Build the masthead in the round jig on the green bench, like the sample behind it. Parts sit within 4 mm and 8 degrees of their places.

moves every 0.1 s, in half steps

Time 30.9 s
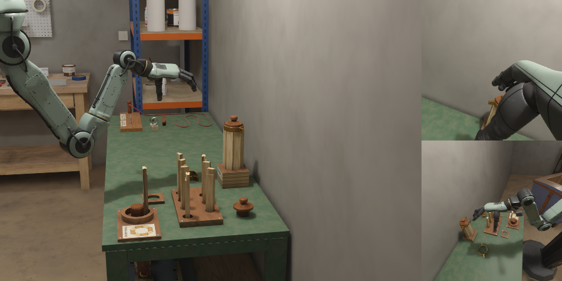C517 R465607759528585544592463513115t519487648i527625649m505626650r484626645e382639693

hold
R500494500
R500480500e500482500
R500464500e498464499
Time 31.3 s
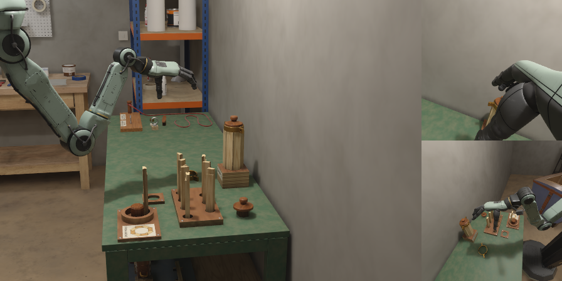C517 R465603759528585545592463513115t519487648i527625649m505626650r484626645e382637693

R500454500e502456501
R498452499e505456504
R498456499e504458502
R500460500e500460500
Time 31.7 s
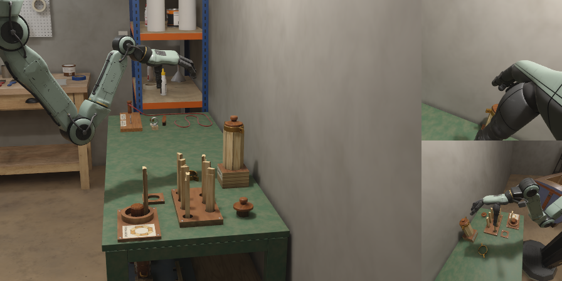C517 R465593759528585544592463513115t519487648i527625649m505626650r484626645e383628694

R502466501e497462496
R501478498e492470494
hold
R500500500
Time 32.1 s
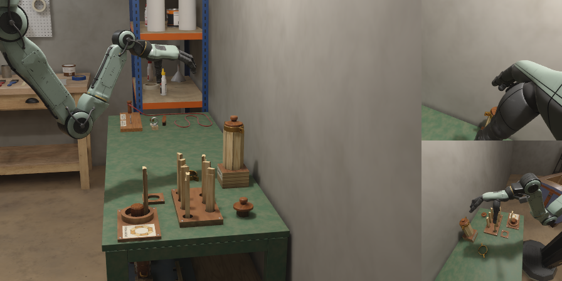C517 R465589758528585544592463513115t519487648i527625649m505626650r484626645e382622693

hold
hold
hold
B497500500
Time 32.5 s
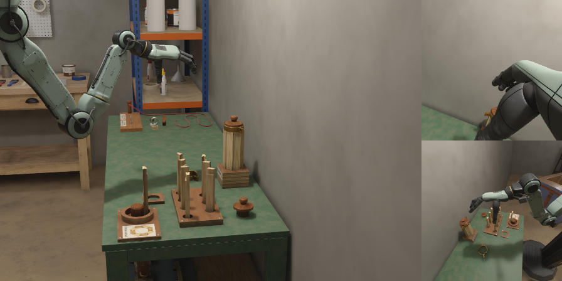C517 R465589759528585544592463513115t519487648i527625649m505626650r484626645e382622693

B488500500
B476500500
B464500500
B455500500
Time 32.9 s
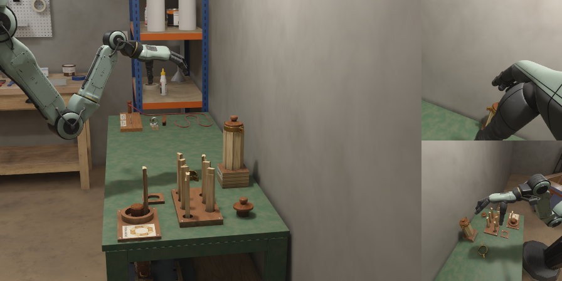C517 R454590757527585544592464513115t519487648i527625649m505626650r484626645e372622691

B450500500
B450500500
B453500500
B461500500
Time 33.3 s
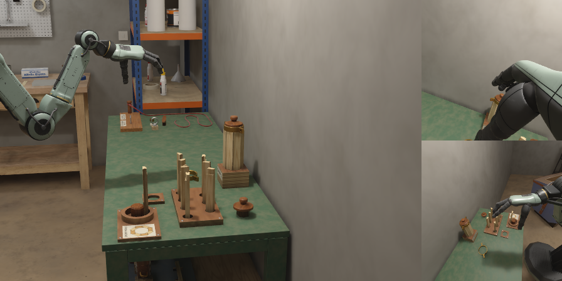C517 R431589753528585544592463513115t519487648i527625649m505626650r484626645e351622688

B472500500
B485500500
B496500496
B501500485
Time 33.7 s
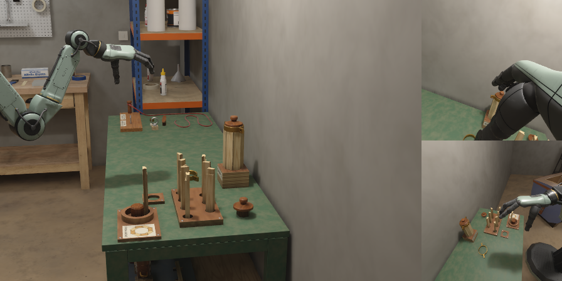C517 R426589751529585544592463512115t519487648i527625649m505626650r484626645e343622687

B502500473
R502500496 B502500469
B501500476
B500500489
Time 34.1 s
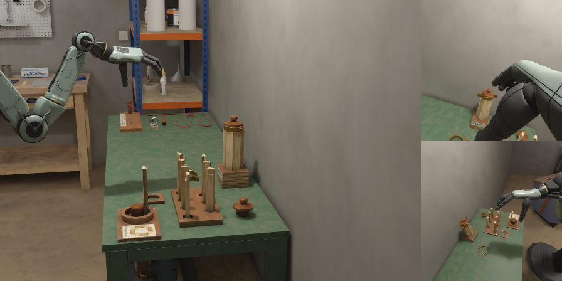C517 R435589739532585542593463505115t519487648i527625649m505626650r484626645e346622682

R496500503
hold
hold
hold
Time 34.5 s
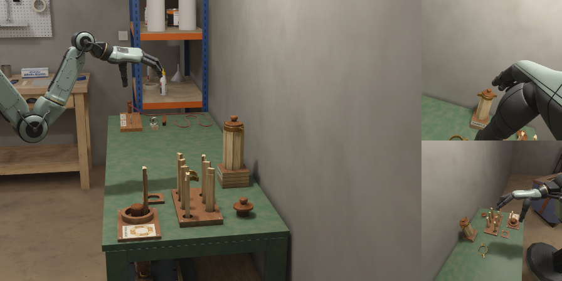C517 R435589740532585542593463505115t519487648i527625649m505626650r484626645e346622682

hold
hold
Ri498500500m500490500r500497500
Ri496500500m500464493r500471500
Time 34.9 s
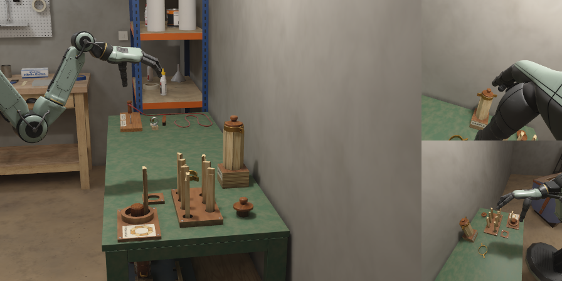C517 R435589740532585542593463505115t519487648i526625649m505619650r484623646e346622682

Ri494500499m501438469r501436480
Ri494500499m502443451r502432450
Rm503468451r503457443
Rm502490471r502486461
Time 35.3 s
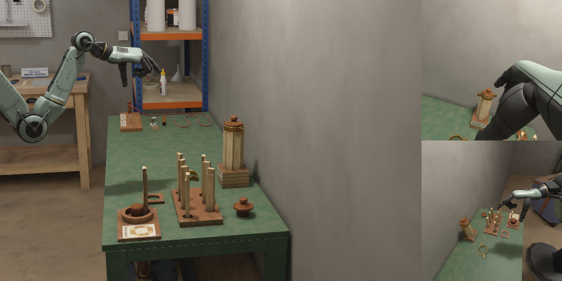C517 R435589740532585542593463505083t520487647i520625648m507554596r486549592e346622682

hold
Rm500499497r500499493
Rr500501495
hold
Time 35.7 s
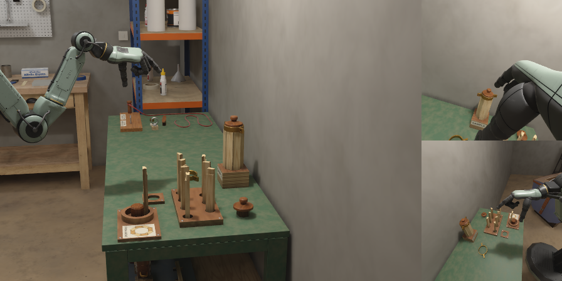C517 R435589740532585542593463505083t520487647i519625648m508552590r487548581e346622682

hold
hold
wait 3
R509510491499506502500t500503501i500491502
R518522482497516505500t500506501i500487502
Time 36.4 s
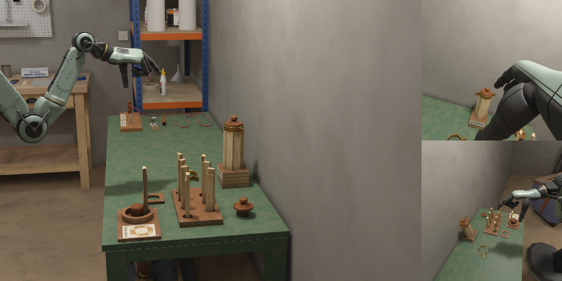C517 R436591738532586540593464502079t520488648i519620649m508552590r487548580e346622682

R530534470495526506500t500509501i500486501
R541546460494532508500t500510500i500489500
R549556452493540510500t500510500i500490500
R554560446494544513500t500510500i500490500
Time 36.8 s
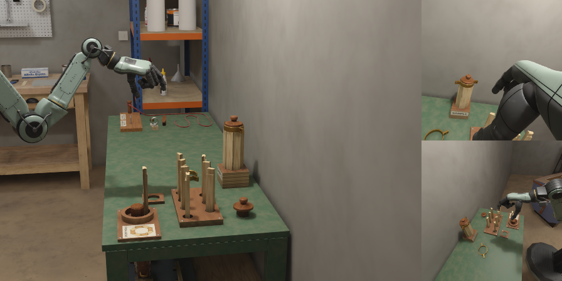C517 R446602728534590528593471478058t520501649i519604650m508552590r487548580e346622682

R555562444494544513500t500510500i500489500
R558564443497544512500t500511500i500489500
R557562445499544511500t500511500i500489500
R553558448500540509500t499511500i500489500
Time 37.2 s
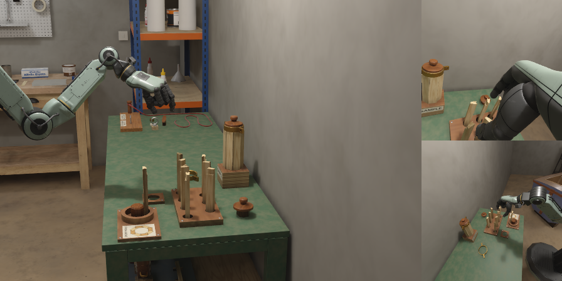C517 R457614717533593517585478452040t520513649i520592650m508552590r487548580e350619682

R544550454503532508500t500511500i501489500
R535538463504526506500t500510500i501490500
R524528472503518504500t500510500i500495500
R519522478503514504500t500510500i500497500
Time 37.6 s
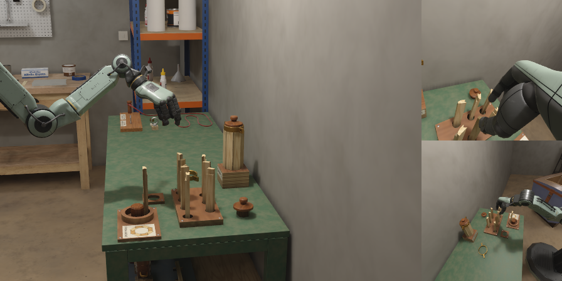C517 R465624708531594512574485434020t519527649i520580650m508552590r487548580e355617681

R523530475505518504500t500503499i500495499m500500499r500500499
R531542466506522505500t501513497i502483496m500500497r500500497
R538558463507524503500t500501500i500499500m500501500r500500499
R537564464507524503500t500502500i500501500m500500501
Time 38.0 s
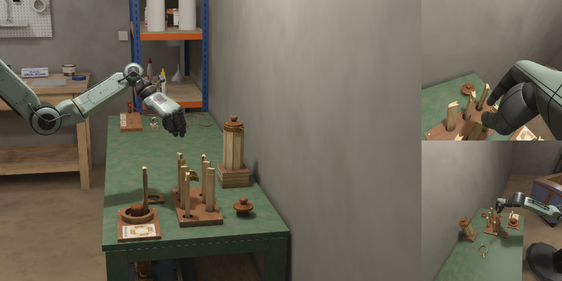C517 R472635700530595512562491422008t520535648i521572649m508553589r487548578e359614680

R523556475505516503500t500498501i499509502r500500502
R508544488504508502500r500500501
R502524496
hold
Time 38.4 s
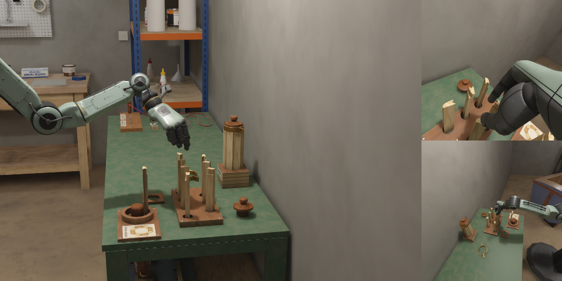C517 R474643698529595513557493418012t520534648i521578650m508552590r487548580e361614679

hold
R498512499
R494524499
R492534498498500499500
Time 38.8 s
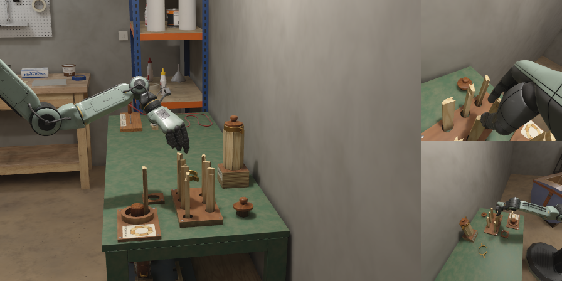C517 R474647698529595512557493418012t520534648i521578650m508552590r487548580e360615679

R492540498
R494542499
R496540500
R498534499
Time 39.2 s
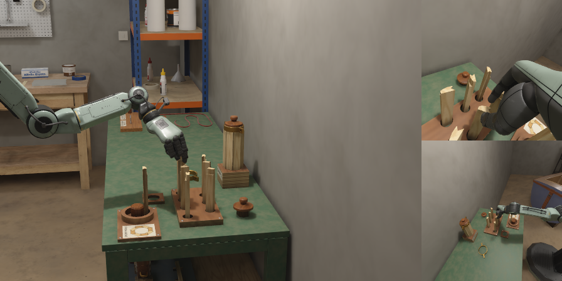C517 R472656698529595512557492418012t520534648i521578650m508552590r487548580e357616678

R498526499
R500512500
hold
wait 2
R500500500t500503500i500497500
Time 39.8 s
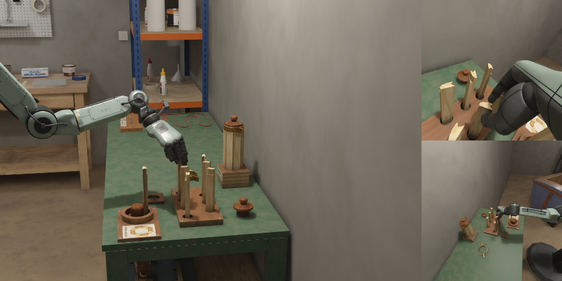C517 R472658698529595512557492418012t520534648i521578650m508552590r487548580e357617678

Rt500504500i500496500
Rt500504500i500495500
Rt499503500i500495500
Rt499503500i500495500
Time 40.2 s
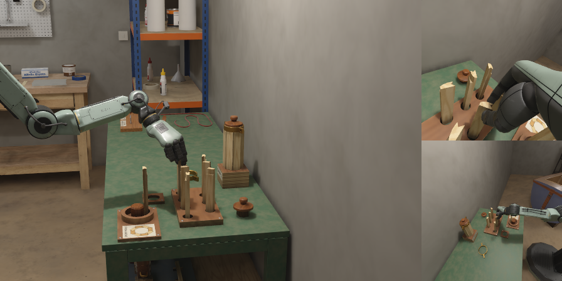C517 R472658698529595512557492418004t519539648i521572650m508552590r487548580e357617678

Rt500503500i501495500
Rt500503500i501495500
Rt501500500i500499500
Rt501504499i501496498m500500499r500500499
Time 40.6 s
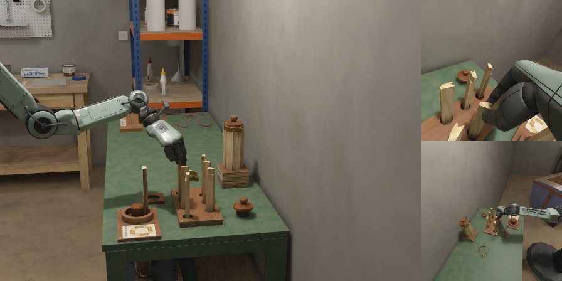C517 R472658698529595512557492418002t520540649i522569651m508552590r487548580e357617678

Rt501507498i501493497m500500496r500500496
R500492500
R500478500t500507498m500500496r500500496
R498462499m500500496r500500497
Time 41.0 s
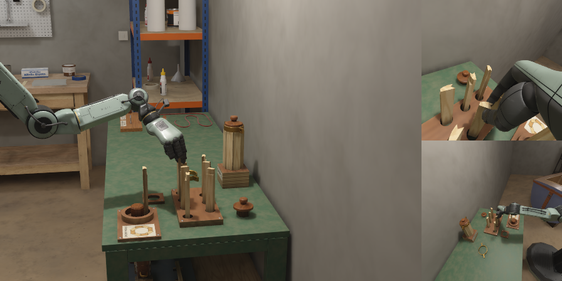C517 R472655698529595512557493418001t519541648i522568650m508552585r487549575e357617678

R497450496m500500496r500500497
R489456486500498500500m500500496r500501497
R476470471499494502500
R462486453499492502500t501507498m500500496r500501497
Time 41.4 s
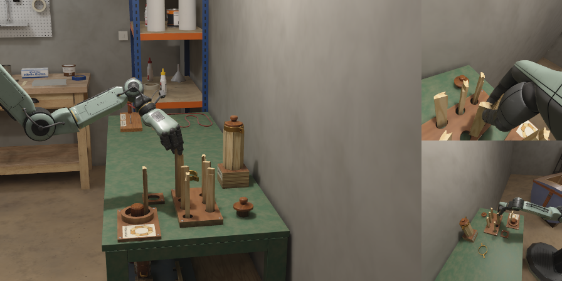C517 R470647694529595512559492420001t519541648i522568650m508553581r487549572e355618676

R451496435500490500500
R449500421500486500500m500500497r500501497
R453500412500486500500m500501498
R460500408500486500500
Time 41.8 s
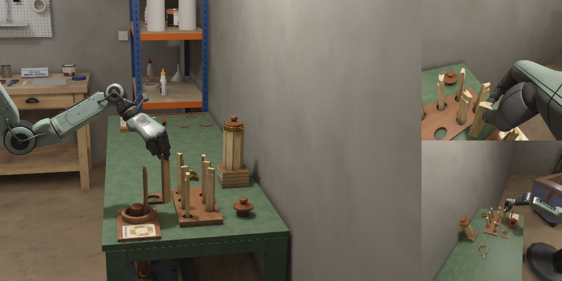C517 R458646675528595516567493427001t519541648i522568650m508553577r487551568e343627666

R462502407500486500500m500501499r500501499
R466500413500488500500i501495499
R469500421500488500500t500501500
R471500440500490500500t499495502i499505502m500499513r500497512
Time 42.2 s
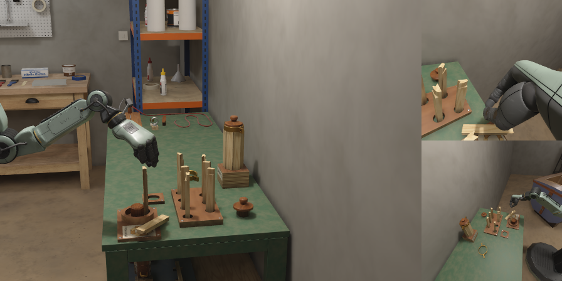C517 R450646657526595519575493434000t520546647i523563649m508554577r487551568e333631657

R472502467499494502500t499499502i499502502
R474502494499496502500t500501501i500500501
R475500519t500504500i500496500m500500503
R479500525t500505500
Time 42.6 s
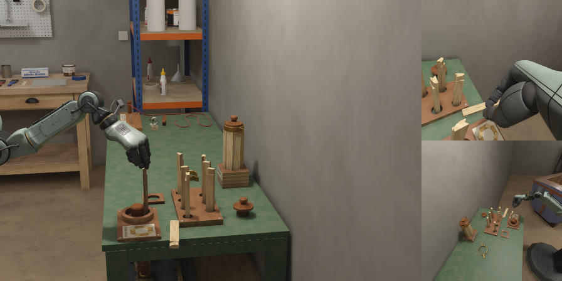C517 R445646656525595519576493436000t520546648i522564650m508553589r487548579e327633655

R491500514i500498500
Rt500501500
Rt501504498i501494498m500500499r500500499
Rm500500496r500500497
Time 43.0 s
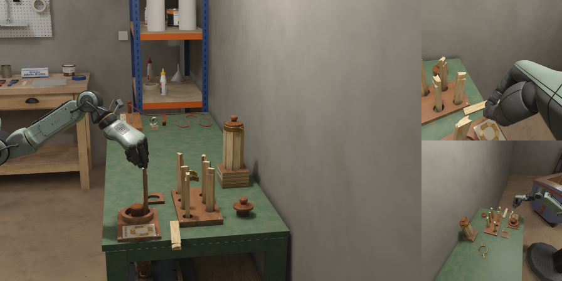C517 R444647657525595519576493436000t520547649i522562650m508553589r487548579e326633656

R500490500t500501499i500498499m500500497
R500476500t500491500i499510501m500499500r500500499
R504462491504496500500t500482501i498520501m500500503r500500502
R513452477510490498500t500480501i497523500m500500503r500500503
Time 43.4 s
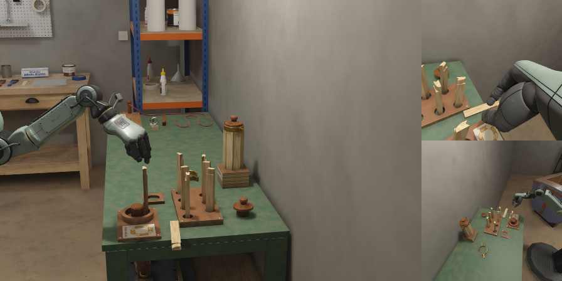C517 R444640656525594522578494437010t520535649i521576651m508552588r487548578e329632655

R525454461517482497500
R534458447524474496500i499507499
R538460438527472495500
R542462436528470493500
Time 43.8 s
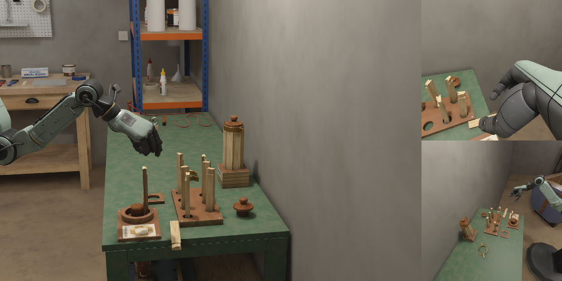C517 R451632647522589540587501451025t519526649i520586650m508552589r487548580e338629648

R542462436529470494500
R542462436529470494500
R542460436530470492500
R540462439528472493500
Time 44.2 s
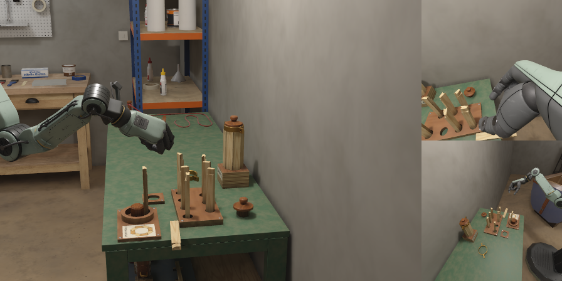C517 R461621632512575566597505477025t519525649i520587650m508552589r487548580e352621632

R536468446525476494500
R532472455522478495500
R530474459520480496500
R527476462517482497500
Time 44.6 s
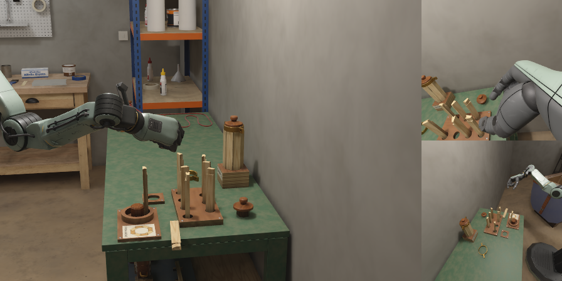C517 R467615623502562578600504495025t519525649i520587650m508552589r487548580e363608619

R523480465515484496500
R522480468515486496500
R521482470514488498500
R519484474512488499500
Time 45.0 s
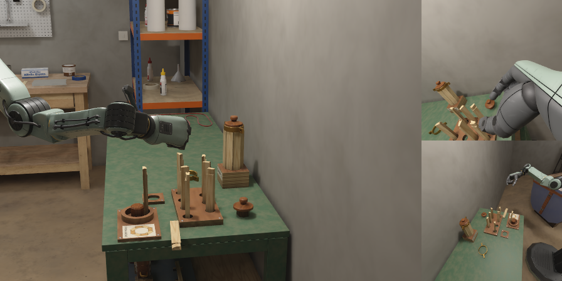C517 R472610616494552585600501507025t519525649i520587650m508552589r487548580e372594609

R516488481508490497500
R509492491
R501498498500500500500
hold
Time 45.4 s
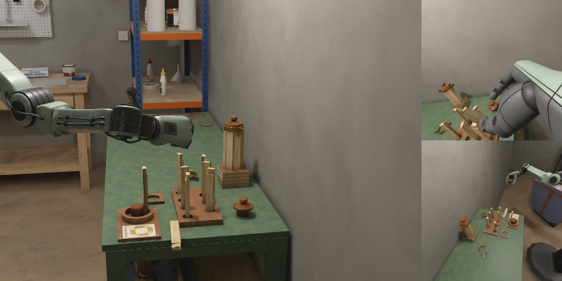C517 R473608614491550586599500510025t519525649i520587650m508552589r487548580e376586606

hold
hold
R500506500
R500514500e500512500
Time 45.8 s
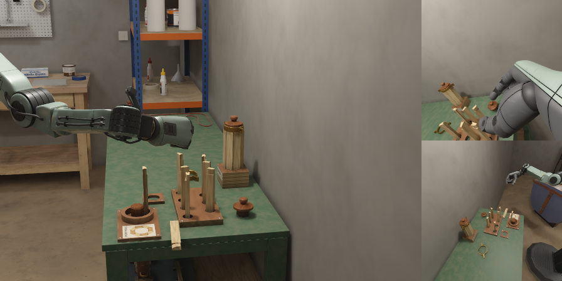C517 R473609614491550586599500510025t519525649i520587650m508552589r487548580e376587606

R500520500e501522498
R500526500e501530498
R500532500e500534500
R500540500e500536500
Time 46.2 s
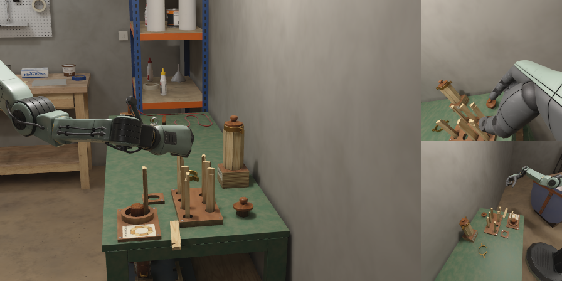C517 R473616614491550586599500510025t519525649i520587650m508552589r487548580e376593606

R500548500e500536500
R500546500e500536500
R500538500e500536500
R500534500e500536500
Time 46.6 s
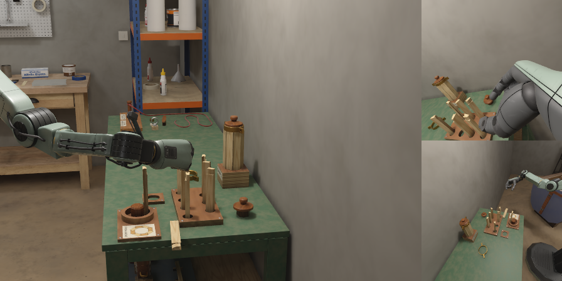C517 R473626614491550586599500510025t519525649i520587650m508552589r487548580e376601606

R499532502e500536500
R499532502e500536500
R500534500e500536500
R500538500e501536498
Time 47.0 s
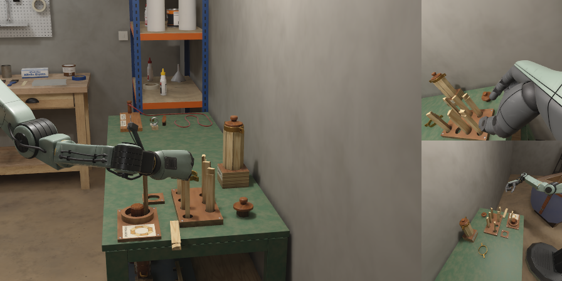C517 R473634614491550586599500510025t519525649i520587650m508552589r487548580e376609606

R500538500e500536500
R500536500e500536500
R500536500e500536500
R500532500e500536500
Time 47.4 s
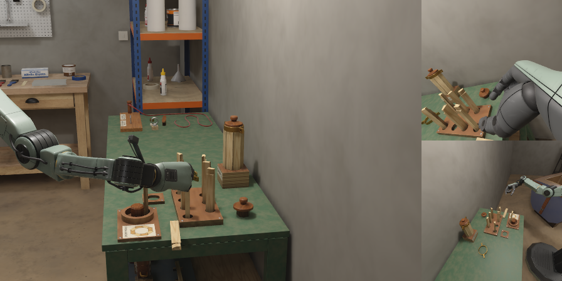C517 R473642614491550586599500510025t519525649i520587650m508552589r487548580e376617606

R500532500e500536500
R500536500e500536500
R500538500e500538500
R500540500e500540500
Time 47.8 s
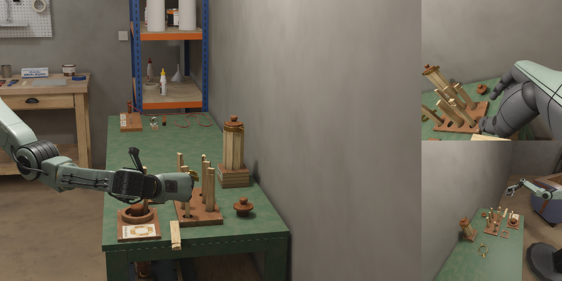C517 R473650614491550586599500510025t519525649i520587650m508552589r487548580e376626606

R499540502e500540500
R499538502e500538500
R500536500e500536500
R500536500e501536498
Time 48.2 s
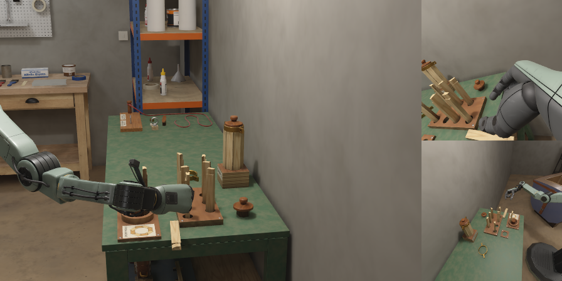C517 R473659614491550586599500510025t519525649i520587650m508552589r487548580e376634606

R500534500e500536500
R500534500e500536500
R500534500e500536500
R500536500e500538500
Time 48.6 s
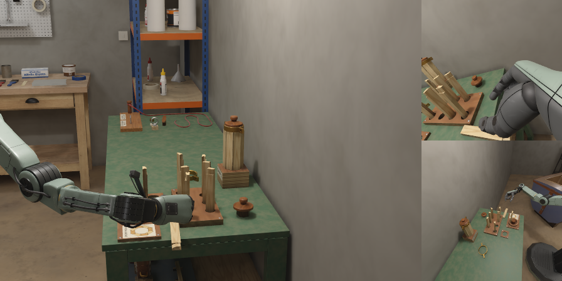C517 R473667614491550586599500510025t519525649i520587650m508552589r487548580e376642606

R500538500e500538500
R500538500e500538500
R500538500e500538500
R500538500e500538500
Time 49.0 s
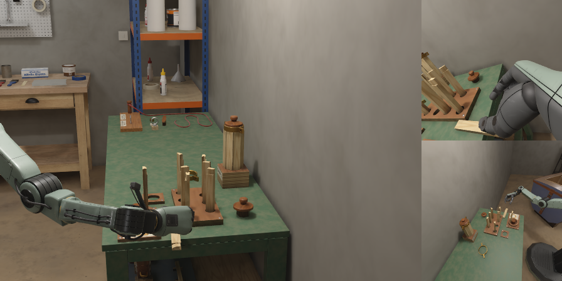C517 R473676614491550586599500510025t519525649i520587650m508552589r487548580e376651606

R499536502e500538500
R499536502e500536500
R500534500e500534500
R500534500e501536498
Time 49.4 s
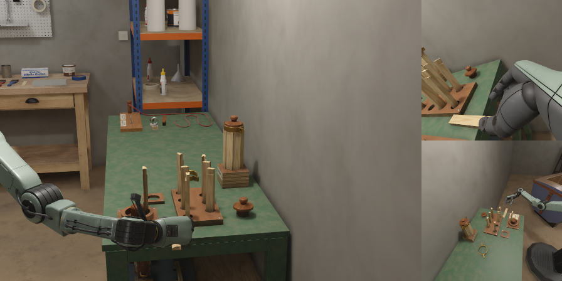C517 R473683614491550586599500510025t519525649i520587650m508552589r487548580e376659606

R500530500e500538500
R500524500e500538500
R500516500e500524500
R500508500e500510500
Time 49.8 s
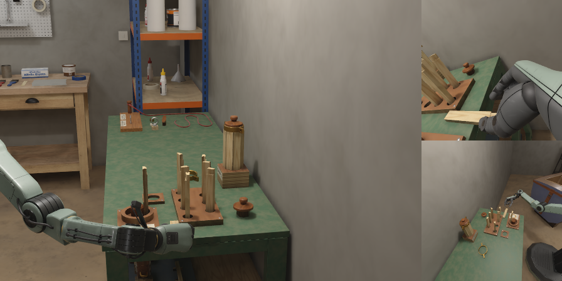C517 R473688614491550586599500510025t519525649i520587650m508552589r487548580e376666606

hold
hold
hold
hold
R499512506
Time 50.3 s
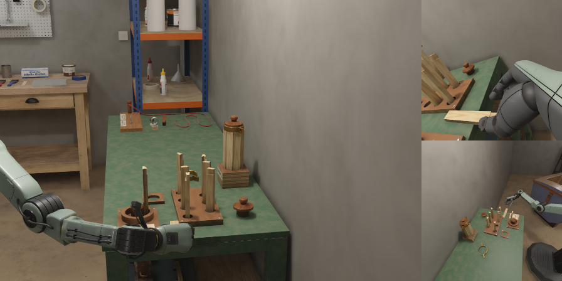C517 R473689614491550586599500510025t519525649i520587650m508552589r487548580e376667606

R500526513
R500534518
R500534520
R499532521
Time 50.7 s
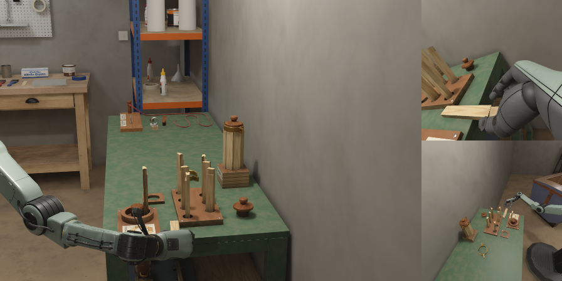C517 R473696618491550586599500510025t519525649i520587650m508552589r487548580e375670608

R499528521501498498500
R499524517
R498518513500500500500
hold
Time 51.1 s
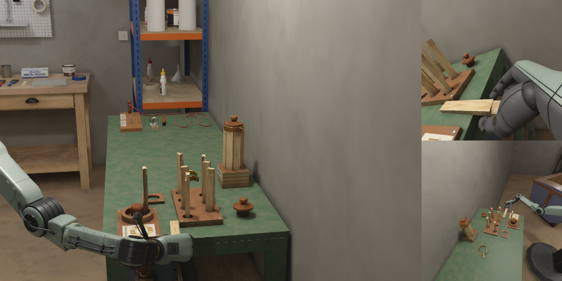C517 R473700621491550586599500511025t519525649i520587650m508552589r487548580e375672610

hold
hold
R500500500
Rt500505499i500499500
Rt500509499i500496500
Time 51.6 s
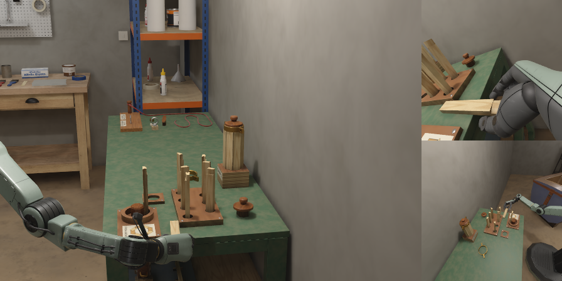C517 R473700621491550586599500511022t519528649i520586650m508552589r487548580e375672610

Rt500507500
Rt500504500i500495500
Rt500503500i500495500
Rt500504500i501495500
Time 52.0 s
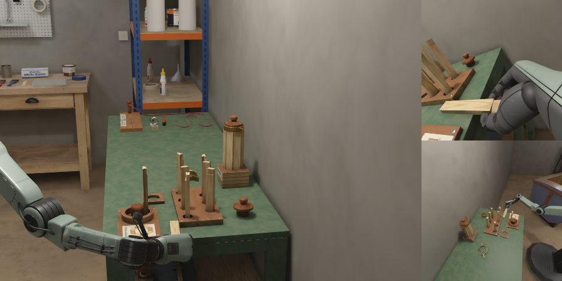C517 R473700621491550586599500511013t520534649i520580650m508552589r487548580e375672610

Ri501495500
Rt500504500i501495500
Rt500501500i500499500
Rt500504499i500496499m500500499r500500499
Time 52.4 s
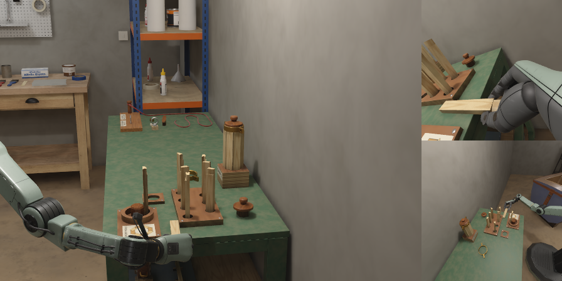C517 R473700621491550586599500511010t520536649i521578650m508552589r487548580e375672610

R499498502t501507498i501494498m500500496r500500496
R499490502
R499480502t501508498i501492498m500500496r500500496
R497474505m500500496r500500497
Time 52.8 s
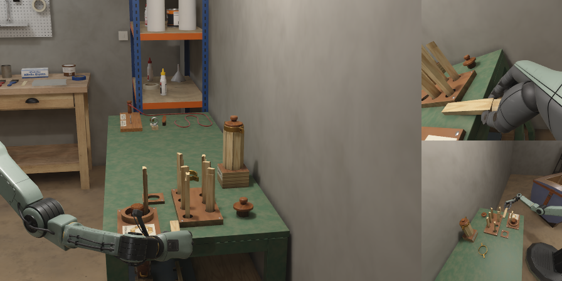C517 R473698621491550586599500511008t520537648i521577650m508552585r487548576e374673611

R496472509t500504499i500496499m500500496r500500497
R492472512m500500496r500501497
R492474512m500501497
R496484509t501505499r500501499
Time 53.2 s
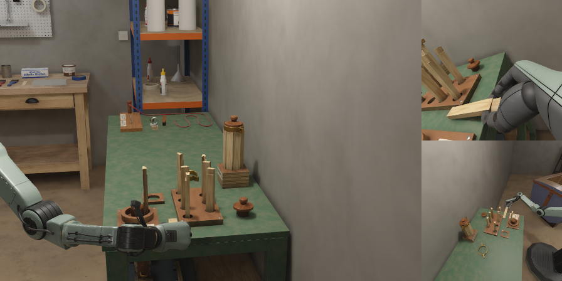C517 R471691624491550586599499511009t519537649i521577650m508553580r487549572e373675612

Rr500501499
Rm500500501r500501500
hold
R500498500
R499492502496500500500
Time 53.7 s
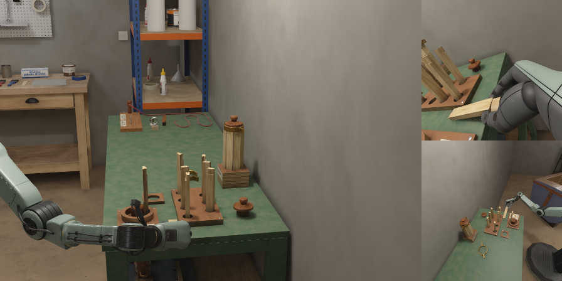C517 R471691624491550586599500511009t520537649i521577650m508553581r487550572e373676612

R497484505489500499500
R498478510483500499500
R498472514479500497500i501495499
R498470514479500497500t501506499i501494499m500500499
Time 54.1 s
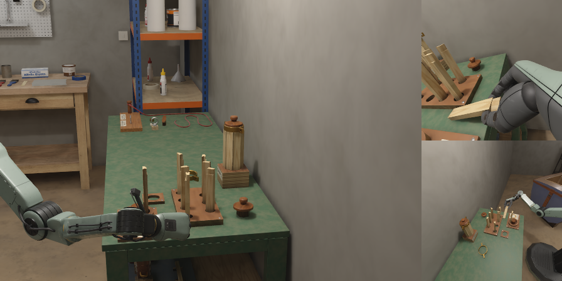C517 R471687626492560579599500511009t520537649i521577650m508553581r487550572e373677615

R498470514479500497500t501507498i501493498m500500498r500500498
R497470516479500497500t501508498i501492498m500500497r500501497
R495470515477498498500t501509498i501491498m500500497
R496472518477498498500t501510498i501490498r500501498
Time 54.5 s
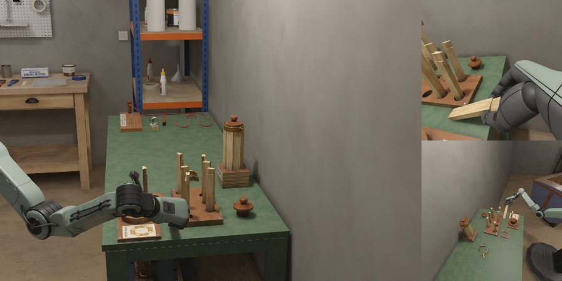C517 R470681629493573568599499511008t520538648i521577650m508553578r487551569e374678618

R497474521479500497500m500501498
R494474522479500497500
R494474522479500497500
R495476520479500497500
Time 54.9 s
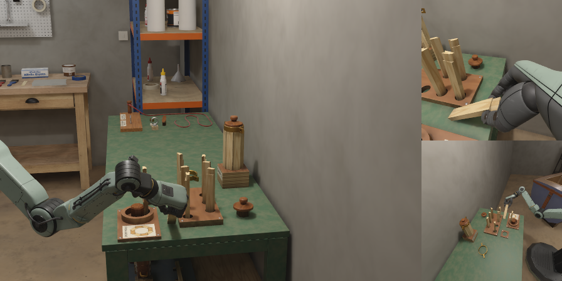C517 R469676633495583555599499510008t519538649i521576650m508554576r487552568e376678622

R494478522479498499500
R495478520477498498500
R496478522477500498500
R496478522479500497500
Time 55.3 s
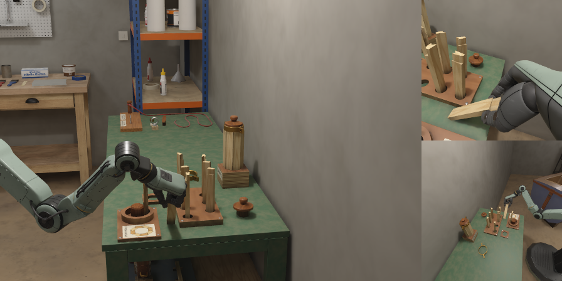C517 R468671637497592539599499511008t519538649i521576650m508554576r487552568e379677627

R494480522479500497500
R495482520479500499500
R495484520477498498500
R495484520477498498500
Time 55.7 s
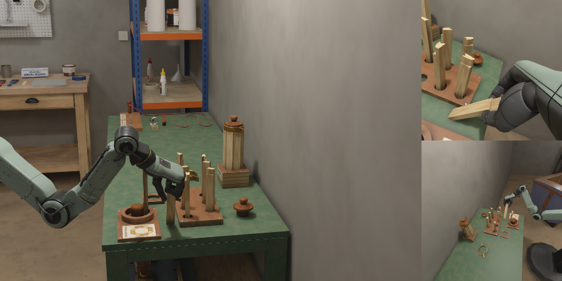C517 R467667640499597523599498511008t519538649i521576650m508554576r487552568e381676633

R498486519479500497500t501509497i501491497
R497486516479500497500t501510497i501490497
R497488516477500498500t501508498i501492498
R497488516477500498500t501507498i501493498
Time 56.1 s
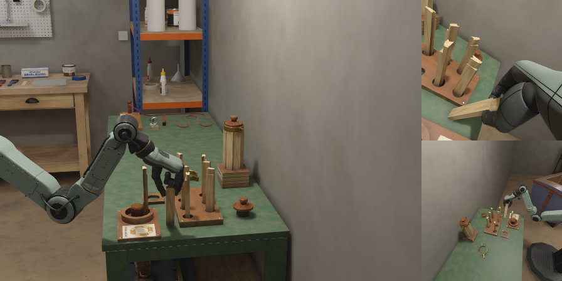C517 R467665643501600507599498512009t519538649i521576650m508554576r487552568e383675640

R496488514479500499500t501504499i500496499m500499501
R497488512479500497500m500499503r500499502
R498490510479500497500
R498492508481500498500m500500503r500499503
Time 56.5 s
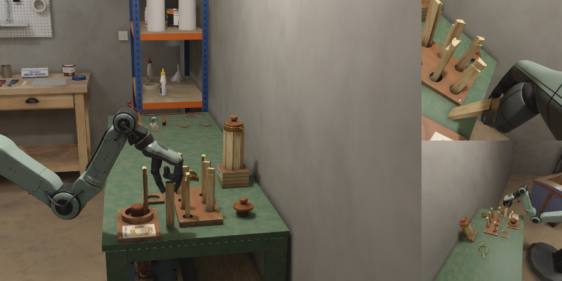C517 R466662645503599490599498512009t520537649i521577650m508553578r487551569e385675647

R499494506487500498500
R499496502494500499500m500500502
R500498500
hold
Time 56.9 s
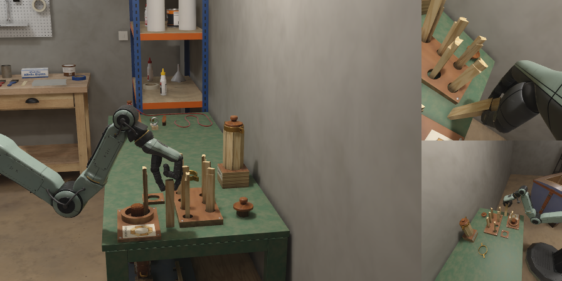C517 R466661646504599484599498512009t520537649i521577650m508553580r487550571e385675649

hold
hold
R500494500e500492500
R500484500e500484500
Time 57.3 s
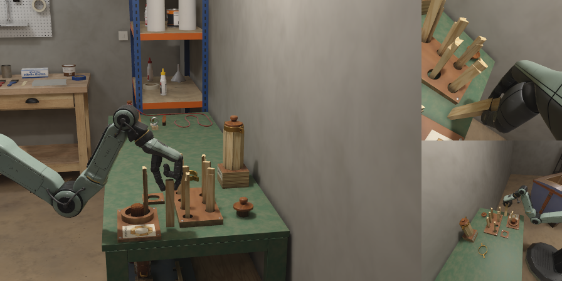C517 R466661646504599484599498512009t520537649i521577650m508553580r487550571e385674649

R498476499e500476500
R498470499e500470500
R500464500e500464500
R500458500e502458501
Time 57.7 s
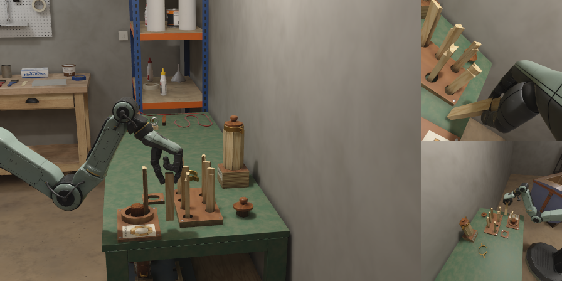C517 R466654646504599484599498512009t520537649i521577650m508553580r487550571e385667649

R500450500e504454500
R500450500e504454500
R500458500e502458501
R500464500e500462500
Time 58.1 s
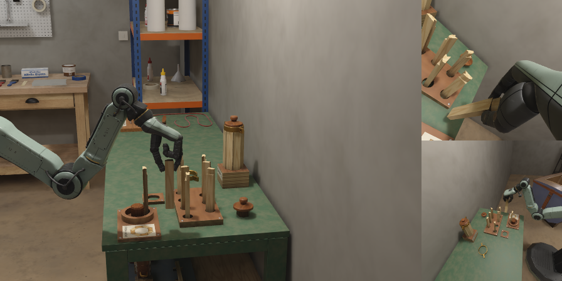C517 R466643646504599484599498512009t520537649i521577650m508553580r487550571e386657649

R500462500e500462500
R500460500e500460500
R500458500e500458500
R500458500e500458500
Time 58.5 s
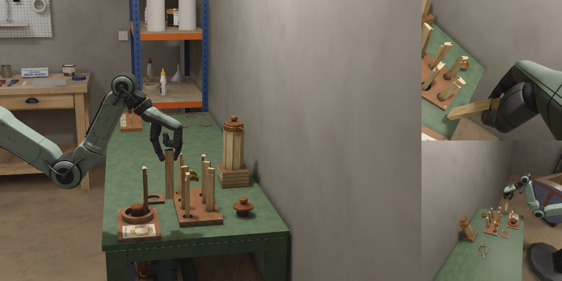C517 R466634646504599484599498512009t520537649i521577650m508553580r487550571e386648649

R500462500e500460500
R500464500e498462499
R498460499e500460500
R498458499e500460500
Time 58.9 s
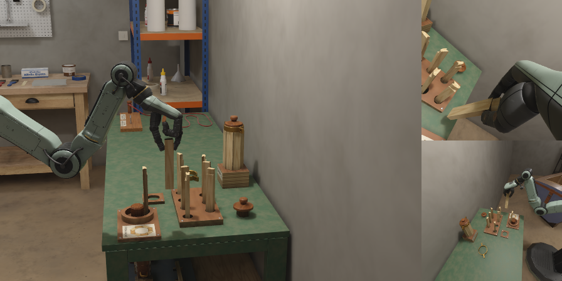C517 R466626646504599484599498512009t520537649i521577650m508553580r487550571e386639649

R500458500e502458501
R499460502e500460500
R499462502e500460500
R500460500e500460500
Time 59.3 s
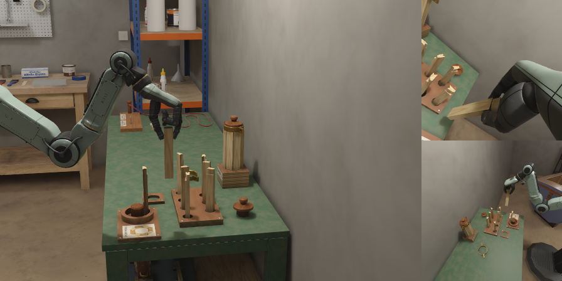C517 R466616646504599484599498512009t520537649i521577650m508553580r487550571e386630649

R500460500e500460500
R500458500e500458500
R500458500e500458500
R500458500e500458500
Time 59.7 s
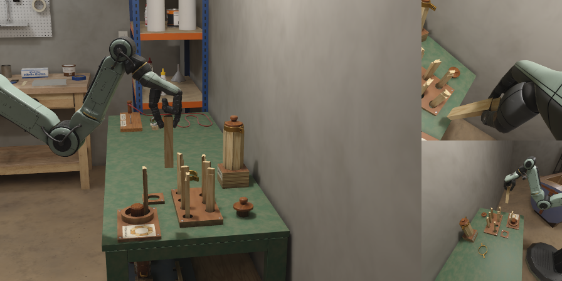C517 R466607646504599484599498512009t520537649i521577650m508553580r487550571e386621649

R500460500e500458500
R500458500e500458500
R500460500e500460500
R500460500e500460500
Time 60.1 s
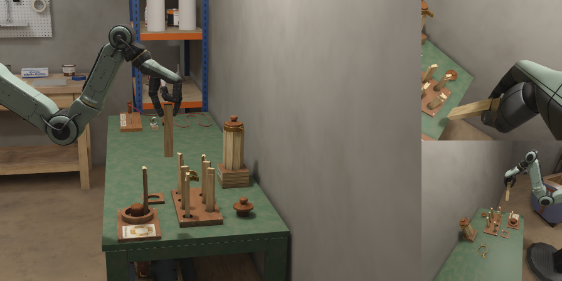C517 R466598646504599484599498512009t520537649i521577650m508553580r487550571e386612649

R500460500e500460500
R498460499e500460500
R498460499e500460500
R500458500e500460500
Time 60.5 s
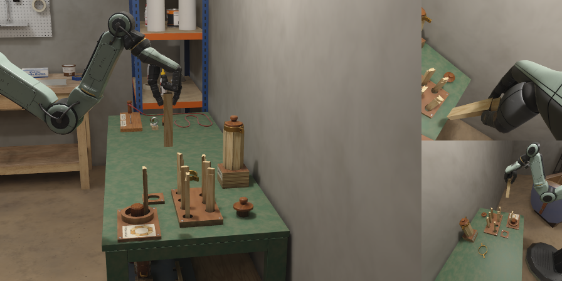C517 R466589646504599484599498512009t520537649i521577650m508553580r487550571e386603649

R500462500e500462500
R500470500e496466500
R500478500e493474501
R500486500e497484501
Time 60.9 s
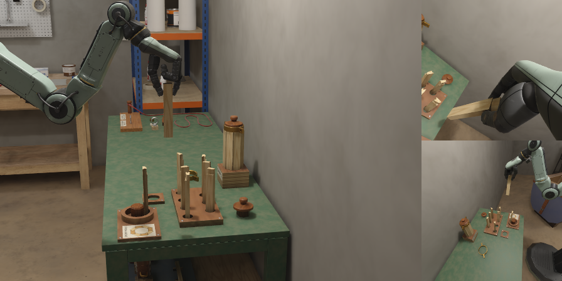C517 R466582646504599484599498512009t520537649i521577650m508553580r487550571e385595649

R500494500
hold
hold
Rt500504499i501495499
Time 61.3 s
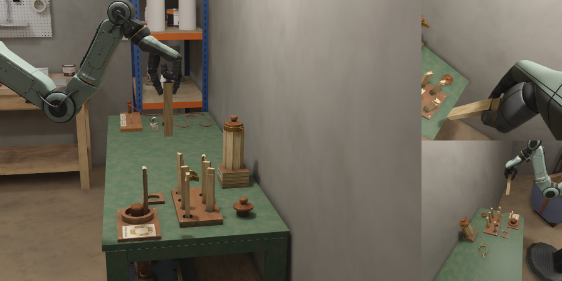C517 R466582646504599484599498512009t520537649i521577650m508553580r487550571e385595649

hold
R499498502
R499504511501502498500
R501512525503504493500
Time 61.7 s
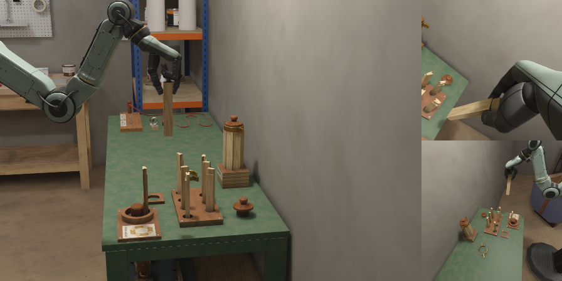C517 R466582647504599484599497511009t520537649i521577650m508553580r487550571e384595650

R504526544505508489500
R504538562508512488500
R507546570507514486500
R508552572506514487500
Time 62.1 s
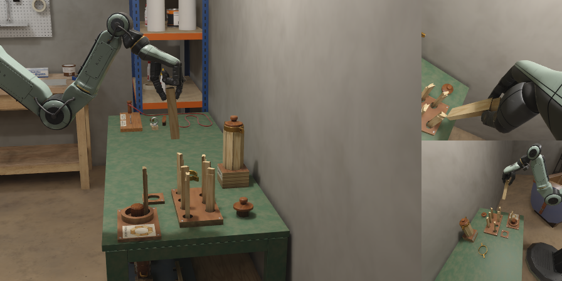C517 R468590659512599489599488503009t520537649i521577650m508553580r487550571e377604657

R507560570504514491500t500506499
R508564563501514494500t500505499m500500499
R508568562499514497500
R507568559498514499500
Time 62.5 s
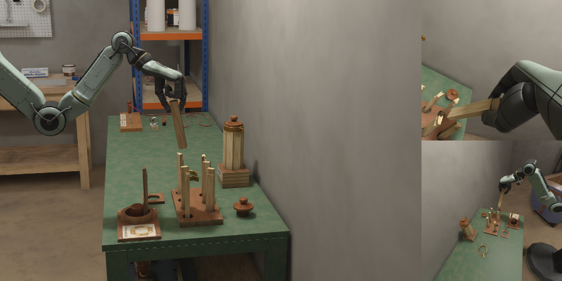C517 R470604674515598488598483491009t519537649i521577650m508553580r487550571e369611666

R507572556495514502500
R508576553493514506500t501506498i501493498r500500499
R508580548491514509500t501505499i501494499
R507578545490512511500t501506498m500500499
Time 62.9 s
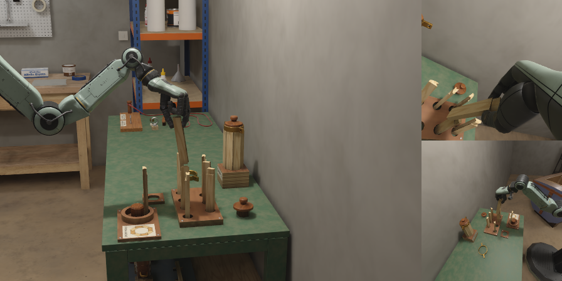C517 R471621685509598482597487481009t519537648i521576650m508553580r487550570e365612674

R508578544490512511500t501508498i501493498m500500498r500500499
R508580544490514511500t501509498i501492498m500501498r500501498
R508578544490512511500t501509498i501491497m500501498
R507576541490510511500t501510497i501490497r500501498
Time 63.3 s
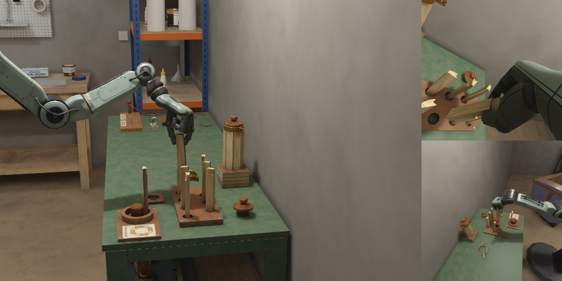C517 R472637694499597475596494473008t519538648i521576650m508554578r487551569e368608681

R506566529494508508500m500500499
R503556517496506505500m500500499
R500542509
R499526502500500500500
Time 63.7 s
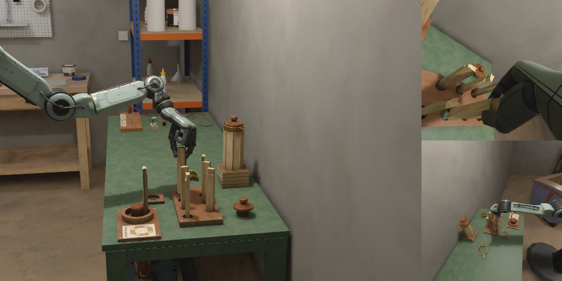C517 R473651699492595470595498467008t519538648i521576650m509554576r487552567e370603686

R498514499t501509498i501491498
R500506500t501506499i501495499
Rt501504499i501496499m500499501r500499501
Rm500499503r500499503
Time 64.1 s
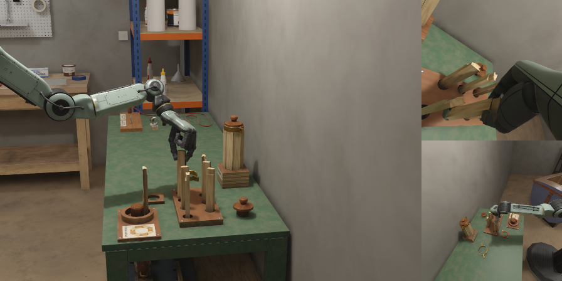C517 R473654699492595470595498468009t520537648i521577650m509554576r487551568e370604685

Ri500496499
R500506500m500500503r500499502
R501516503499500497500
R501520503
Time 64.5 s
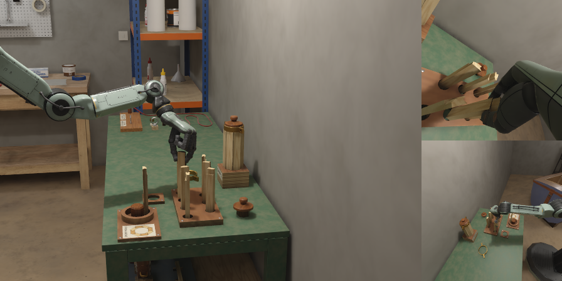C517 R473656700492595470595497468009t520537648i521577650m509553580r487550571e370604686

R500522500499500497500
R501522498
R500520500
R500516500
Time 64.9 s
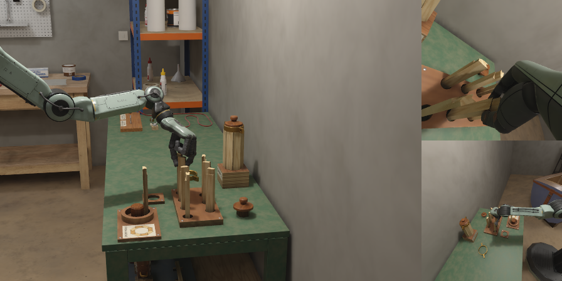C517 R474661700493595469595496468009t520537648i521577650m509553580r487550571e370604686

R500514500
hold
R500502500
hold
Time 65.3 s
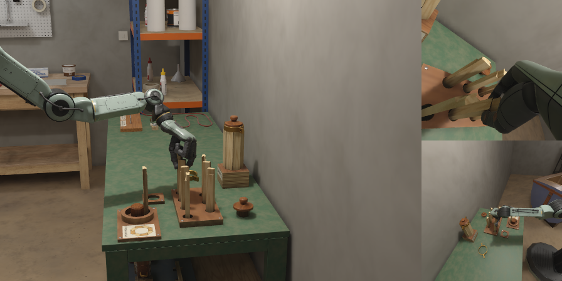C517 R474663700494595469595496468009t520537648i521577650m509553580r487550571e370604686

hold
R500500500
R500502500499500502500
R500502500
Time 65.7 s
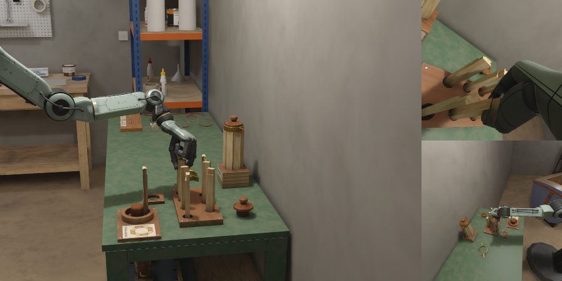C517 R474663700493595469595497468009t520537648i521577650m509553580r487550571e370604686

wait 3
Rt500502500i500498500
Rt501500500i500499500
Rt500499500i500501500
hold
Rt500499500i500501500
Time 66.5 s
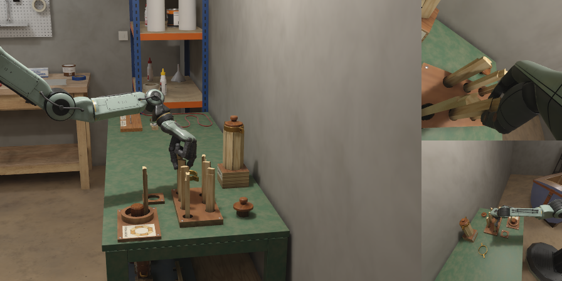C517 R474663700493595469595497468011t520536649i521578650m509553580r487550571e370603686

Rt500499500i500501500
Rt500495500i499505500
Rt500491500i499509499m500500503r500499504
Ri499507500r500499506
Rt500495500r500499507
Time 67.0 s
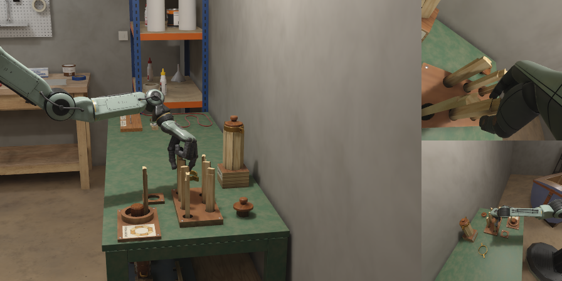C517 R474663700493595469595497468024t520527649i520587650m509553583r487549575e370603686

Rm499499506
Rm499499506r500500503
R499496502t500499500m500500503
R500486504m500500502
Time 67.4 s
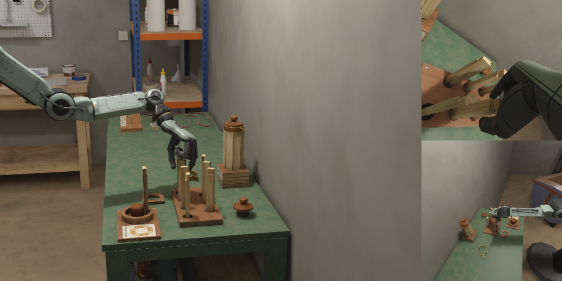C517 R474663700493595469595497468025t520526649i520587650m508552588r487549579e370603686

R501478507
R503474508m500500502
R502464510
R503448512
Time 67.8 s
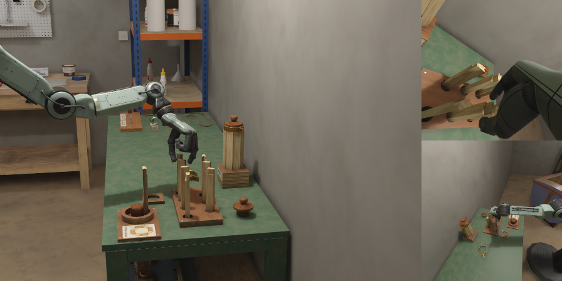C517 R474655702493595469595496468025t519526649i520587650m508552589r487549579e371603687

R504438511
R500438504
R500446500
R500462500
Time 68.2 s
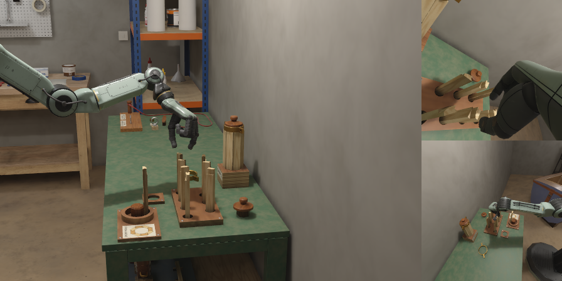C517 R474643703493595469595496468025t519526649i520587650m508552589r487549579e372601688

R500478500
hold
R500498500
hold
hold
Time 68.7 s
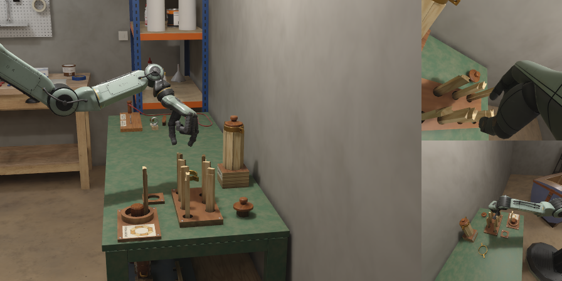C517 R474641703493595469595497468025t519526649i520587650m508552589r487549579e372600688

R499500497501494498500t500503500i500495500
R499502497503484495500t500505500i500494500
R497504496506472492500i501493500
R496504494507464490500t500504500i501495500
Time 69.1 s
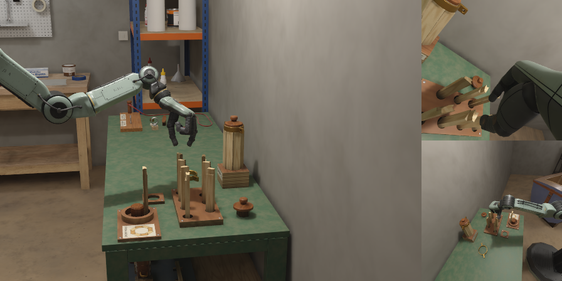C517 R474641703502596471598493483017t520530648i520581650m508552590r487549579e368606685

R495506491507456490500t500503500
R497506492510450489500t500499500
R497506492510448489500t500503499i500495498m500500499r500500499
R497506492508448488500t500501500i500499500m500501500r500500501
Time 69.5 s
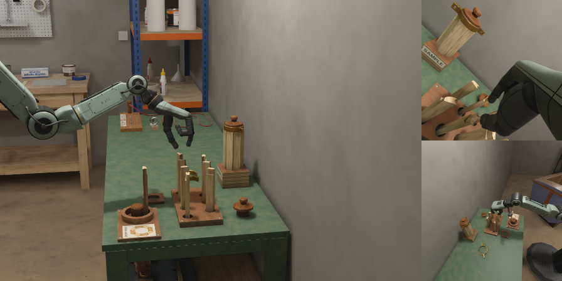C517 R474643702519596481597485520013t520533648i521576649m508552589r487549579e359616675

R498508490507448490500t500501500i500499500
R498508490506448492500t500503500i500497500m500500499r500500499
R500506491503448493500t500501500i500501500m499500500r500499500
R500508491501446494500r500499500
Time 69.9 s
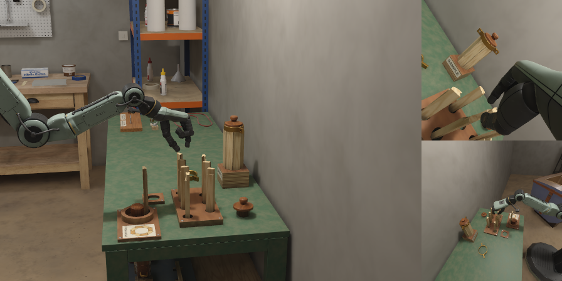C517 R474644700531595493580478556011t520534648i521576650m508553589r487548579e355621666

R502506492497446496500m500500501r500500501
R503506493494448499500
R503506495488452501500
R502508496483458503500
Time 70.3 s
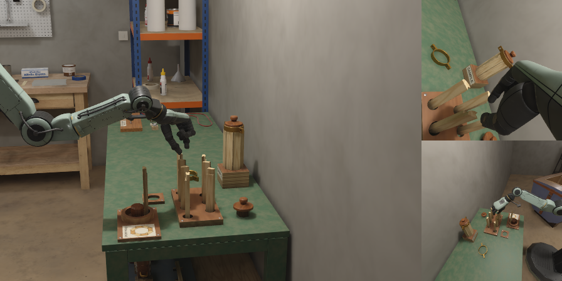C517 R475646699533594498552483583012t520534648i521578650m508553590r487548580e360618661

R504504497482470505500
R503502499484482506500
R499502502491492505500
hold
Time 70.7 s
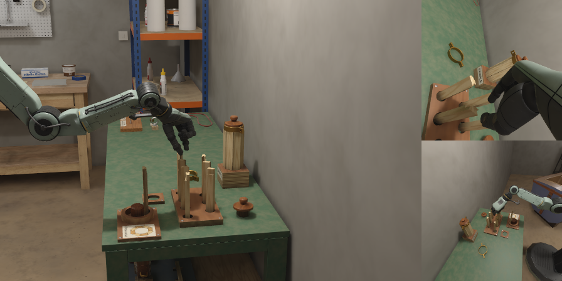C517 R475646699531595493542493590012t520534648i521578650m508553590r487548580e366614662

hold
R501498498
hold
hold
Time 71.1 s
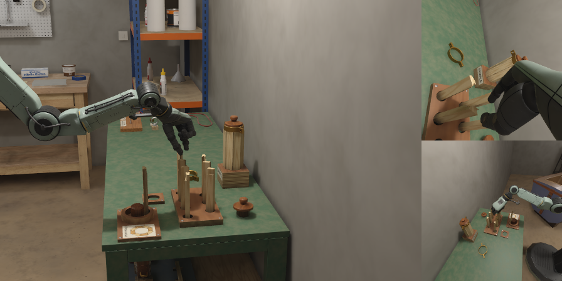C517 R475646698531595493542493590012t520534648i521578650m508553590r487548580e366613662

R500514500
R500528500498500499500
R497540501
R497544501
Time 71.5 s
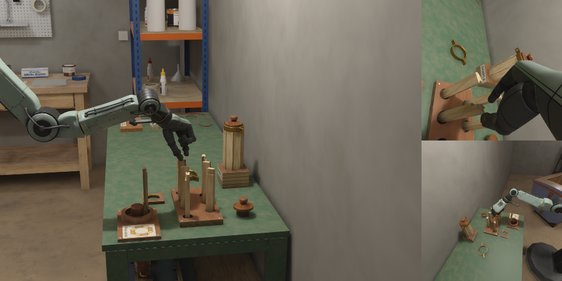C517 R475652699531595493542493590012t520534648i521578650m508553590r487548580e365614662

R500540500
R500530500
R500516500
hold
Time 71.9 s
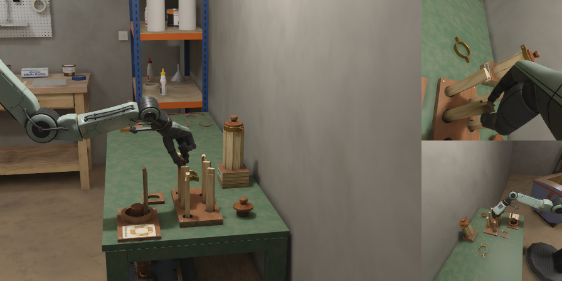C517 R475658699531595493542493590012t520534648i521578650m508553590r487548580e364615662

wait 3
Rt500503500i500497500
Rt500504500i500495500
hold
Rt499503500i500495500
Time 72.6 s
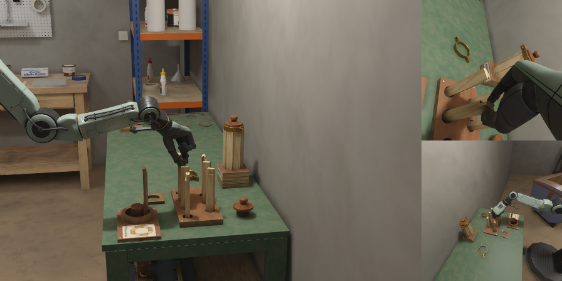C517 R475658699531595493542493590007t520537648i521574650m508553590r487548580e364615662

Rt499503500i500495500
Rt500503500i501495500
Rt500503500i501495500
Rt501500500i500498500
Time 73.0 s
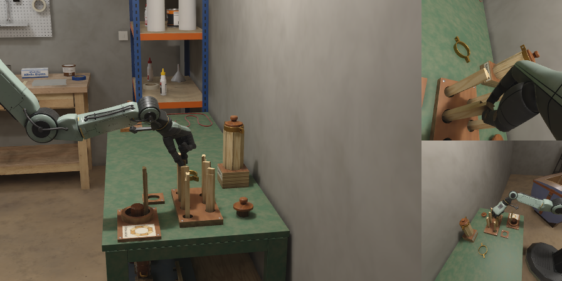C517 R475658699531595493542493590002t519540649i522569651m508553590r487548580e364615662

Rt501504499i501495498m500500498r500500498
Rt501507498i501493497m500499496r500500496
R500492500
R500476500t500508498i501493498m500500496r500500496
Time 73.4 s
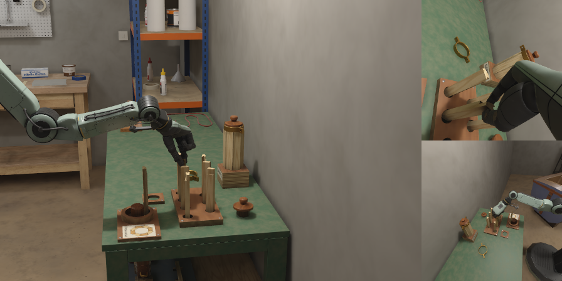C517 R475657699531595493542493590001t520540648i522568650m508552586r487548576e364615662

R498462499m500500496r500500497
R496452498m500500496r500500497
R484456492500504500500t501507498m500500496r500500497
R467470486499508502500
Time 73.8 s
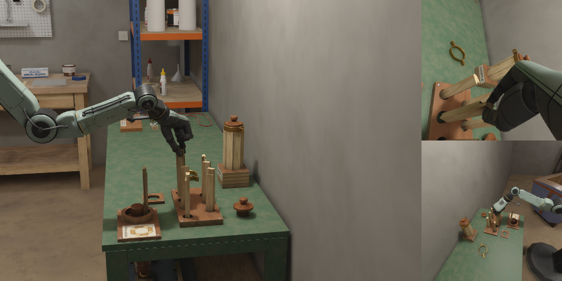C517 R472648697531595492544493589000t519541648i522568650m508552581r487548572e364615662

R445486481499512502500m500500496r500501497
R426496474500516500500
R413500470500520500500m500501497r500501497
R407500467499522502500
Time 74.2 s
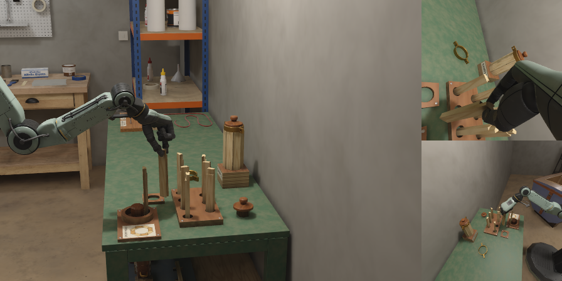C517 R456646691530595488556493583001t519541648i522568650m508553577r487550569e349624660

R413502463499520502500m500501498r500501498
R428504455499514502500
R448502451499510502500r500502499
R471502453
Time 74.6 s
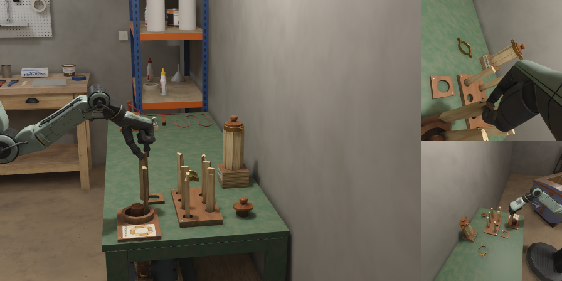C517 R441646682529595485564493577001t519541648i522568650m508554576r487551567e334631657

R488502459499502502500
R495502469
R498502481
R499500493
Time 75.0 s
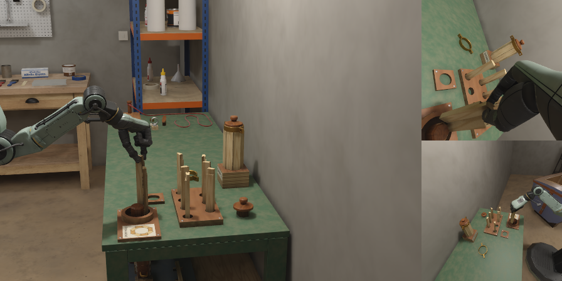C517 R440646676528595485564493577001t519541648i522568650m508554576r487552567e332632655

hold
hold
R503502495500502500500
R504504491
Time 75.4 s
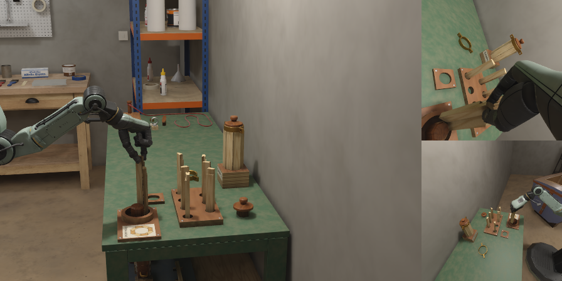C517 R440647675528595485565493576001t519541648i522568650m508554576r487552567e332632655

R504504491500502500500
R503502495
R501504498
R500510500
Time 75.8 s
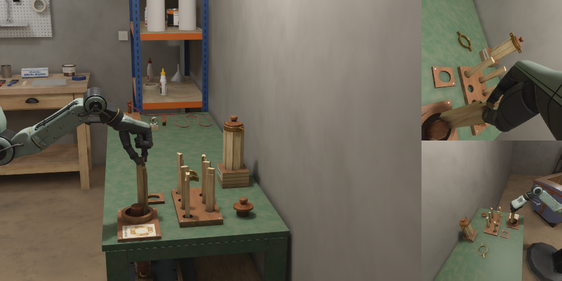C517 R441648674528595485565493576001t519541648i522568650m508554576r487552567e332632654

R500516500
R500520500
R500522500
R498524499
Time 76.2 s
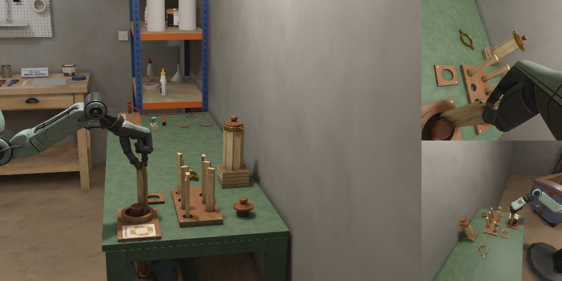C517 R441653674527595485565493576001t519541648i522568650m508554576r487552567e330632654

R500520500
R500516500
R500510500
hold
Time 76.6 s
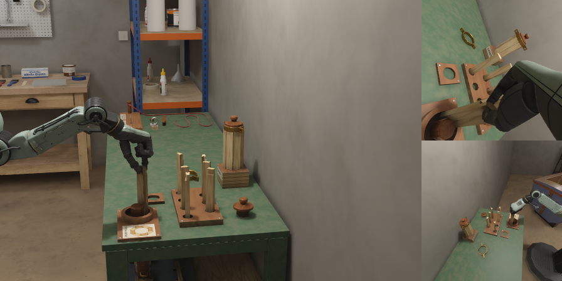C517 R441655674528595485565493576001t519541648i522568650m508554576r487552567e329632654

hold
Rt501505499i501495499
Rt500502500i500498500
Rt500499500i500501500
hold
Rt500499500
Rt500499500i500501500
Rt500497500i499503500
Rt500493500i498509500m500499503r500498503
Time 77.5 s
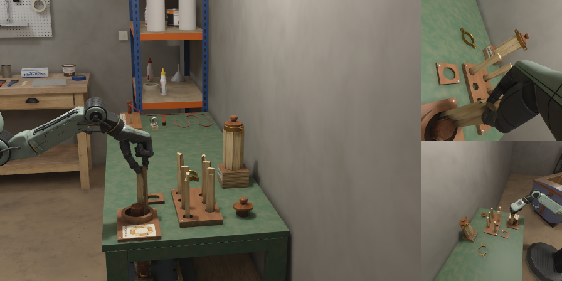C517 R441656674528595485565493576006t519537648i521571650m508554576r487552567e329632654

Rt501495500i499508500m500499505r500497507
Rt500497500m500497507r500497508
Rt500501500m500500508r500499507
Rt500501500r500500505
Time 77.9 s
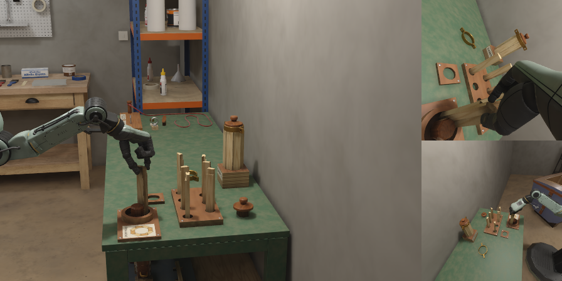C517 R441656674528595485565493576013t519534649i521579650m508552585r487548576e329632654

R500496500m500500503r500500504
R500482500m500500503
R502466501
R515464505500498500500m500501502
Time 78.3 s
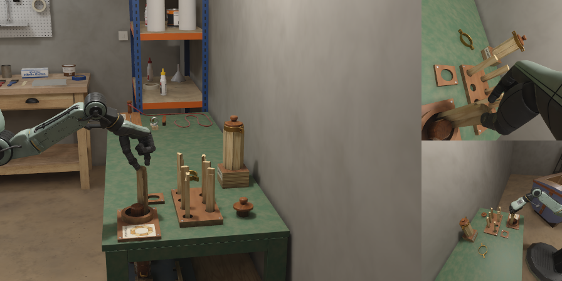C517 R441651674528595485565493576012t519534649i521579650m508552588r487548579e330632654

R534470512500496500500m499501502
R557484520500492500500
R578496528499490497500m500500501
R591502532499488497500
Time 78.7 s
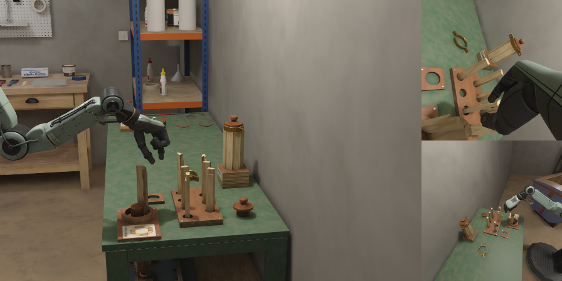C517 R456648679529595486560493580013t519534649i521579650m508552590r487548580e343628655

R596502535499486497500
R596502535499486497500
R594502536500486496500
R588500533500488496500
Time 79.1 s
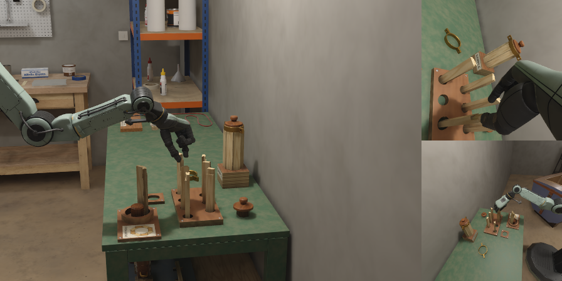C517 R477648687532594488551494586012t519534649i521579650m508552590r487548580e362617658

R582500528500488496500
R574502526502488496500
R565504522502490496500
R555508519499492497500
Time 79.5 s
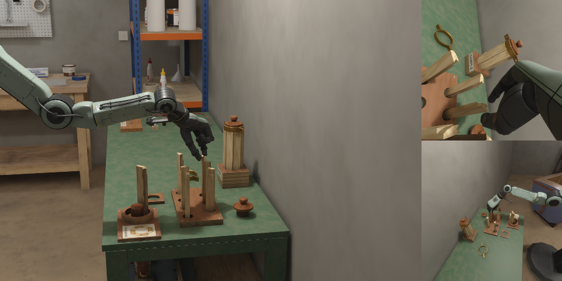C517 R493649692534594491544493590012t519534649i521579650m508552590r487548580e378603660

R538524514
R521538508501498498500
R507542503
R502532501
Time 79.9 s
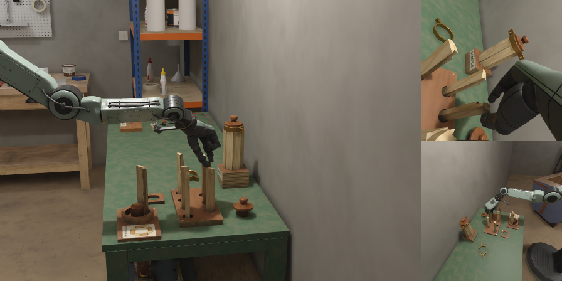C517 R497656694534594491542493590012t519534649i521579650m508552590r487548580e384596661

R498520499
hold
hold
hold
Rt500503500i500495500
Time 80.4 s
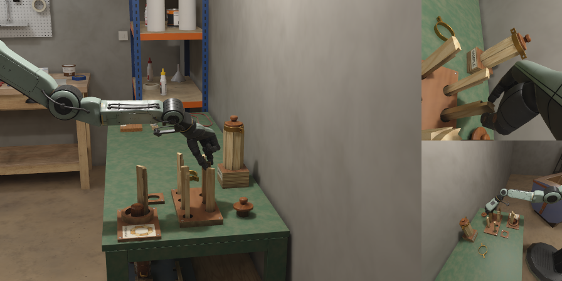C517 R497658694534593491542493590012t519534649i521578650m508552590r487548580e384596661

Rt500504500i500494500
Rt500504500i501494500
Rt500504500i501493500
Rt500504500i501494500
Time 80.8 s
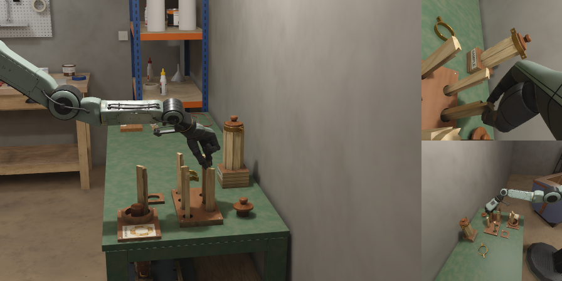C517 R497658694534593491542493590003t520539649i522570651m508552590r487548580e384596661

Rt500504500i501493500
Rt500501500i500497499
R500500500t501504498i501494497m500500498r500500499
Rt501508498i501492497m500499496r500500496
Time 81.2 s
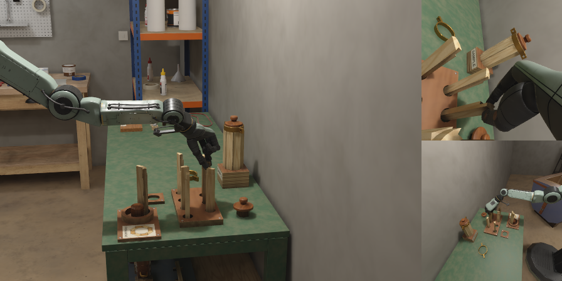C517 R497658694534593491542493590002t520539649i522568650m508552589r487548579e384596661

Rt501508498
R500490500m500500496r500500496
R500476500m500500496r500500497
R497460501m500500496r500500497
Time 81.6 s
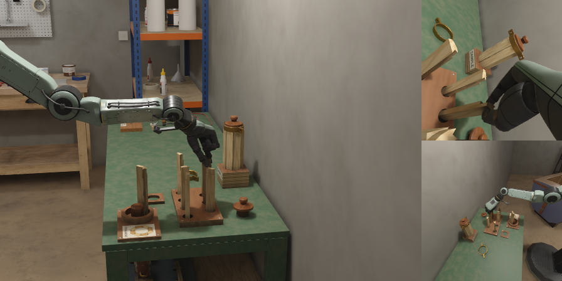C517 R497655694535593491542493590001t520540649i522568650m508552583r487549574e384596661

R493450501500498500500m500500496r500501497
R479456503498494499500
R457472506500492500500m500500496r500501497
R432488512500486500500
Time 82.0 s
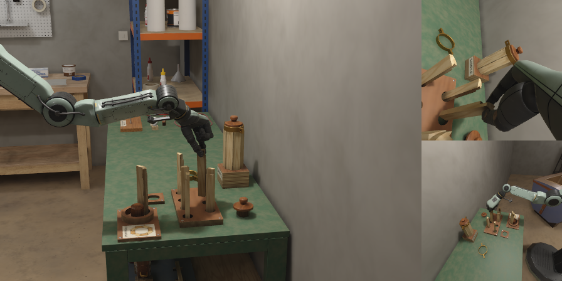C517 R490647695536593493538493592001t520540649i522568650m508552579r487550570e379602661

R416496513500482500500m500501497r500501497
R404500507500480500500
R397502498501478503500
R396502486501478503500m500501499r500501499
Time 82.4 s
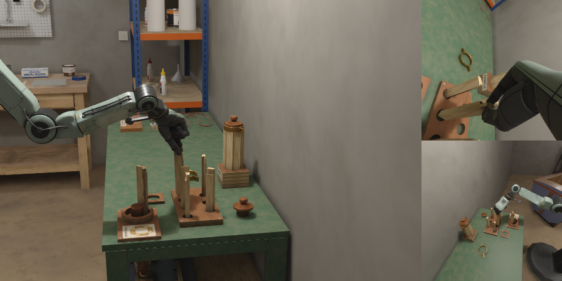C517 R472646696537593498525493597001t520540649i522568650m508553577r487551568e365615659

R397502475499478502500
R397504469499476502500
R399502470501476503500
R401502471501478503500
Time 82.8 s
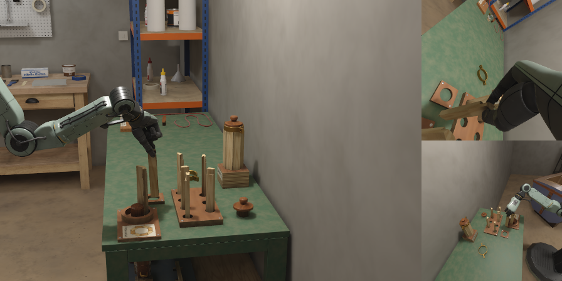C517 R446646690537593505506492600002t520540649i522568650m508554576r487551567e350624655

R405502472498480504500
R416502471498482504500
R440502467501484503500
R471502464501488503500
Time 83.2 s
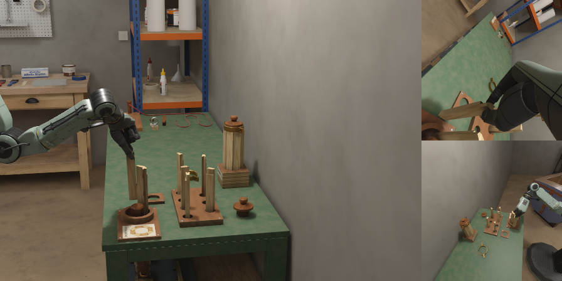C517 R430646684536593509493493599002t520540649i522568650m508554576r487551567e339629652

R499502460
R516502461
R519500469499498502500
R513500482
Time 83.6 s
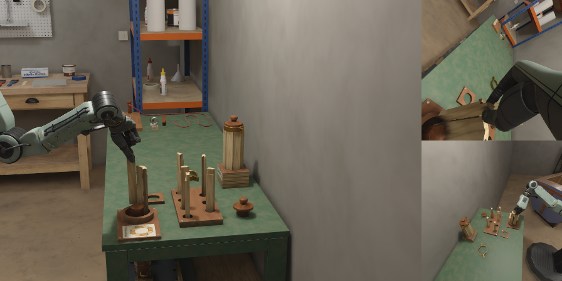C517 R432646676535593510491493599002t520540649i522568650m508554576r487551567e341628649

R506500492
R501500498
hold
hold
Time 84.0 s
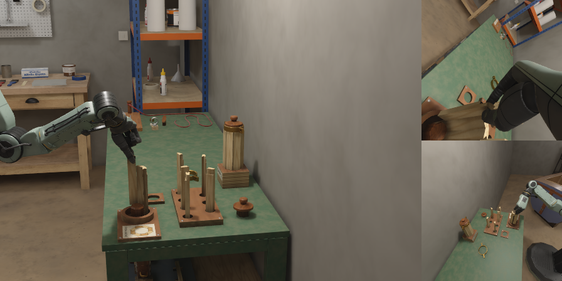C517 R433647676535593510491493599002t520540649i522568650m508554576r487551567e342628649

R505500498498500499500
R511502496
R510502498497500501500
R507502499
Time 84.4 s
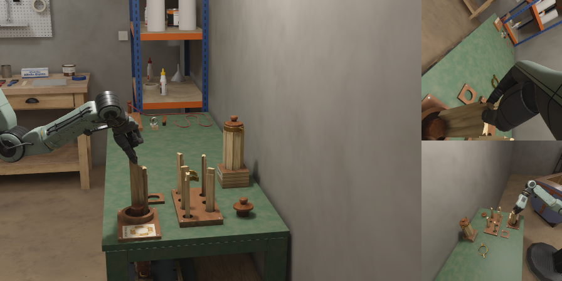C517 R435647675535593508491495599002t520540649i522568650m508554576r487551567e344627649

R503506499498500499500
R500510500
R497514501
R498518499
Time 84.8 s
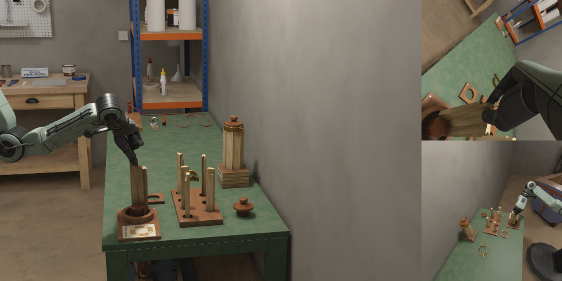C517 R435650675535593508491495599002t520540649i522568650m508554576r487551567e343627649

R500524500
R500526500
R500522500
R500516500
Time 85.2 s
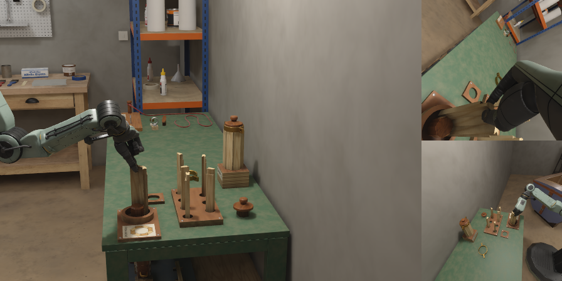C517 R435655675535593508491495599002t520540649i522568650m508554576r487551567e341628649

R500508500
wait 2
Rt500506498i501495498
Rt500502499i500498499
Rt500499500i500501500
hold
Rt500499500i500501500
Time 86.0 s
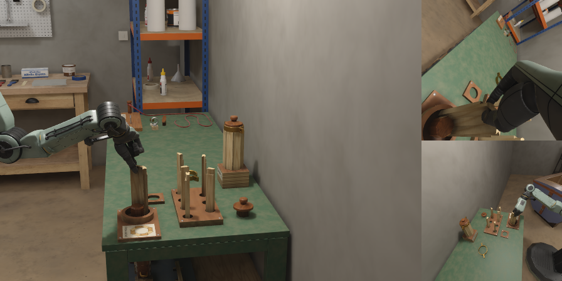C517 R435655675535593508491495599004t520539649i522569651m508554576r487551567e341628649

Rt500499500i500501500
Rt500497500i499503500
Rt500494500i499508500m500499503r500499503
Ri499509500m500498505r500497507
Rt500497500i499506500m500499509r500497508
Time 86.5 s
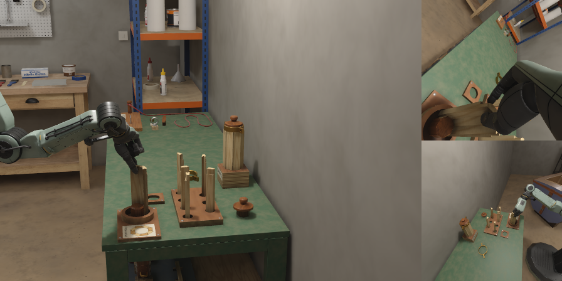C517 R435655675535593508491495599012t519533649i521576650m508553579r487550571e341628649

Rt500501500r500499507
Rm500501505r500500505
R500498500t500501500m500500503
R500484500m499500503r500500502
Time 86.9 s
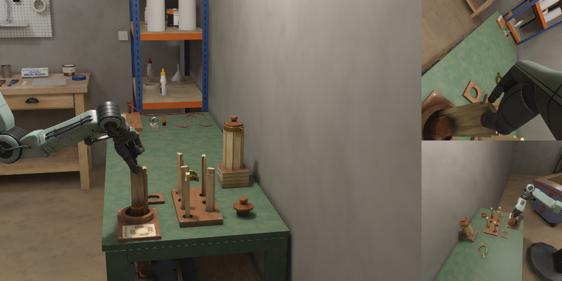C517 R435655675535593508491495599013t519534649i520578650m508553586r487548578e341628649

R502468501502502501500
R506464505504506502500m500500502
R512468512503510504500
R522482524505518509500
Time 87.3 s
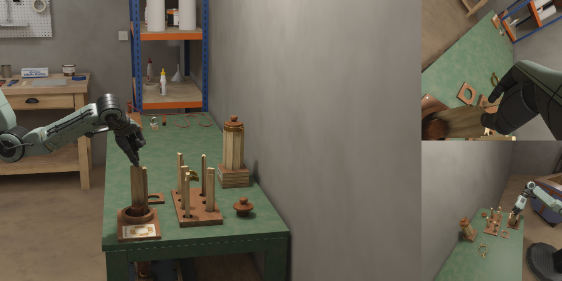C517 R436648676534594508495493600012t519534649i520578650m508552589r487548579e344627649

R534494536507528512500
R544500547508538515500
R550502553510544516500
R553502556512546517500
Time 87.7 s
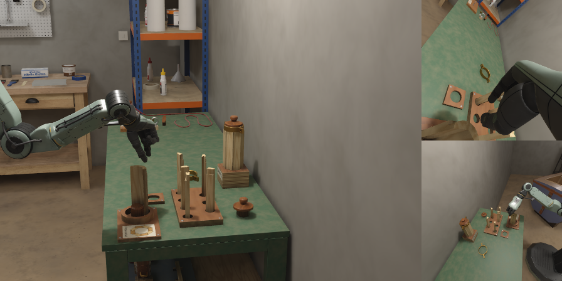C517 R445648686524597506524488596013t519534649i520578650m508552589r487548579e348625653

R553500556512548517500
R553500556512548517500
R556500555512548517500
R556502555512548517500
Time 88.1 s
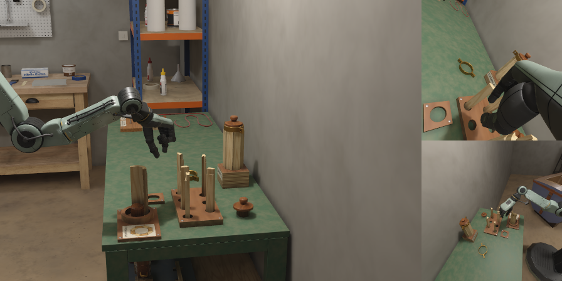C517 R457648698512599508558487580013t519534649i520578650m508552589r487548579e355622658

R555502557512546517500
R552502553510544516500
R548500547511542514500
R537502538508536511500
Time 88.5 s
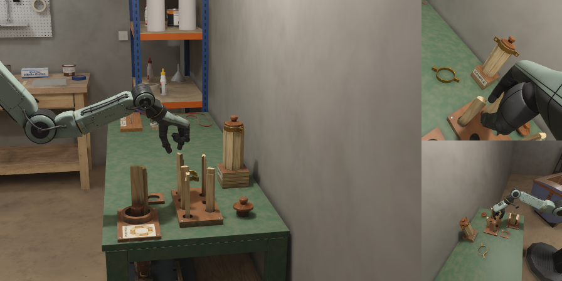C517 R468649710502599514583491555013t519534649i520578650m508552589r487548579e362616665

R527510528506526507500
R516526517505516504500
R507540508502508501500
R503540504
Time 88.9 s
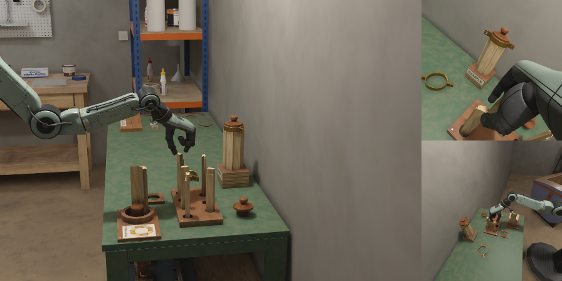C517 R472654715499599517590493543013t519534649i520578650m508552589r487548579e365614668

R500532500
R500518500
hold
hold
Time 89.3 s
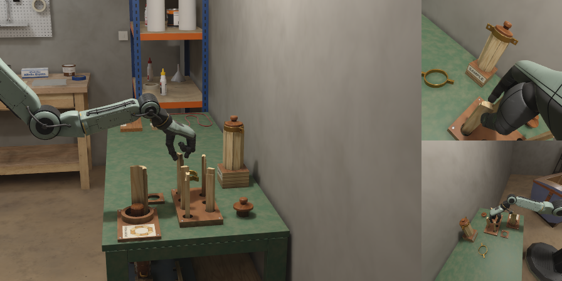C517 R472658715500599517590493542013t519534649i520578650m508552589r487548579e364614668

hold
Rt500501500i500497500
Rt500505500i501493500
hold
Rt500504500i501493500
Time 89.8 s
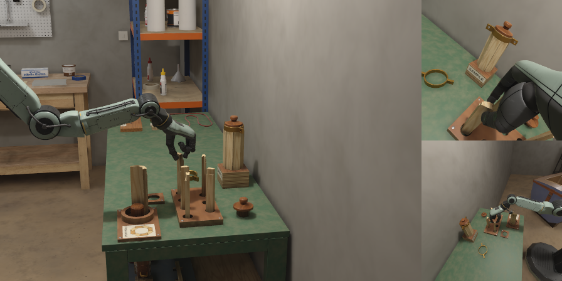C517 R472658715500599517590493542006t519538649i521573651m508552589r487548579e364614668

Rt500504500i501494500
Rt500504500i501493500
Rt500499500i500497499
Rt500503499i500495498m500500499
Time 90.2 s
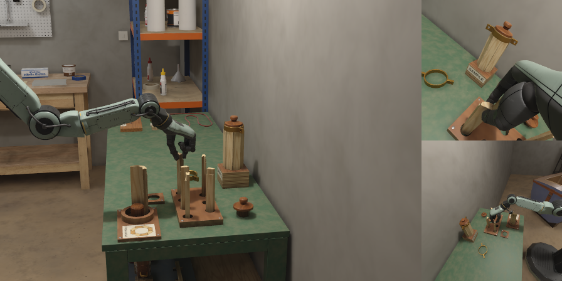C517 R472658715500599517590493542002t519539649i522568651m508552589r487548579e364614668

Rt501508498i501492497m500500496r500500496
hold
R498496499t501509498i501492498m500500496
R498484499m500500496r500500497
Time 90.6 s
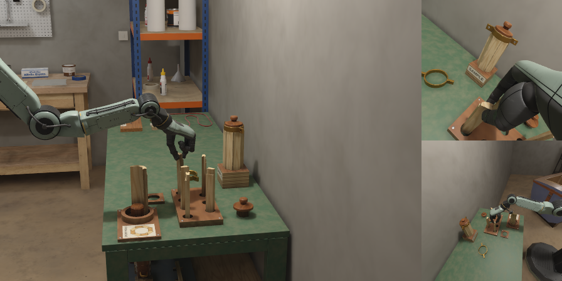C517 R472658715500599517590493542001t520540649i522567651m508552585r487549576e364615668

R501468498m500500496r500500497
R500454496500502500500m500500496r500500497
R497448492500504500500m500500496r500501497
R492462479500512500500
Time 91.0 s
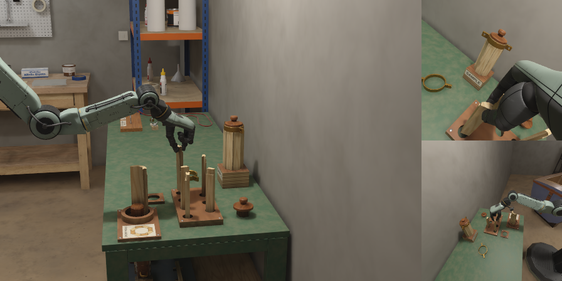C517 R472649714501599517591492541001t519540649i522567651m508553580r487549572e364614668

R486482465499518502500m500500497r500501497
R480494449501524503500
R477498436500532500500m500501498r500501498
R473500432500536500500
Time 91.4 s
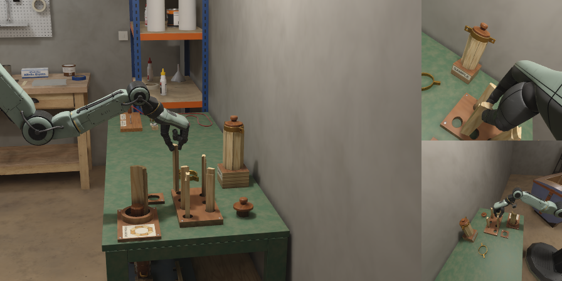C517 R469646705503598517596493526001t519540649i522567651m508553577r487550569e357619665

R472500429500536500500m500501499r500502499
R472500429499536502500
R473502430499536502500
R473502430497536501500
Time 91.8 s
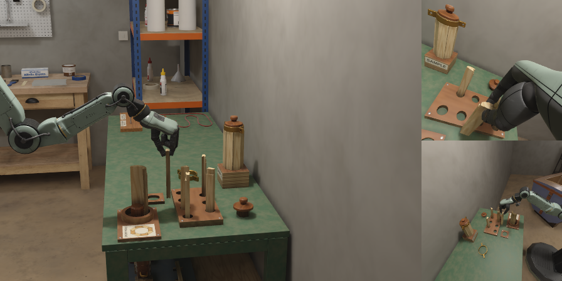C517 R462646687508598516600493495002t519540649i522567651m508554576r487552568e348625661

R473502427497536501500
R473500427500536500500
R473500430500536500500
R473502430497536501500
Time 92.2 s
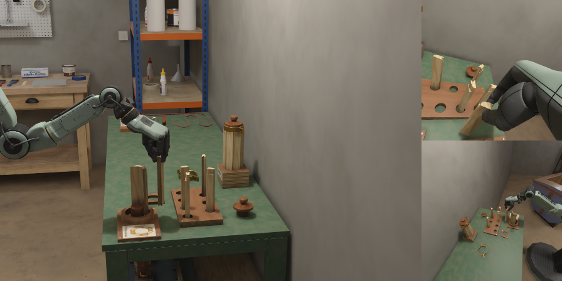C517 R456646671512598513594493467002t519540649i522567651m508554576r487552568e341628658

R473500430497536501500
R474502433499536502500
R477500441499532502500
R477500460499524502500
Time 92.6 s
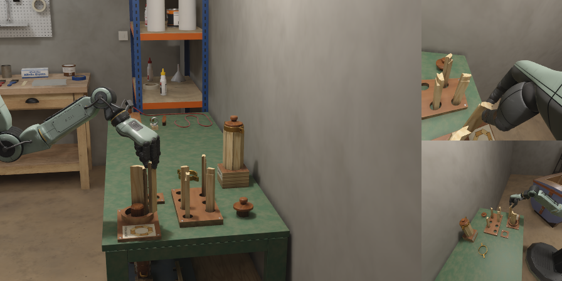C517 R450646656515598510582493444002t519540649i522567651m508554576r487552568e337630657

R476500484497518501500
R475502510497512501500
R476502528
R481500531
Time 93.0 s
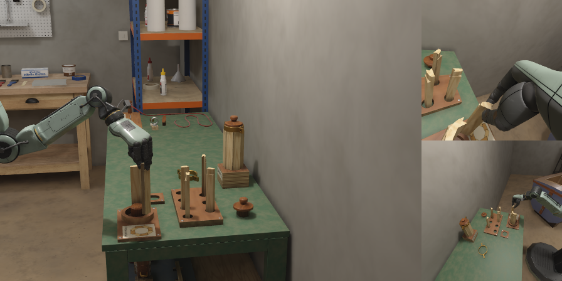C517 R444647657516598507577493436002t519540649i522567651m508554576r487552568e333631658

R486500524
R494500513
R498500504
hold
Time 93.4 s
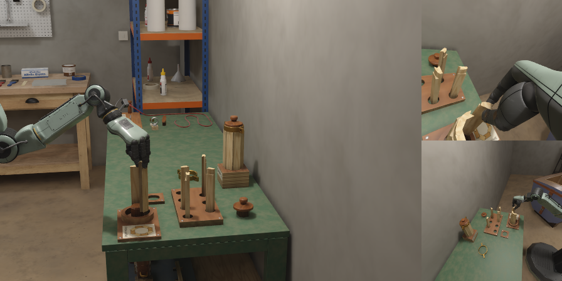C517 R443647660515599507577493436002t519540649i522567651m508554576r487552568e332631659

hold
R499500506502502501500
R500500513503504499500
R500500513
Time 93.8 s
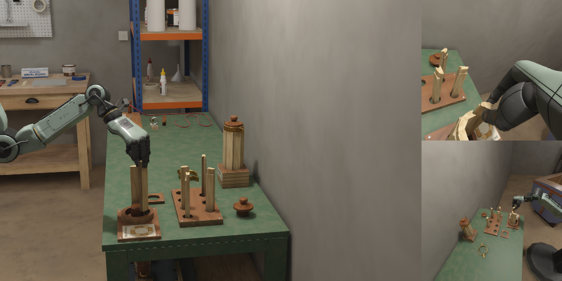C517 R443647661516598508576493435002t519540649i522567651m508554576r487552568e332631659

R500502509502502501500
R501506503
R500510500
R498516499
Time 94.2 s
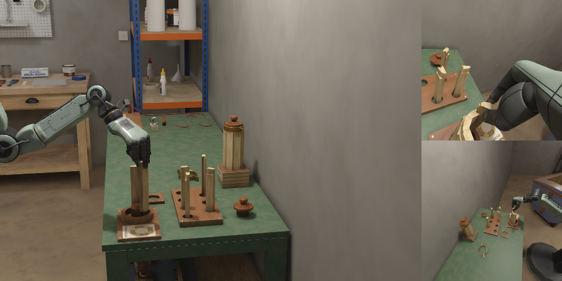C517 R443648663515598508575494434002t519540649i522567651m508554576r487552568e332631659

R500520500
R500522500
R498524499501500498500
R500522500
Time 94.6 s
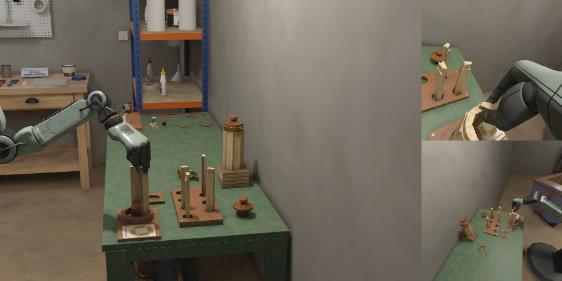C517 R443653663516598509575494434002t519540649i522567651m508554576r487552568e330632659

R500518500
hold
R500502500
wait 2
Rt501504499i501496499
Rt499500500i500499500
Rt500499500i500501500
hold
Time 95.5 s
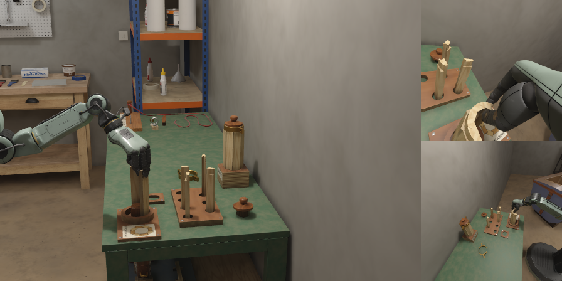C517 R443655663516598509575494434004t519538649i522568651m508554576r487552568e329632659

Rt500499500i500501500
Ri500501500
Rt500495500i499505500m500500501r500500501
Rt501493500i499510499m500501504r500498505
Rm500500506r500497508
Rt500498500m500498509r500497508
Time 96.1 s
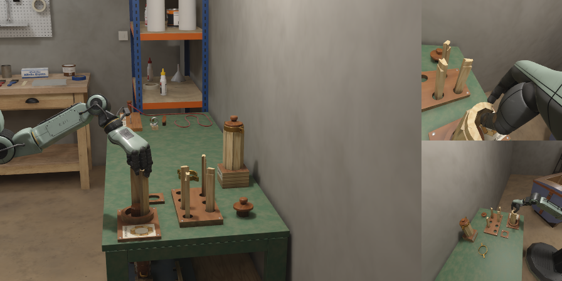C517 R443655663516598509575494434015t520532649i521577650m508554580r487550573e329632659

Rt500501500r500499506
Rt500502500m500500503
R500490500i500499500m499500503r500500502
R500474500
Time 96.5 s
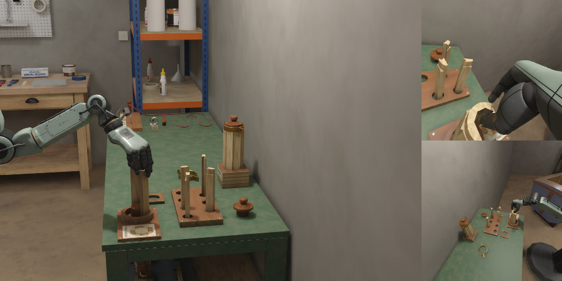C517 R443655663516598509575494434014t520533649i521579650m508553586r487549579e329632659

R505466503500504500500m500500503
R515466510501508498500r500500501
R531476519501516498500
R549492528501526498500
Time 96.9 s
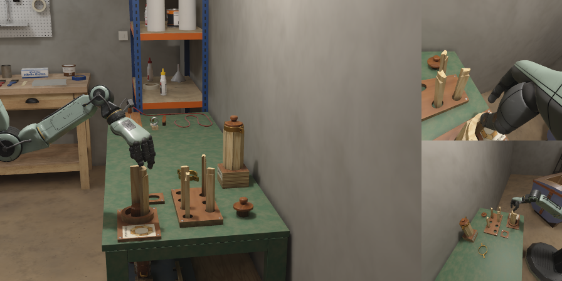C517 R446648665518598508570493429013t520533649i521578650m508553589r487548580e335630661

R561500535502534496500
R568504539503538495500
R570504540503538495500
R562502536502536496500
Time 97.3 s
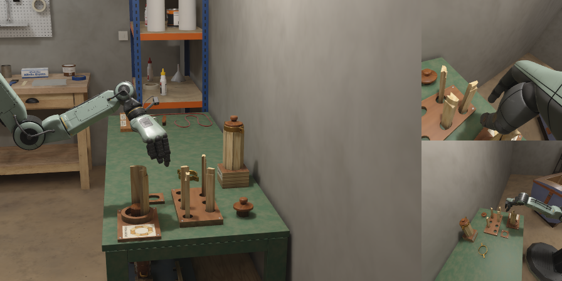C517 R461648673523597504548493412013t520533649i521578650m508553589r487549580e352622669

R557500534502532496500
R554502530502530496500
R551504528500528496500
R543508525502524496500
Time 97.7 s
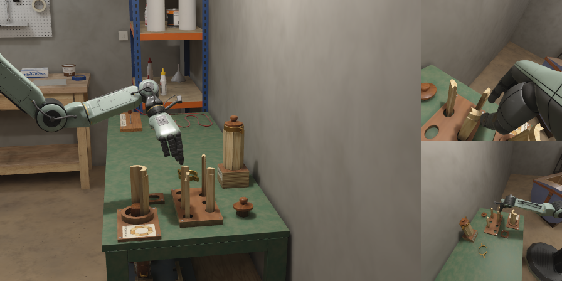C517 R472649679525597500527493404013t520533649i521578650m508553589r487549580e368609678

R525524516501514498500
R512540508501506498500
R504540502
R500530500
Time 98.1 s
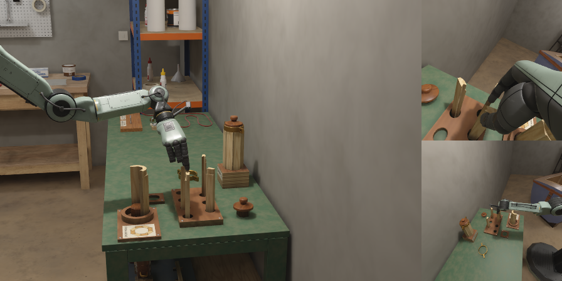C517 R478656682527596498518493402013t520533649i521578650m508553589r487549580e373603681

R500518500500500500500
hold
hold
hold
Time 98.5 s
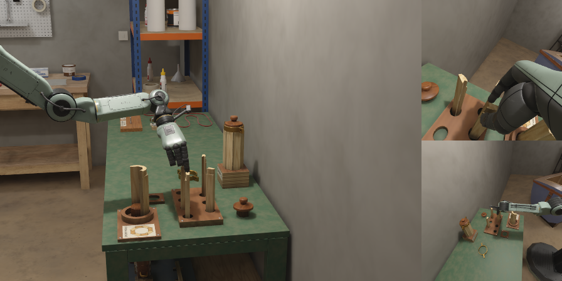C517 R478658682527596497518493402013t520533649i521578650m508553589r487549580e373603681

Rt500503500i500498500
Rt500506500i500495500
Ri500495500
Rt500506500i501495500
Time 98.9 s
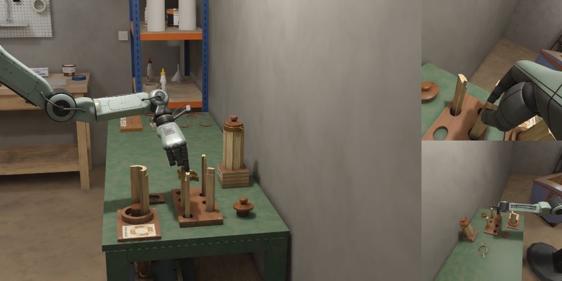C517 R478658682527596498518493402005t520539649i521574650m508553589r487549580e373603681

Rt500506500i501495500
Rt500505500i501495500
Rt500501500i500499500
Rt500504498i500496498m500500499r500500499
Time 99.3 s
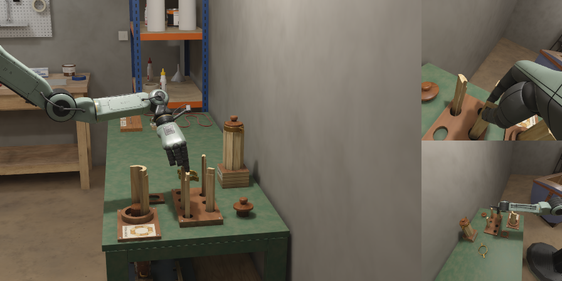C517 R478658682527596498518493402001t520542649i522571651m508553589r487549580e373603681

Rt500508497i501492497m500500496r500500496
hold
R498496499m500500496r500500496
R498484499m500500496r500500497
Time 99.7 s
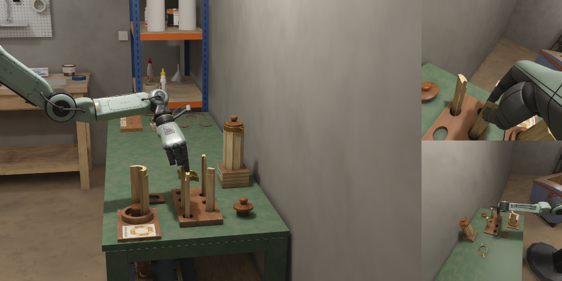C517 R478658682527596498518493402000t519543649i522570650m508553584r487549575e373603681

R500470500m500500496r500500497
R496456500m500500496r500500497
R490450502500498500500m500500496r500501497
R471462506500492500500
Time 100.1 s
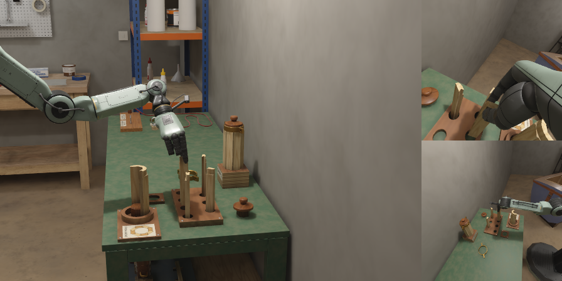C517 R476648682527596498519493402000t519543649i522570650m508553579r487549571e372604681

R452478508500486500500t501508498m500500497r500501497
R436492509500480500500
R426498511500478500500m500501498r500501497
R416502513500476500500
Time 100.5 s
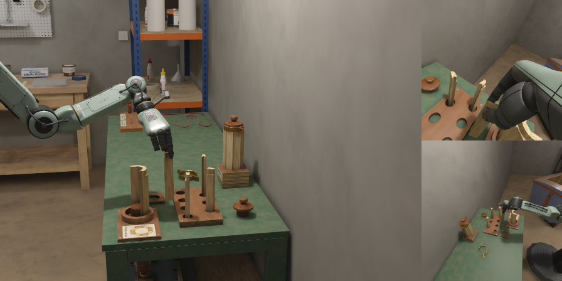C517 R461646685527596503534493406000t519543649i522570650m508554577r487550568e358616677

R411502515500474500500
R405502515499472502500
R401502513499470502500
R401502499500470500500
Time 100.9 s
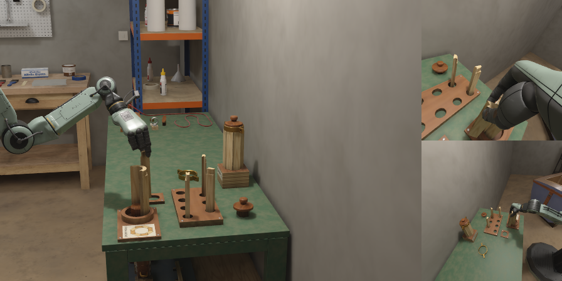C517 R440646688526596508554493416000t519543649i522570650m508554576r487551567e338628671

R407502476500468500500
R418502454499468502500
R431502441501472503500
R452502442502478501500
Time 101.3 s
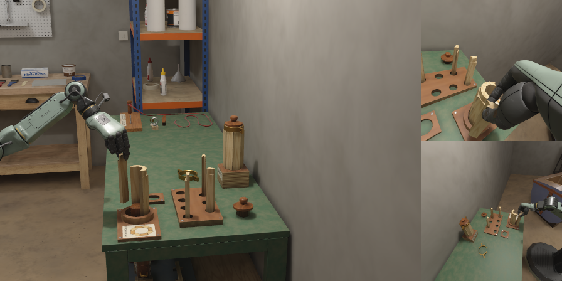C517 R422646678523596514571493430000t519543649i522570650m508554576r487551567e317635659

R478500452500482500500
R503500466500488500500
R526502479
R535502488497498501500
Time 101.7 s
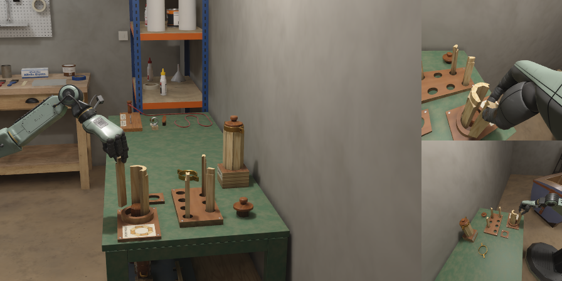C517 R424647671522596516577493436000t519543649i522570650m508554576r487551567e312635656

R532500493
R522498495
hold
hold
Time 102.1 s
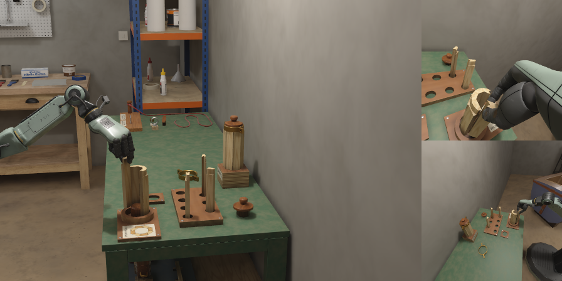C517 R428646670522596515577493436000t519543649i522570650m508554576r487551567e316635657

hold
hold
R507504503500502500500
R513506506502504501500
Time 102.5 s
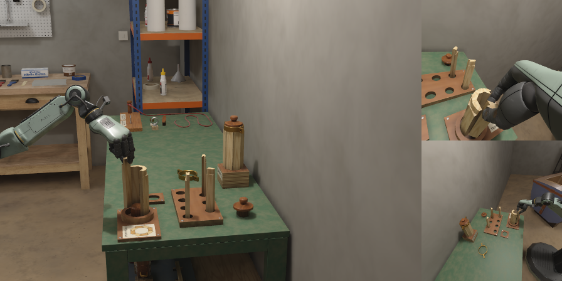C517 R429647671522596515576493436000t519543649i522570650m508554576r487551567e317635657

R510504507
R506502505500502500500
R504506502
R501510498
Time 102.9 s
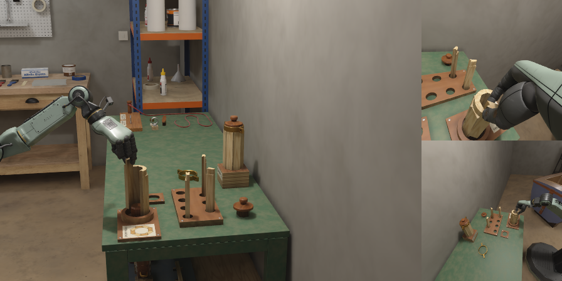C517 R430648672522596515575493435000t519543649i522570650m508554576r487551567e318634658

R499516497
R498520499
R500522500
R500524500
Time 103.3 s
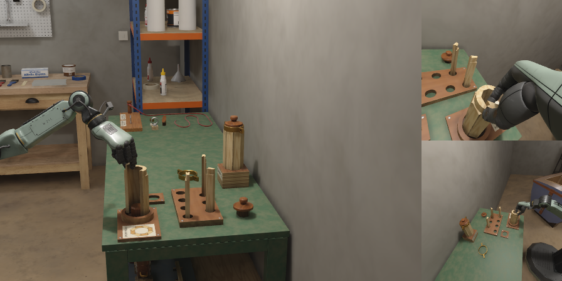C517 R430653671522596515575493435000t519543649i522570650m508554576r487551567e316635657

R500522500
R500516500t502507498m500500499r499501500
R500508500
hold
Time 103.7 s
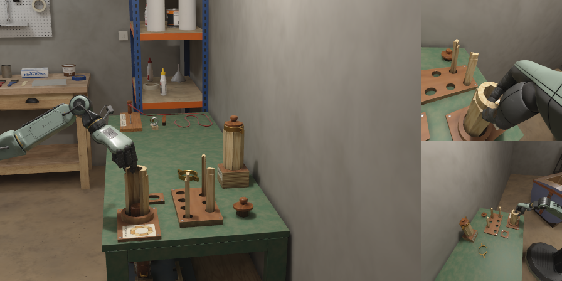C517 R430656671522596515575493435001t520542649i522571650m508554575r486552567e315635657

hold
Rt501504499i501497499
R500502500t499500500i500499500
Rt500499500i500501500
Rt500499500
Rt500499500i500501500
Rt500499500
Rt500495500i499505500m500500501r500500501
Rt500493500i499507500m500500502r501498505
Ri499505500m500498509r501497508
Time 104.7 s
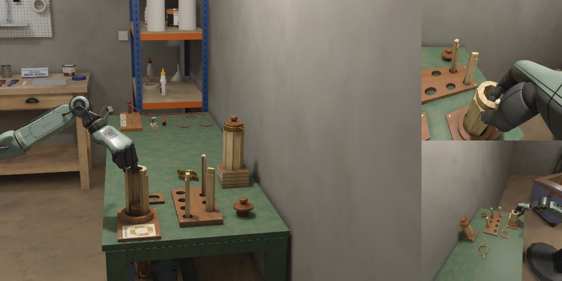C517 R430656671522596515575493435009t520537649i521576650m508554576r486551569e315635657

Rm500499506r501497508
Rm499499508r500499506
Rm499500506r500500504
R500490500m500500506
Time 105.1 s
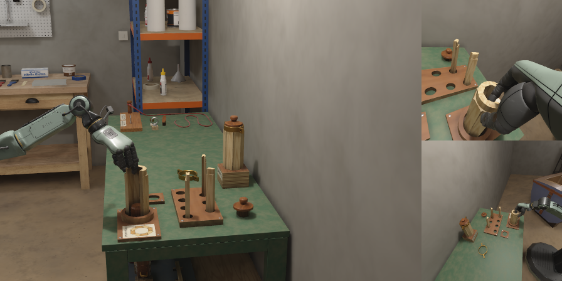C517 R430656671522596515575493435012t520534649i521578650m508552586r487548578e315635657

R500476500m500500503
R505466503r500500501
R514464509502496501500
R531472519502492501500
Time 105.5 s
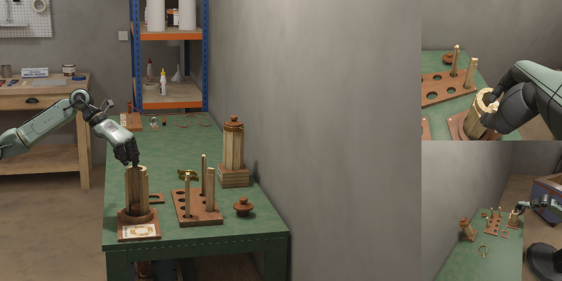C517 R431649672522596516576494435012t520534649i521578650m508552589r487548580e319634658

R551488528503488499500
R566498538503482499500
R578502546503480499500
R583502548504480497500
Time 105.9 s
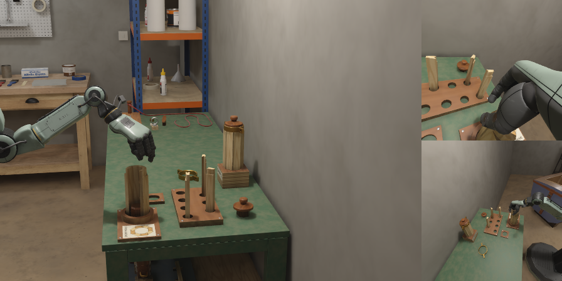C517 R443648679520596519582494444012t520534649i521578650m508552589r487548580e331631661

R585502549504478495500
R585500549506478496500
R585500549506478496500
R585502549504480495500
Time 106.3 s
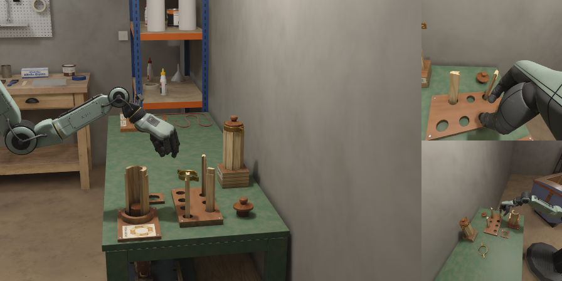C517 R462648690517595526591495458012t520534649i521578650m508552589r487548580e347625665

R583502548504480497500
R582502550504478497500
R583502548504478495500
R575502542506482496500
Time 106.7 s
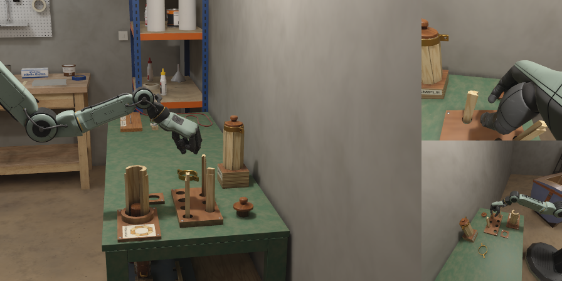C517 R483649703513594531597494475012t520534649i521578650m508552589r487548580e363615668

R561506535504486497500
R542518524502490496500
R524534514502494496500
R509540504
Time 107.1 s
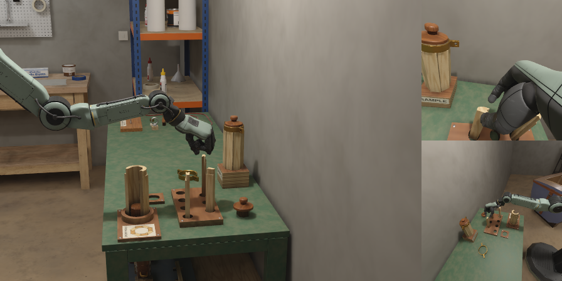C517 R493652709511594533598494483012t520534649i521578650m508552589r487548580e373607670

R502536501
R500524500
R500510500
hold
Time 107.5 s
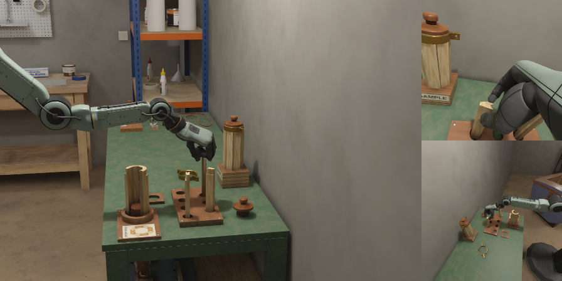C517 R494658709512593534598493484012t520534649i521578650m508552589r487548580e373607670

R498500499
hold
Rt500504500i500496500
Rt500506500i501495500
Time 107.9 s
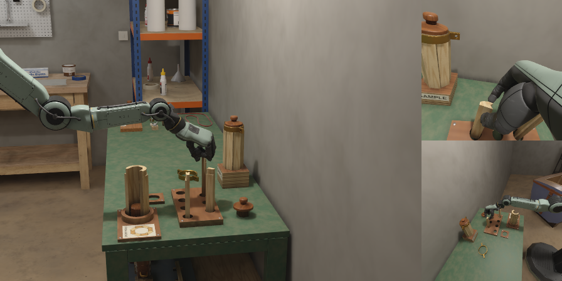C517 R493658709512593534598493484011t520535649i521578650m508552589r487548580e372607670

Ri501494500
Rt500505500i501495500
Rt500505500i500495500
R500500500t500505500i500495500
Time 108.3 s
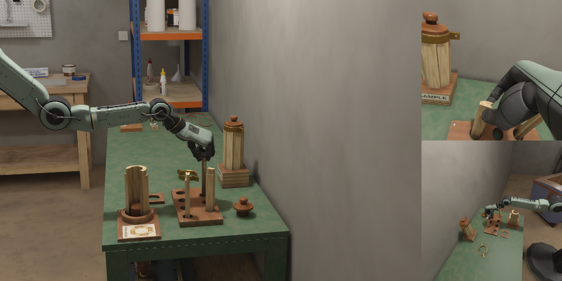C517 R493658709512593534598493484002t520541649i522571651m508552589r487548580e372607670

Rt500501499i500498499
Rt500505498i501494498m500500499r500500498
Rt500508497i501492497m500500496r500500496
Ri501493498
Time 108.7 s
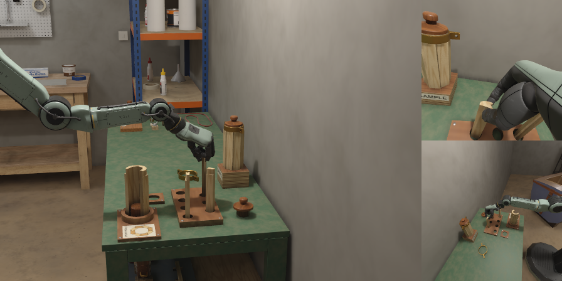C517 R493659709512593534598493484000t519542649i522570650m508552588r487548578e372607670

R500492500t501508498i501493498m500500496r500500496
R500476500m500500496r500500497
R499460497m500500496r500500497
R495448496502502501500m500500496r500501497
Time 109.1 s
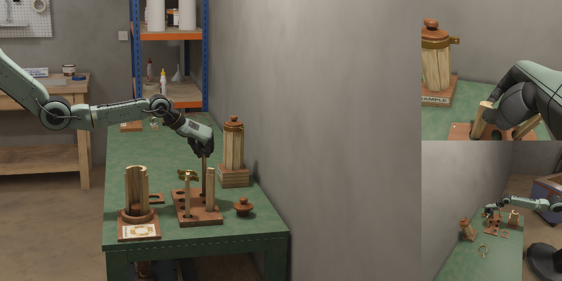C517 R493654709512593534598493484000t519542649i521570650m508552582r487548573e372607670

R487454485502508501500
R477472469500514500500m500500496r500501497
R466490455500522500500
R457496442500530500500m500501497r500501497
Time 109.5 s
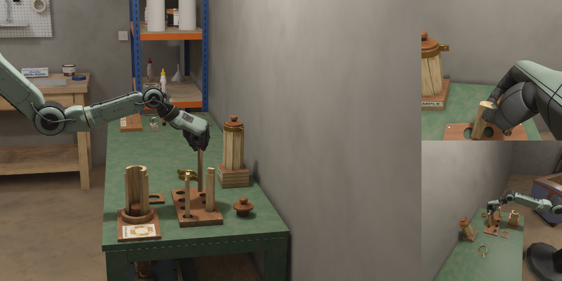C517 R489647702516593533596493473000t519542649i521570650m508552578r487550570e367612668

R449500434499534502500
R447502430499536502500
R446502428500538500500m500501499r499501499
R446502428499538502500
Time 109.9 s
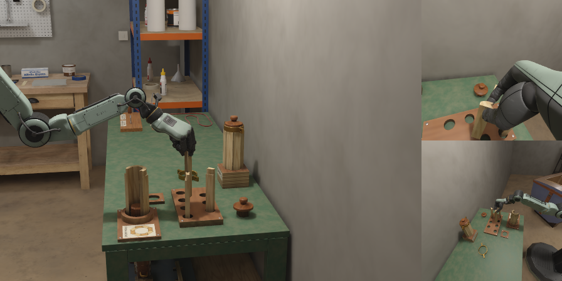C517 R477647687525593528585493448000t519542649i521570650m508554576r486551568e355621665

R447502430499536502500
R447502430499536502500
R447502430499538502500
R448500429497538501500
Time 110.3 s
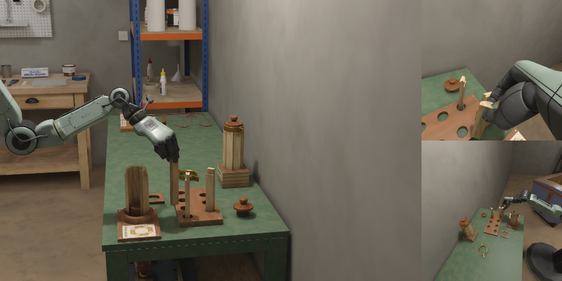C517 R465647671531593520567494426001t519542649i521570650m508554576r486551567e345626662

R448502429497538501500
R447502430499536502500
R445502434499536502500
R442502441499538502500
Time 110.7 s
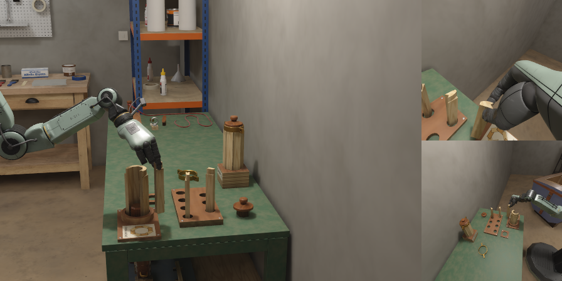C517 R453647655535593510543494410001t519542649i521570650m508554576r486551567e338629660

R435500456499538502500
R429502473499536502500
R433502492499530502500
R447500508499524502500
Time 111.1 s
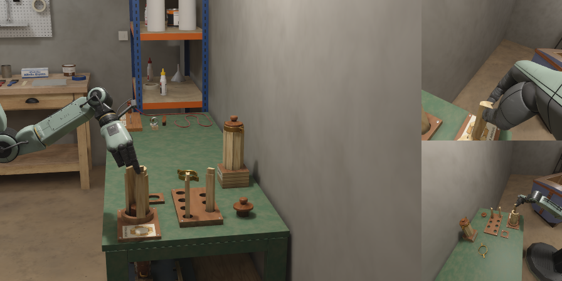C517 R438647648537593501518494402001t519542649i521570650m508554576r486551567e331632660

R468502525499518502500
R493502539
R506502543499504502500
R508502535
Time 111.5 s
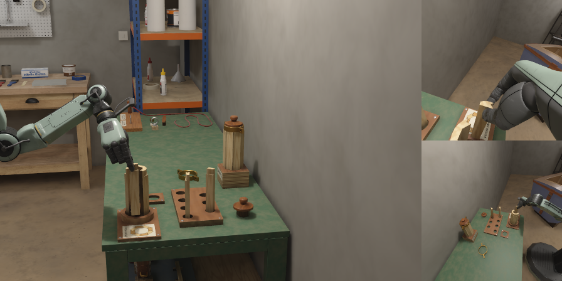C517 R435647655537593497509493401001t519542649i521570650m508554576r486551567e332631663

R506500520
R501498507
hold
hold
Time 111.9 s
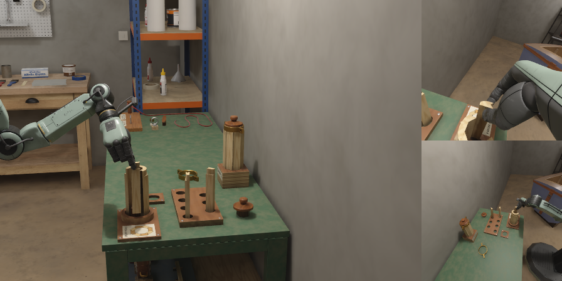C517 R435647658536593497509493401001t519542649i521570650m508554576r486551567e333631664

hold
R506502507
R509502513500502500500
R507502512501504498500
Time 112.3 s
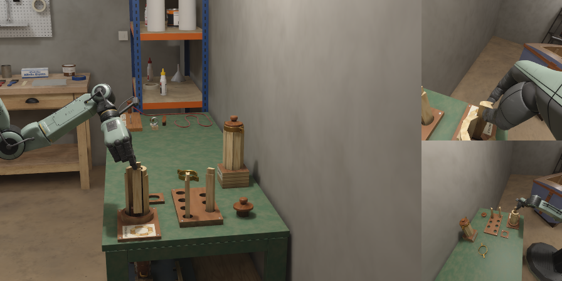C517 R436647659536593497509494401001t519542649i521570650m508554576r486551567e334630664

R506502507
R503506504
R500510500502500501500
R500514500
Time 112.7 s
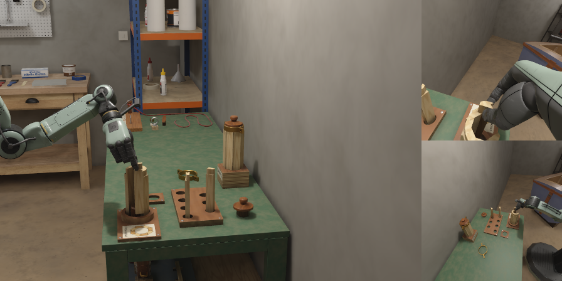C517 R437649660537593497507494400001t519542649i521570650m508554576r486551567e334630665

R500518500
R500524500
R500526500499500497500
R498522499
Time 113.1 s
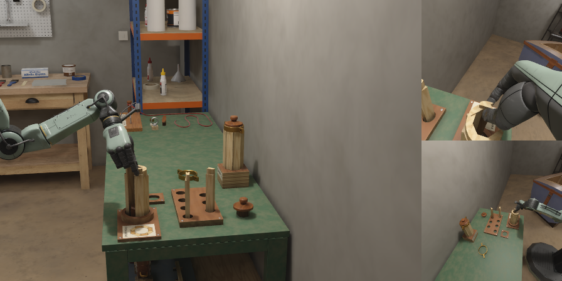C517 R437654660537593497507494400001t519542649i521570650m508554576r486551567e333631664

R498516499
R500508500
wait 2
Rt501504499i501496499
Rt500499500i500499500
Ri500501500
hold
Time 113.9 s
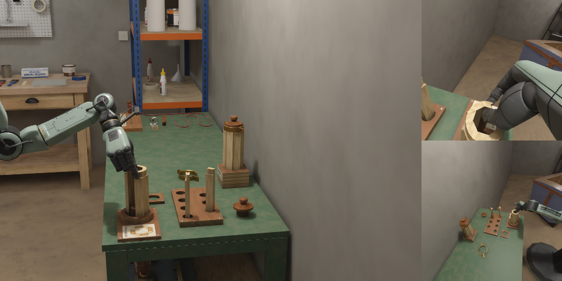C517 R437656660538593497507494400003t519541649i522571650m508554576r486551567e332631664

Rt500499500i500501500
Ri500502500
Rt500495500i499506500m500500501r500500501
Rt500494500i499507500m500501504r500498506
Rm500498508r501497508
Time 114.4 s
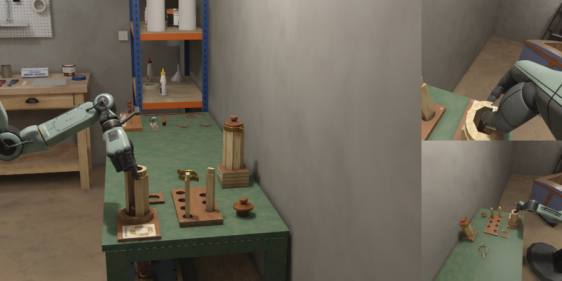C517 R437656660538593497507494400011t519536649i521577650m508555578r486550571e332631664

R500500500m500498509r501497508
Rm500499507r500499506
Rm500501504r500500504
R500492500m500500503
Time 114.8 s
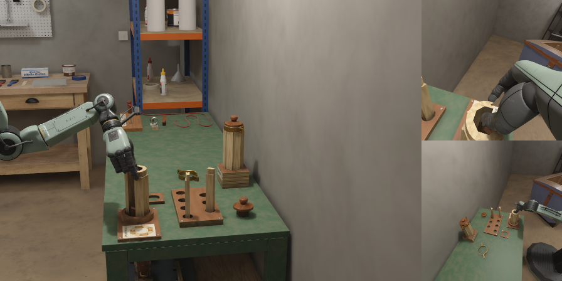C517 R437656660538593497507494400013t519534649i521579650m508553587r486548579e332631664

R500476500
R502464501500498500500m500500502r500500501
R506462501499494502500
R515474501496486503500
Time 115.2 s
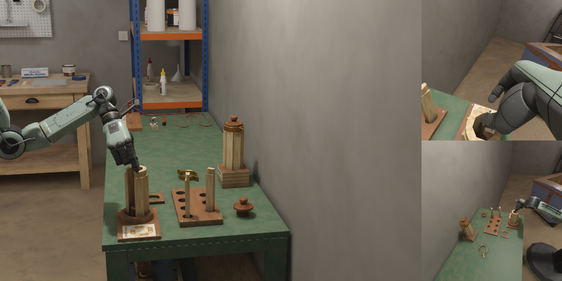C517 R438648660537593498511494401013t519534649i521579650m508553589r487548580e334630665

R528488502496478505500
R538498505493468506500
R547500504493458506500
R551502504492454507500
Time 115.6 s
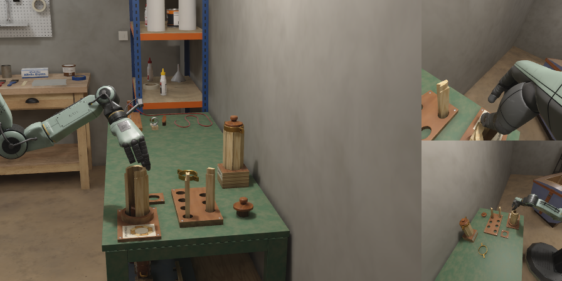C517 R447648661532595503538490408013t519534649i521579650m508553589r487548580e336630664

R553502505492452507500
R555502506492450507500
R557500505490450506500
R557500507490448506500
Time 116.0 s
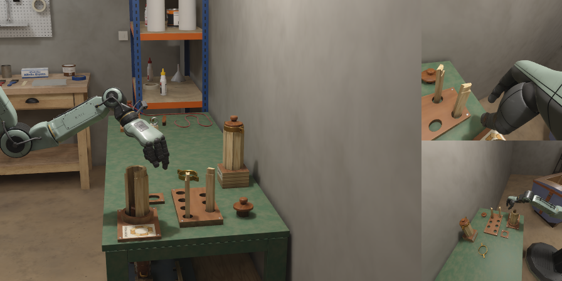C517 R458648663525597506566488426013t519534649i521579650m508553589r487548580e341628662

R557500507492450507500
R557502507492450507500
R557502507492450507500
R555500506492452507500
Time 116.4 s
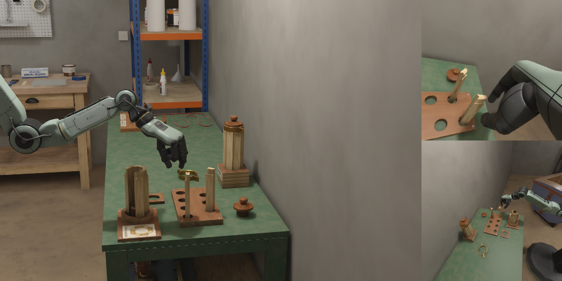C517 R471649664514599507592490462013t519534649i521579650m508553589r487548580e351624659

R550500506492454507500
R541504506493462506500
R531506506496470503500
R521516503497480501500
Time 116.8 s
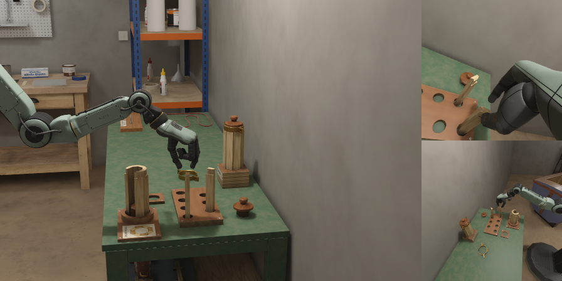C517 R479649665508600505599493486013t519534649i521579650m508553589r487548580e361618657

R511534501499490502500
R504542502500496500500
R502536501
R500524500
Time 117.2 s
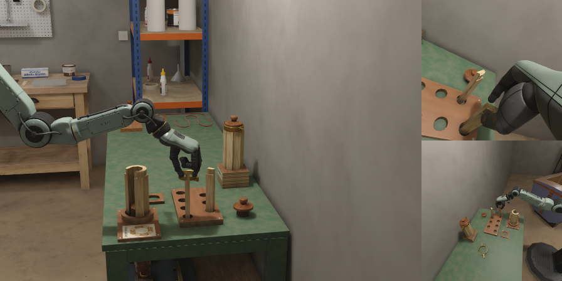C517 R481658666507600505599493491013t519534649i521579650m508553589r487548580e361617656

hold
R498502499
hold
hold
Rt500504500i500495500
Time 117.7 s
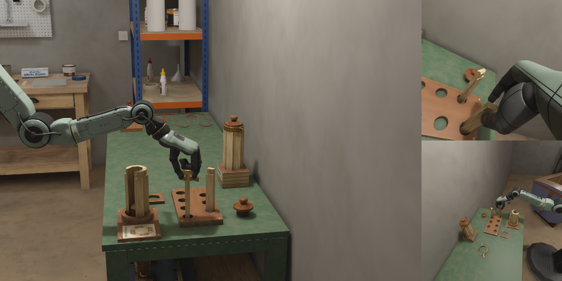C517 R480658665508600505599493491013t519534649i521579650m508553589r487548580e361618656

Rt500505500i500494500
Rt500505500i500493500
Rt500505500i501493500
Rt500504500i501493500
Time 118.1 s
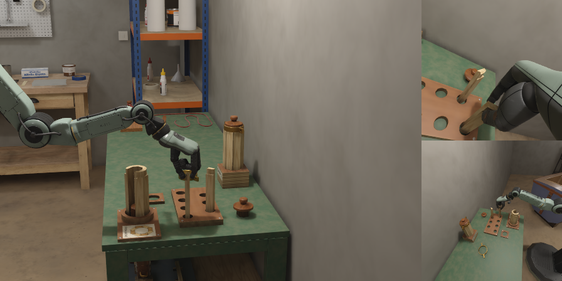C517 R480658665508600505599493491003t519540649i521571651m508553589r487548580e361618656

Rt500504500i501493500
Rt501503499i501496498
Rt501507498i501493497m500499497r500501497
R500492500t501508497i501492496m500499496r500500496
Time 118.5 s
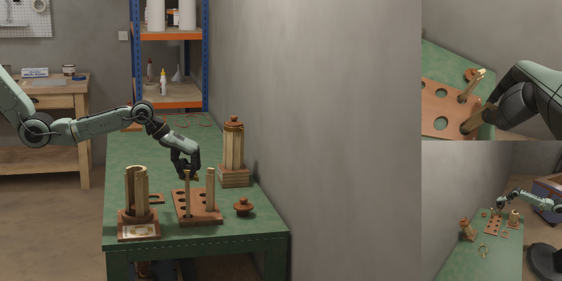C517 R480658665508600505599493491001t520541649i522569651m508553589r487548579e361618656

R500478500t500509497i501491497
R500462500t501509498m500500496r500500497
R496452498t501508498m500500496r500500497
R483454494500498500500
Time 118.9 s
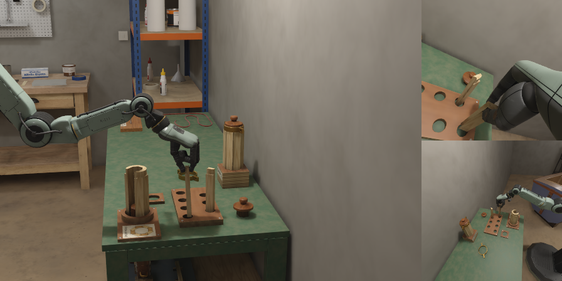C517 R480651665508600505599493491000t519541649i522568650m508552583r487549574e362617656

R467468486m500500496r500501497
R447486477499496502500
R426496469501492503500m500500496r500501497
R413500463502492501500
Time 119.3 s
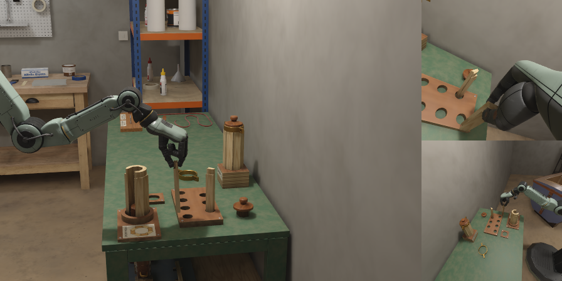C517 R471647662508600505600493494000t519541649i522568650m508552580r486550572e353622654

R410500462500492500500m500501497r500501497
R407500463499492502500
R406502464501492503500
R405502477501492503500m500501499r500501499
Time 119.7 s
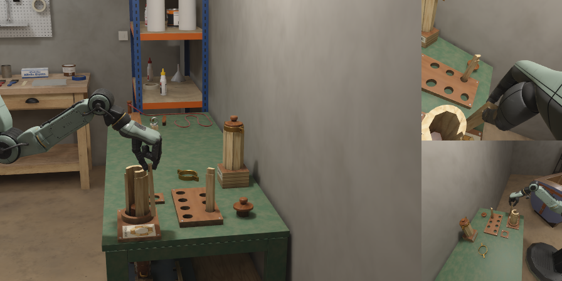C517 R450646654508600505600492500001t519541649i522568650m508553576r486551568e336630651

R403502494499492502500
R407502509499492502500
R416502522501492503500
R440500529501494503500
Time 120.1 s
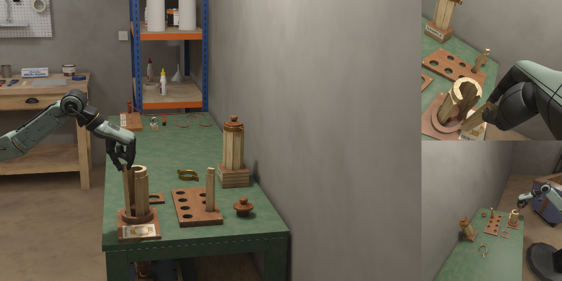C517 R430646653508600505600492506001t519541649i522568650m508554576r486551568e319634652

R465502532501496503500
R494502532501496503500
R517502530
R526500525
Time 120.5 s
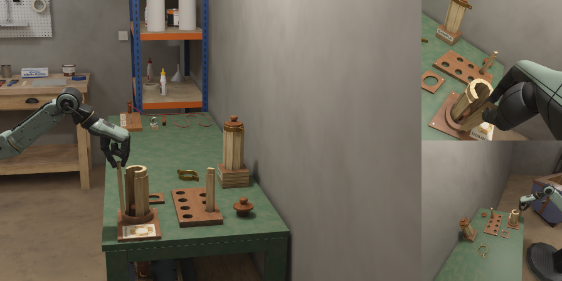C517 R425647661506600506599493509001t519541649i522568650m508554576r486551568e317635653

R524500520
R516500512
hold
hold
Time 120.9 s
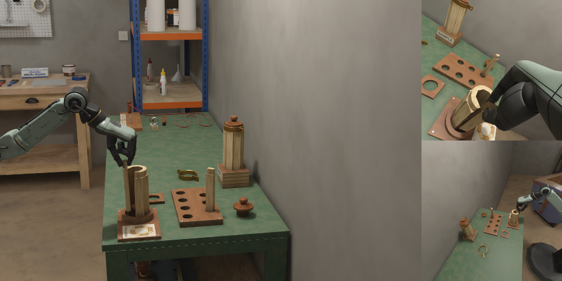C517 R428647664506600506599494509001t519541649i522568650m508554576r486551568e321634653

hold
R504500506499502502500
R508502511498504504500
R508502511
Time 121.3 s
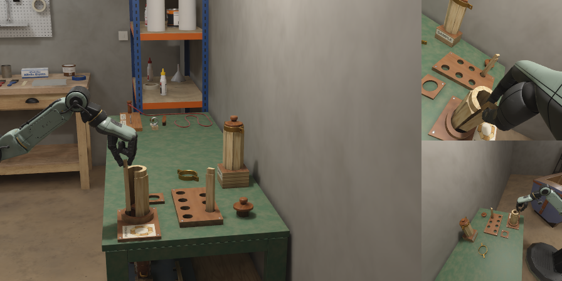C517 R429647665505600506600495508001t519541649i522568650m508554576r486551568e322634654

R506502507499502502500
R501506503
R500510500
R498514499
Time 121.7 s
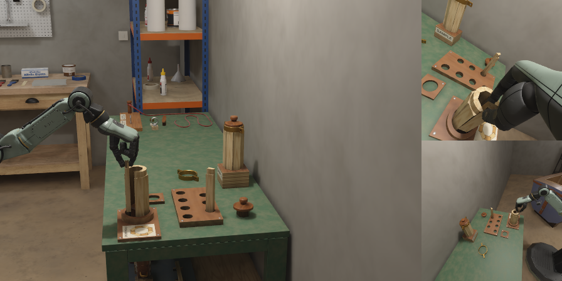C517 R430648666504600505600496507001t519541649i522568650m508554576r486551568e322634654

R498520499
R500524500
R502524501
R500520500
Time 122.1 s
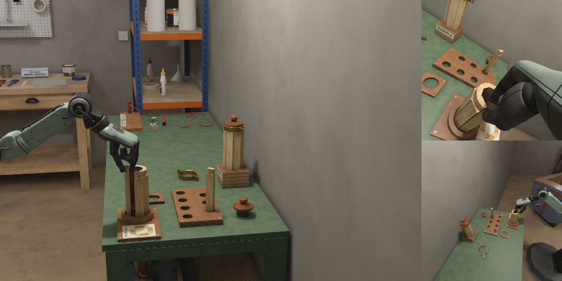C517 R430653666504600505600496507001t519541649i522568650m508554576r486551568e320634654

R500516500
R500510500
hold
hold
Rt502506498i501494498
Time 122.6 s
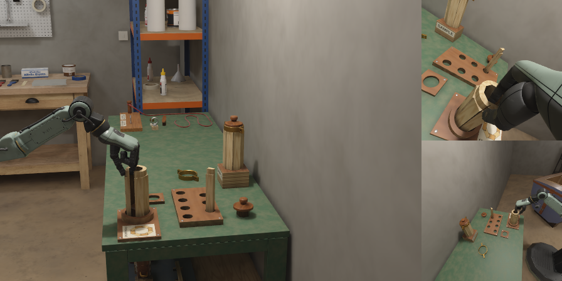C517 R430656666504600505600496507001t519541649i522568650m508554576r486551568e319634654

Rt500502500i500498500
Rt500499500i500501500
hold
Rt500499500
Rt500499500i500501500
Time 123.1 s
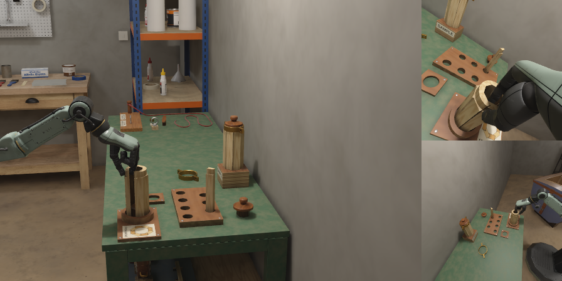C517 R430656666504600505600496507004t519539649i522570651m508554576r486551568e319634654

Rt500497500i499503500
Rt500493500i499508500m500498503r500499503
Rt500494500m500499505r500498507
Rt500497500m500499509r500497508
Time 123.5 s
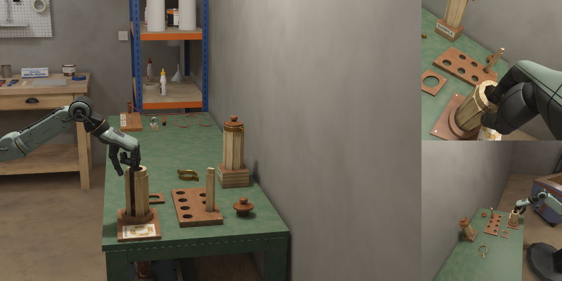C517 R430656666504600505600496507013t519533649i521577651m508553580r487550573e319634654

Rm500500508r500498507
Rr500499505
R500496500
R500482500t500501500m499500503r500500502
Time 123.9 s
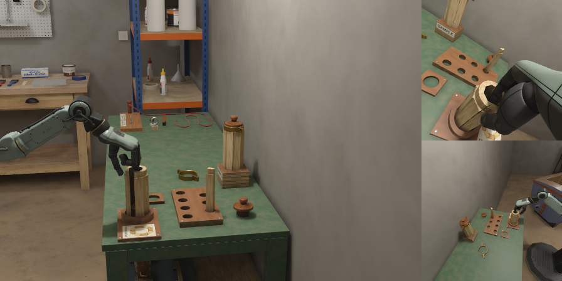C517 R430655666504600505600496507013t519533649i521578651m508553586r487548579e319634654

R502466501
R512462503498494499500
R530468507495488497500m500500501
R552482511489482495500m500500501
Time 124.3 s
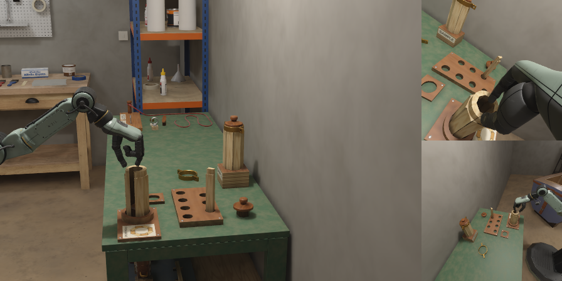C517 R434647667506600502599494513012t519534649i521578651m508552589r487548580e325633654

R575496515486474491500
R591502519483468490500
R598502522482464487500
R601502521481464484500
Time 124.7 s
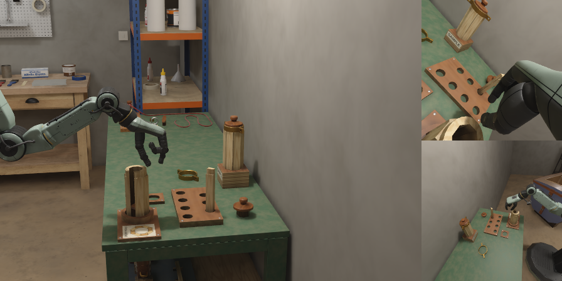C517 R455648670514599491592491539012t519534649i521578651m508552589r487548580e340629655

R601504521481464484500
R601504521480462486500
R601502521481462484500
R599502520483464485500
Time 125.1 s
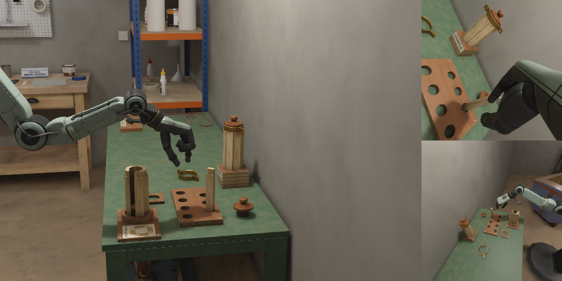C517 R478648675527595482576490564012t519534649i521578651m508552589r487548580e358620657

R595504519483466485500
R583504517484470486500
R566506514487474490500
R544522510493482492500
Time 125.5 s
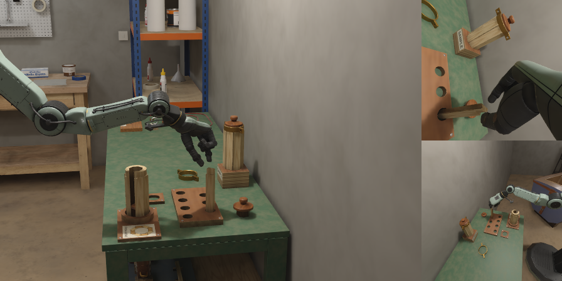C517 R496650678538590479560494580012t519534649i521578651m508552589r487548580e373608658

R522540504496490494500
R509542500
R503534499
R498522499
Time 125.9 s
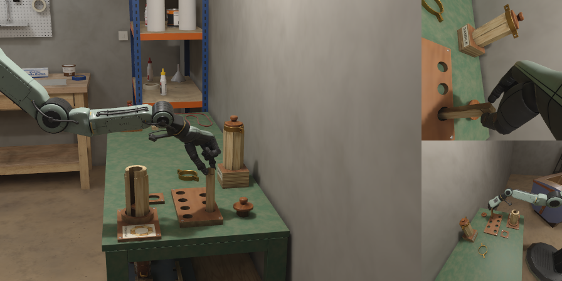C517 R498658678540589479557493582012t519534649i521578651m508552589r487548580e375606658

R497508501500500500500
hold
hold
Rt500502500i500497500
Rt500505500i500493500
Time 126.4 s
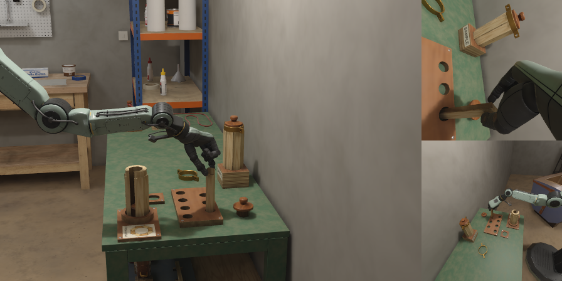C517 R498658678541589479557493582012t519535649i521578651m508552589r487548580e375606658

Rt500505500
Rt500505500i501493500
Rt500505500i501493500
Rt500505500i501493500
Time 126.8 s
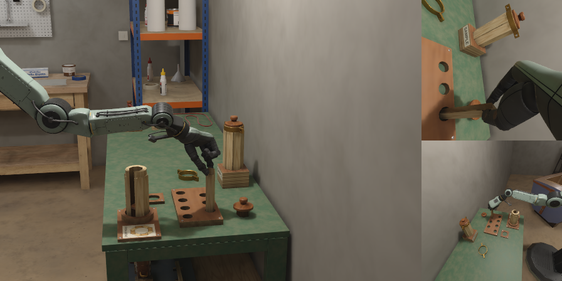C517 R498658678541589479557493582002t519540649i521569651m508552589r487548580e375606658

Rt501502499i501496498
Rt501506498i501493497m500500498r500501498
R500500500t501509497i501492496m500500496r500500496
R500486500
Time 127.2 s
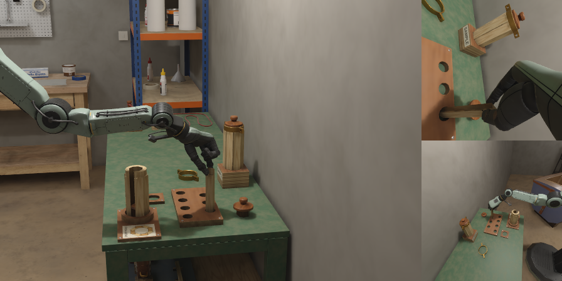C517 R498658678540589479557494582001t519541649i522568650m508553587r487548577e375606658

R500470500m500500496r500500496
R500452500i502491498m500500496r500500497
R498438499r500500497
R492430498m500500496r500501497
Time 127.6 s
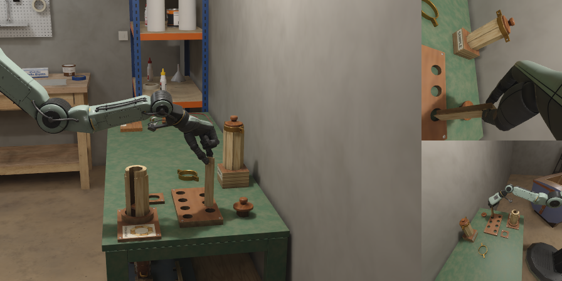C517 R497646678541589479557493582000t519541649i522568651m508553582r487548573e375606658

R480430495
R459438489500502500500m500500496r500501497
R440448482500504500500
R425450480499504502500m500501497r500501497
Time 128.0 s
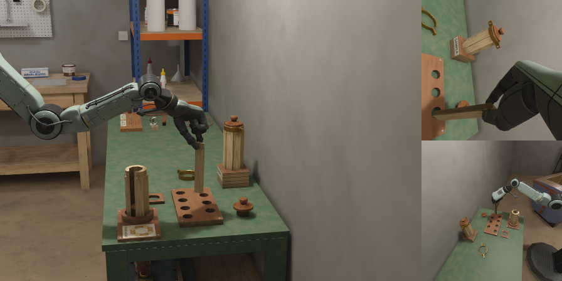C517 R487633676541589478558493581000t519541649i523568651m508553578r486550569e370611657

R419446479499504502500
R417446478499504502500
R417448478501504503500t501508498i500492497m500500499r500501499
R417448478501504503500
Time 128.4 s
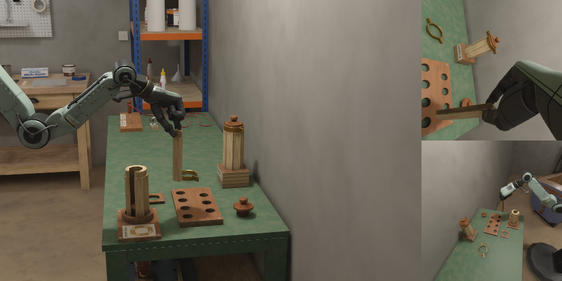C517 R468621671541589478561492579001t519541649i522568651m508554576r486551567e361618655

R415446478499504502500
R415446478498504504500
R415450478498506504500
R415464478
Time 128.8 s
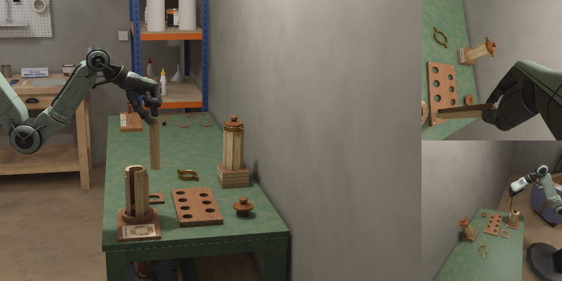C517 R452610667540588476563493577001t519541649i522568651m508554576r486551567e354622654

R415482478
R427494481
R445500485
R463504489
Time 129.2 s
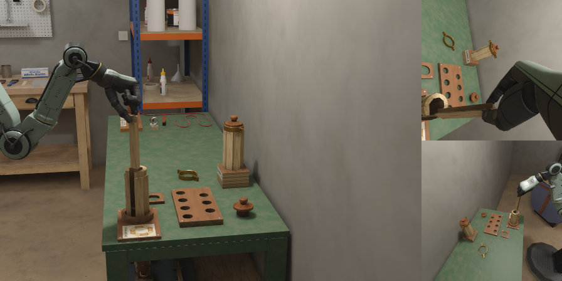C517 R435608662539589475563493577001t519541649i522568651m508554576r486551567e347626652

R472506493
R484502497
hold
hold
Rt502508498r500499501
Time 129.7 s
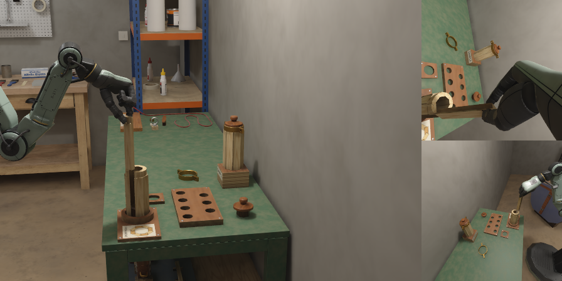C517 R432608662539589475564494577001t519541649i522568651m508554576r486551567e344627652

hold
hold
Rr500499500
hold
Rt501508498
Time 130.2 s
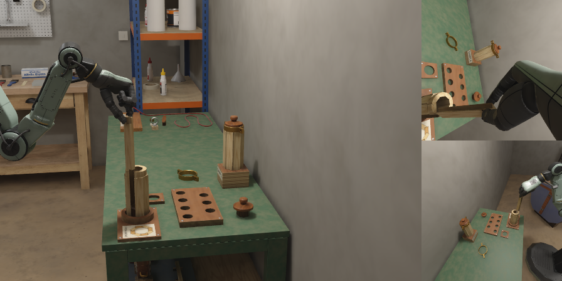C517 R432608662539589475564494577001t520541649i522568650m508554576r486550568e344627652

hold
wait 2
R502502501500502500500
R504504502499502502500
R502504501
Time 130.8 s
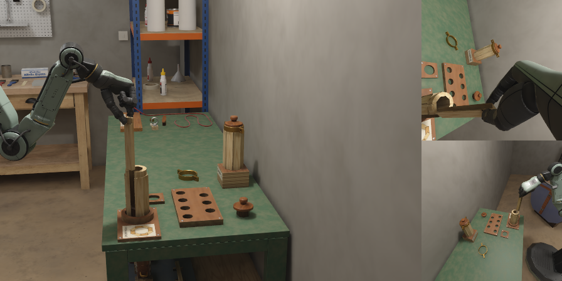C517 R432609662538589475564495576001t520541649i522568650m508554576r486550568e345627652

R503504499
R503504499
R500504500
R500506500
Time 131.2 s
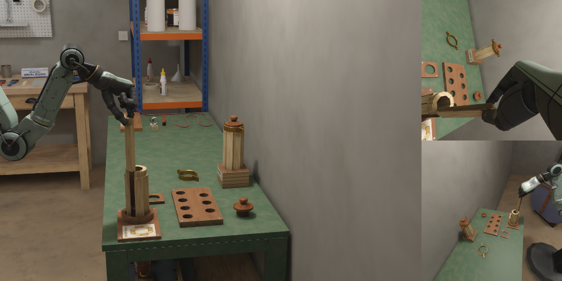C517 R433610662538589475564495576001t520541649i522568650m508554576r486550568e344627652

R500508500
R500508500
R500508500
hold
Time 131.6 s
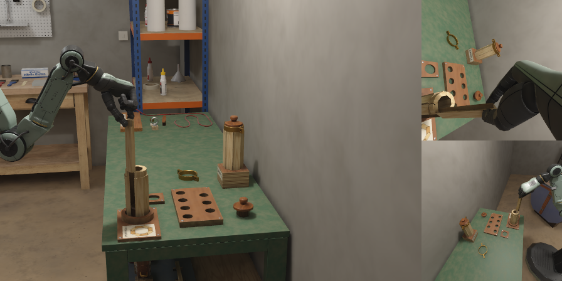C517 R432611662538589475564495576001t519541649i522568650m508554576r486550568e343628652

hold
R500502500
hold
hold
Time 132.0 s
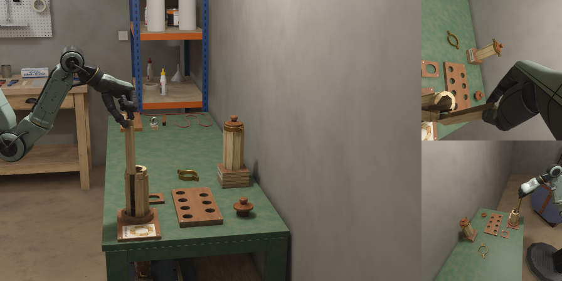C517 R432612662538589475564495576001t519541649i522568650m508554576r486550568e342628652

hold
hold
R500498500
R500496500
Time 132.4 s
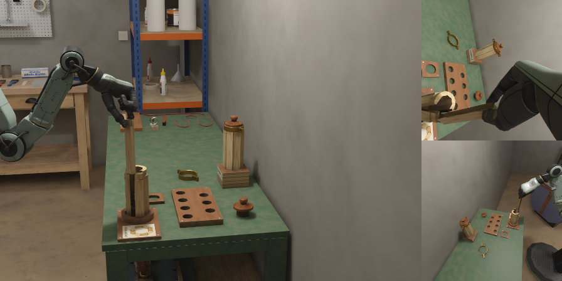C517 R432611662538589475564495576001t519541649i522568650m508554576r486550568e342628652

R500494500
R500492500
R500490500
R500490500
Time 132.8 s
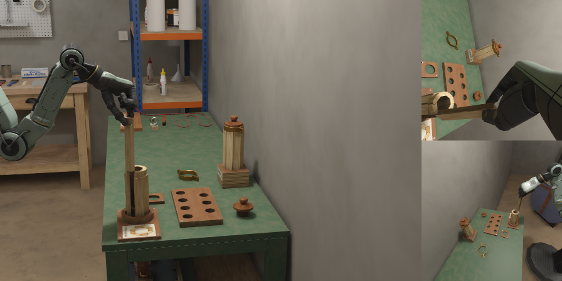C517 R432609662538589475564495576001t520541649i522568650m508554576r486550568e344627652

R500490500
R500492500
R500494500
hold
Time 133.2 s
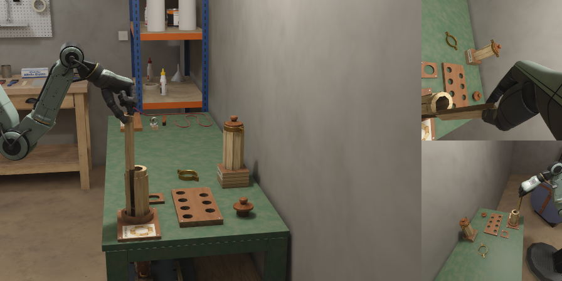C517 R432608662538589475564495576001t520541649i522568650m508554576r486550568e345627652

hold
hold
R500504500500502500500
R499508502501504498500
R496508503501504498500
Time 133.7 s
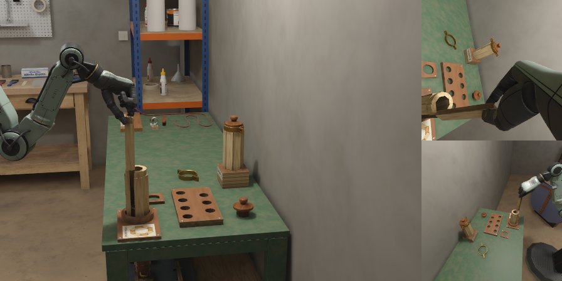C517 R433609662538589474565494575001t520541649i522568650m508554576r486550568e344627652

R497508501501504498500
R497506501
R498504499501502498500
R500502500
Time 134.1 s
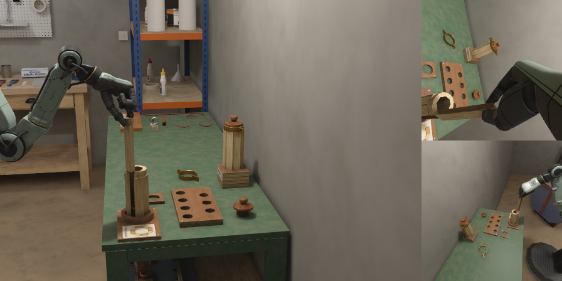C517 R432610662538589474567493574001t520541649i522568650m508554576r486550568e342628653

R500502500
hold
hold
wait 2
R501500503
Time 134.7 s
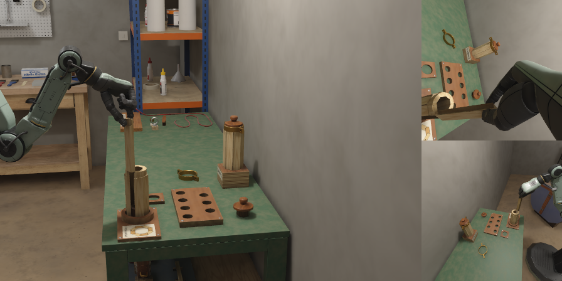C517 R432611662538589474567493574001t520541649i522568650m508554576r486550568e341628653

hold
R499500502
hold
hold
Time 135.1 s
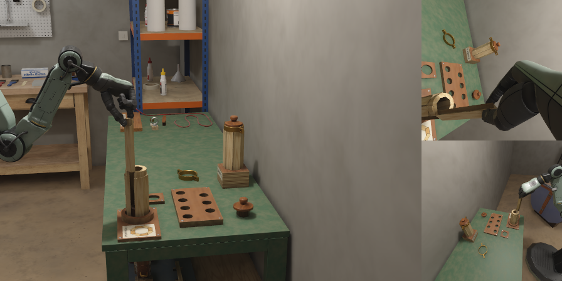C517 R432611663538589474567493574001t520541649i522568650m508554576r486550568e341628653

R500502500
hold
R500502500
R500504500
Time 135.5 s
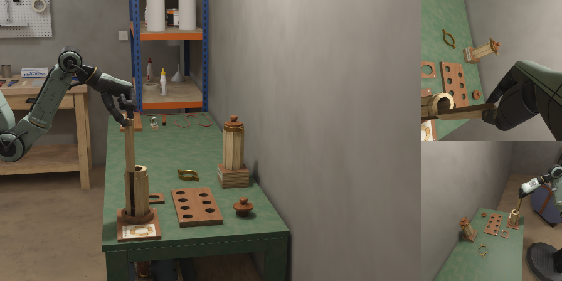C517 R432611663538589474567493574001t520541649i522568650m508554576r486550568e341628653

R500504500
R500504500
hold
hold
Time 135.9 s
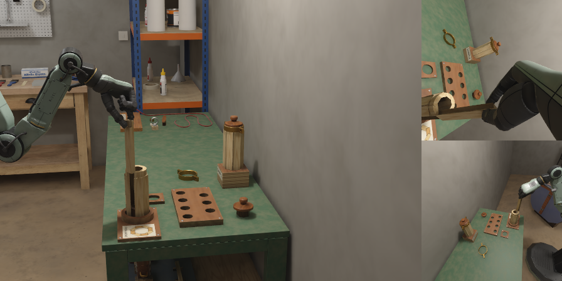C517 R432612663538589474567493574001t520541649i522568650m508554576r486550568e340629653

hold
R498510499
R498524499
R499538497503498499500
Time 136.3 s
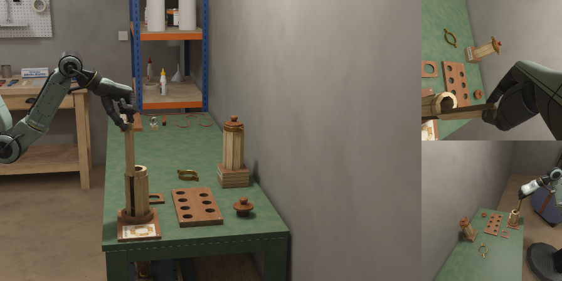C517 R432616663538589474567492574001t520541649i522568650m508554576r486550568e338630653

R499546497
R498550499500498500500
R497554501500496500500
R500554500501494498500
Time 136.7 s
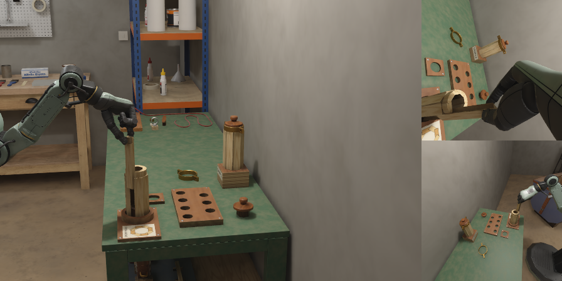C517 R432626662539589476566492575001t520541649i522568650m508554576r486550568e329632653

R500552500501494498500
R498554499500496500500
R498554499500496500500
R500548500501496498500
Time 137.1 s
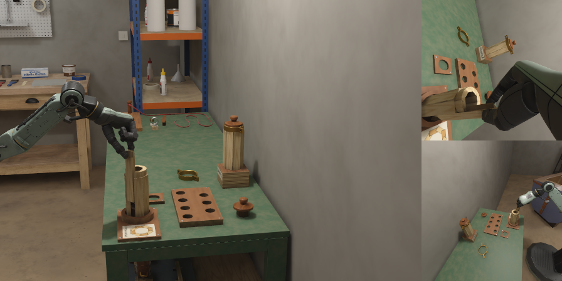C517 R432639662540589478562492578001t520541649i522568650m508554576r486550568e321634653

R500546500
R500538500500498500500
R498532499
R500528500
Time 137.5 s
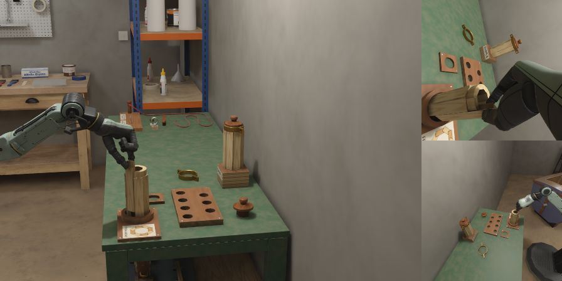C517 R432648662540589478561491579001t520541649i522568650m508554576r486550568e317635653

R500528500
R500528500
R500528500
R500524500
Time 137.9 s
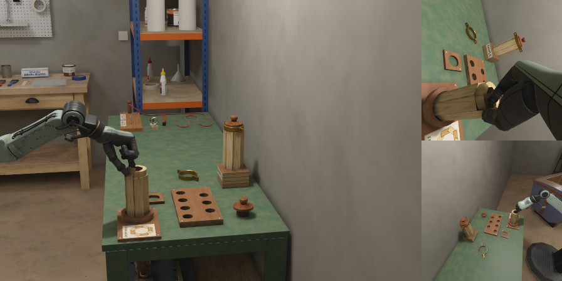C517 R432653662540589478561491579001t520541649i522568650m508554576r486550568e314635653

R500520500
R500512500
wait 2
Rt501506498i501494498r500499501
Rt500502499i500498499r500499500
Rt500499500i500501500r500501500
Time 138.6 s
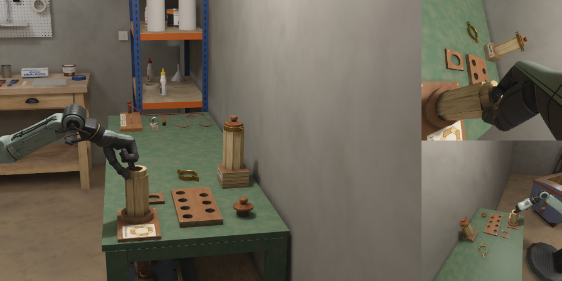C517 R432656662540589478561491579002t520540649i522568650m508554576r487549568e313635653

Rr500501499
Rt500499500i500501500
Rt500499500i500501500
Rt500497500i499503500
Rt500494500i499508500m500499503r500499504
Ri499508500m500500505r500499506
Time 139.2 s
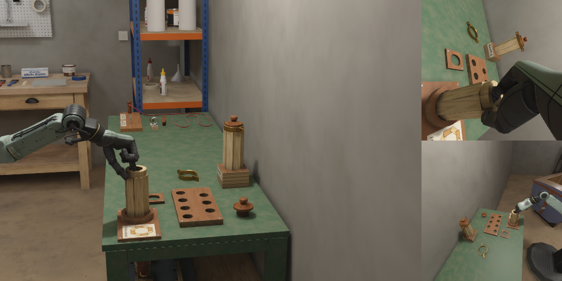C517 R432656662540589478561491579010t519535649i521575650m508553578r487549570e313635653

Rt500497500m500497507r500500508
Rt501500500m500499508r500499507
Rt500501500m500501505r500500505
R500498500m500502504r500500503
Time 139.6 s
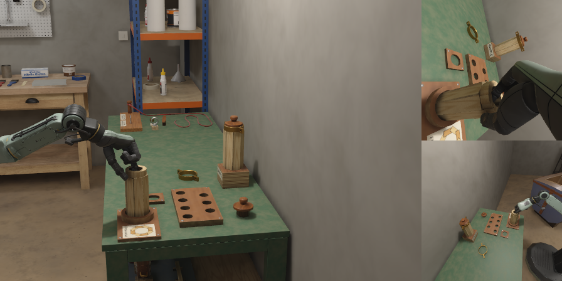C517 R432656662540589478561491579013t520534649i521579651m508552586r487548578e313635653

R500488500m500500503r500500502
R500478500m500500503
R500468500m500500502
R500462500
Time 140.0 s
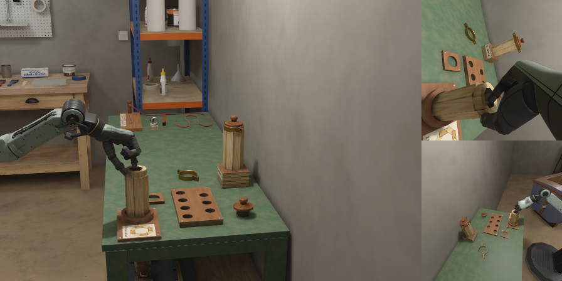C517 R432650662540589478561491579013t519534649i521579651m508552589r487548580e315635653

R500466500
R500474500
R500484500
hold
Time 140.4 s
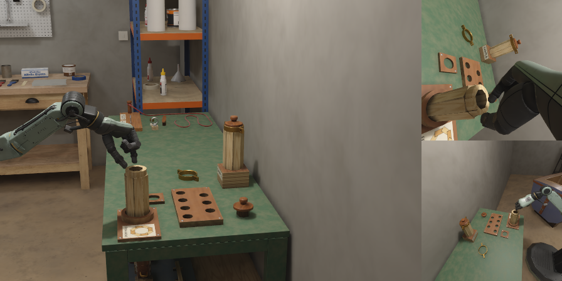C517 R432645662540589478561491579013t519534649i521579651m508552589r487548580e317635653

R500500500
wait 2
Rt500495501i500507501m500500505
Rt500481503i501520503m499506527
Rt500467501i504533501m497533551
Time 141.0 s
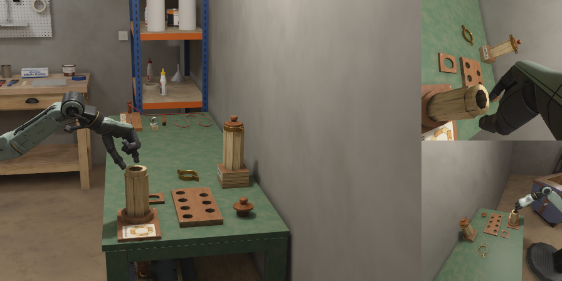C517 R432646662540589478561491579033t519522651i521593653m508554608r487548580e317635653

Rt500463498i508533498m497556551
Rt500471496i509525496m498560530
Ri506514497m504539508
Rm504521500
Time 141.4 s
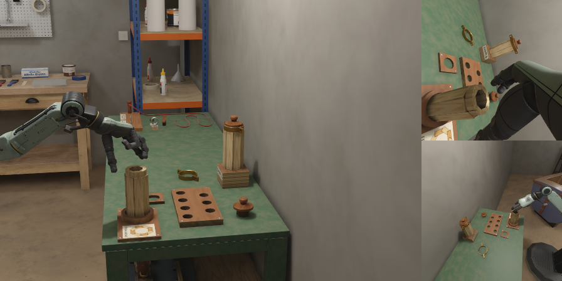C517 R432646662540589478561491579115t519487648i530625649m506619650r487548580e317635653

hold
R501500503t500501501i500496501m501497500
R502496514502496501500t500505501i500493501m500495500
R506492529505492503500t500508501m500495500
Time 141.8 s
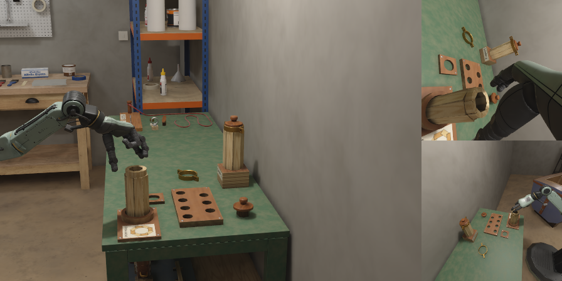C517 R432645665540589480560491580111t519489648i530619650m508620650r487548580e318635653

R513490548507488503500t500505501i500496500m500495500
R515490567510482507500i500496499m500495500
R519494582512478508500i500497500
R521500592510478507500
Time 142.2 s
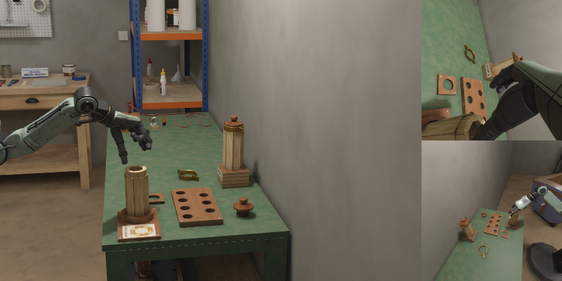C517 R436644681538592492549487587102t519494649i530615650m508615650r487548580e326633654

R519510595508478506500
R520518594508478506500t500500499
R520526594506480505500t500502499
R519534591505482504500t500504500
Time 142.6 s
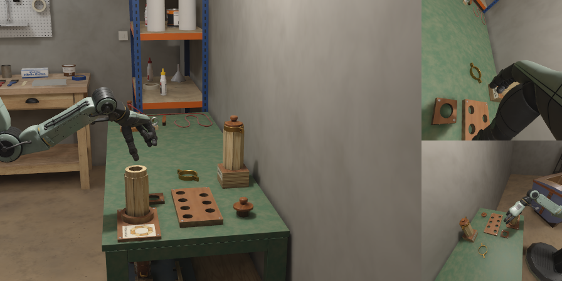C517 R440649702534594502535486593100t519496649i530615650m508615650r487548580e335630658

R518542588500482504500t500503501i500498500m500498500
R519548586498484504500t500501500i501500500m500499500
R518554584499484502500t500503500m500499500
R518560579497486501500t500506500i500499500m500497500r500501497
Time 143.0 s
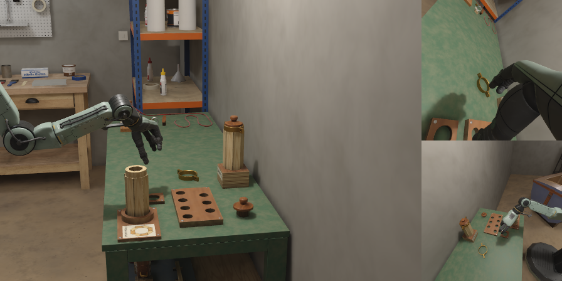C517 R444660722530595504523489597096t519499649i531614650m508613650r487548579e343627664

R517564577495488502500t500500499i499500500m500501500r500500501
R515566576493488501500t500498500r500500501
R514568573492488498500i500501500
R514570569492490498500
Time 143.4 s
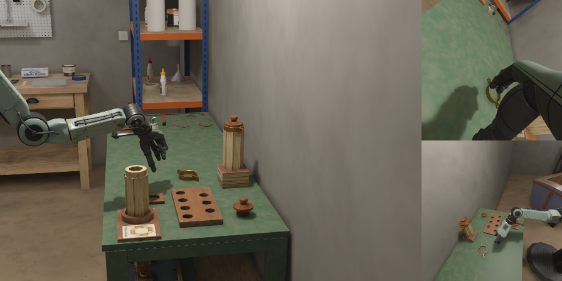C517 R448675738529596500515495599097t519498649i530614650m508614650r487548580e351622673

R512564559494492499500
R510556549494494499500
R508542535494496499500
R505526522496496498500
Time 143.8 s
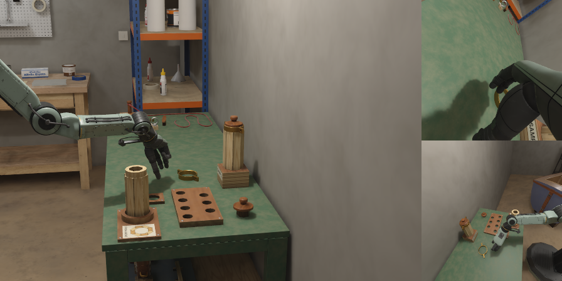C517 R450686748529596496510501599097t519498649i531614650m508614650r487548580e359615681

R502512510
hold
hold
B501500500
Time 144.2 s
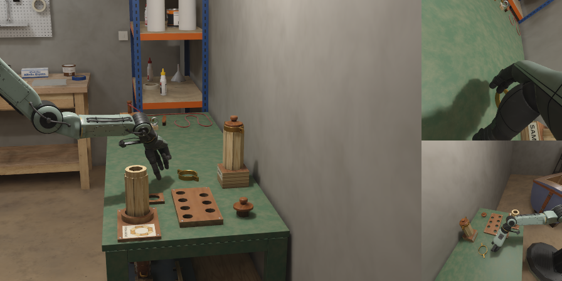C517 R450687749529596497510500600097t519498649i531614650m508614650r487548580e360614682

B508500503
B520500509
B533500515
B543501519
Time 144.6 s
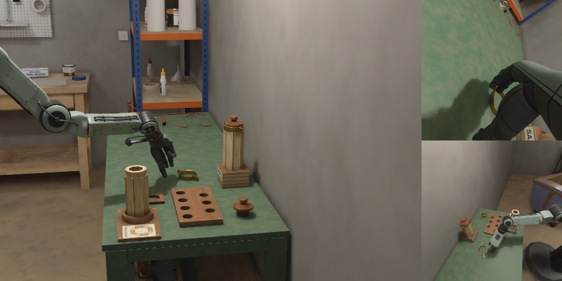C517 R457686754530595498507500600097t519498649i531614650m508614650r487548580e367614684

B548501521
R503504504 B549501520
B546501519
R496496498 B539501517
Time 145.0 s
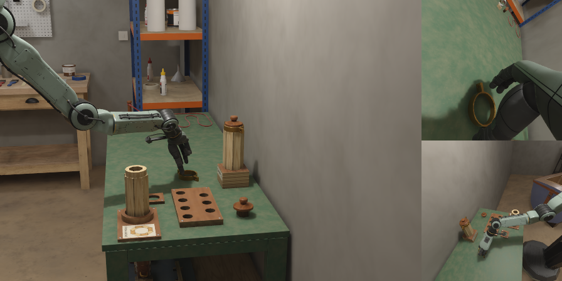C517 R472687768529596500500500600097t519498649i531615650m508614650r487548580e387613692

B528500511
B514500505
hold
R492494498
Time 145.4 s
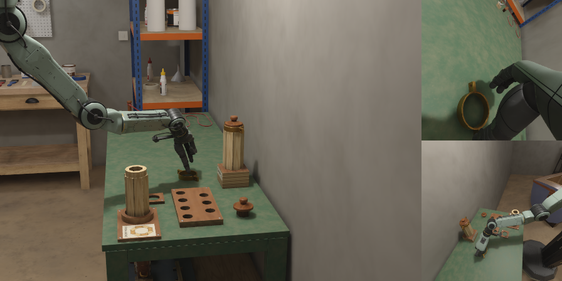C517 R476687771529596500499500600097t519498649i531614650m508614650r487548580e394613695

hold
hold
hold
R505516503
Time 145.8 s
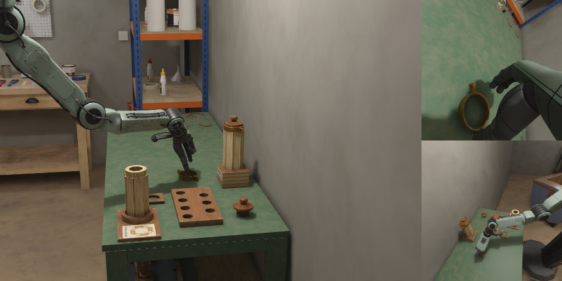C517 R476687771529596500499500600097t519498649i531615650m508614650r487548580e393614694

R504528502
R499534502
R500536500
R502534501
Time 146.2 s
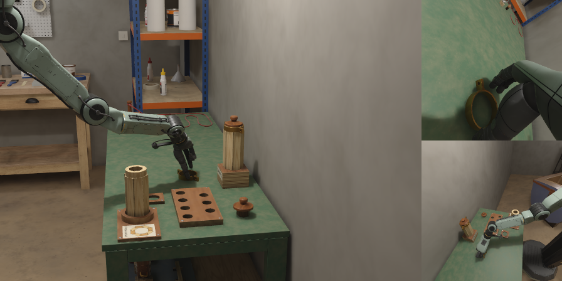C517 R476694771529596500499500600097t519498649i531614650m508614650r487548580e396610696

R504526502
R500514500
hold
hold
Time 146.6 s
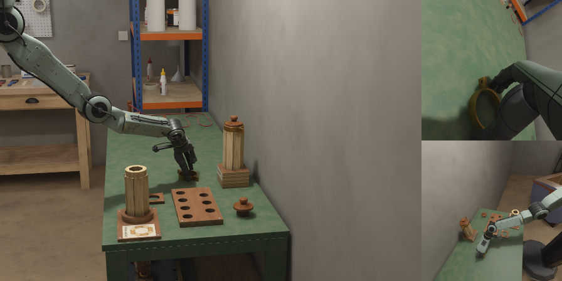C517 R476697771529596501499500600097t519498649i530615650m508614650r487548580e398609698

Ri501499500
Rm500498500
Rt500503500i501496500m500495500
Ri500495500m500495500
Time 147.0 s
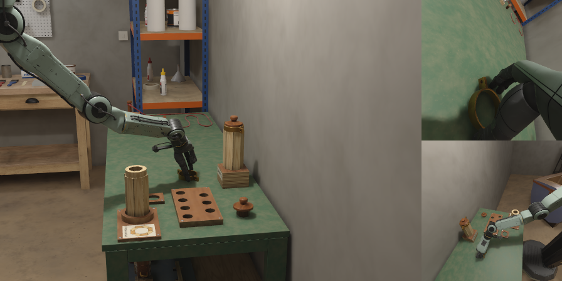C517 R476697771529596501499500600094t519500649i530614650m508611650r487548580e398609697

Rt500503500m500495500
Rt500503499i500494500m500495500
Ri501494500m500495500
Rt500504500i501494500m500495500
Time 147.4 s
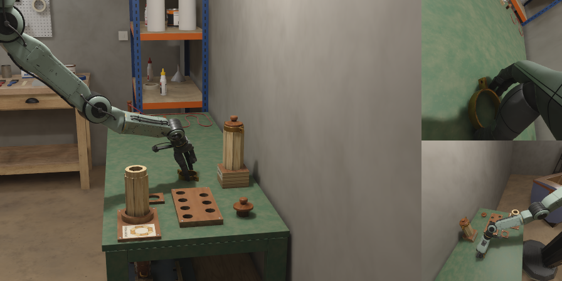C517 R476697772529596501499500600085t520504648i530610649m508605650r487548580e398609697

Rt500506500i501493500m500495500
Rt500506500i500493500m500495500
Rt500500501i500493500m500495500
Rt500498500i500493501m500500501
R501504498t500499500i500493501m500501500
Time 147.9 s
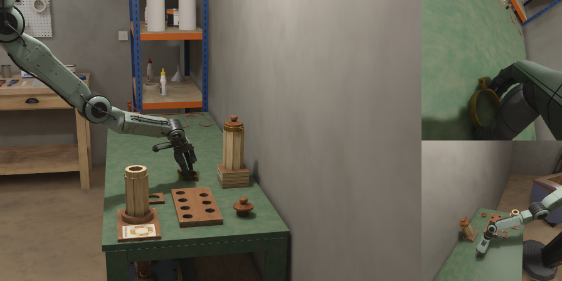C517 R476697772529596501499499600079t519505649i530604649m508601650r487548580e398609697

Rt500499500m500501500
hold
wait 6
Rt500504500i500498500m500498500
Rt500512500i500495500m500494499r500500497
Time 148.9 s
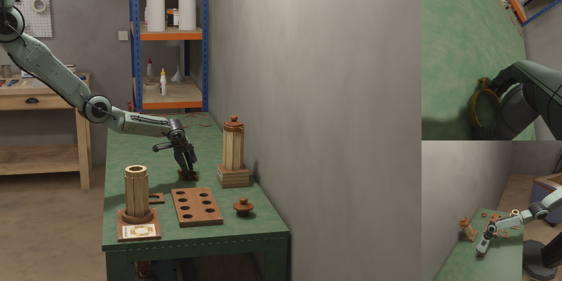C517 R476697772529596501499499600077t519505649i530602650m508601650r487548580e398609698

Rt501519500i500491500m500491499r500500496
Rt501518499i500489499m500491498
R499502497t501518499i499487499m500489498r500500497
R500490496m500488498r500500497
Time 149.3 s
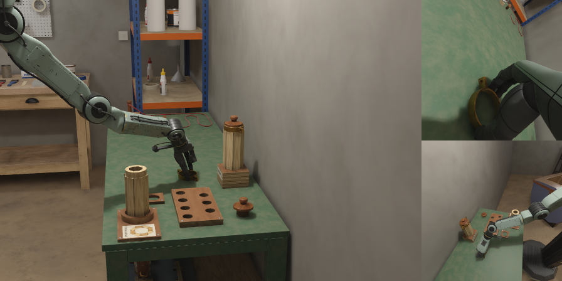C517 R476697771529596501499500600074t520508649i530601650m508600650r487549575e398609697

R499474493t500518499r500500497
R495458482500504500500t500519499r500501497
R486456469500506500500t500520499m500490498r500501497
R482458458500506500500
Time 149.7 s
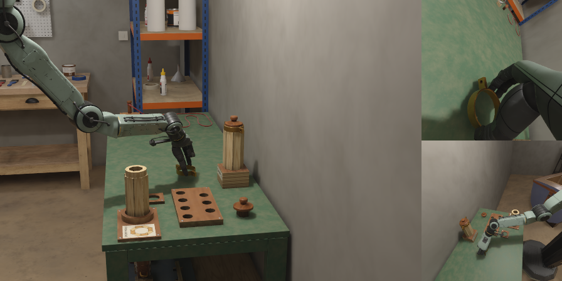C517 R474689766529596500502500600073t520507649i530600650m508599650r487550571e391616692

R480460449500508500500r500501497
R479464441500510500500
R476462433499512502500
R474456424499512502500r500501498
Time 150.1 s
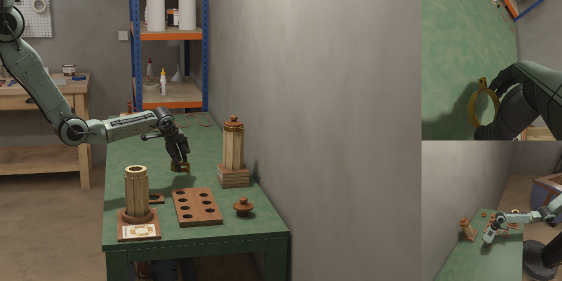C517 R469680752529596498510499600073t520507649i530600650m508599650r487550569e380625683

R471452417498512499500
R468450414498514499500
R468450414499514502500
R470450413499514502500
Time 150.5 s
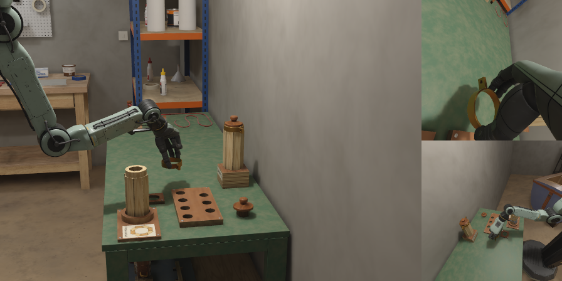C517 R462669733529596495520499598073t520507649i530600650m508599650r487551567e368631673

R470452413497514501500
R469452412497514501500
R467452411499514502500
R467452411499516502500
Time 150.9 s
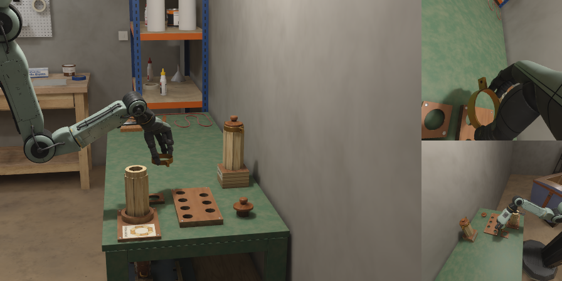C517 R455660716528596492529499596073t520507649i530600650m508599650r487551567e358634666

R467454411497516501500
R469456412497514501500
R468458409499514502500
R469462408499516502500
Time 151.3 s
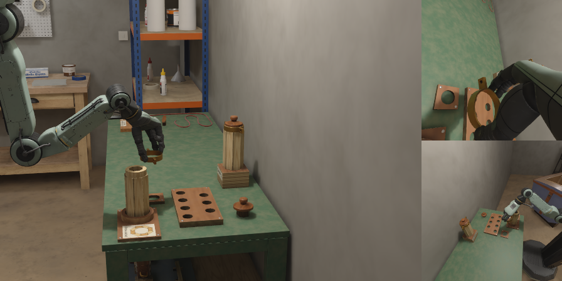C517 R446649693527596489541499591073t520507649i530600650m508599650r487551567e350635661

R467468407497516501500
R467476407497514501500
R470486415499514502500
R476492429497512501500
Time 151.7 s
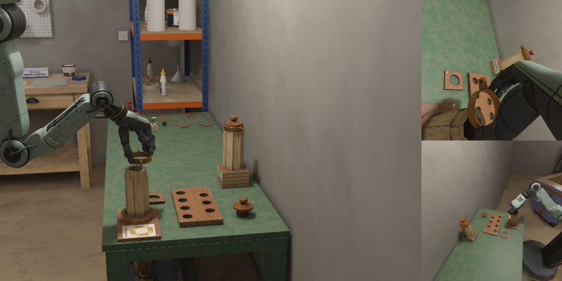C517 R439645674525596486551499586073t520507649i530600650m508599650r487551567e343636660

R482502449497508501500
R490512469
R496514485498504499500
hold
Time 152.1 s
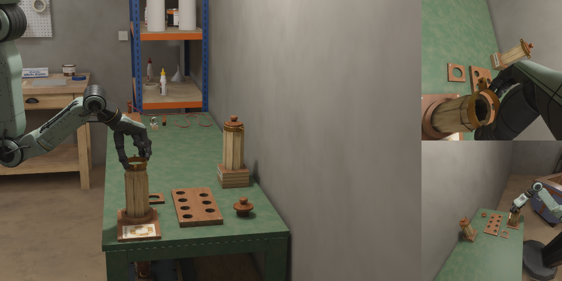C517 R437647668525596485554500584073t520507649i530600650m508599650r487551567e338636660

hold
R500498500499500502500
hold
hold
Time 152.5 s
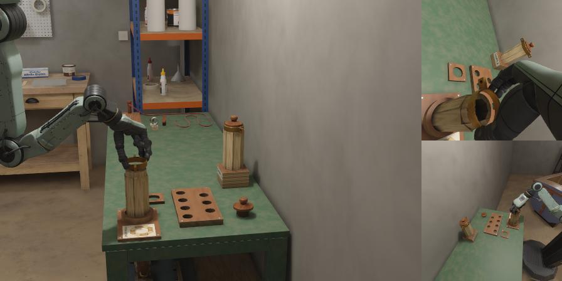C517 R437647668524596484554500584073t520507649i530600650m508599650r487551567e339636660

R503500499502498501500
R503502499502496501500
R503504499
R501502498502498501500
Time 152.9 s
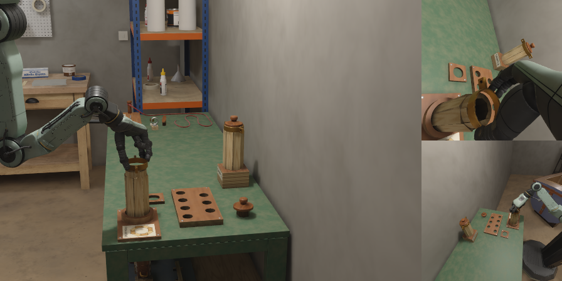C517 R437648668524596485552500585073t520507649i530600650m508599650r487551567e339636660

R500504500
R500508500
R500508500
R500506500
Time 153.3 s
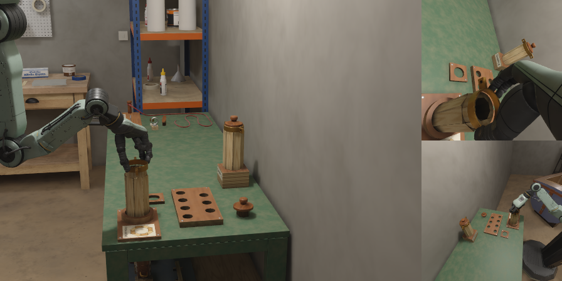C517 R438649668524596486552500585073t520507649i530600650m508599650r487551567e339636660

R499508502
R497510501
R498512499
R500512500
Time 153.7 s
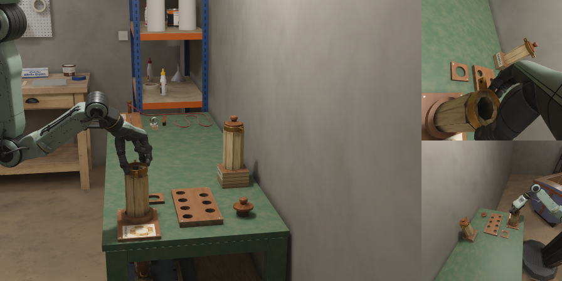C517 R437652668524596486552500585073t520507649i530600650m508599650r487551567e337636660

R500512500
R500512500
R500508500
R500504500t499520499i500490500m500491499
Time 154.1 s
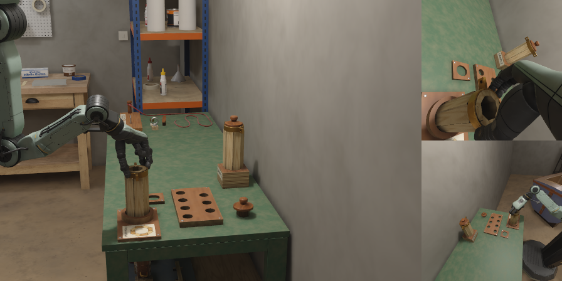C517 R437654668524596486552500585073t520507649i530600650m508599650r487551567e336636661

hold
hold
R500502500t500510500i500495500m500495499
Rt501500500i499500500m500499500
Rt501499500i500501500m500501500
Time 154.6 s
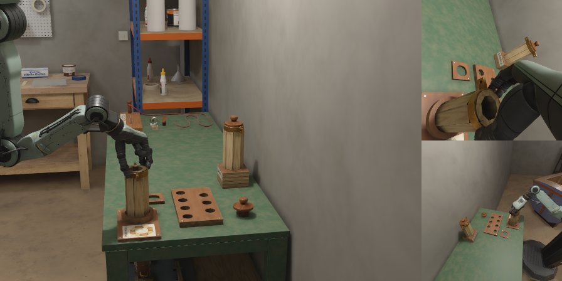C517 R437654668524596486552499585076t519506649i531601650m508600650r487551567e336636661

hold
Rt501500500i500501500m500501500
Rt500499500i500501500m500501500
Rt500495500i500506500m500505500r500500501
Rt500492500i500510500m500511500r500498506
Rt500494500
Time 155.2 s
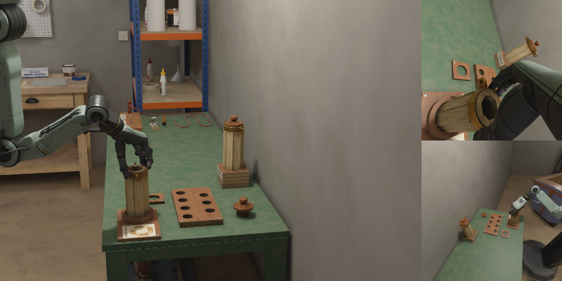C517 R437655668524596486552500585088t519500649i531608650m509606650r487551569e336636661

Rt500499500i500504500r500499506
R500490500t500502500r500499507
R500474500r500499506
R508466502503504499500t500502500
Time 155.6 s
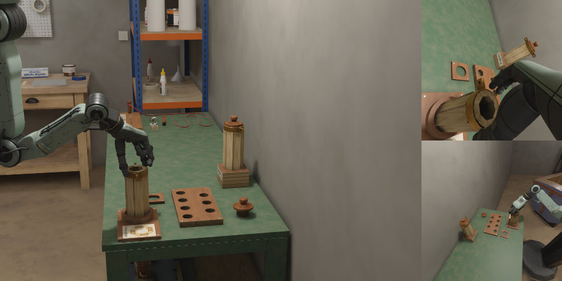C517 R437652668524596486552499585094t519499649i531612650m509612650r487548578e337636660

R521466503505510498500t500501500
R538472505509518495500r500500501
R557482505514528493500
R574488506520536492500
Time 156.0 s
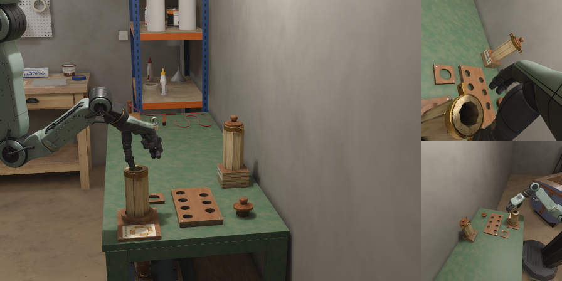C517 R446646669525596489563492577093t519500649i531612650m509612650r487548580e343636660

R587488508522540491500
R594488511525544490500
R597490510525546490500
R597496510524546491500
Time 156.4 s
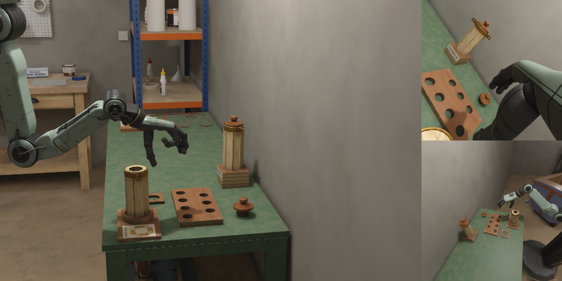C517 R466643671529596498584476549093t519500649i531612650m509612650r487548580e351635659

R599506511522548495500
R599516511522548500500
R599526511521546501500
R597534510520546505500
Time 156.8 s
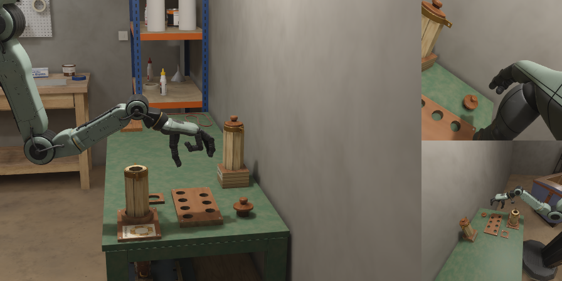C517 R488647674528596504595471512093t519500649i531612650m509612650r487548580e364633661

R592540511521544508500
R588546511520542509500
R582550508518540513500
R576548507516536512500
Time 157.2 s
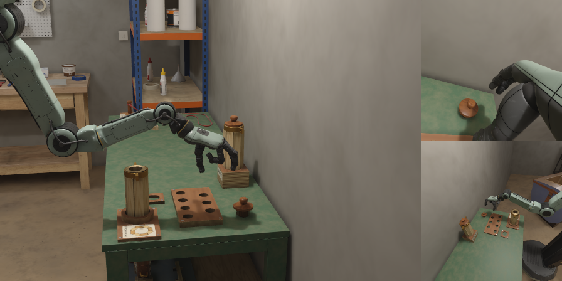C517 R508657676522597511595481477093t519500649i531612650m509612650r487548580e382627664

R570546507515532511500
R564544506515530511500
R557542505513528510500
R549542503509524509500
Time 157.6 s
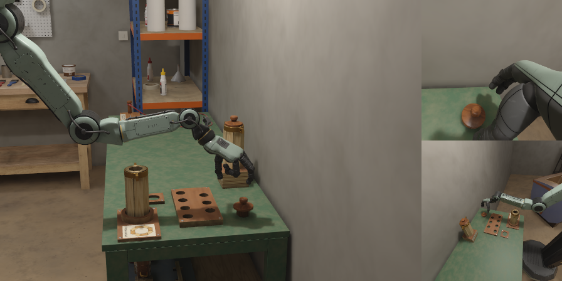C517 R522666678516597518588494454093t519500649i531612650m509612650r487548580e399617667

R541542502508520506500
R528540502506514505500
R513534500
R503522499500502500500
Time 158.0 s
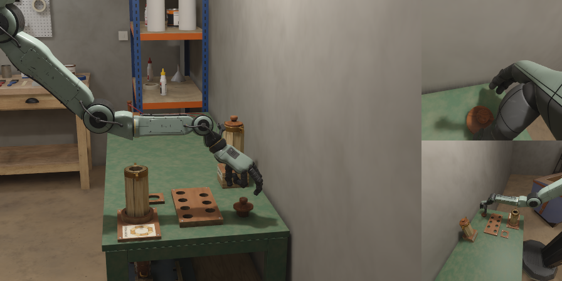C517 R529675679514597521583500445093t519500649i531612650m509612650r487548580e408609669

hold
R500500500
hold
Rt500502500m500499500
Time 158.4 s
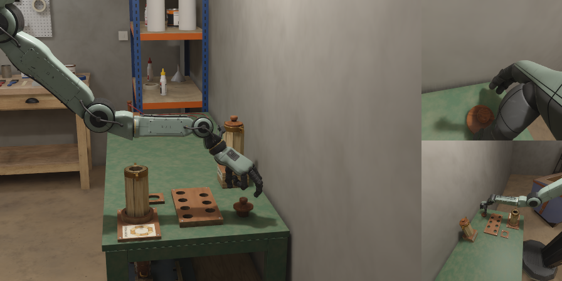C517 R529676678514597521583500444093t519500649i531612650m509612650r487548580e409608669

R500512500t500505500i500496500m500495500
R500526500t500508500i500493500m500492500
R500534500502502501500t500510500i500490500m500490500
R500536500t500511500i500489500m500489500
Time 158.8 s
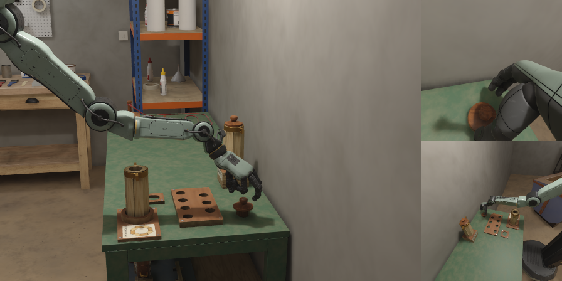C517 R529681679514597522583501444077t520508649i531605650m508604650r487548580e410607669

R501532498t500511500i500489500m500489500
R500524500t500510500i500489500m500489500
R500514500t500509500i500495500m500495500
Rt500502500i500495500m500495500
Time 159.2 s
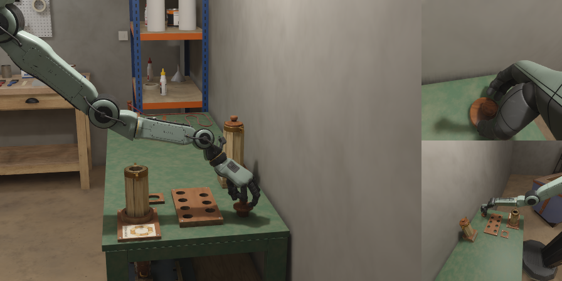C517 R529687678514597522583501444052t520521649i531592650m508591650r487548580e413605669

R500498500t500502500i500496500
Ri500498500m500499500
Rt500499500i500498500m500499500
Rt500503500i500496500m500496500
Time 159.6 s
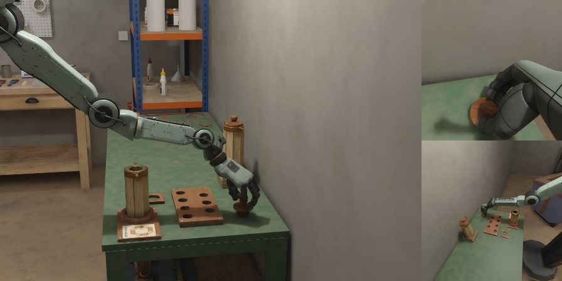C517 R529686678514597522583501444048t520522649i531588650m508589650r487548580e413605669

Rt500505500i500494500m500495500
Ri500494500m500495500
Rt500505500i500494500m500495500
Rt500504500i500494500m500495500
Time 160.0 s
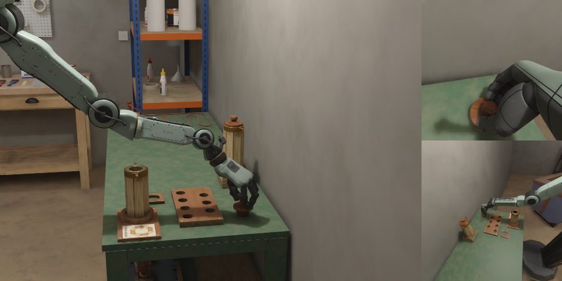C517 R529686678514597522583501444034t520528649i531580650m508582650r487548580e413605669

Rt500504500i500494500m500495500
Rt500504500i500494500m500495500
Rt499505500i500494500m500495500
Rt499505500i500494500m500495500
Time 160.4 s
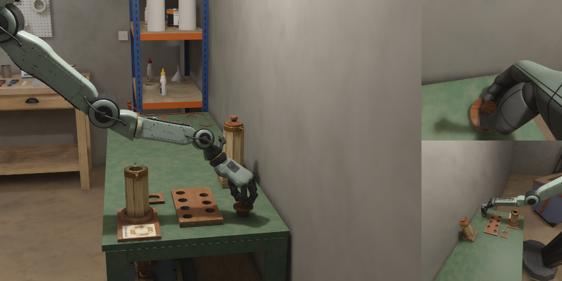C517 R529686678514597522583501444024t519532649i531574651m508576650r487548580e413605669

Rt499500500i500498500m500495500
Rt501506499i499497499m500498499r500500499
Rt501512497i499494498m499496498r500500497
Rt502513497r500500496
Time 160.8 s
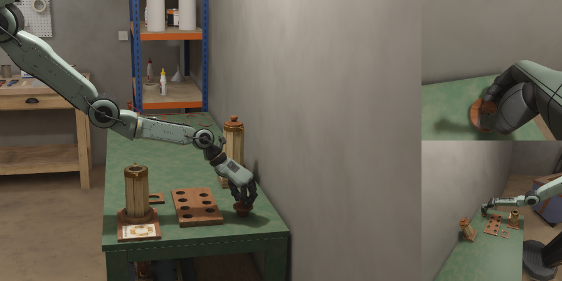C517 R529686678514597522583501444022t519533649i531572650m508575650r487548578e413605669

R500498500m500496498r500500496
R498486499t501513497i498493498m500494498r500500497
R496472498i498492498r500500497
R486462498499502497500t501513497r500500497
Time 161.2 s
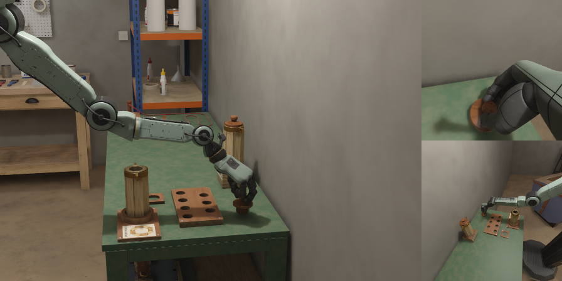C517 R528682678514597521582500443021t519533649i531572651m508574650r487548573e411607669

R470460497t501514496i499492497m500493497r500501497
R460460496498502499500t502517496i499491497r500501497
R452460495498504499500m500492497r500501497
R443462493498506499500r500501497
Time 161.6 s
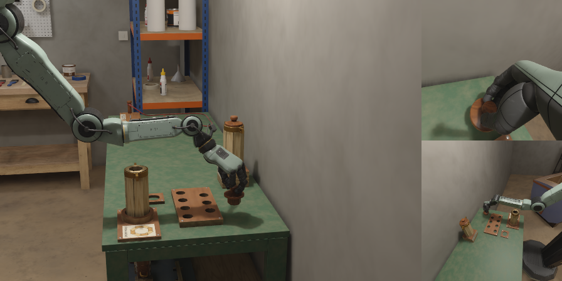C517 R519673677517597520581498441020t520534649i532571650m508574650r487550569e399617668

R438462495496506498500r500501498
R432458494496506498500r500502498
R425454491496506498500
R418450490496508498500
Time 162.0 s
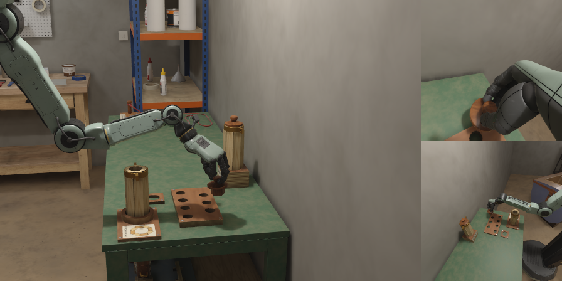C517 R503663675520597516577494437020t520534649i532572650m508574650r487552567e384625667

R416446491496508498500
R414446490496508498500
R414448490496508500500
R413448492496508500500
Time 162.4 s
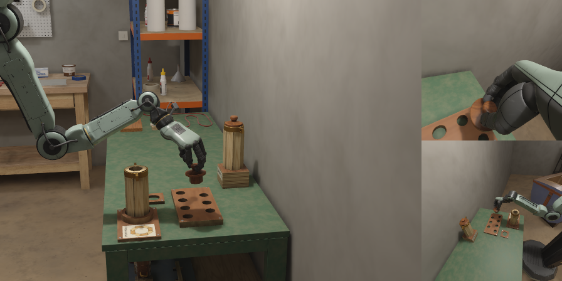C517 R484651673523597512573491432020t520534649i532572650m508574650r487552567e369631666

R411448491497508501500
R410450488497508501500
R412452489497508501500
R410456488499508502500
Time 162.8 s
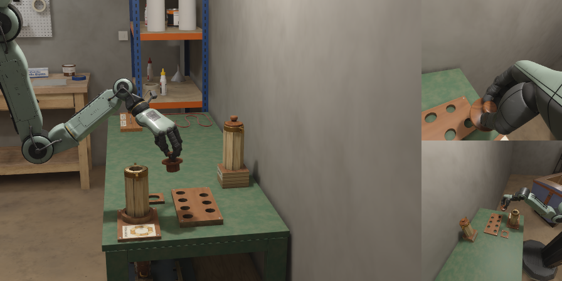C517 R464640670525596509568489428020t520534649i532572650m508574650r487552567e357634665

R408460489500508504500
R408468488503506508500
R410478488505504509500
R426488489505504509500
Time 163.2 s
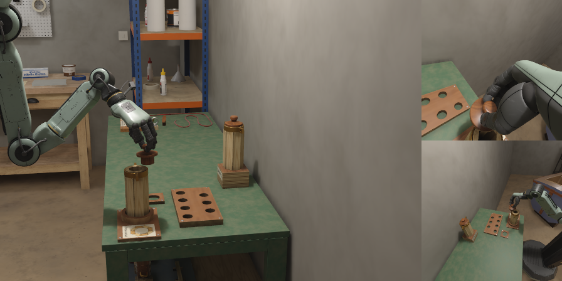C517 R444633668522597510566494425020t520534649i532572650m508574650r487552567e346635662

R443498490505504509500
R464508496504502506500
R481514498503500504500
R494510499501500503500
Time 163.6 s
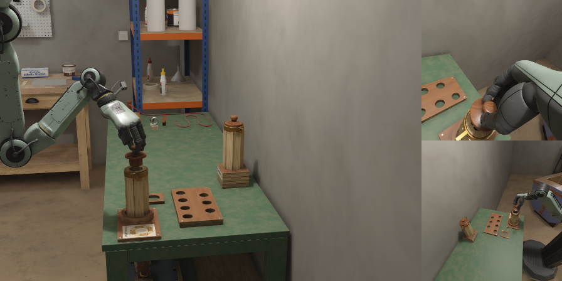C517 R437635667519597513565497424020t520534649i532572650m508574650r487552567e340636660

R498504499
hold
hold
R500504500503500499500
R499506497504500500500
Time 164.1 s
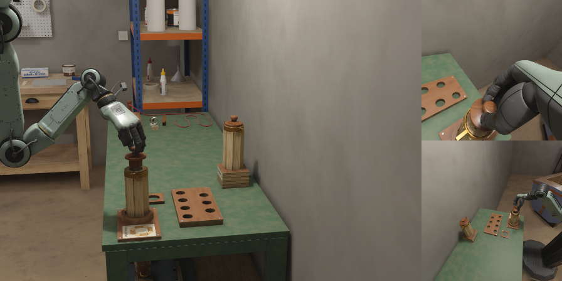C517 R437636667518597514565499424020t520534649i532572650m508574650r487552567e339636660

R499506497504500500500
R500504500
R500506500503500499500
R500508500
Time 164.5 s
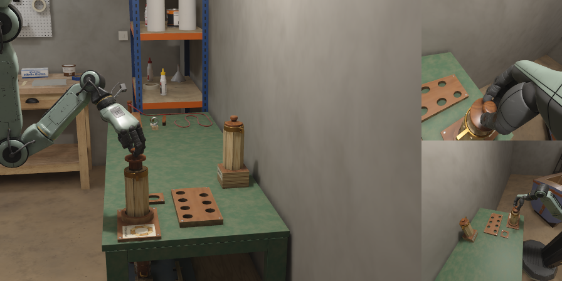C517 R437637667519597516565500424020t520534649i532572650m508574650r487552567e338636659

R500510500
R500510500
R500512500
R500514500
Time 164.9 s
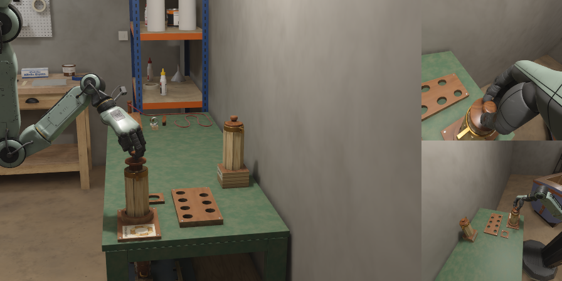C517 R437640667519597516565500424020t520534649i532572650m508574650r487552567e336636659

R498516499
R500518500
R500518500
R498518499
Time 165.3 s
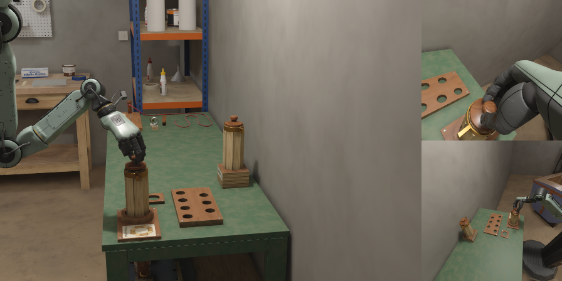C517 R437644667519597516565500424020t520534649i532572650m508574650r487552567e333635658

R500514500
R500510500
hold
hold
hold
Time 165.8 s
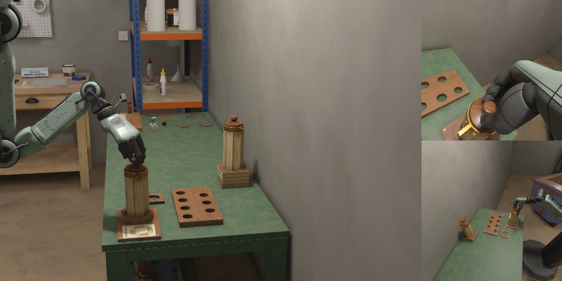C517 R436646667519597516565500424020t520534649i532572650m508574650r487552567e332635658

R502500501498500504500
R503496499498500508500
R504494500499500511500
R504494500499500511500
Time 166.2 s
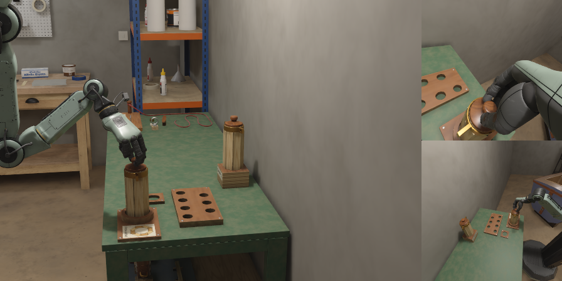C517 R437645667514598516565503424020t520534649i532572650m508574650r487552567e336636659

R504494500498500508500
R503496499498500508500
hold
hold
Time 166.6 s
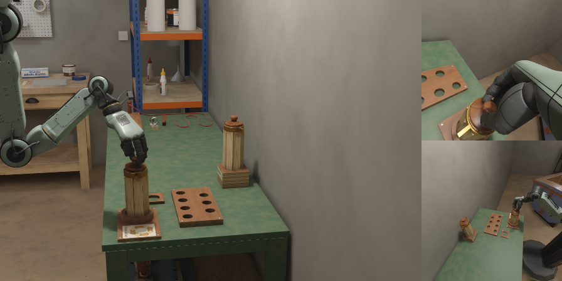C517 R437645667508599515564506424020t520534649i532572650m508574650r487552567e341636660

R498502499499500497500
R496502500500500496500
R496502500501500494500
R496504500501500494500
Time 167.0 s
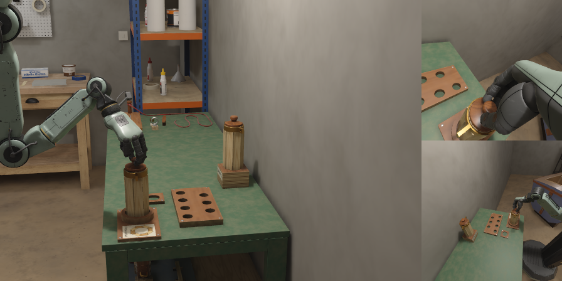C517 R437645667511598515564504424020t520534649i532572650m508574650r487552567e338636659

R496504500501500494500
R498504499501500494500
R498502499
R498502499499500497500
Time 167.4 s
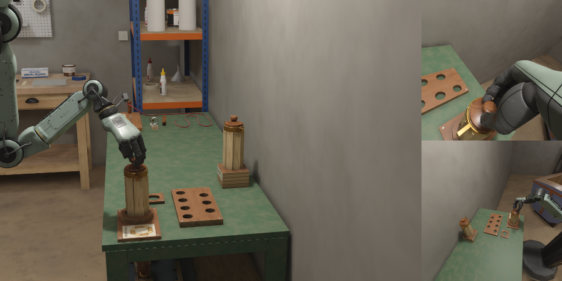C517 R436646667515598515565502424020t520534649i532571650m508574650r487552567e334635658

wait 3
Rt501509498i499495498m500496498
Rt499500500i500499500m500499500
Rt500499500i500501500m500501500
hold
Rt500499500i500501500m500501500
Ri500501500m500502500
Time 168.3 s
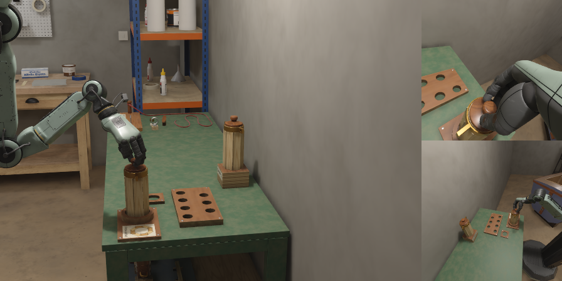C517 R436646667516598515565501424025t520531649i532573651m508576650r487552567e333635658

Rt500496500i500505500m500506500r500500501
Rt500493499i500513499m500509499r500498506
Rt500491499i499514499m500510499
Rt500491500i499513500m500510500r500499506
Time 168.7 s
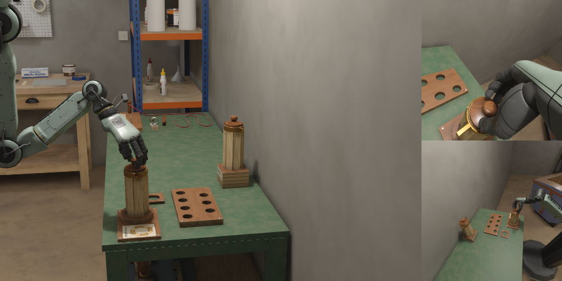C517 R436646667516598515565501424044t520523648i531587650m508586649r487550573e333635658

Rt500495500i499506500r500499506
Rt500499500r500499506
Rt500501500r500499504
hold
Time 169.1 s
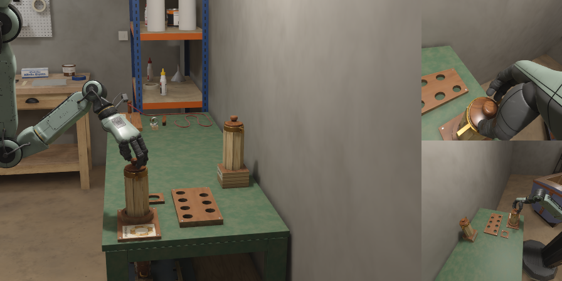C517 R436646667516598515565501424051t520521649i531591650m508591650r487549579e333635658

R500492500
R499476502r500500501
R497466512498498499500
R493462528497492496500
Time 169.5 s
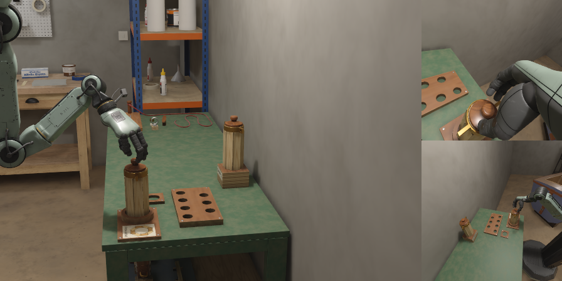C517 R436641668517598514566500425051t520521649i531591650m508591650r487549580e336635659

R488464549495486496500
R483474569494482495500
R478480583494478493500
R476482588494476490500
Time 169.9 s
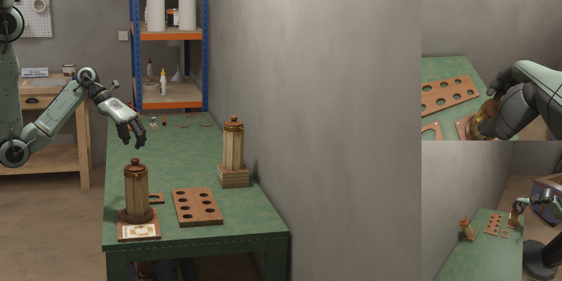C517 R432635684520597512576492435051t520521649i531591650m508591650r487549580e337636659

R478484583493476492500
R482486571496478494500
R487488556498484495500
R491492538497490496500
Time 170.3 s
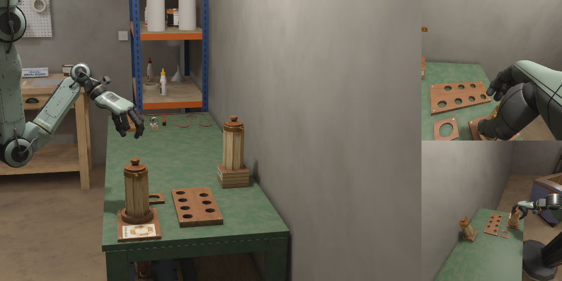C517 R428631699524597511583485447051t520521649i531591650m508591650r487549580e339636659

R494496522500494500500
R498498508502496501500
hold
R500500500500500500500
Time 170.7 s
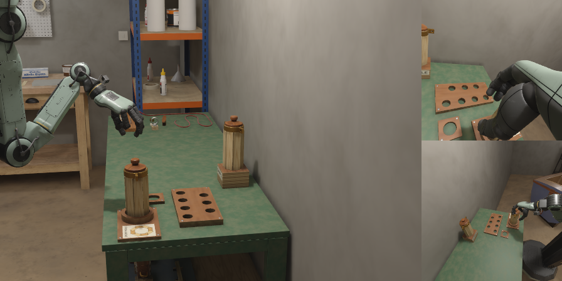C517 R428631701523597511585485449051t520521649i531591650m508591650r487549580e339636659

hold
R500500500
hold
hold
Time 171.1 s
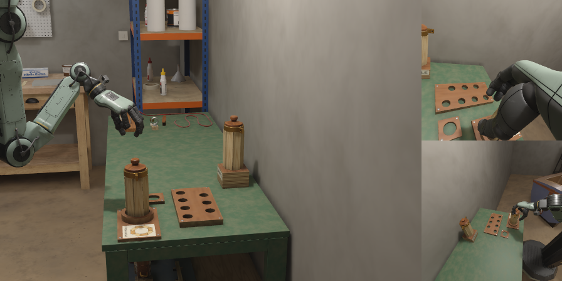C517 R428631701524597511584485449051t520521649i531591650m508591650r487549580e339636659

hold
hold
hold
hold
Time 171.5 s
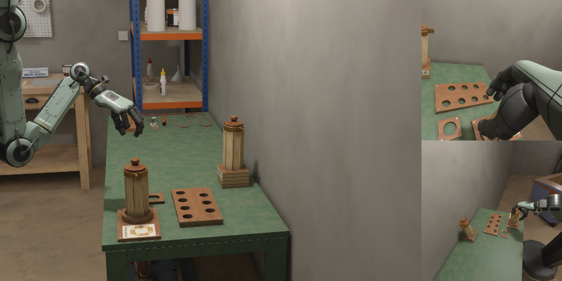C517 R428631701524597511584485449051t520521649i531591650m508591650r487549580e339636659

done
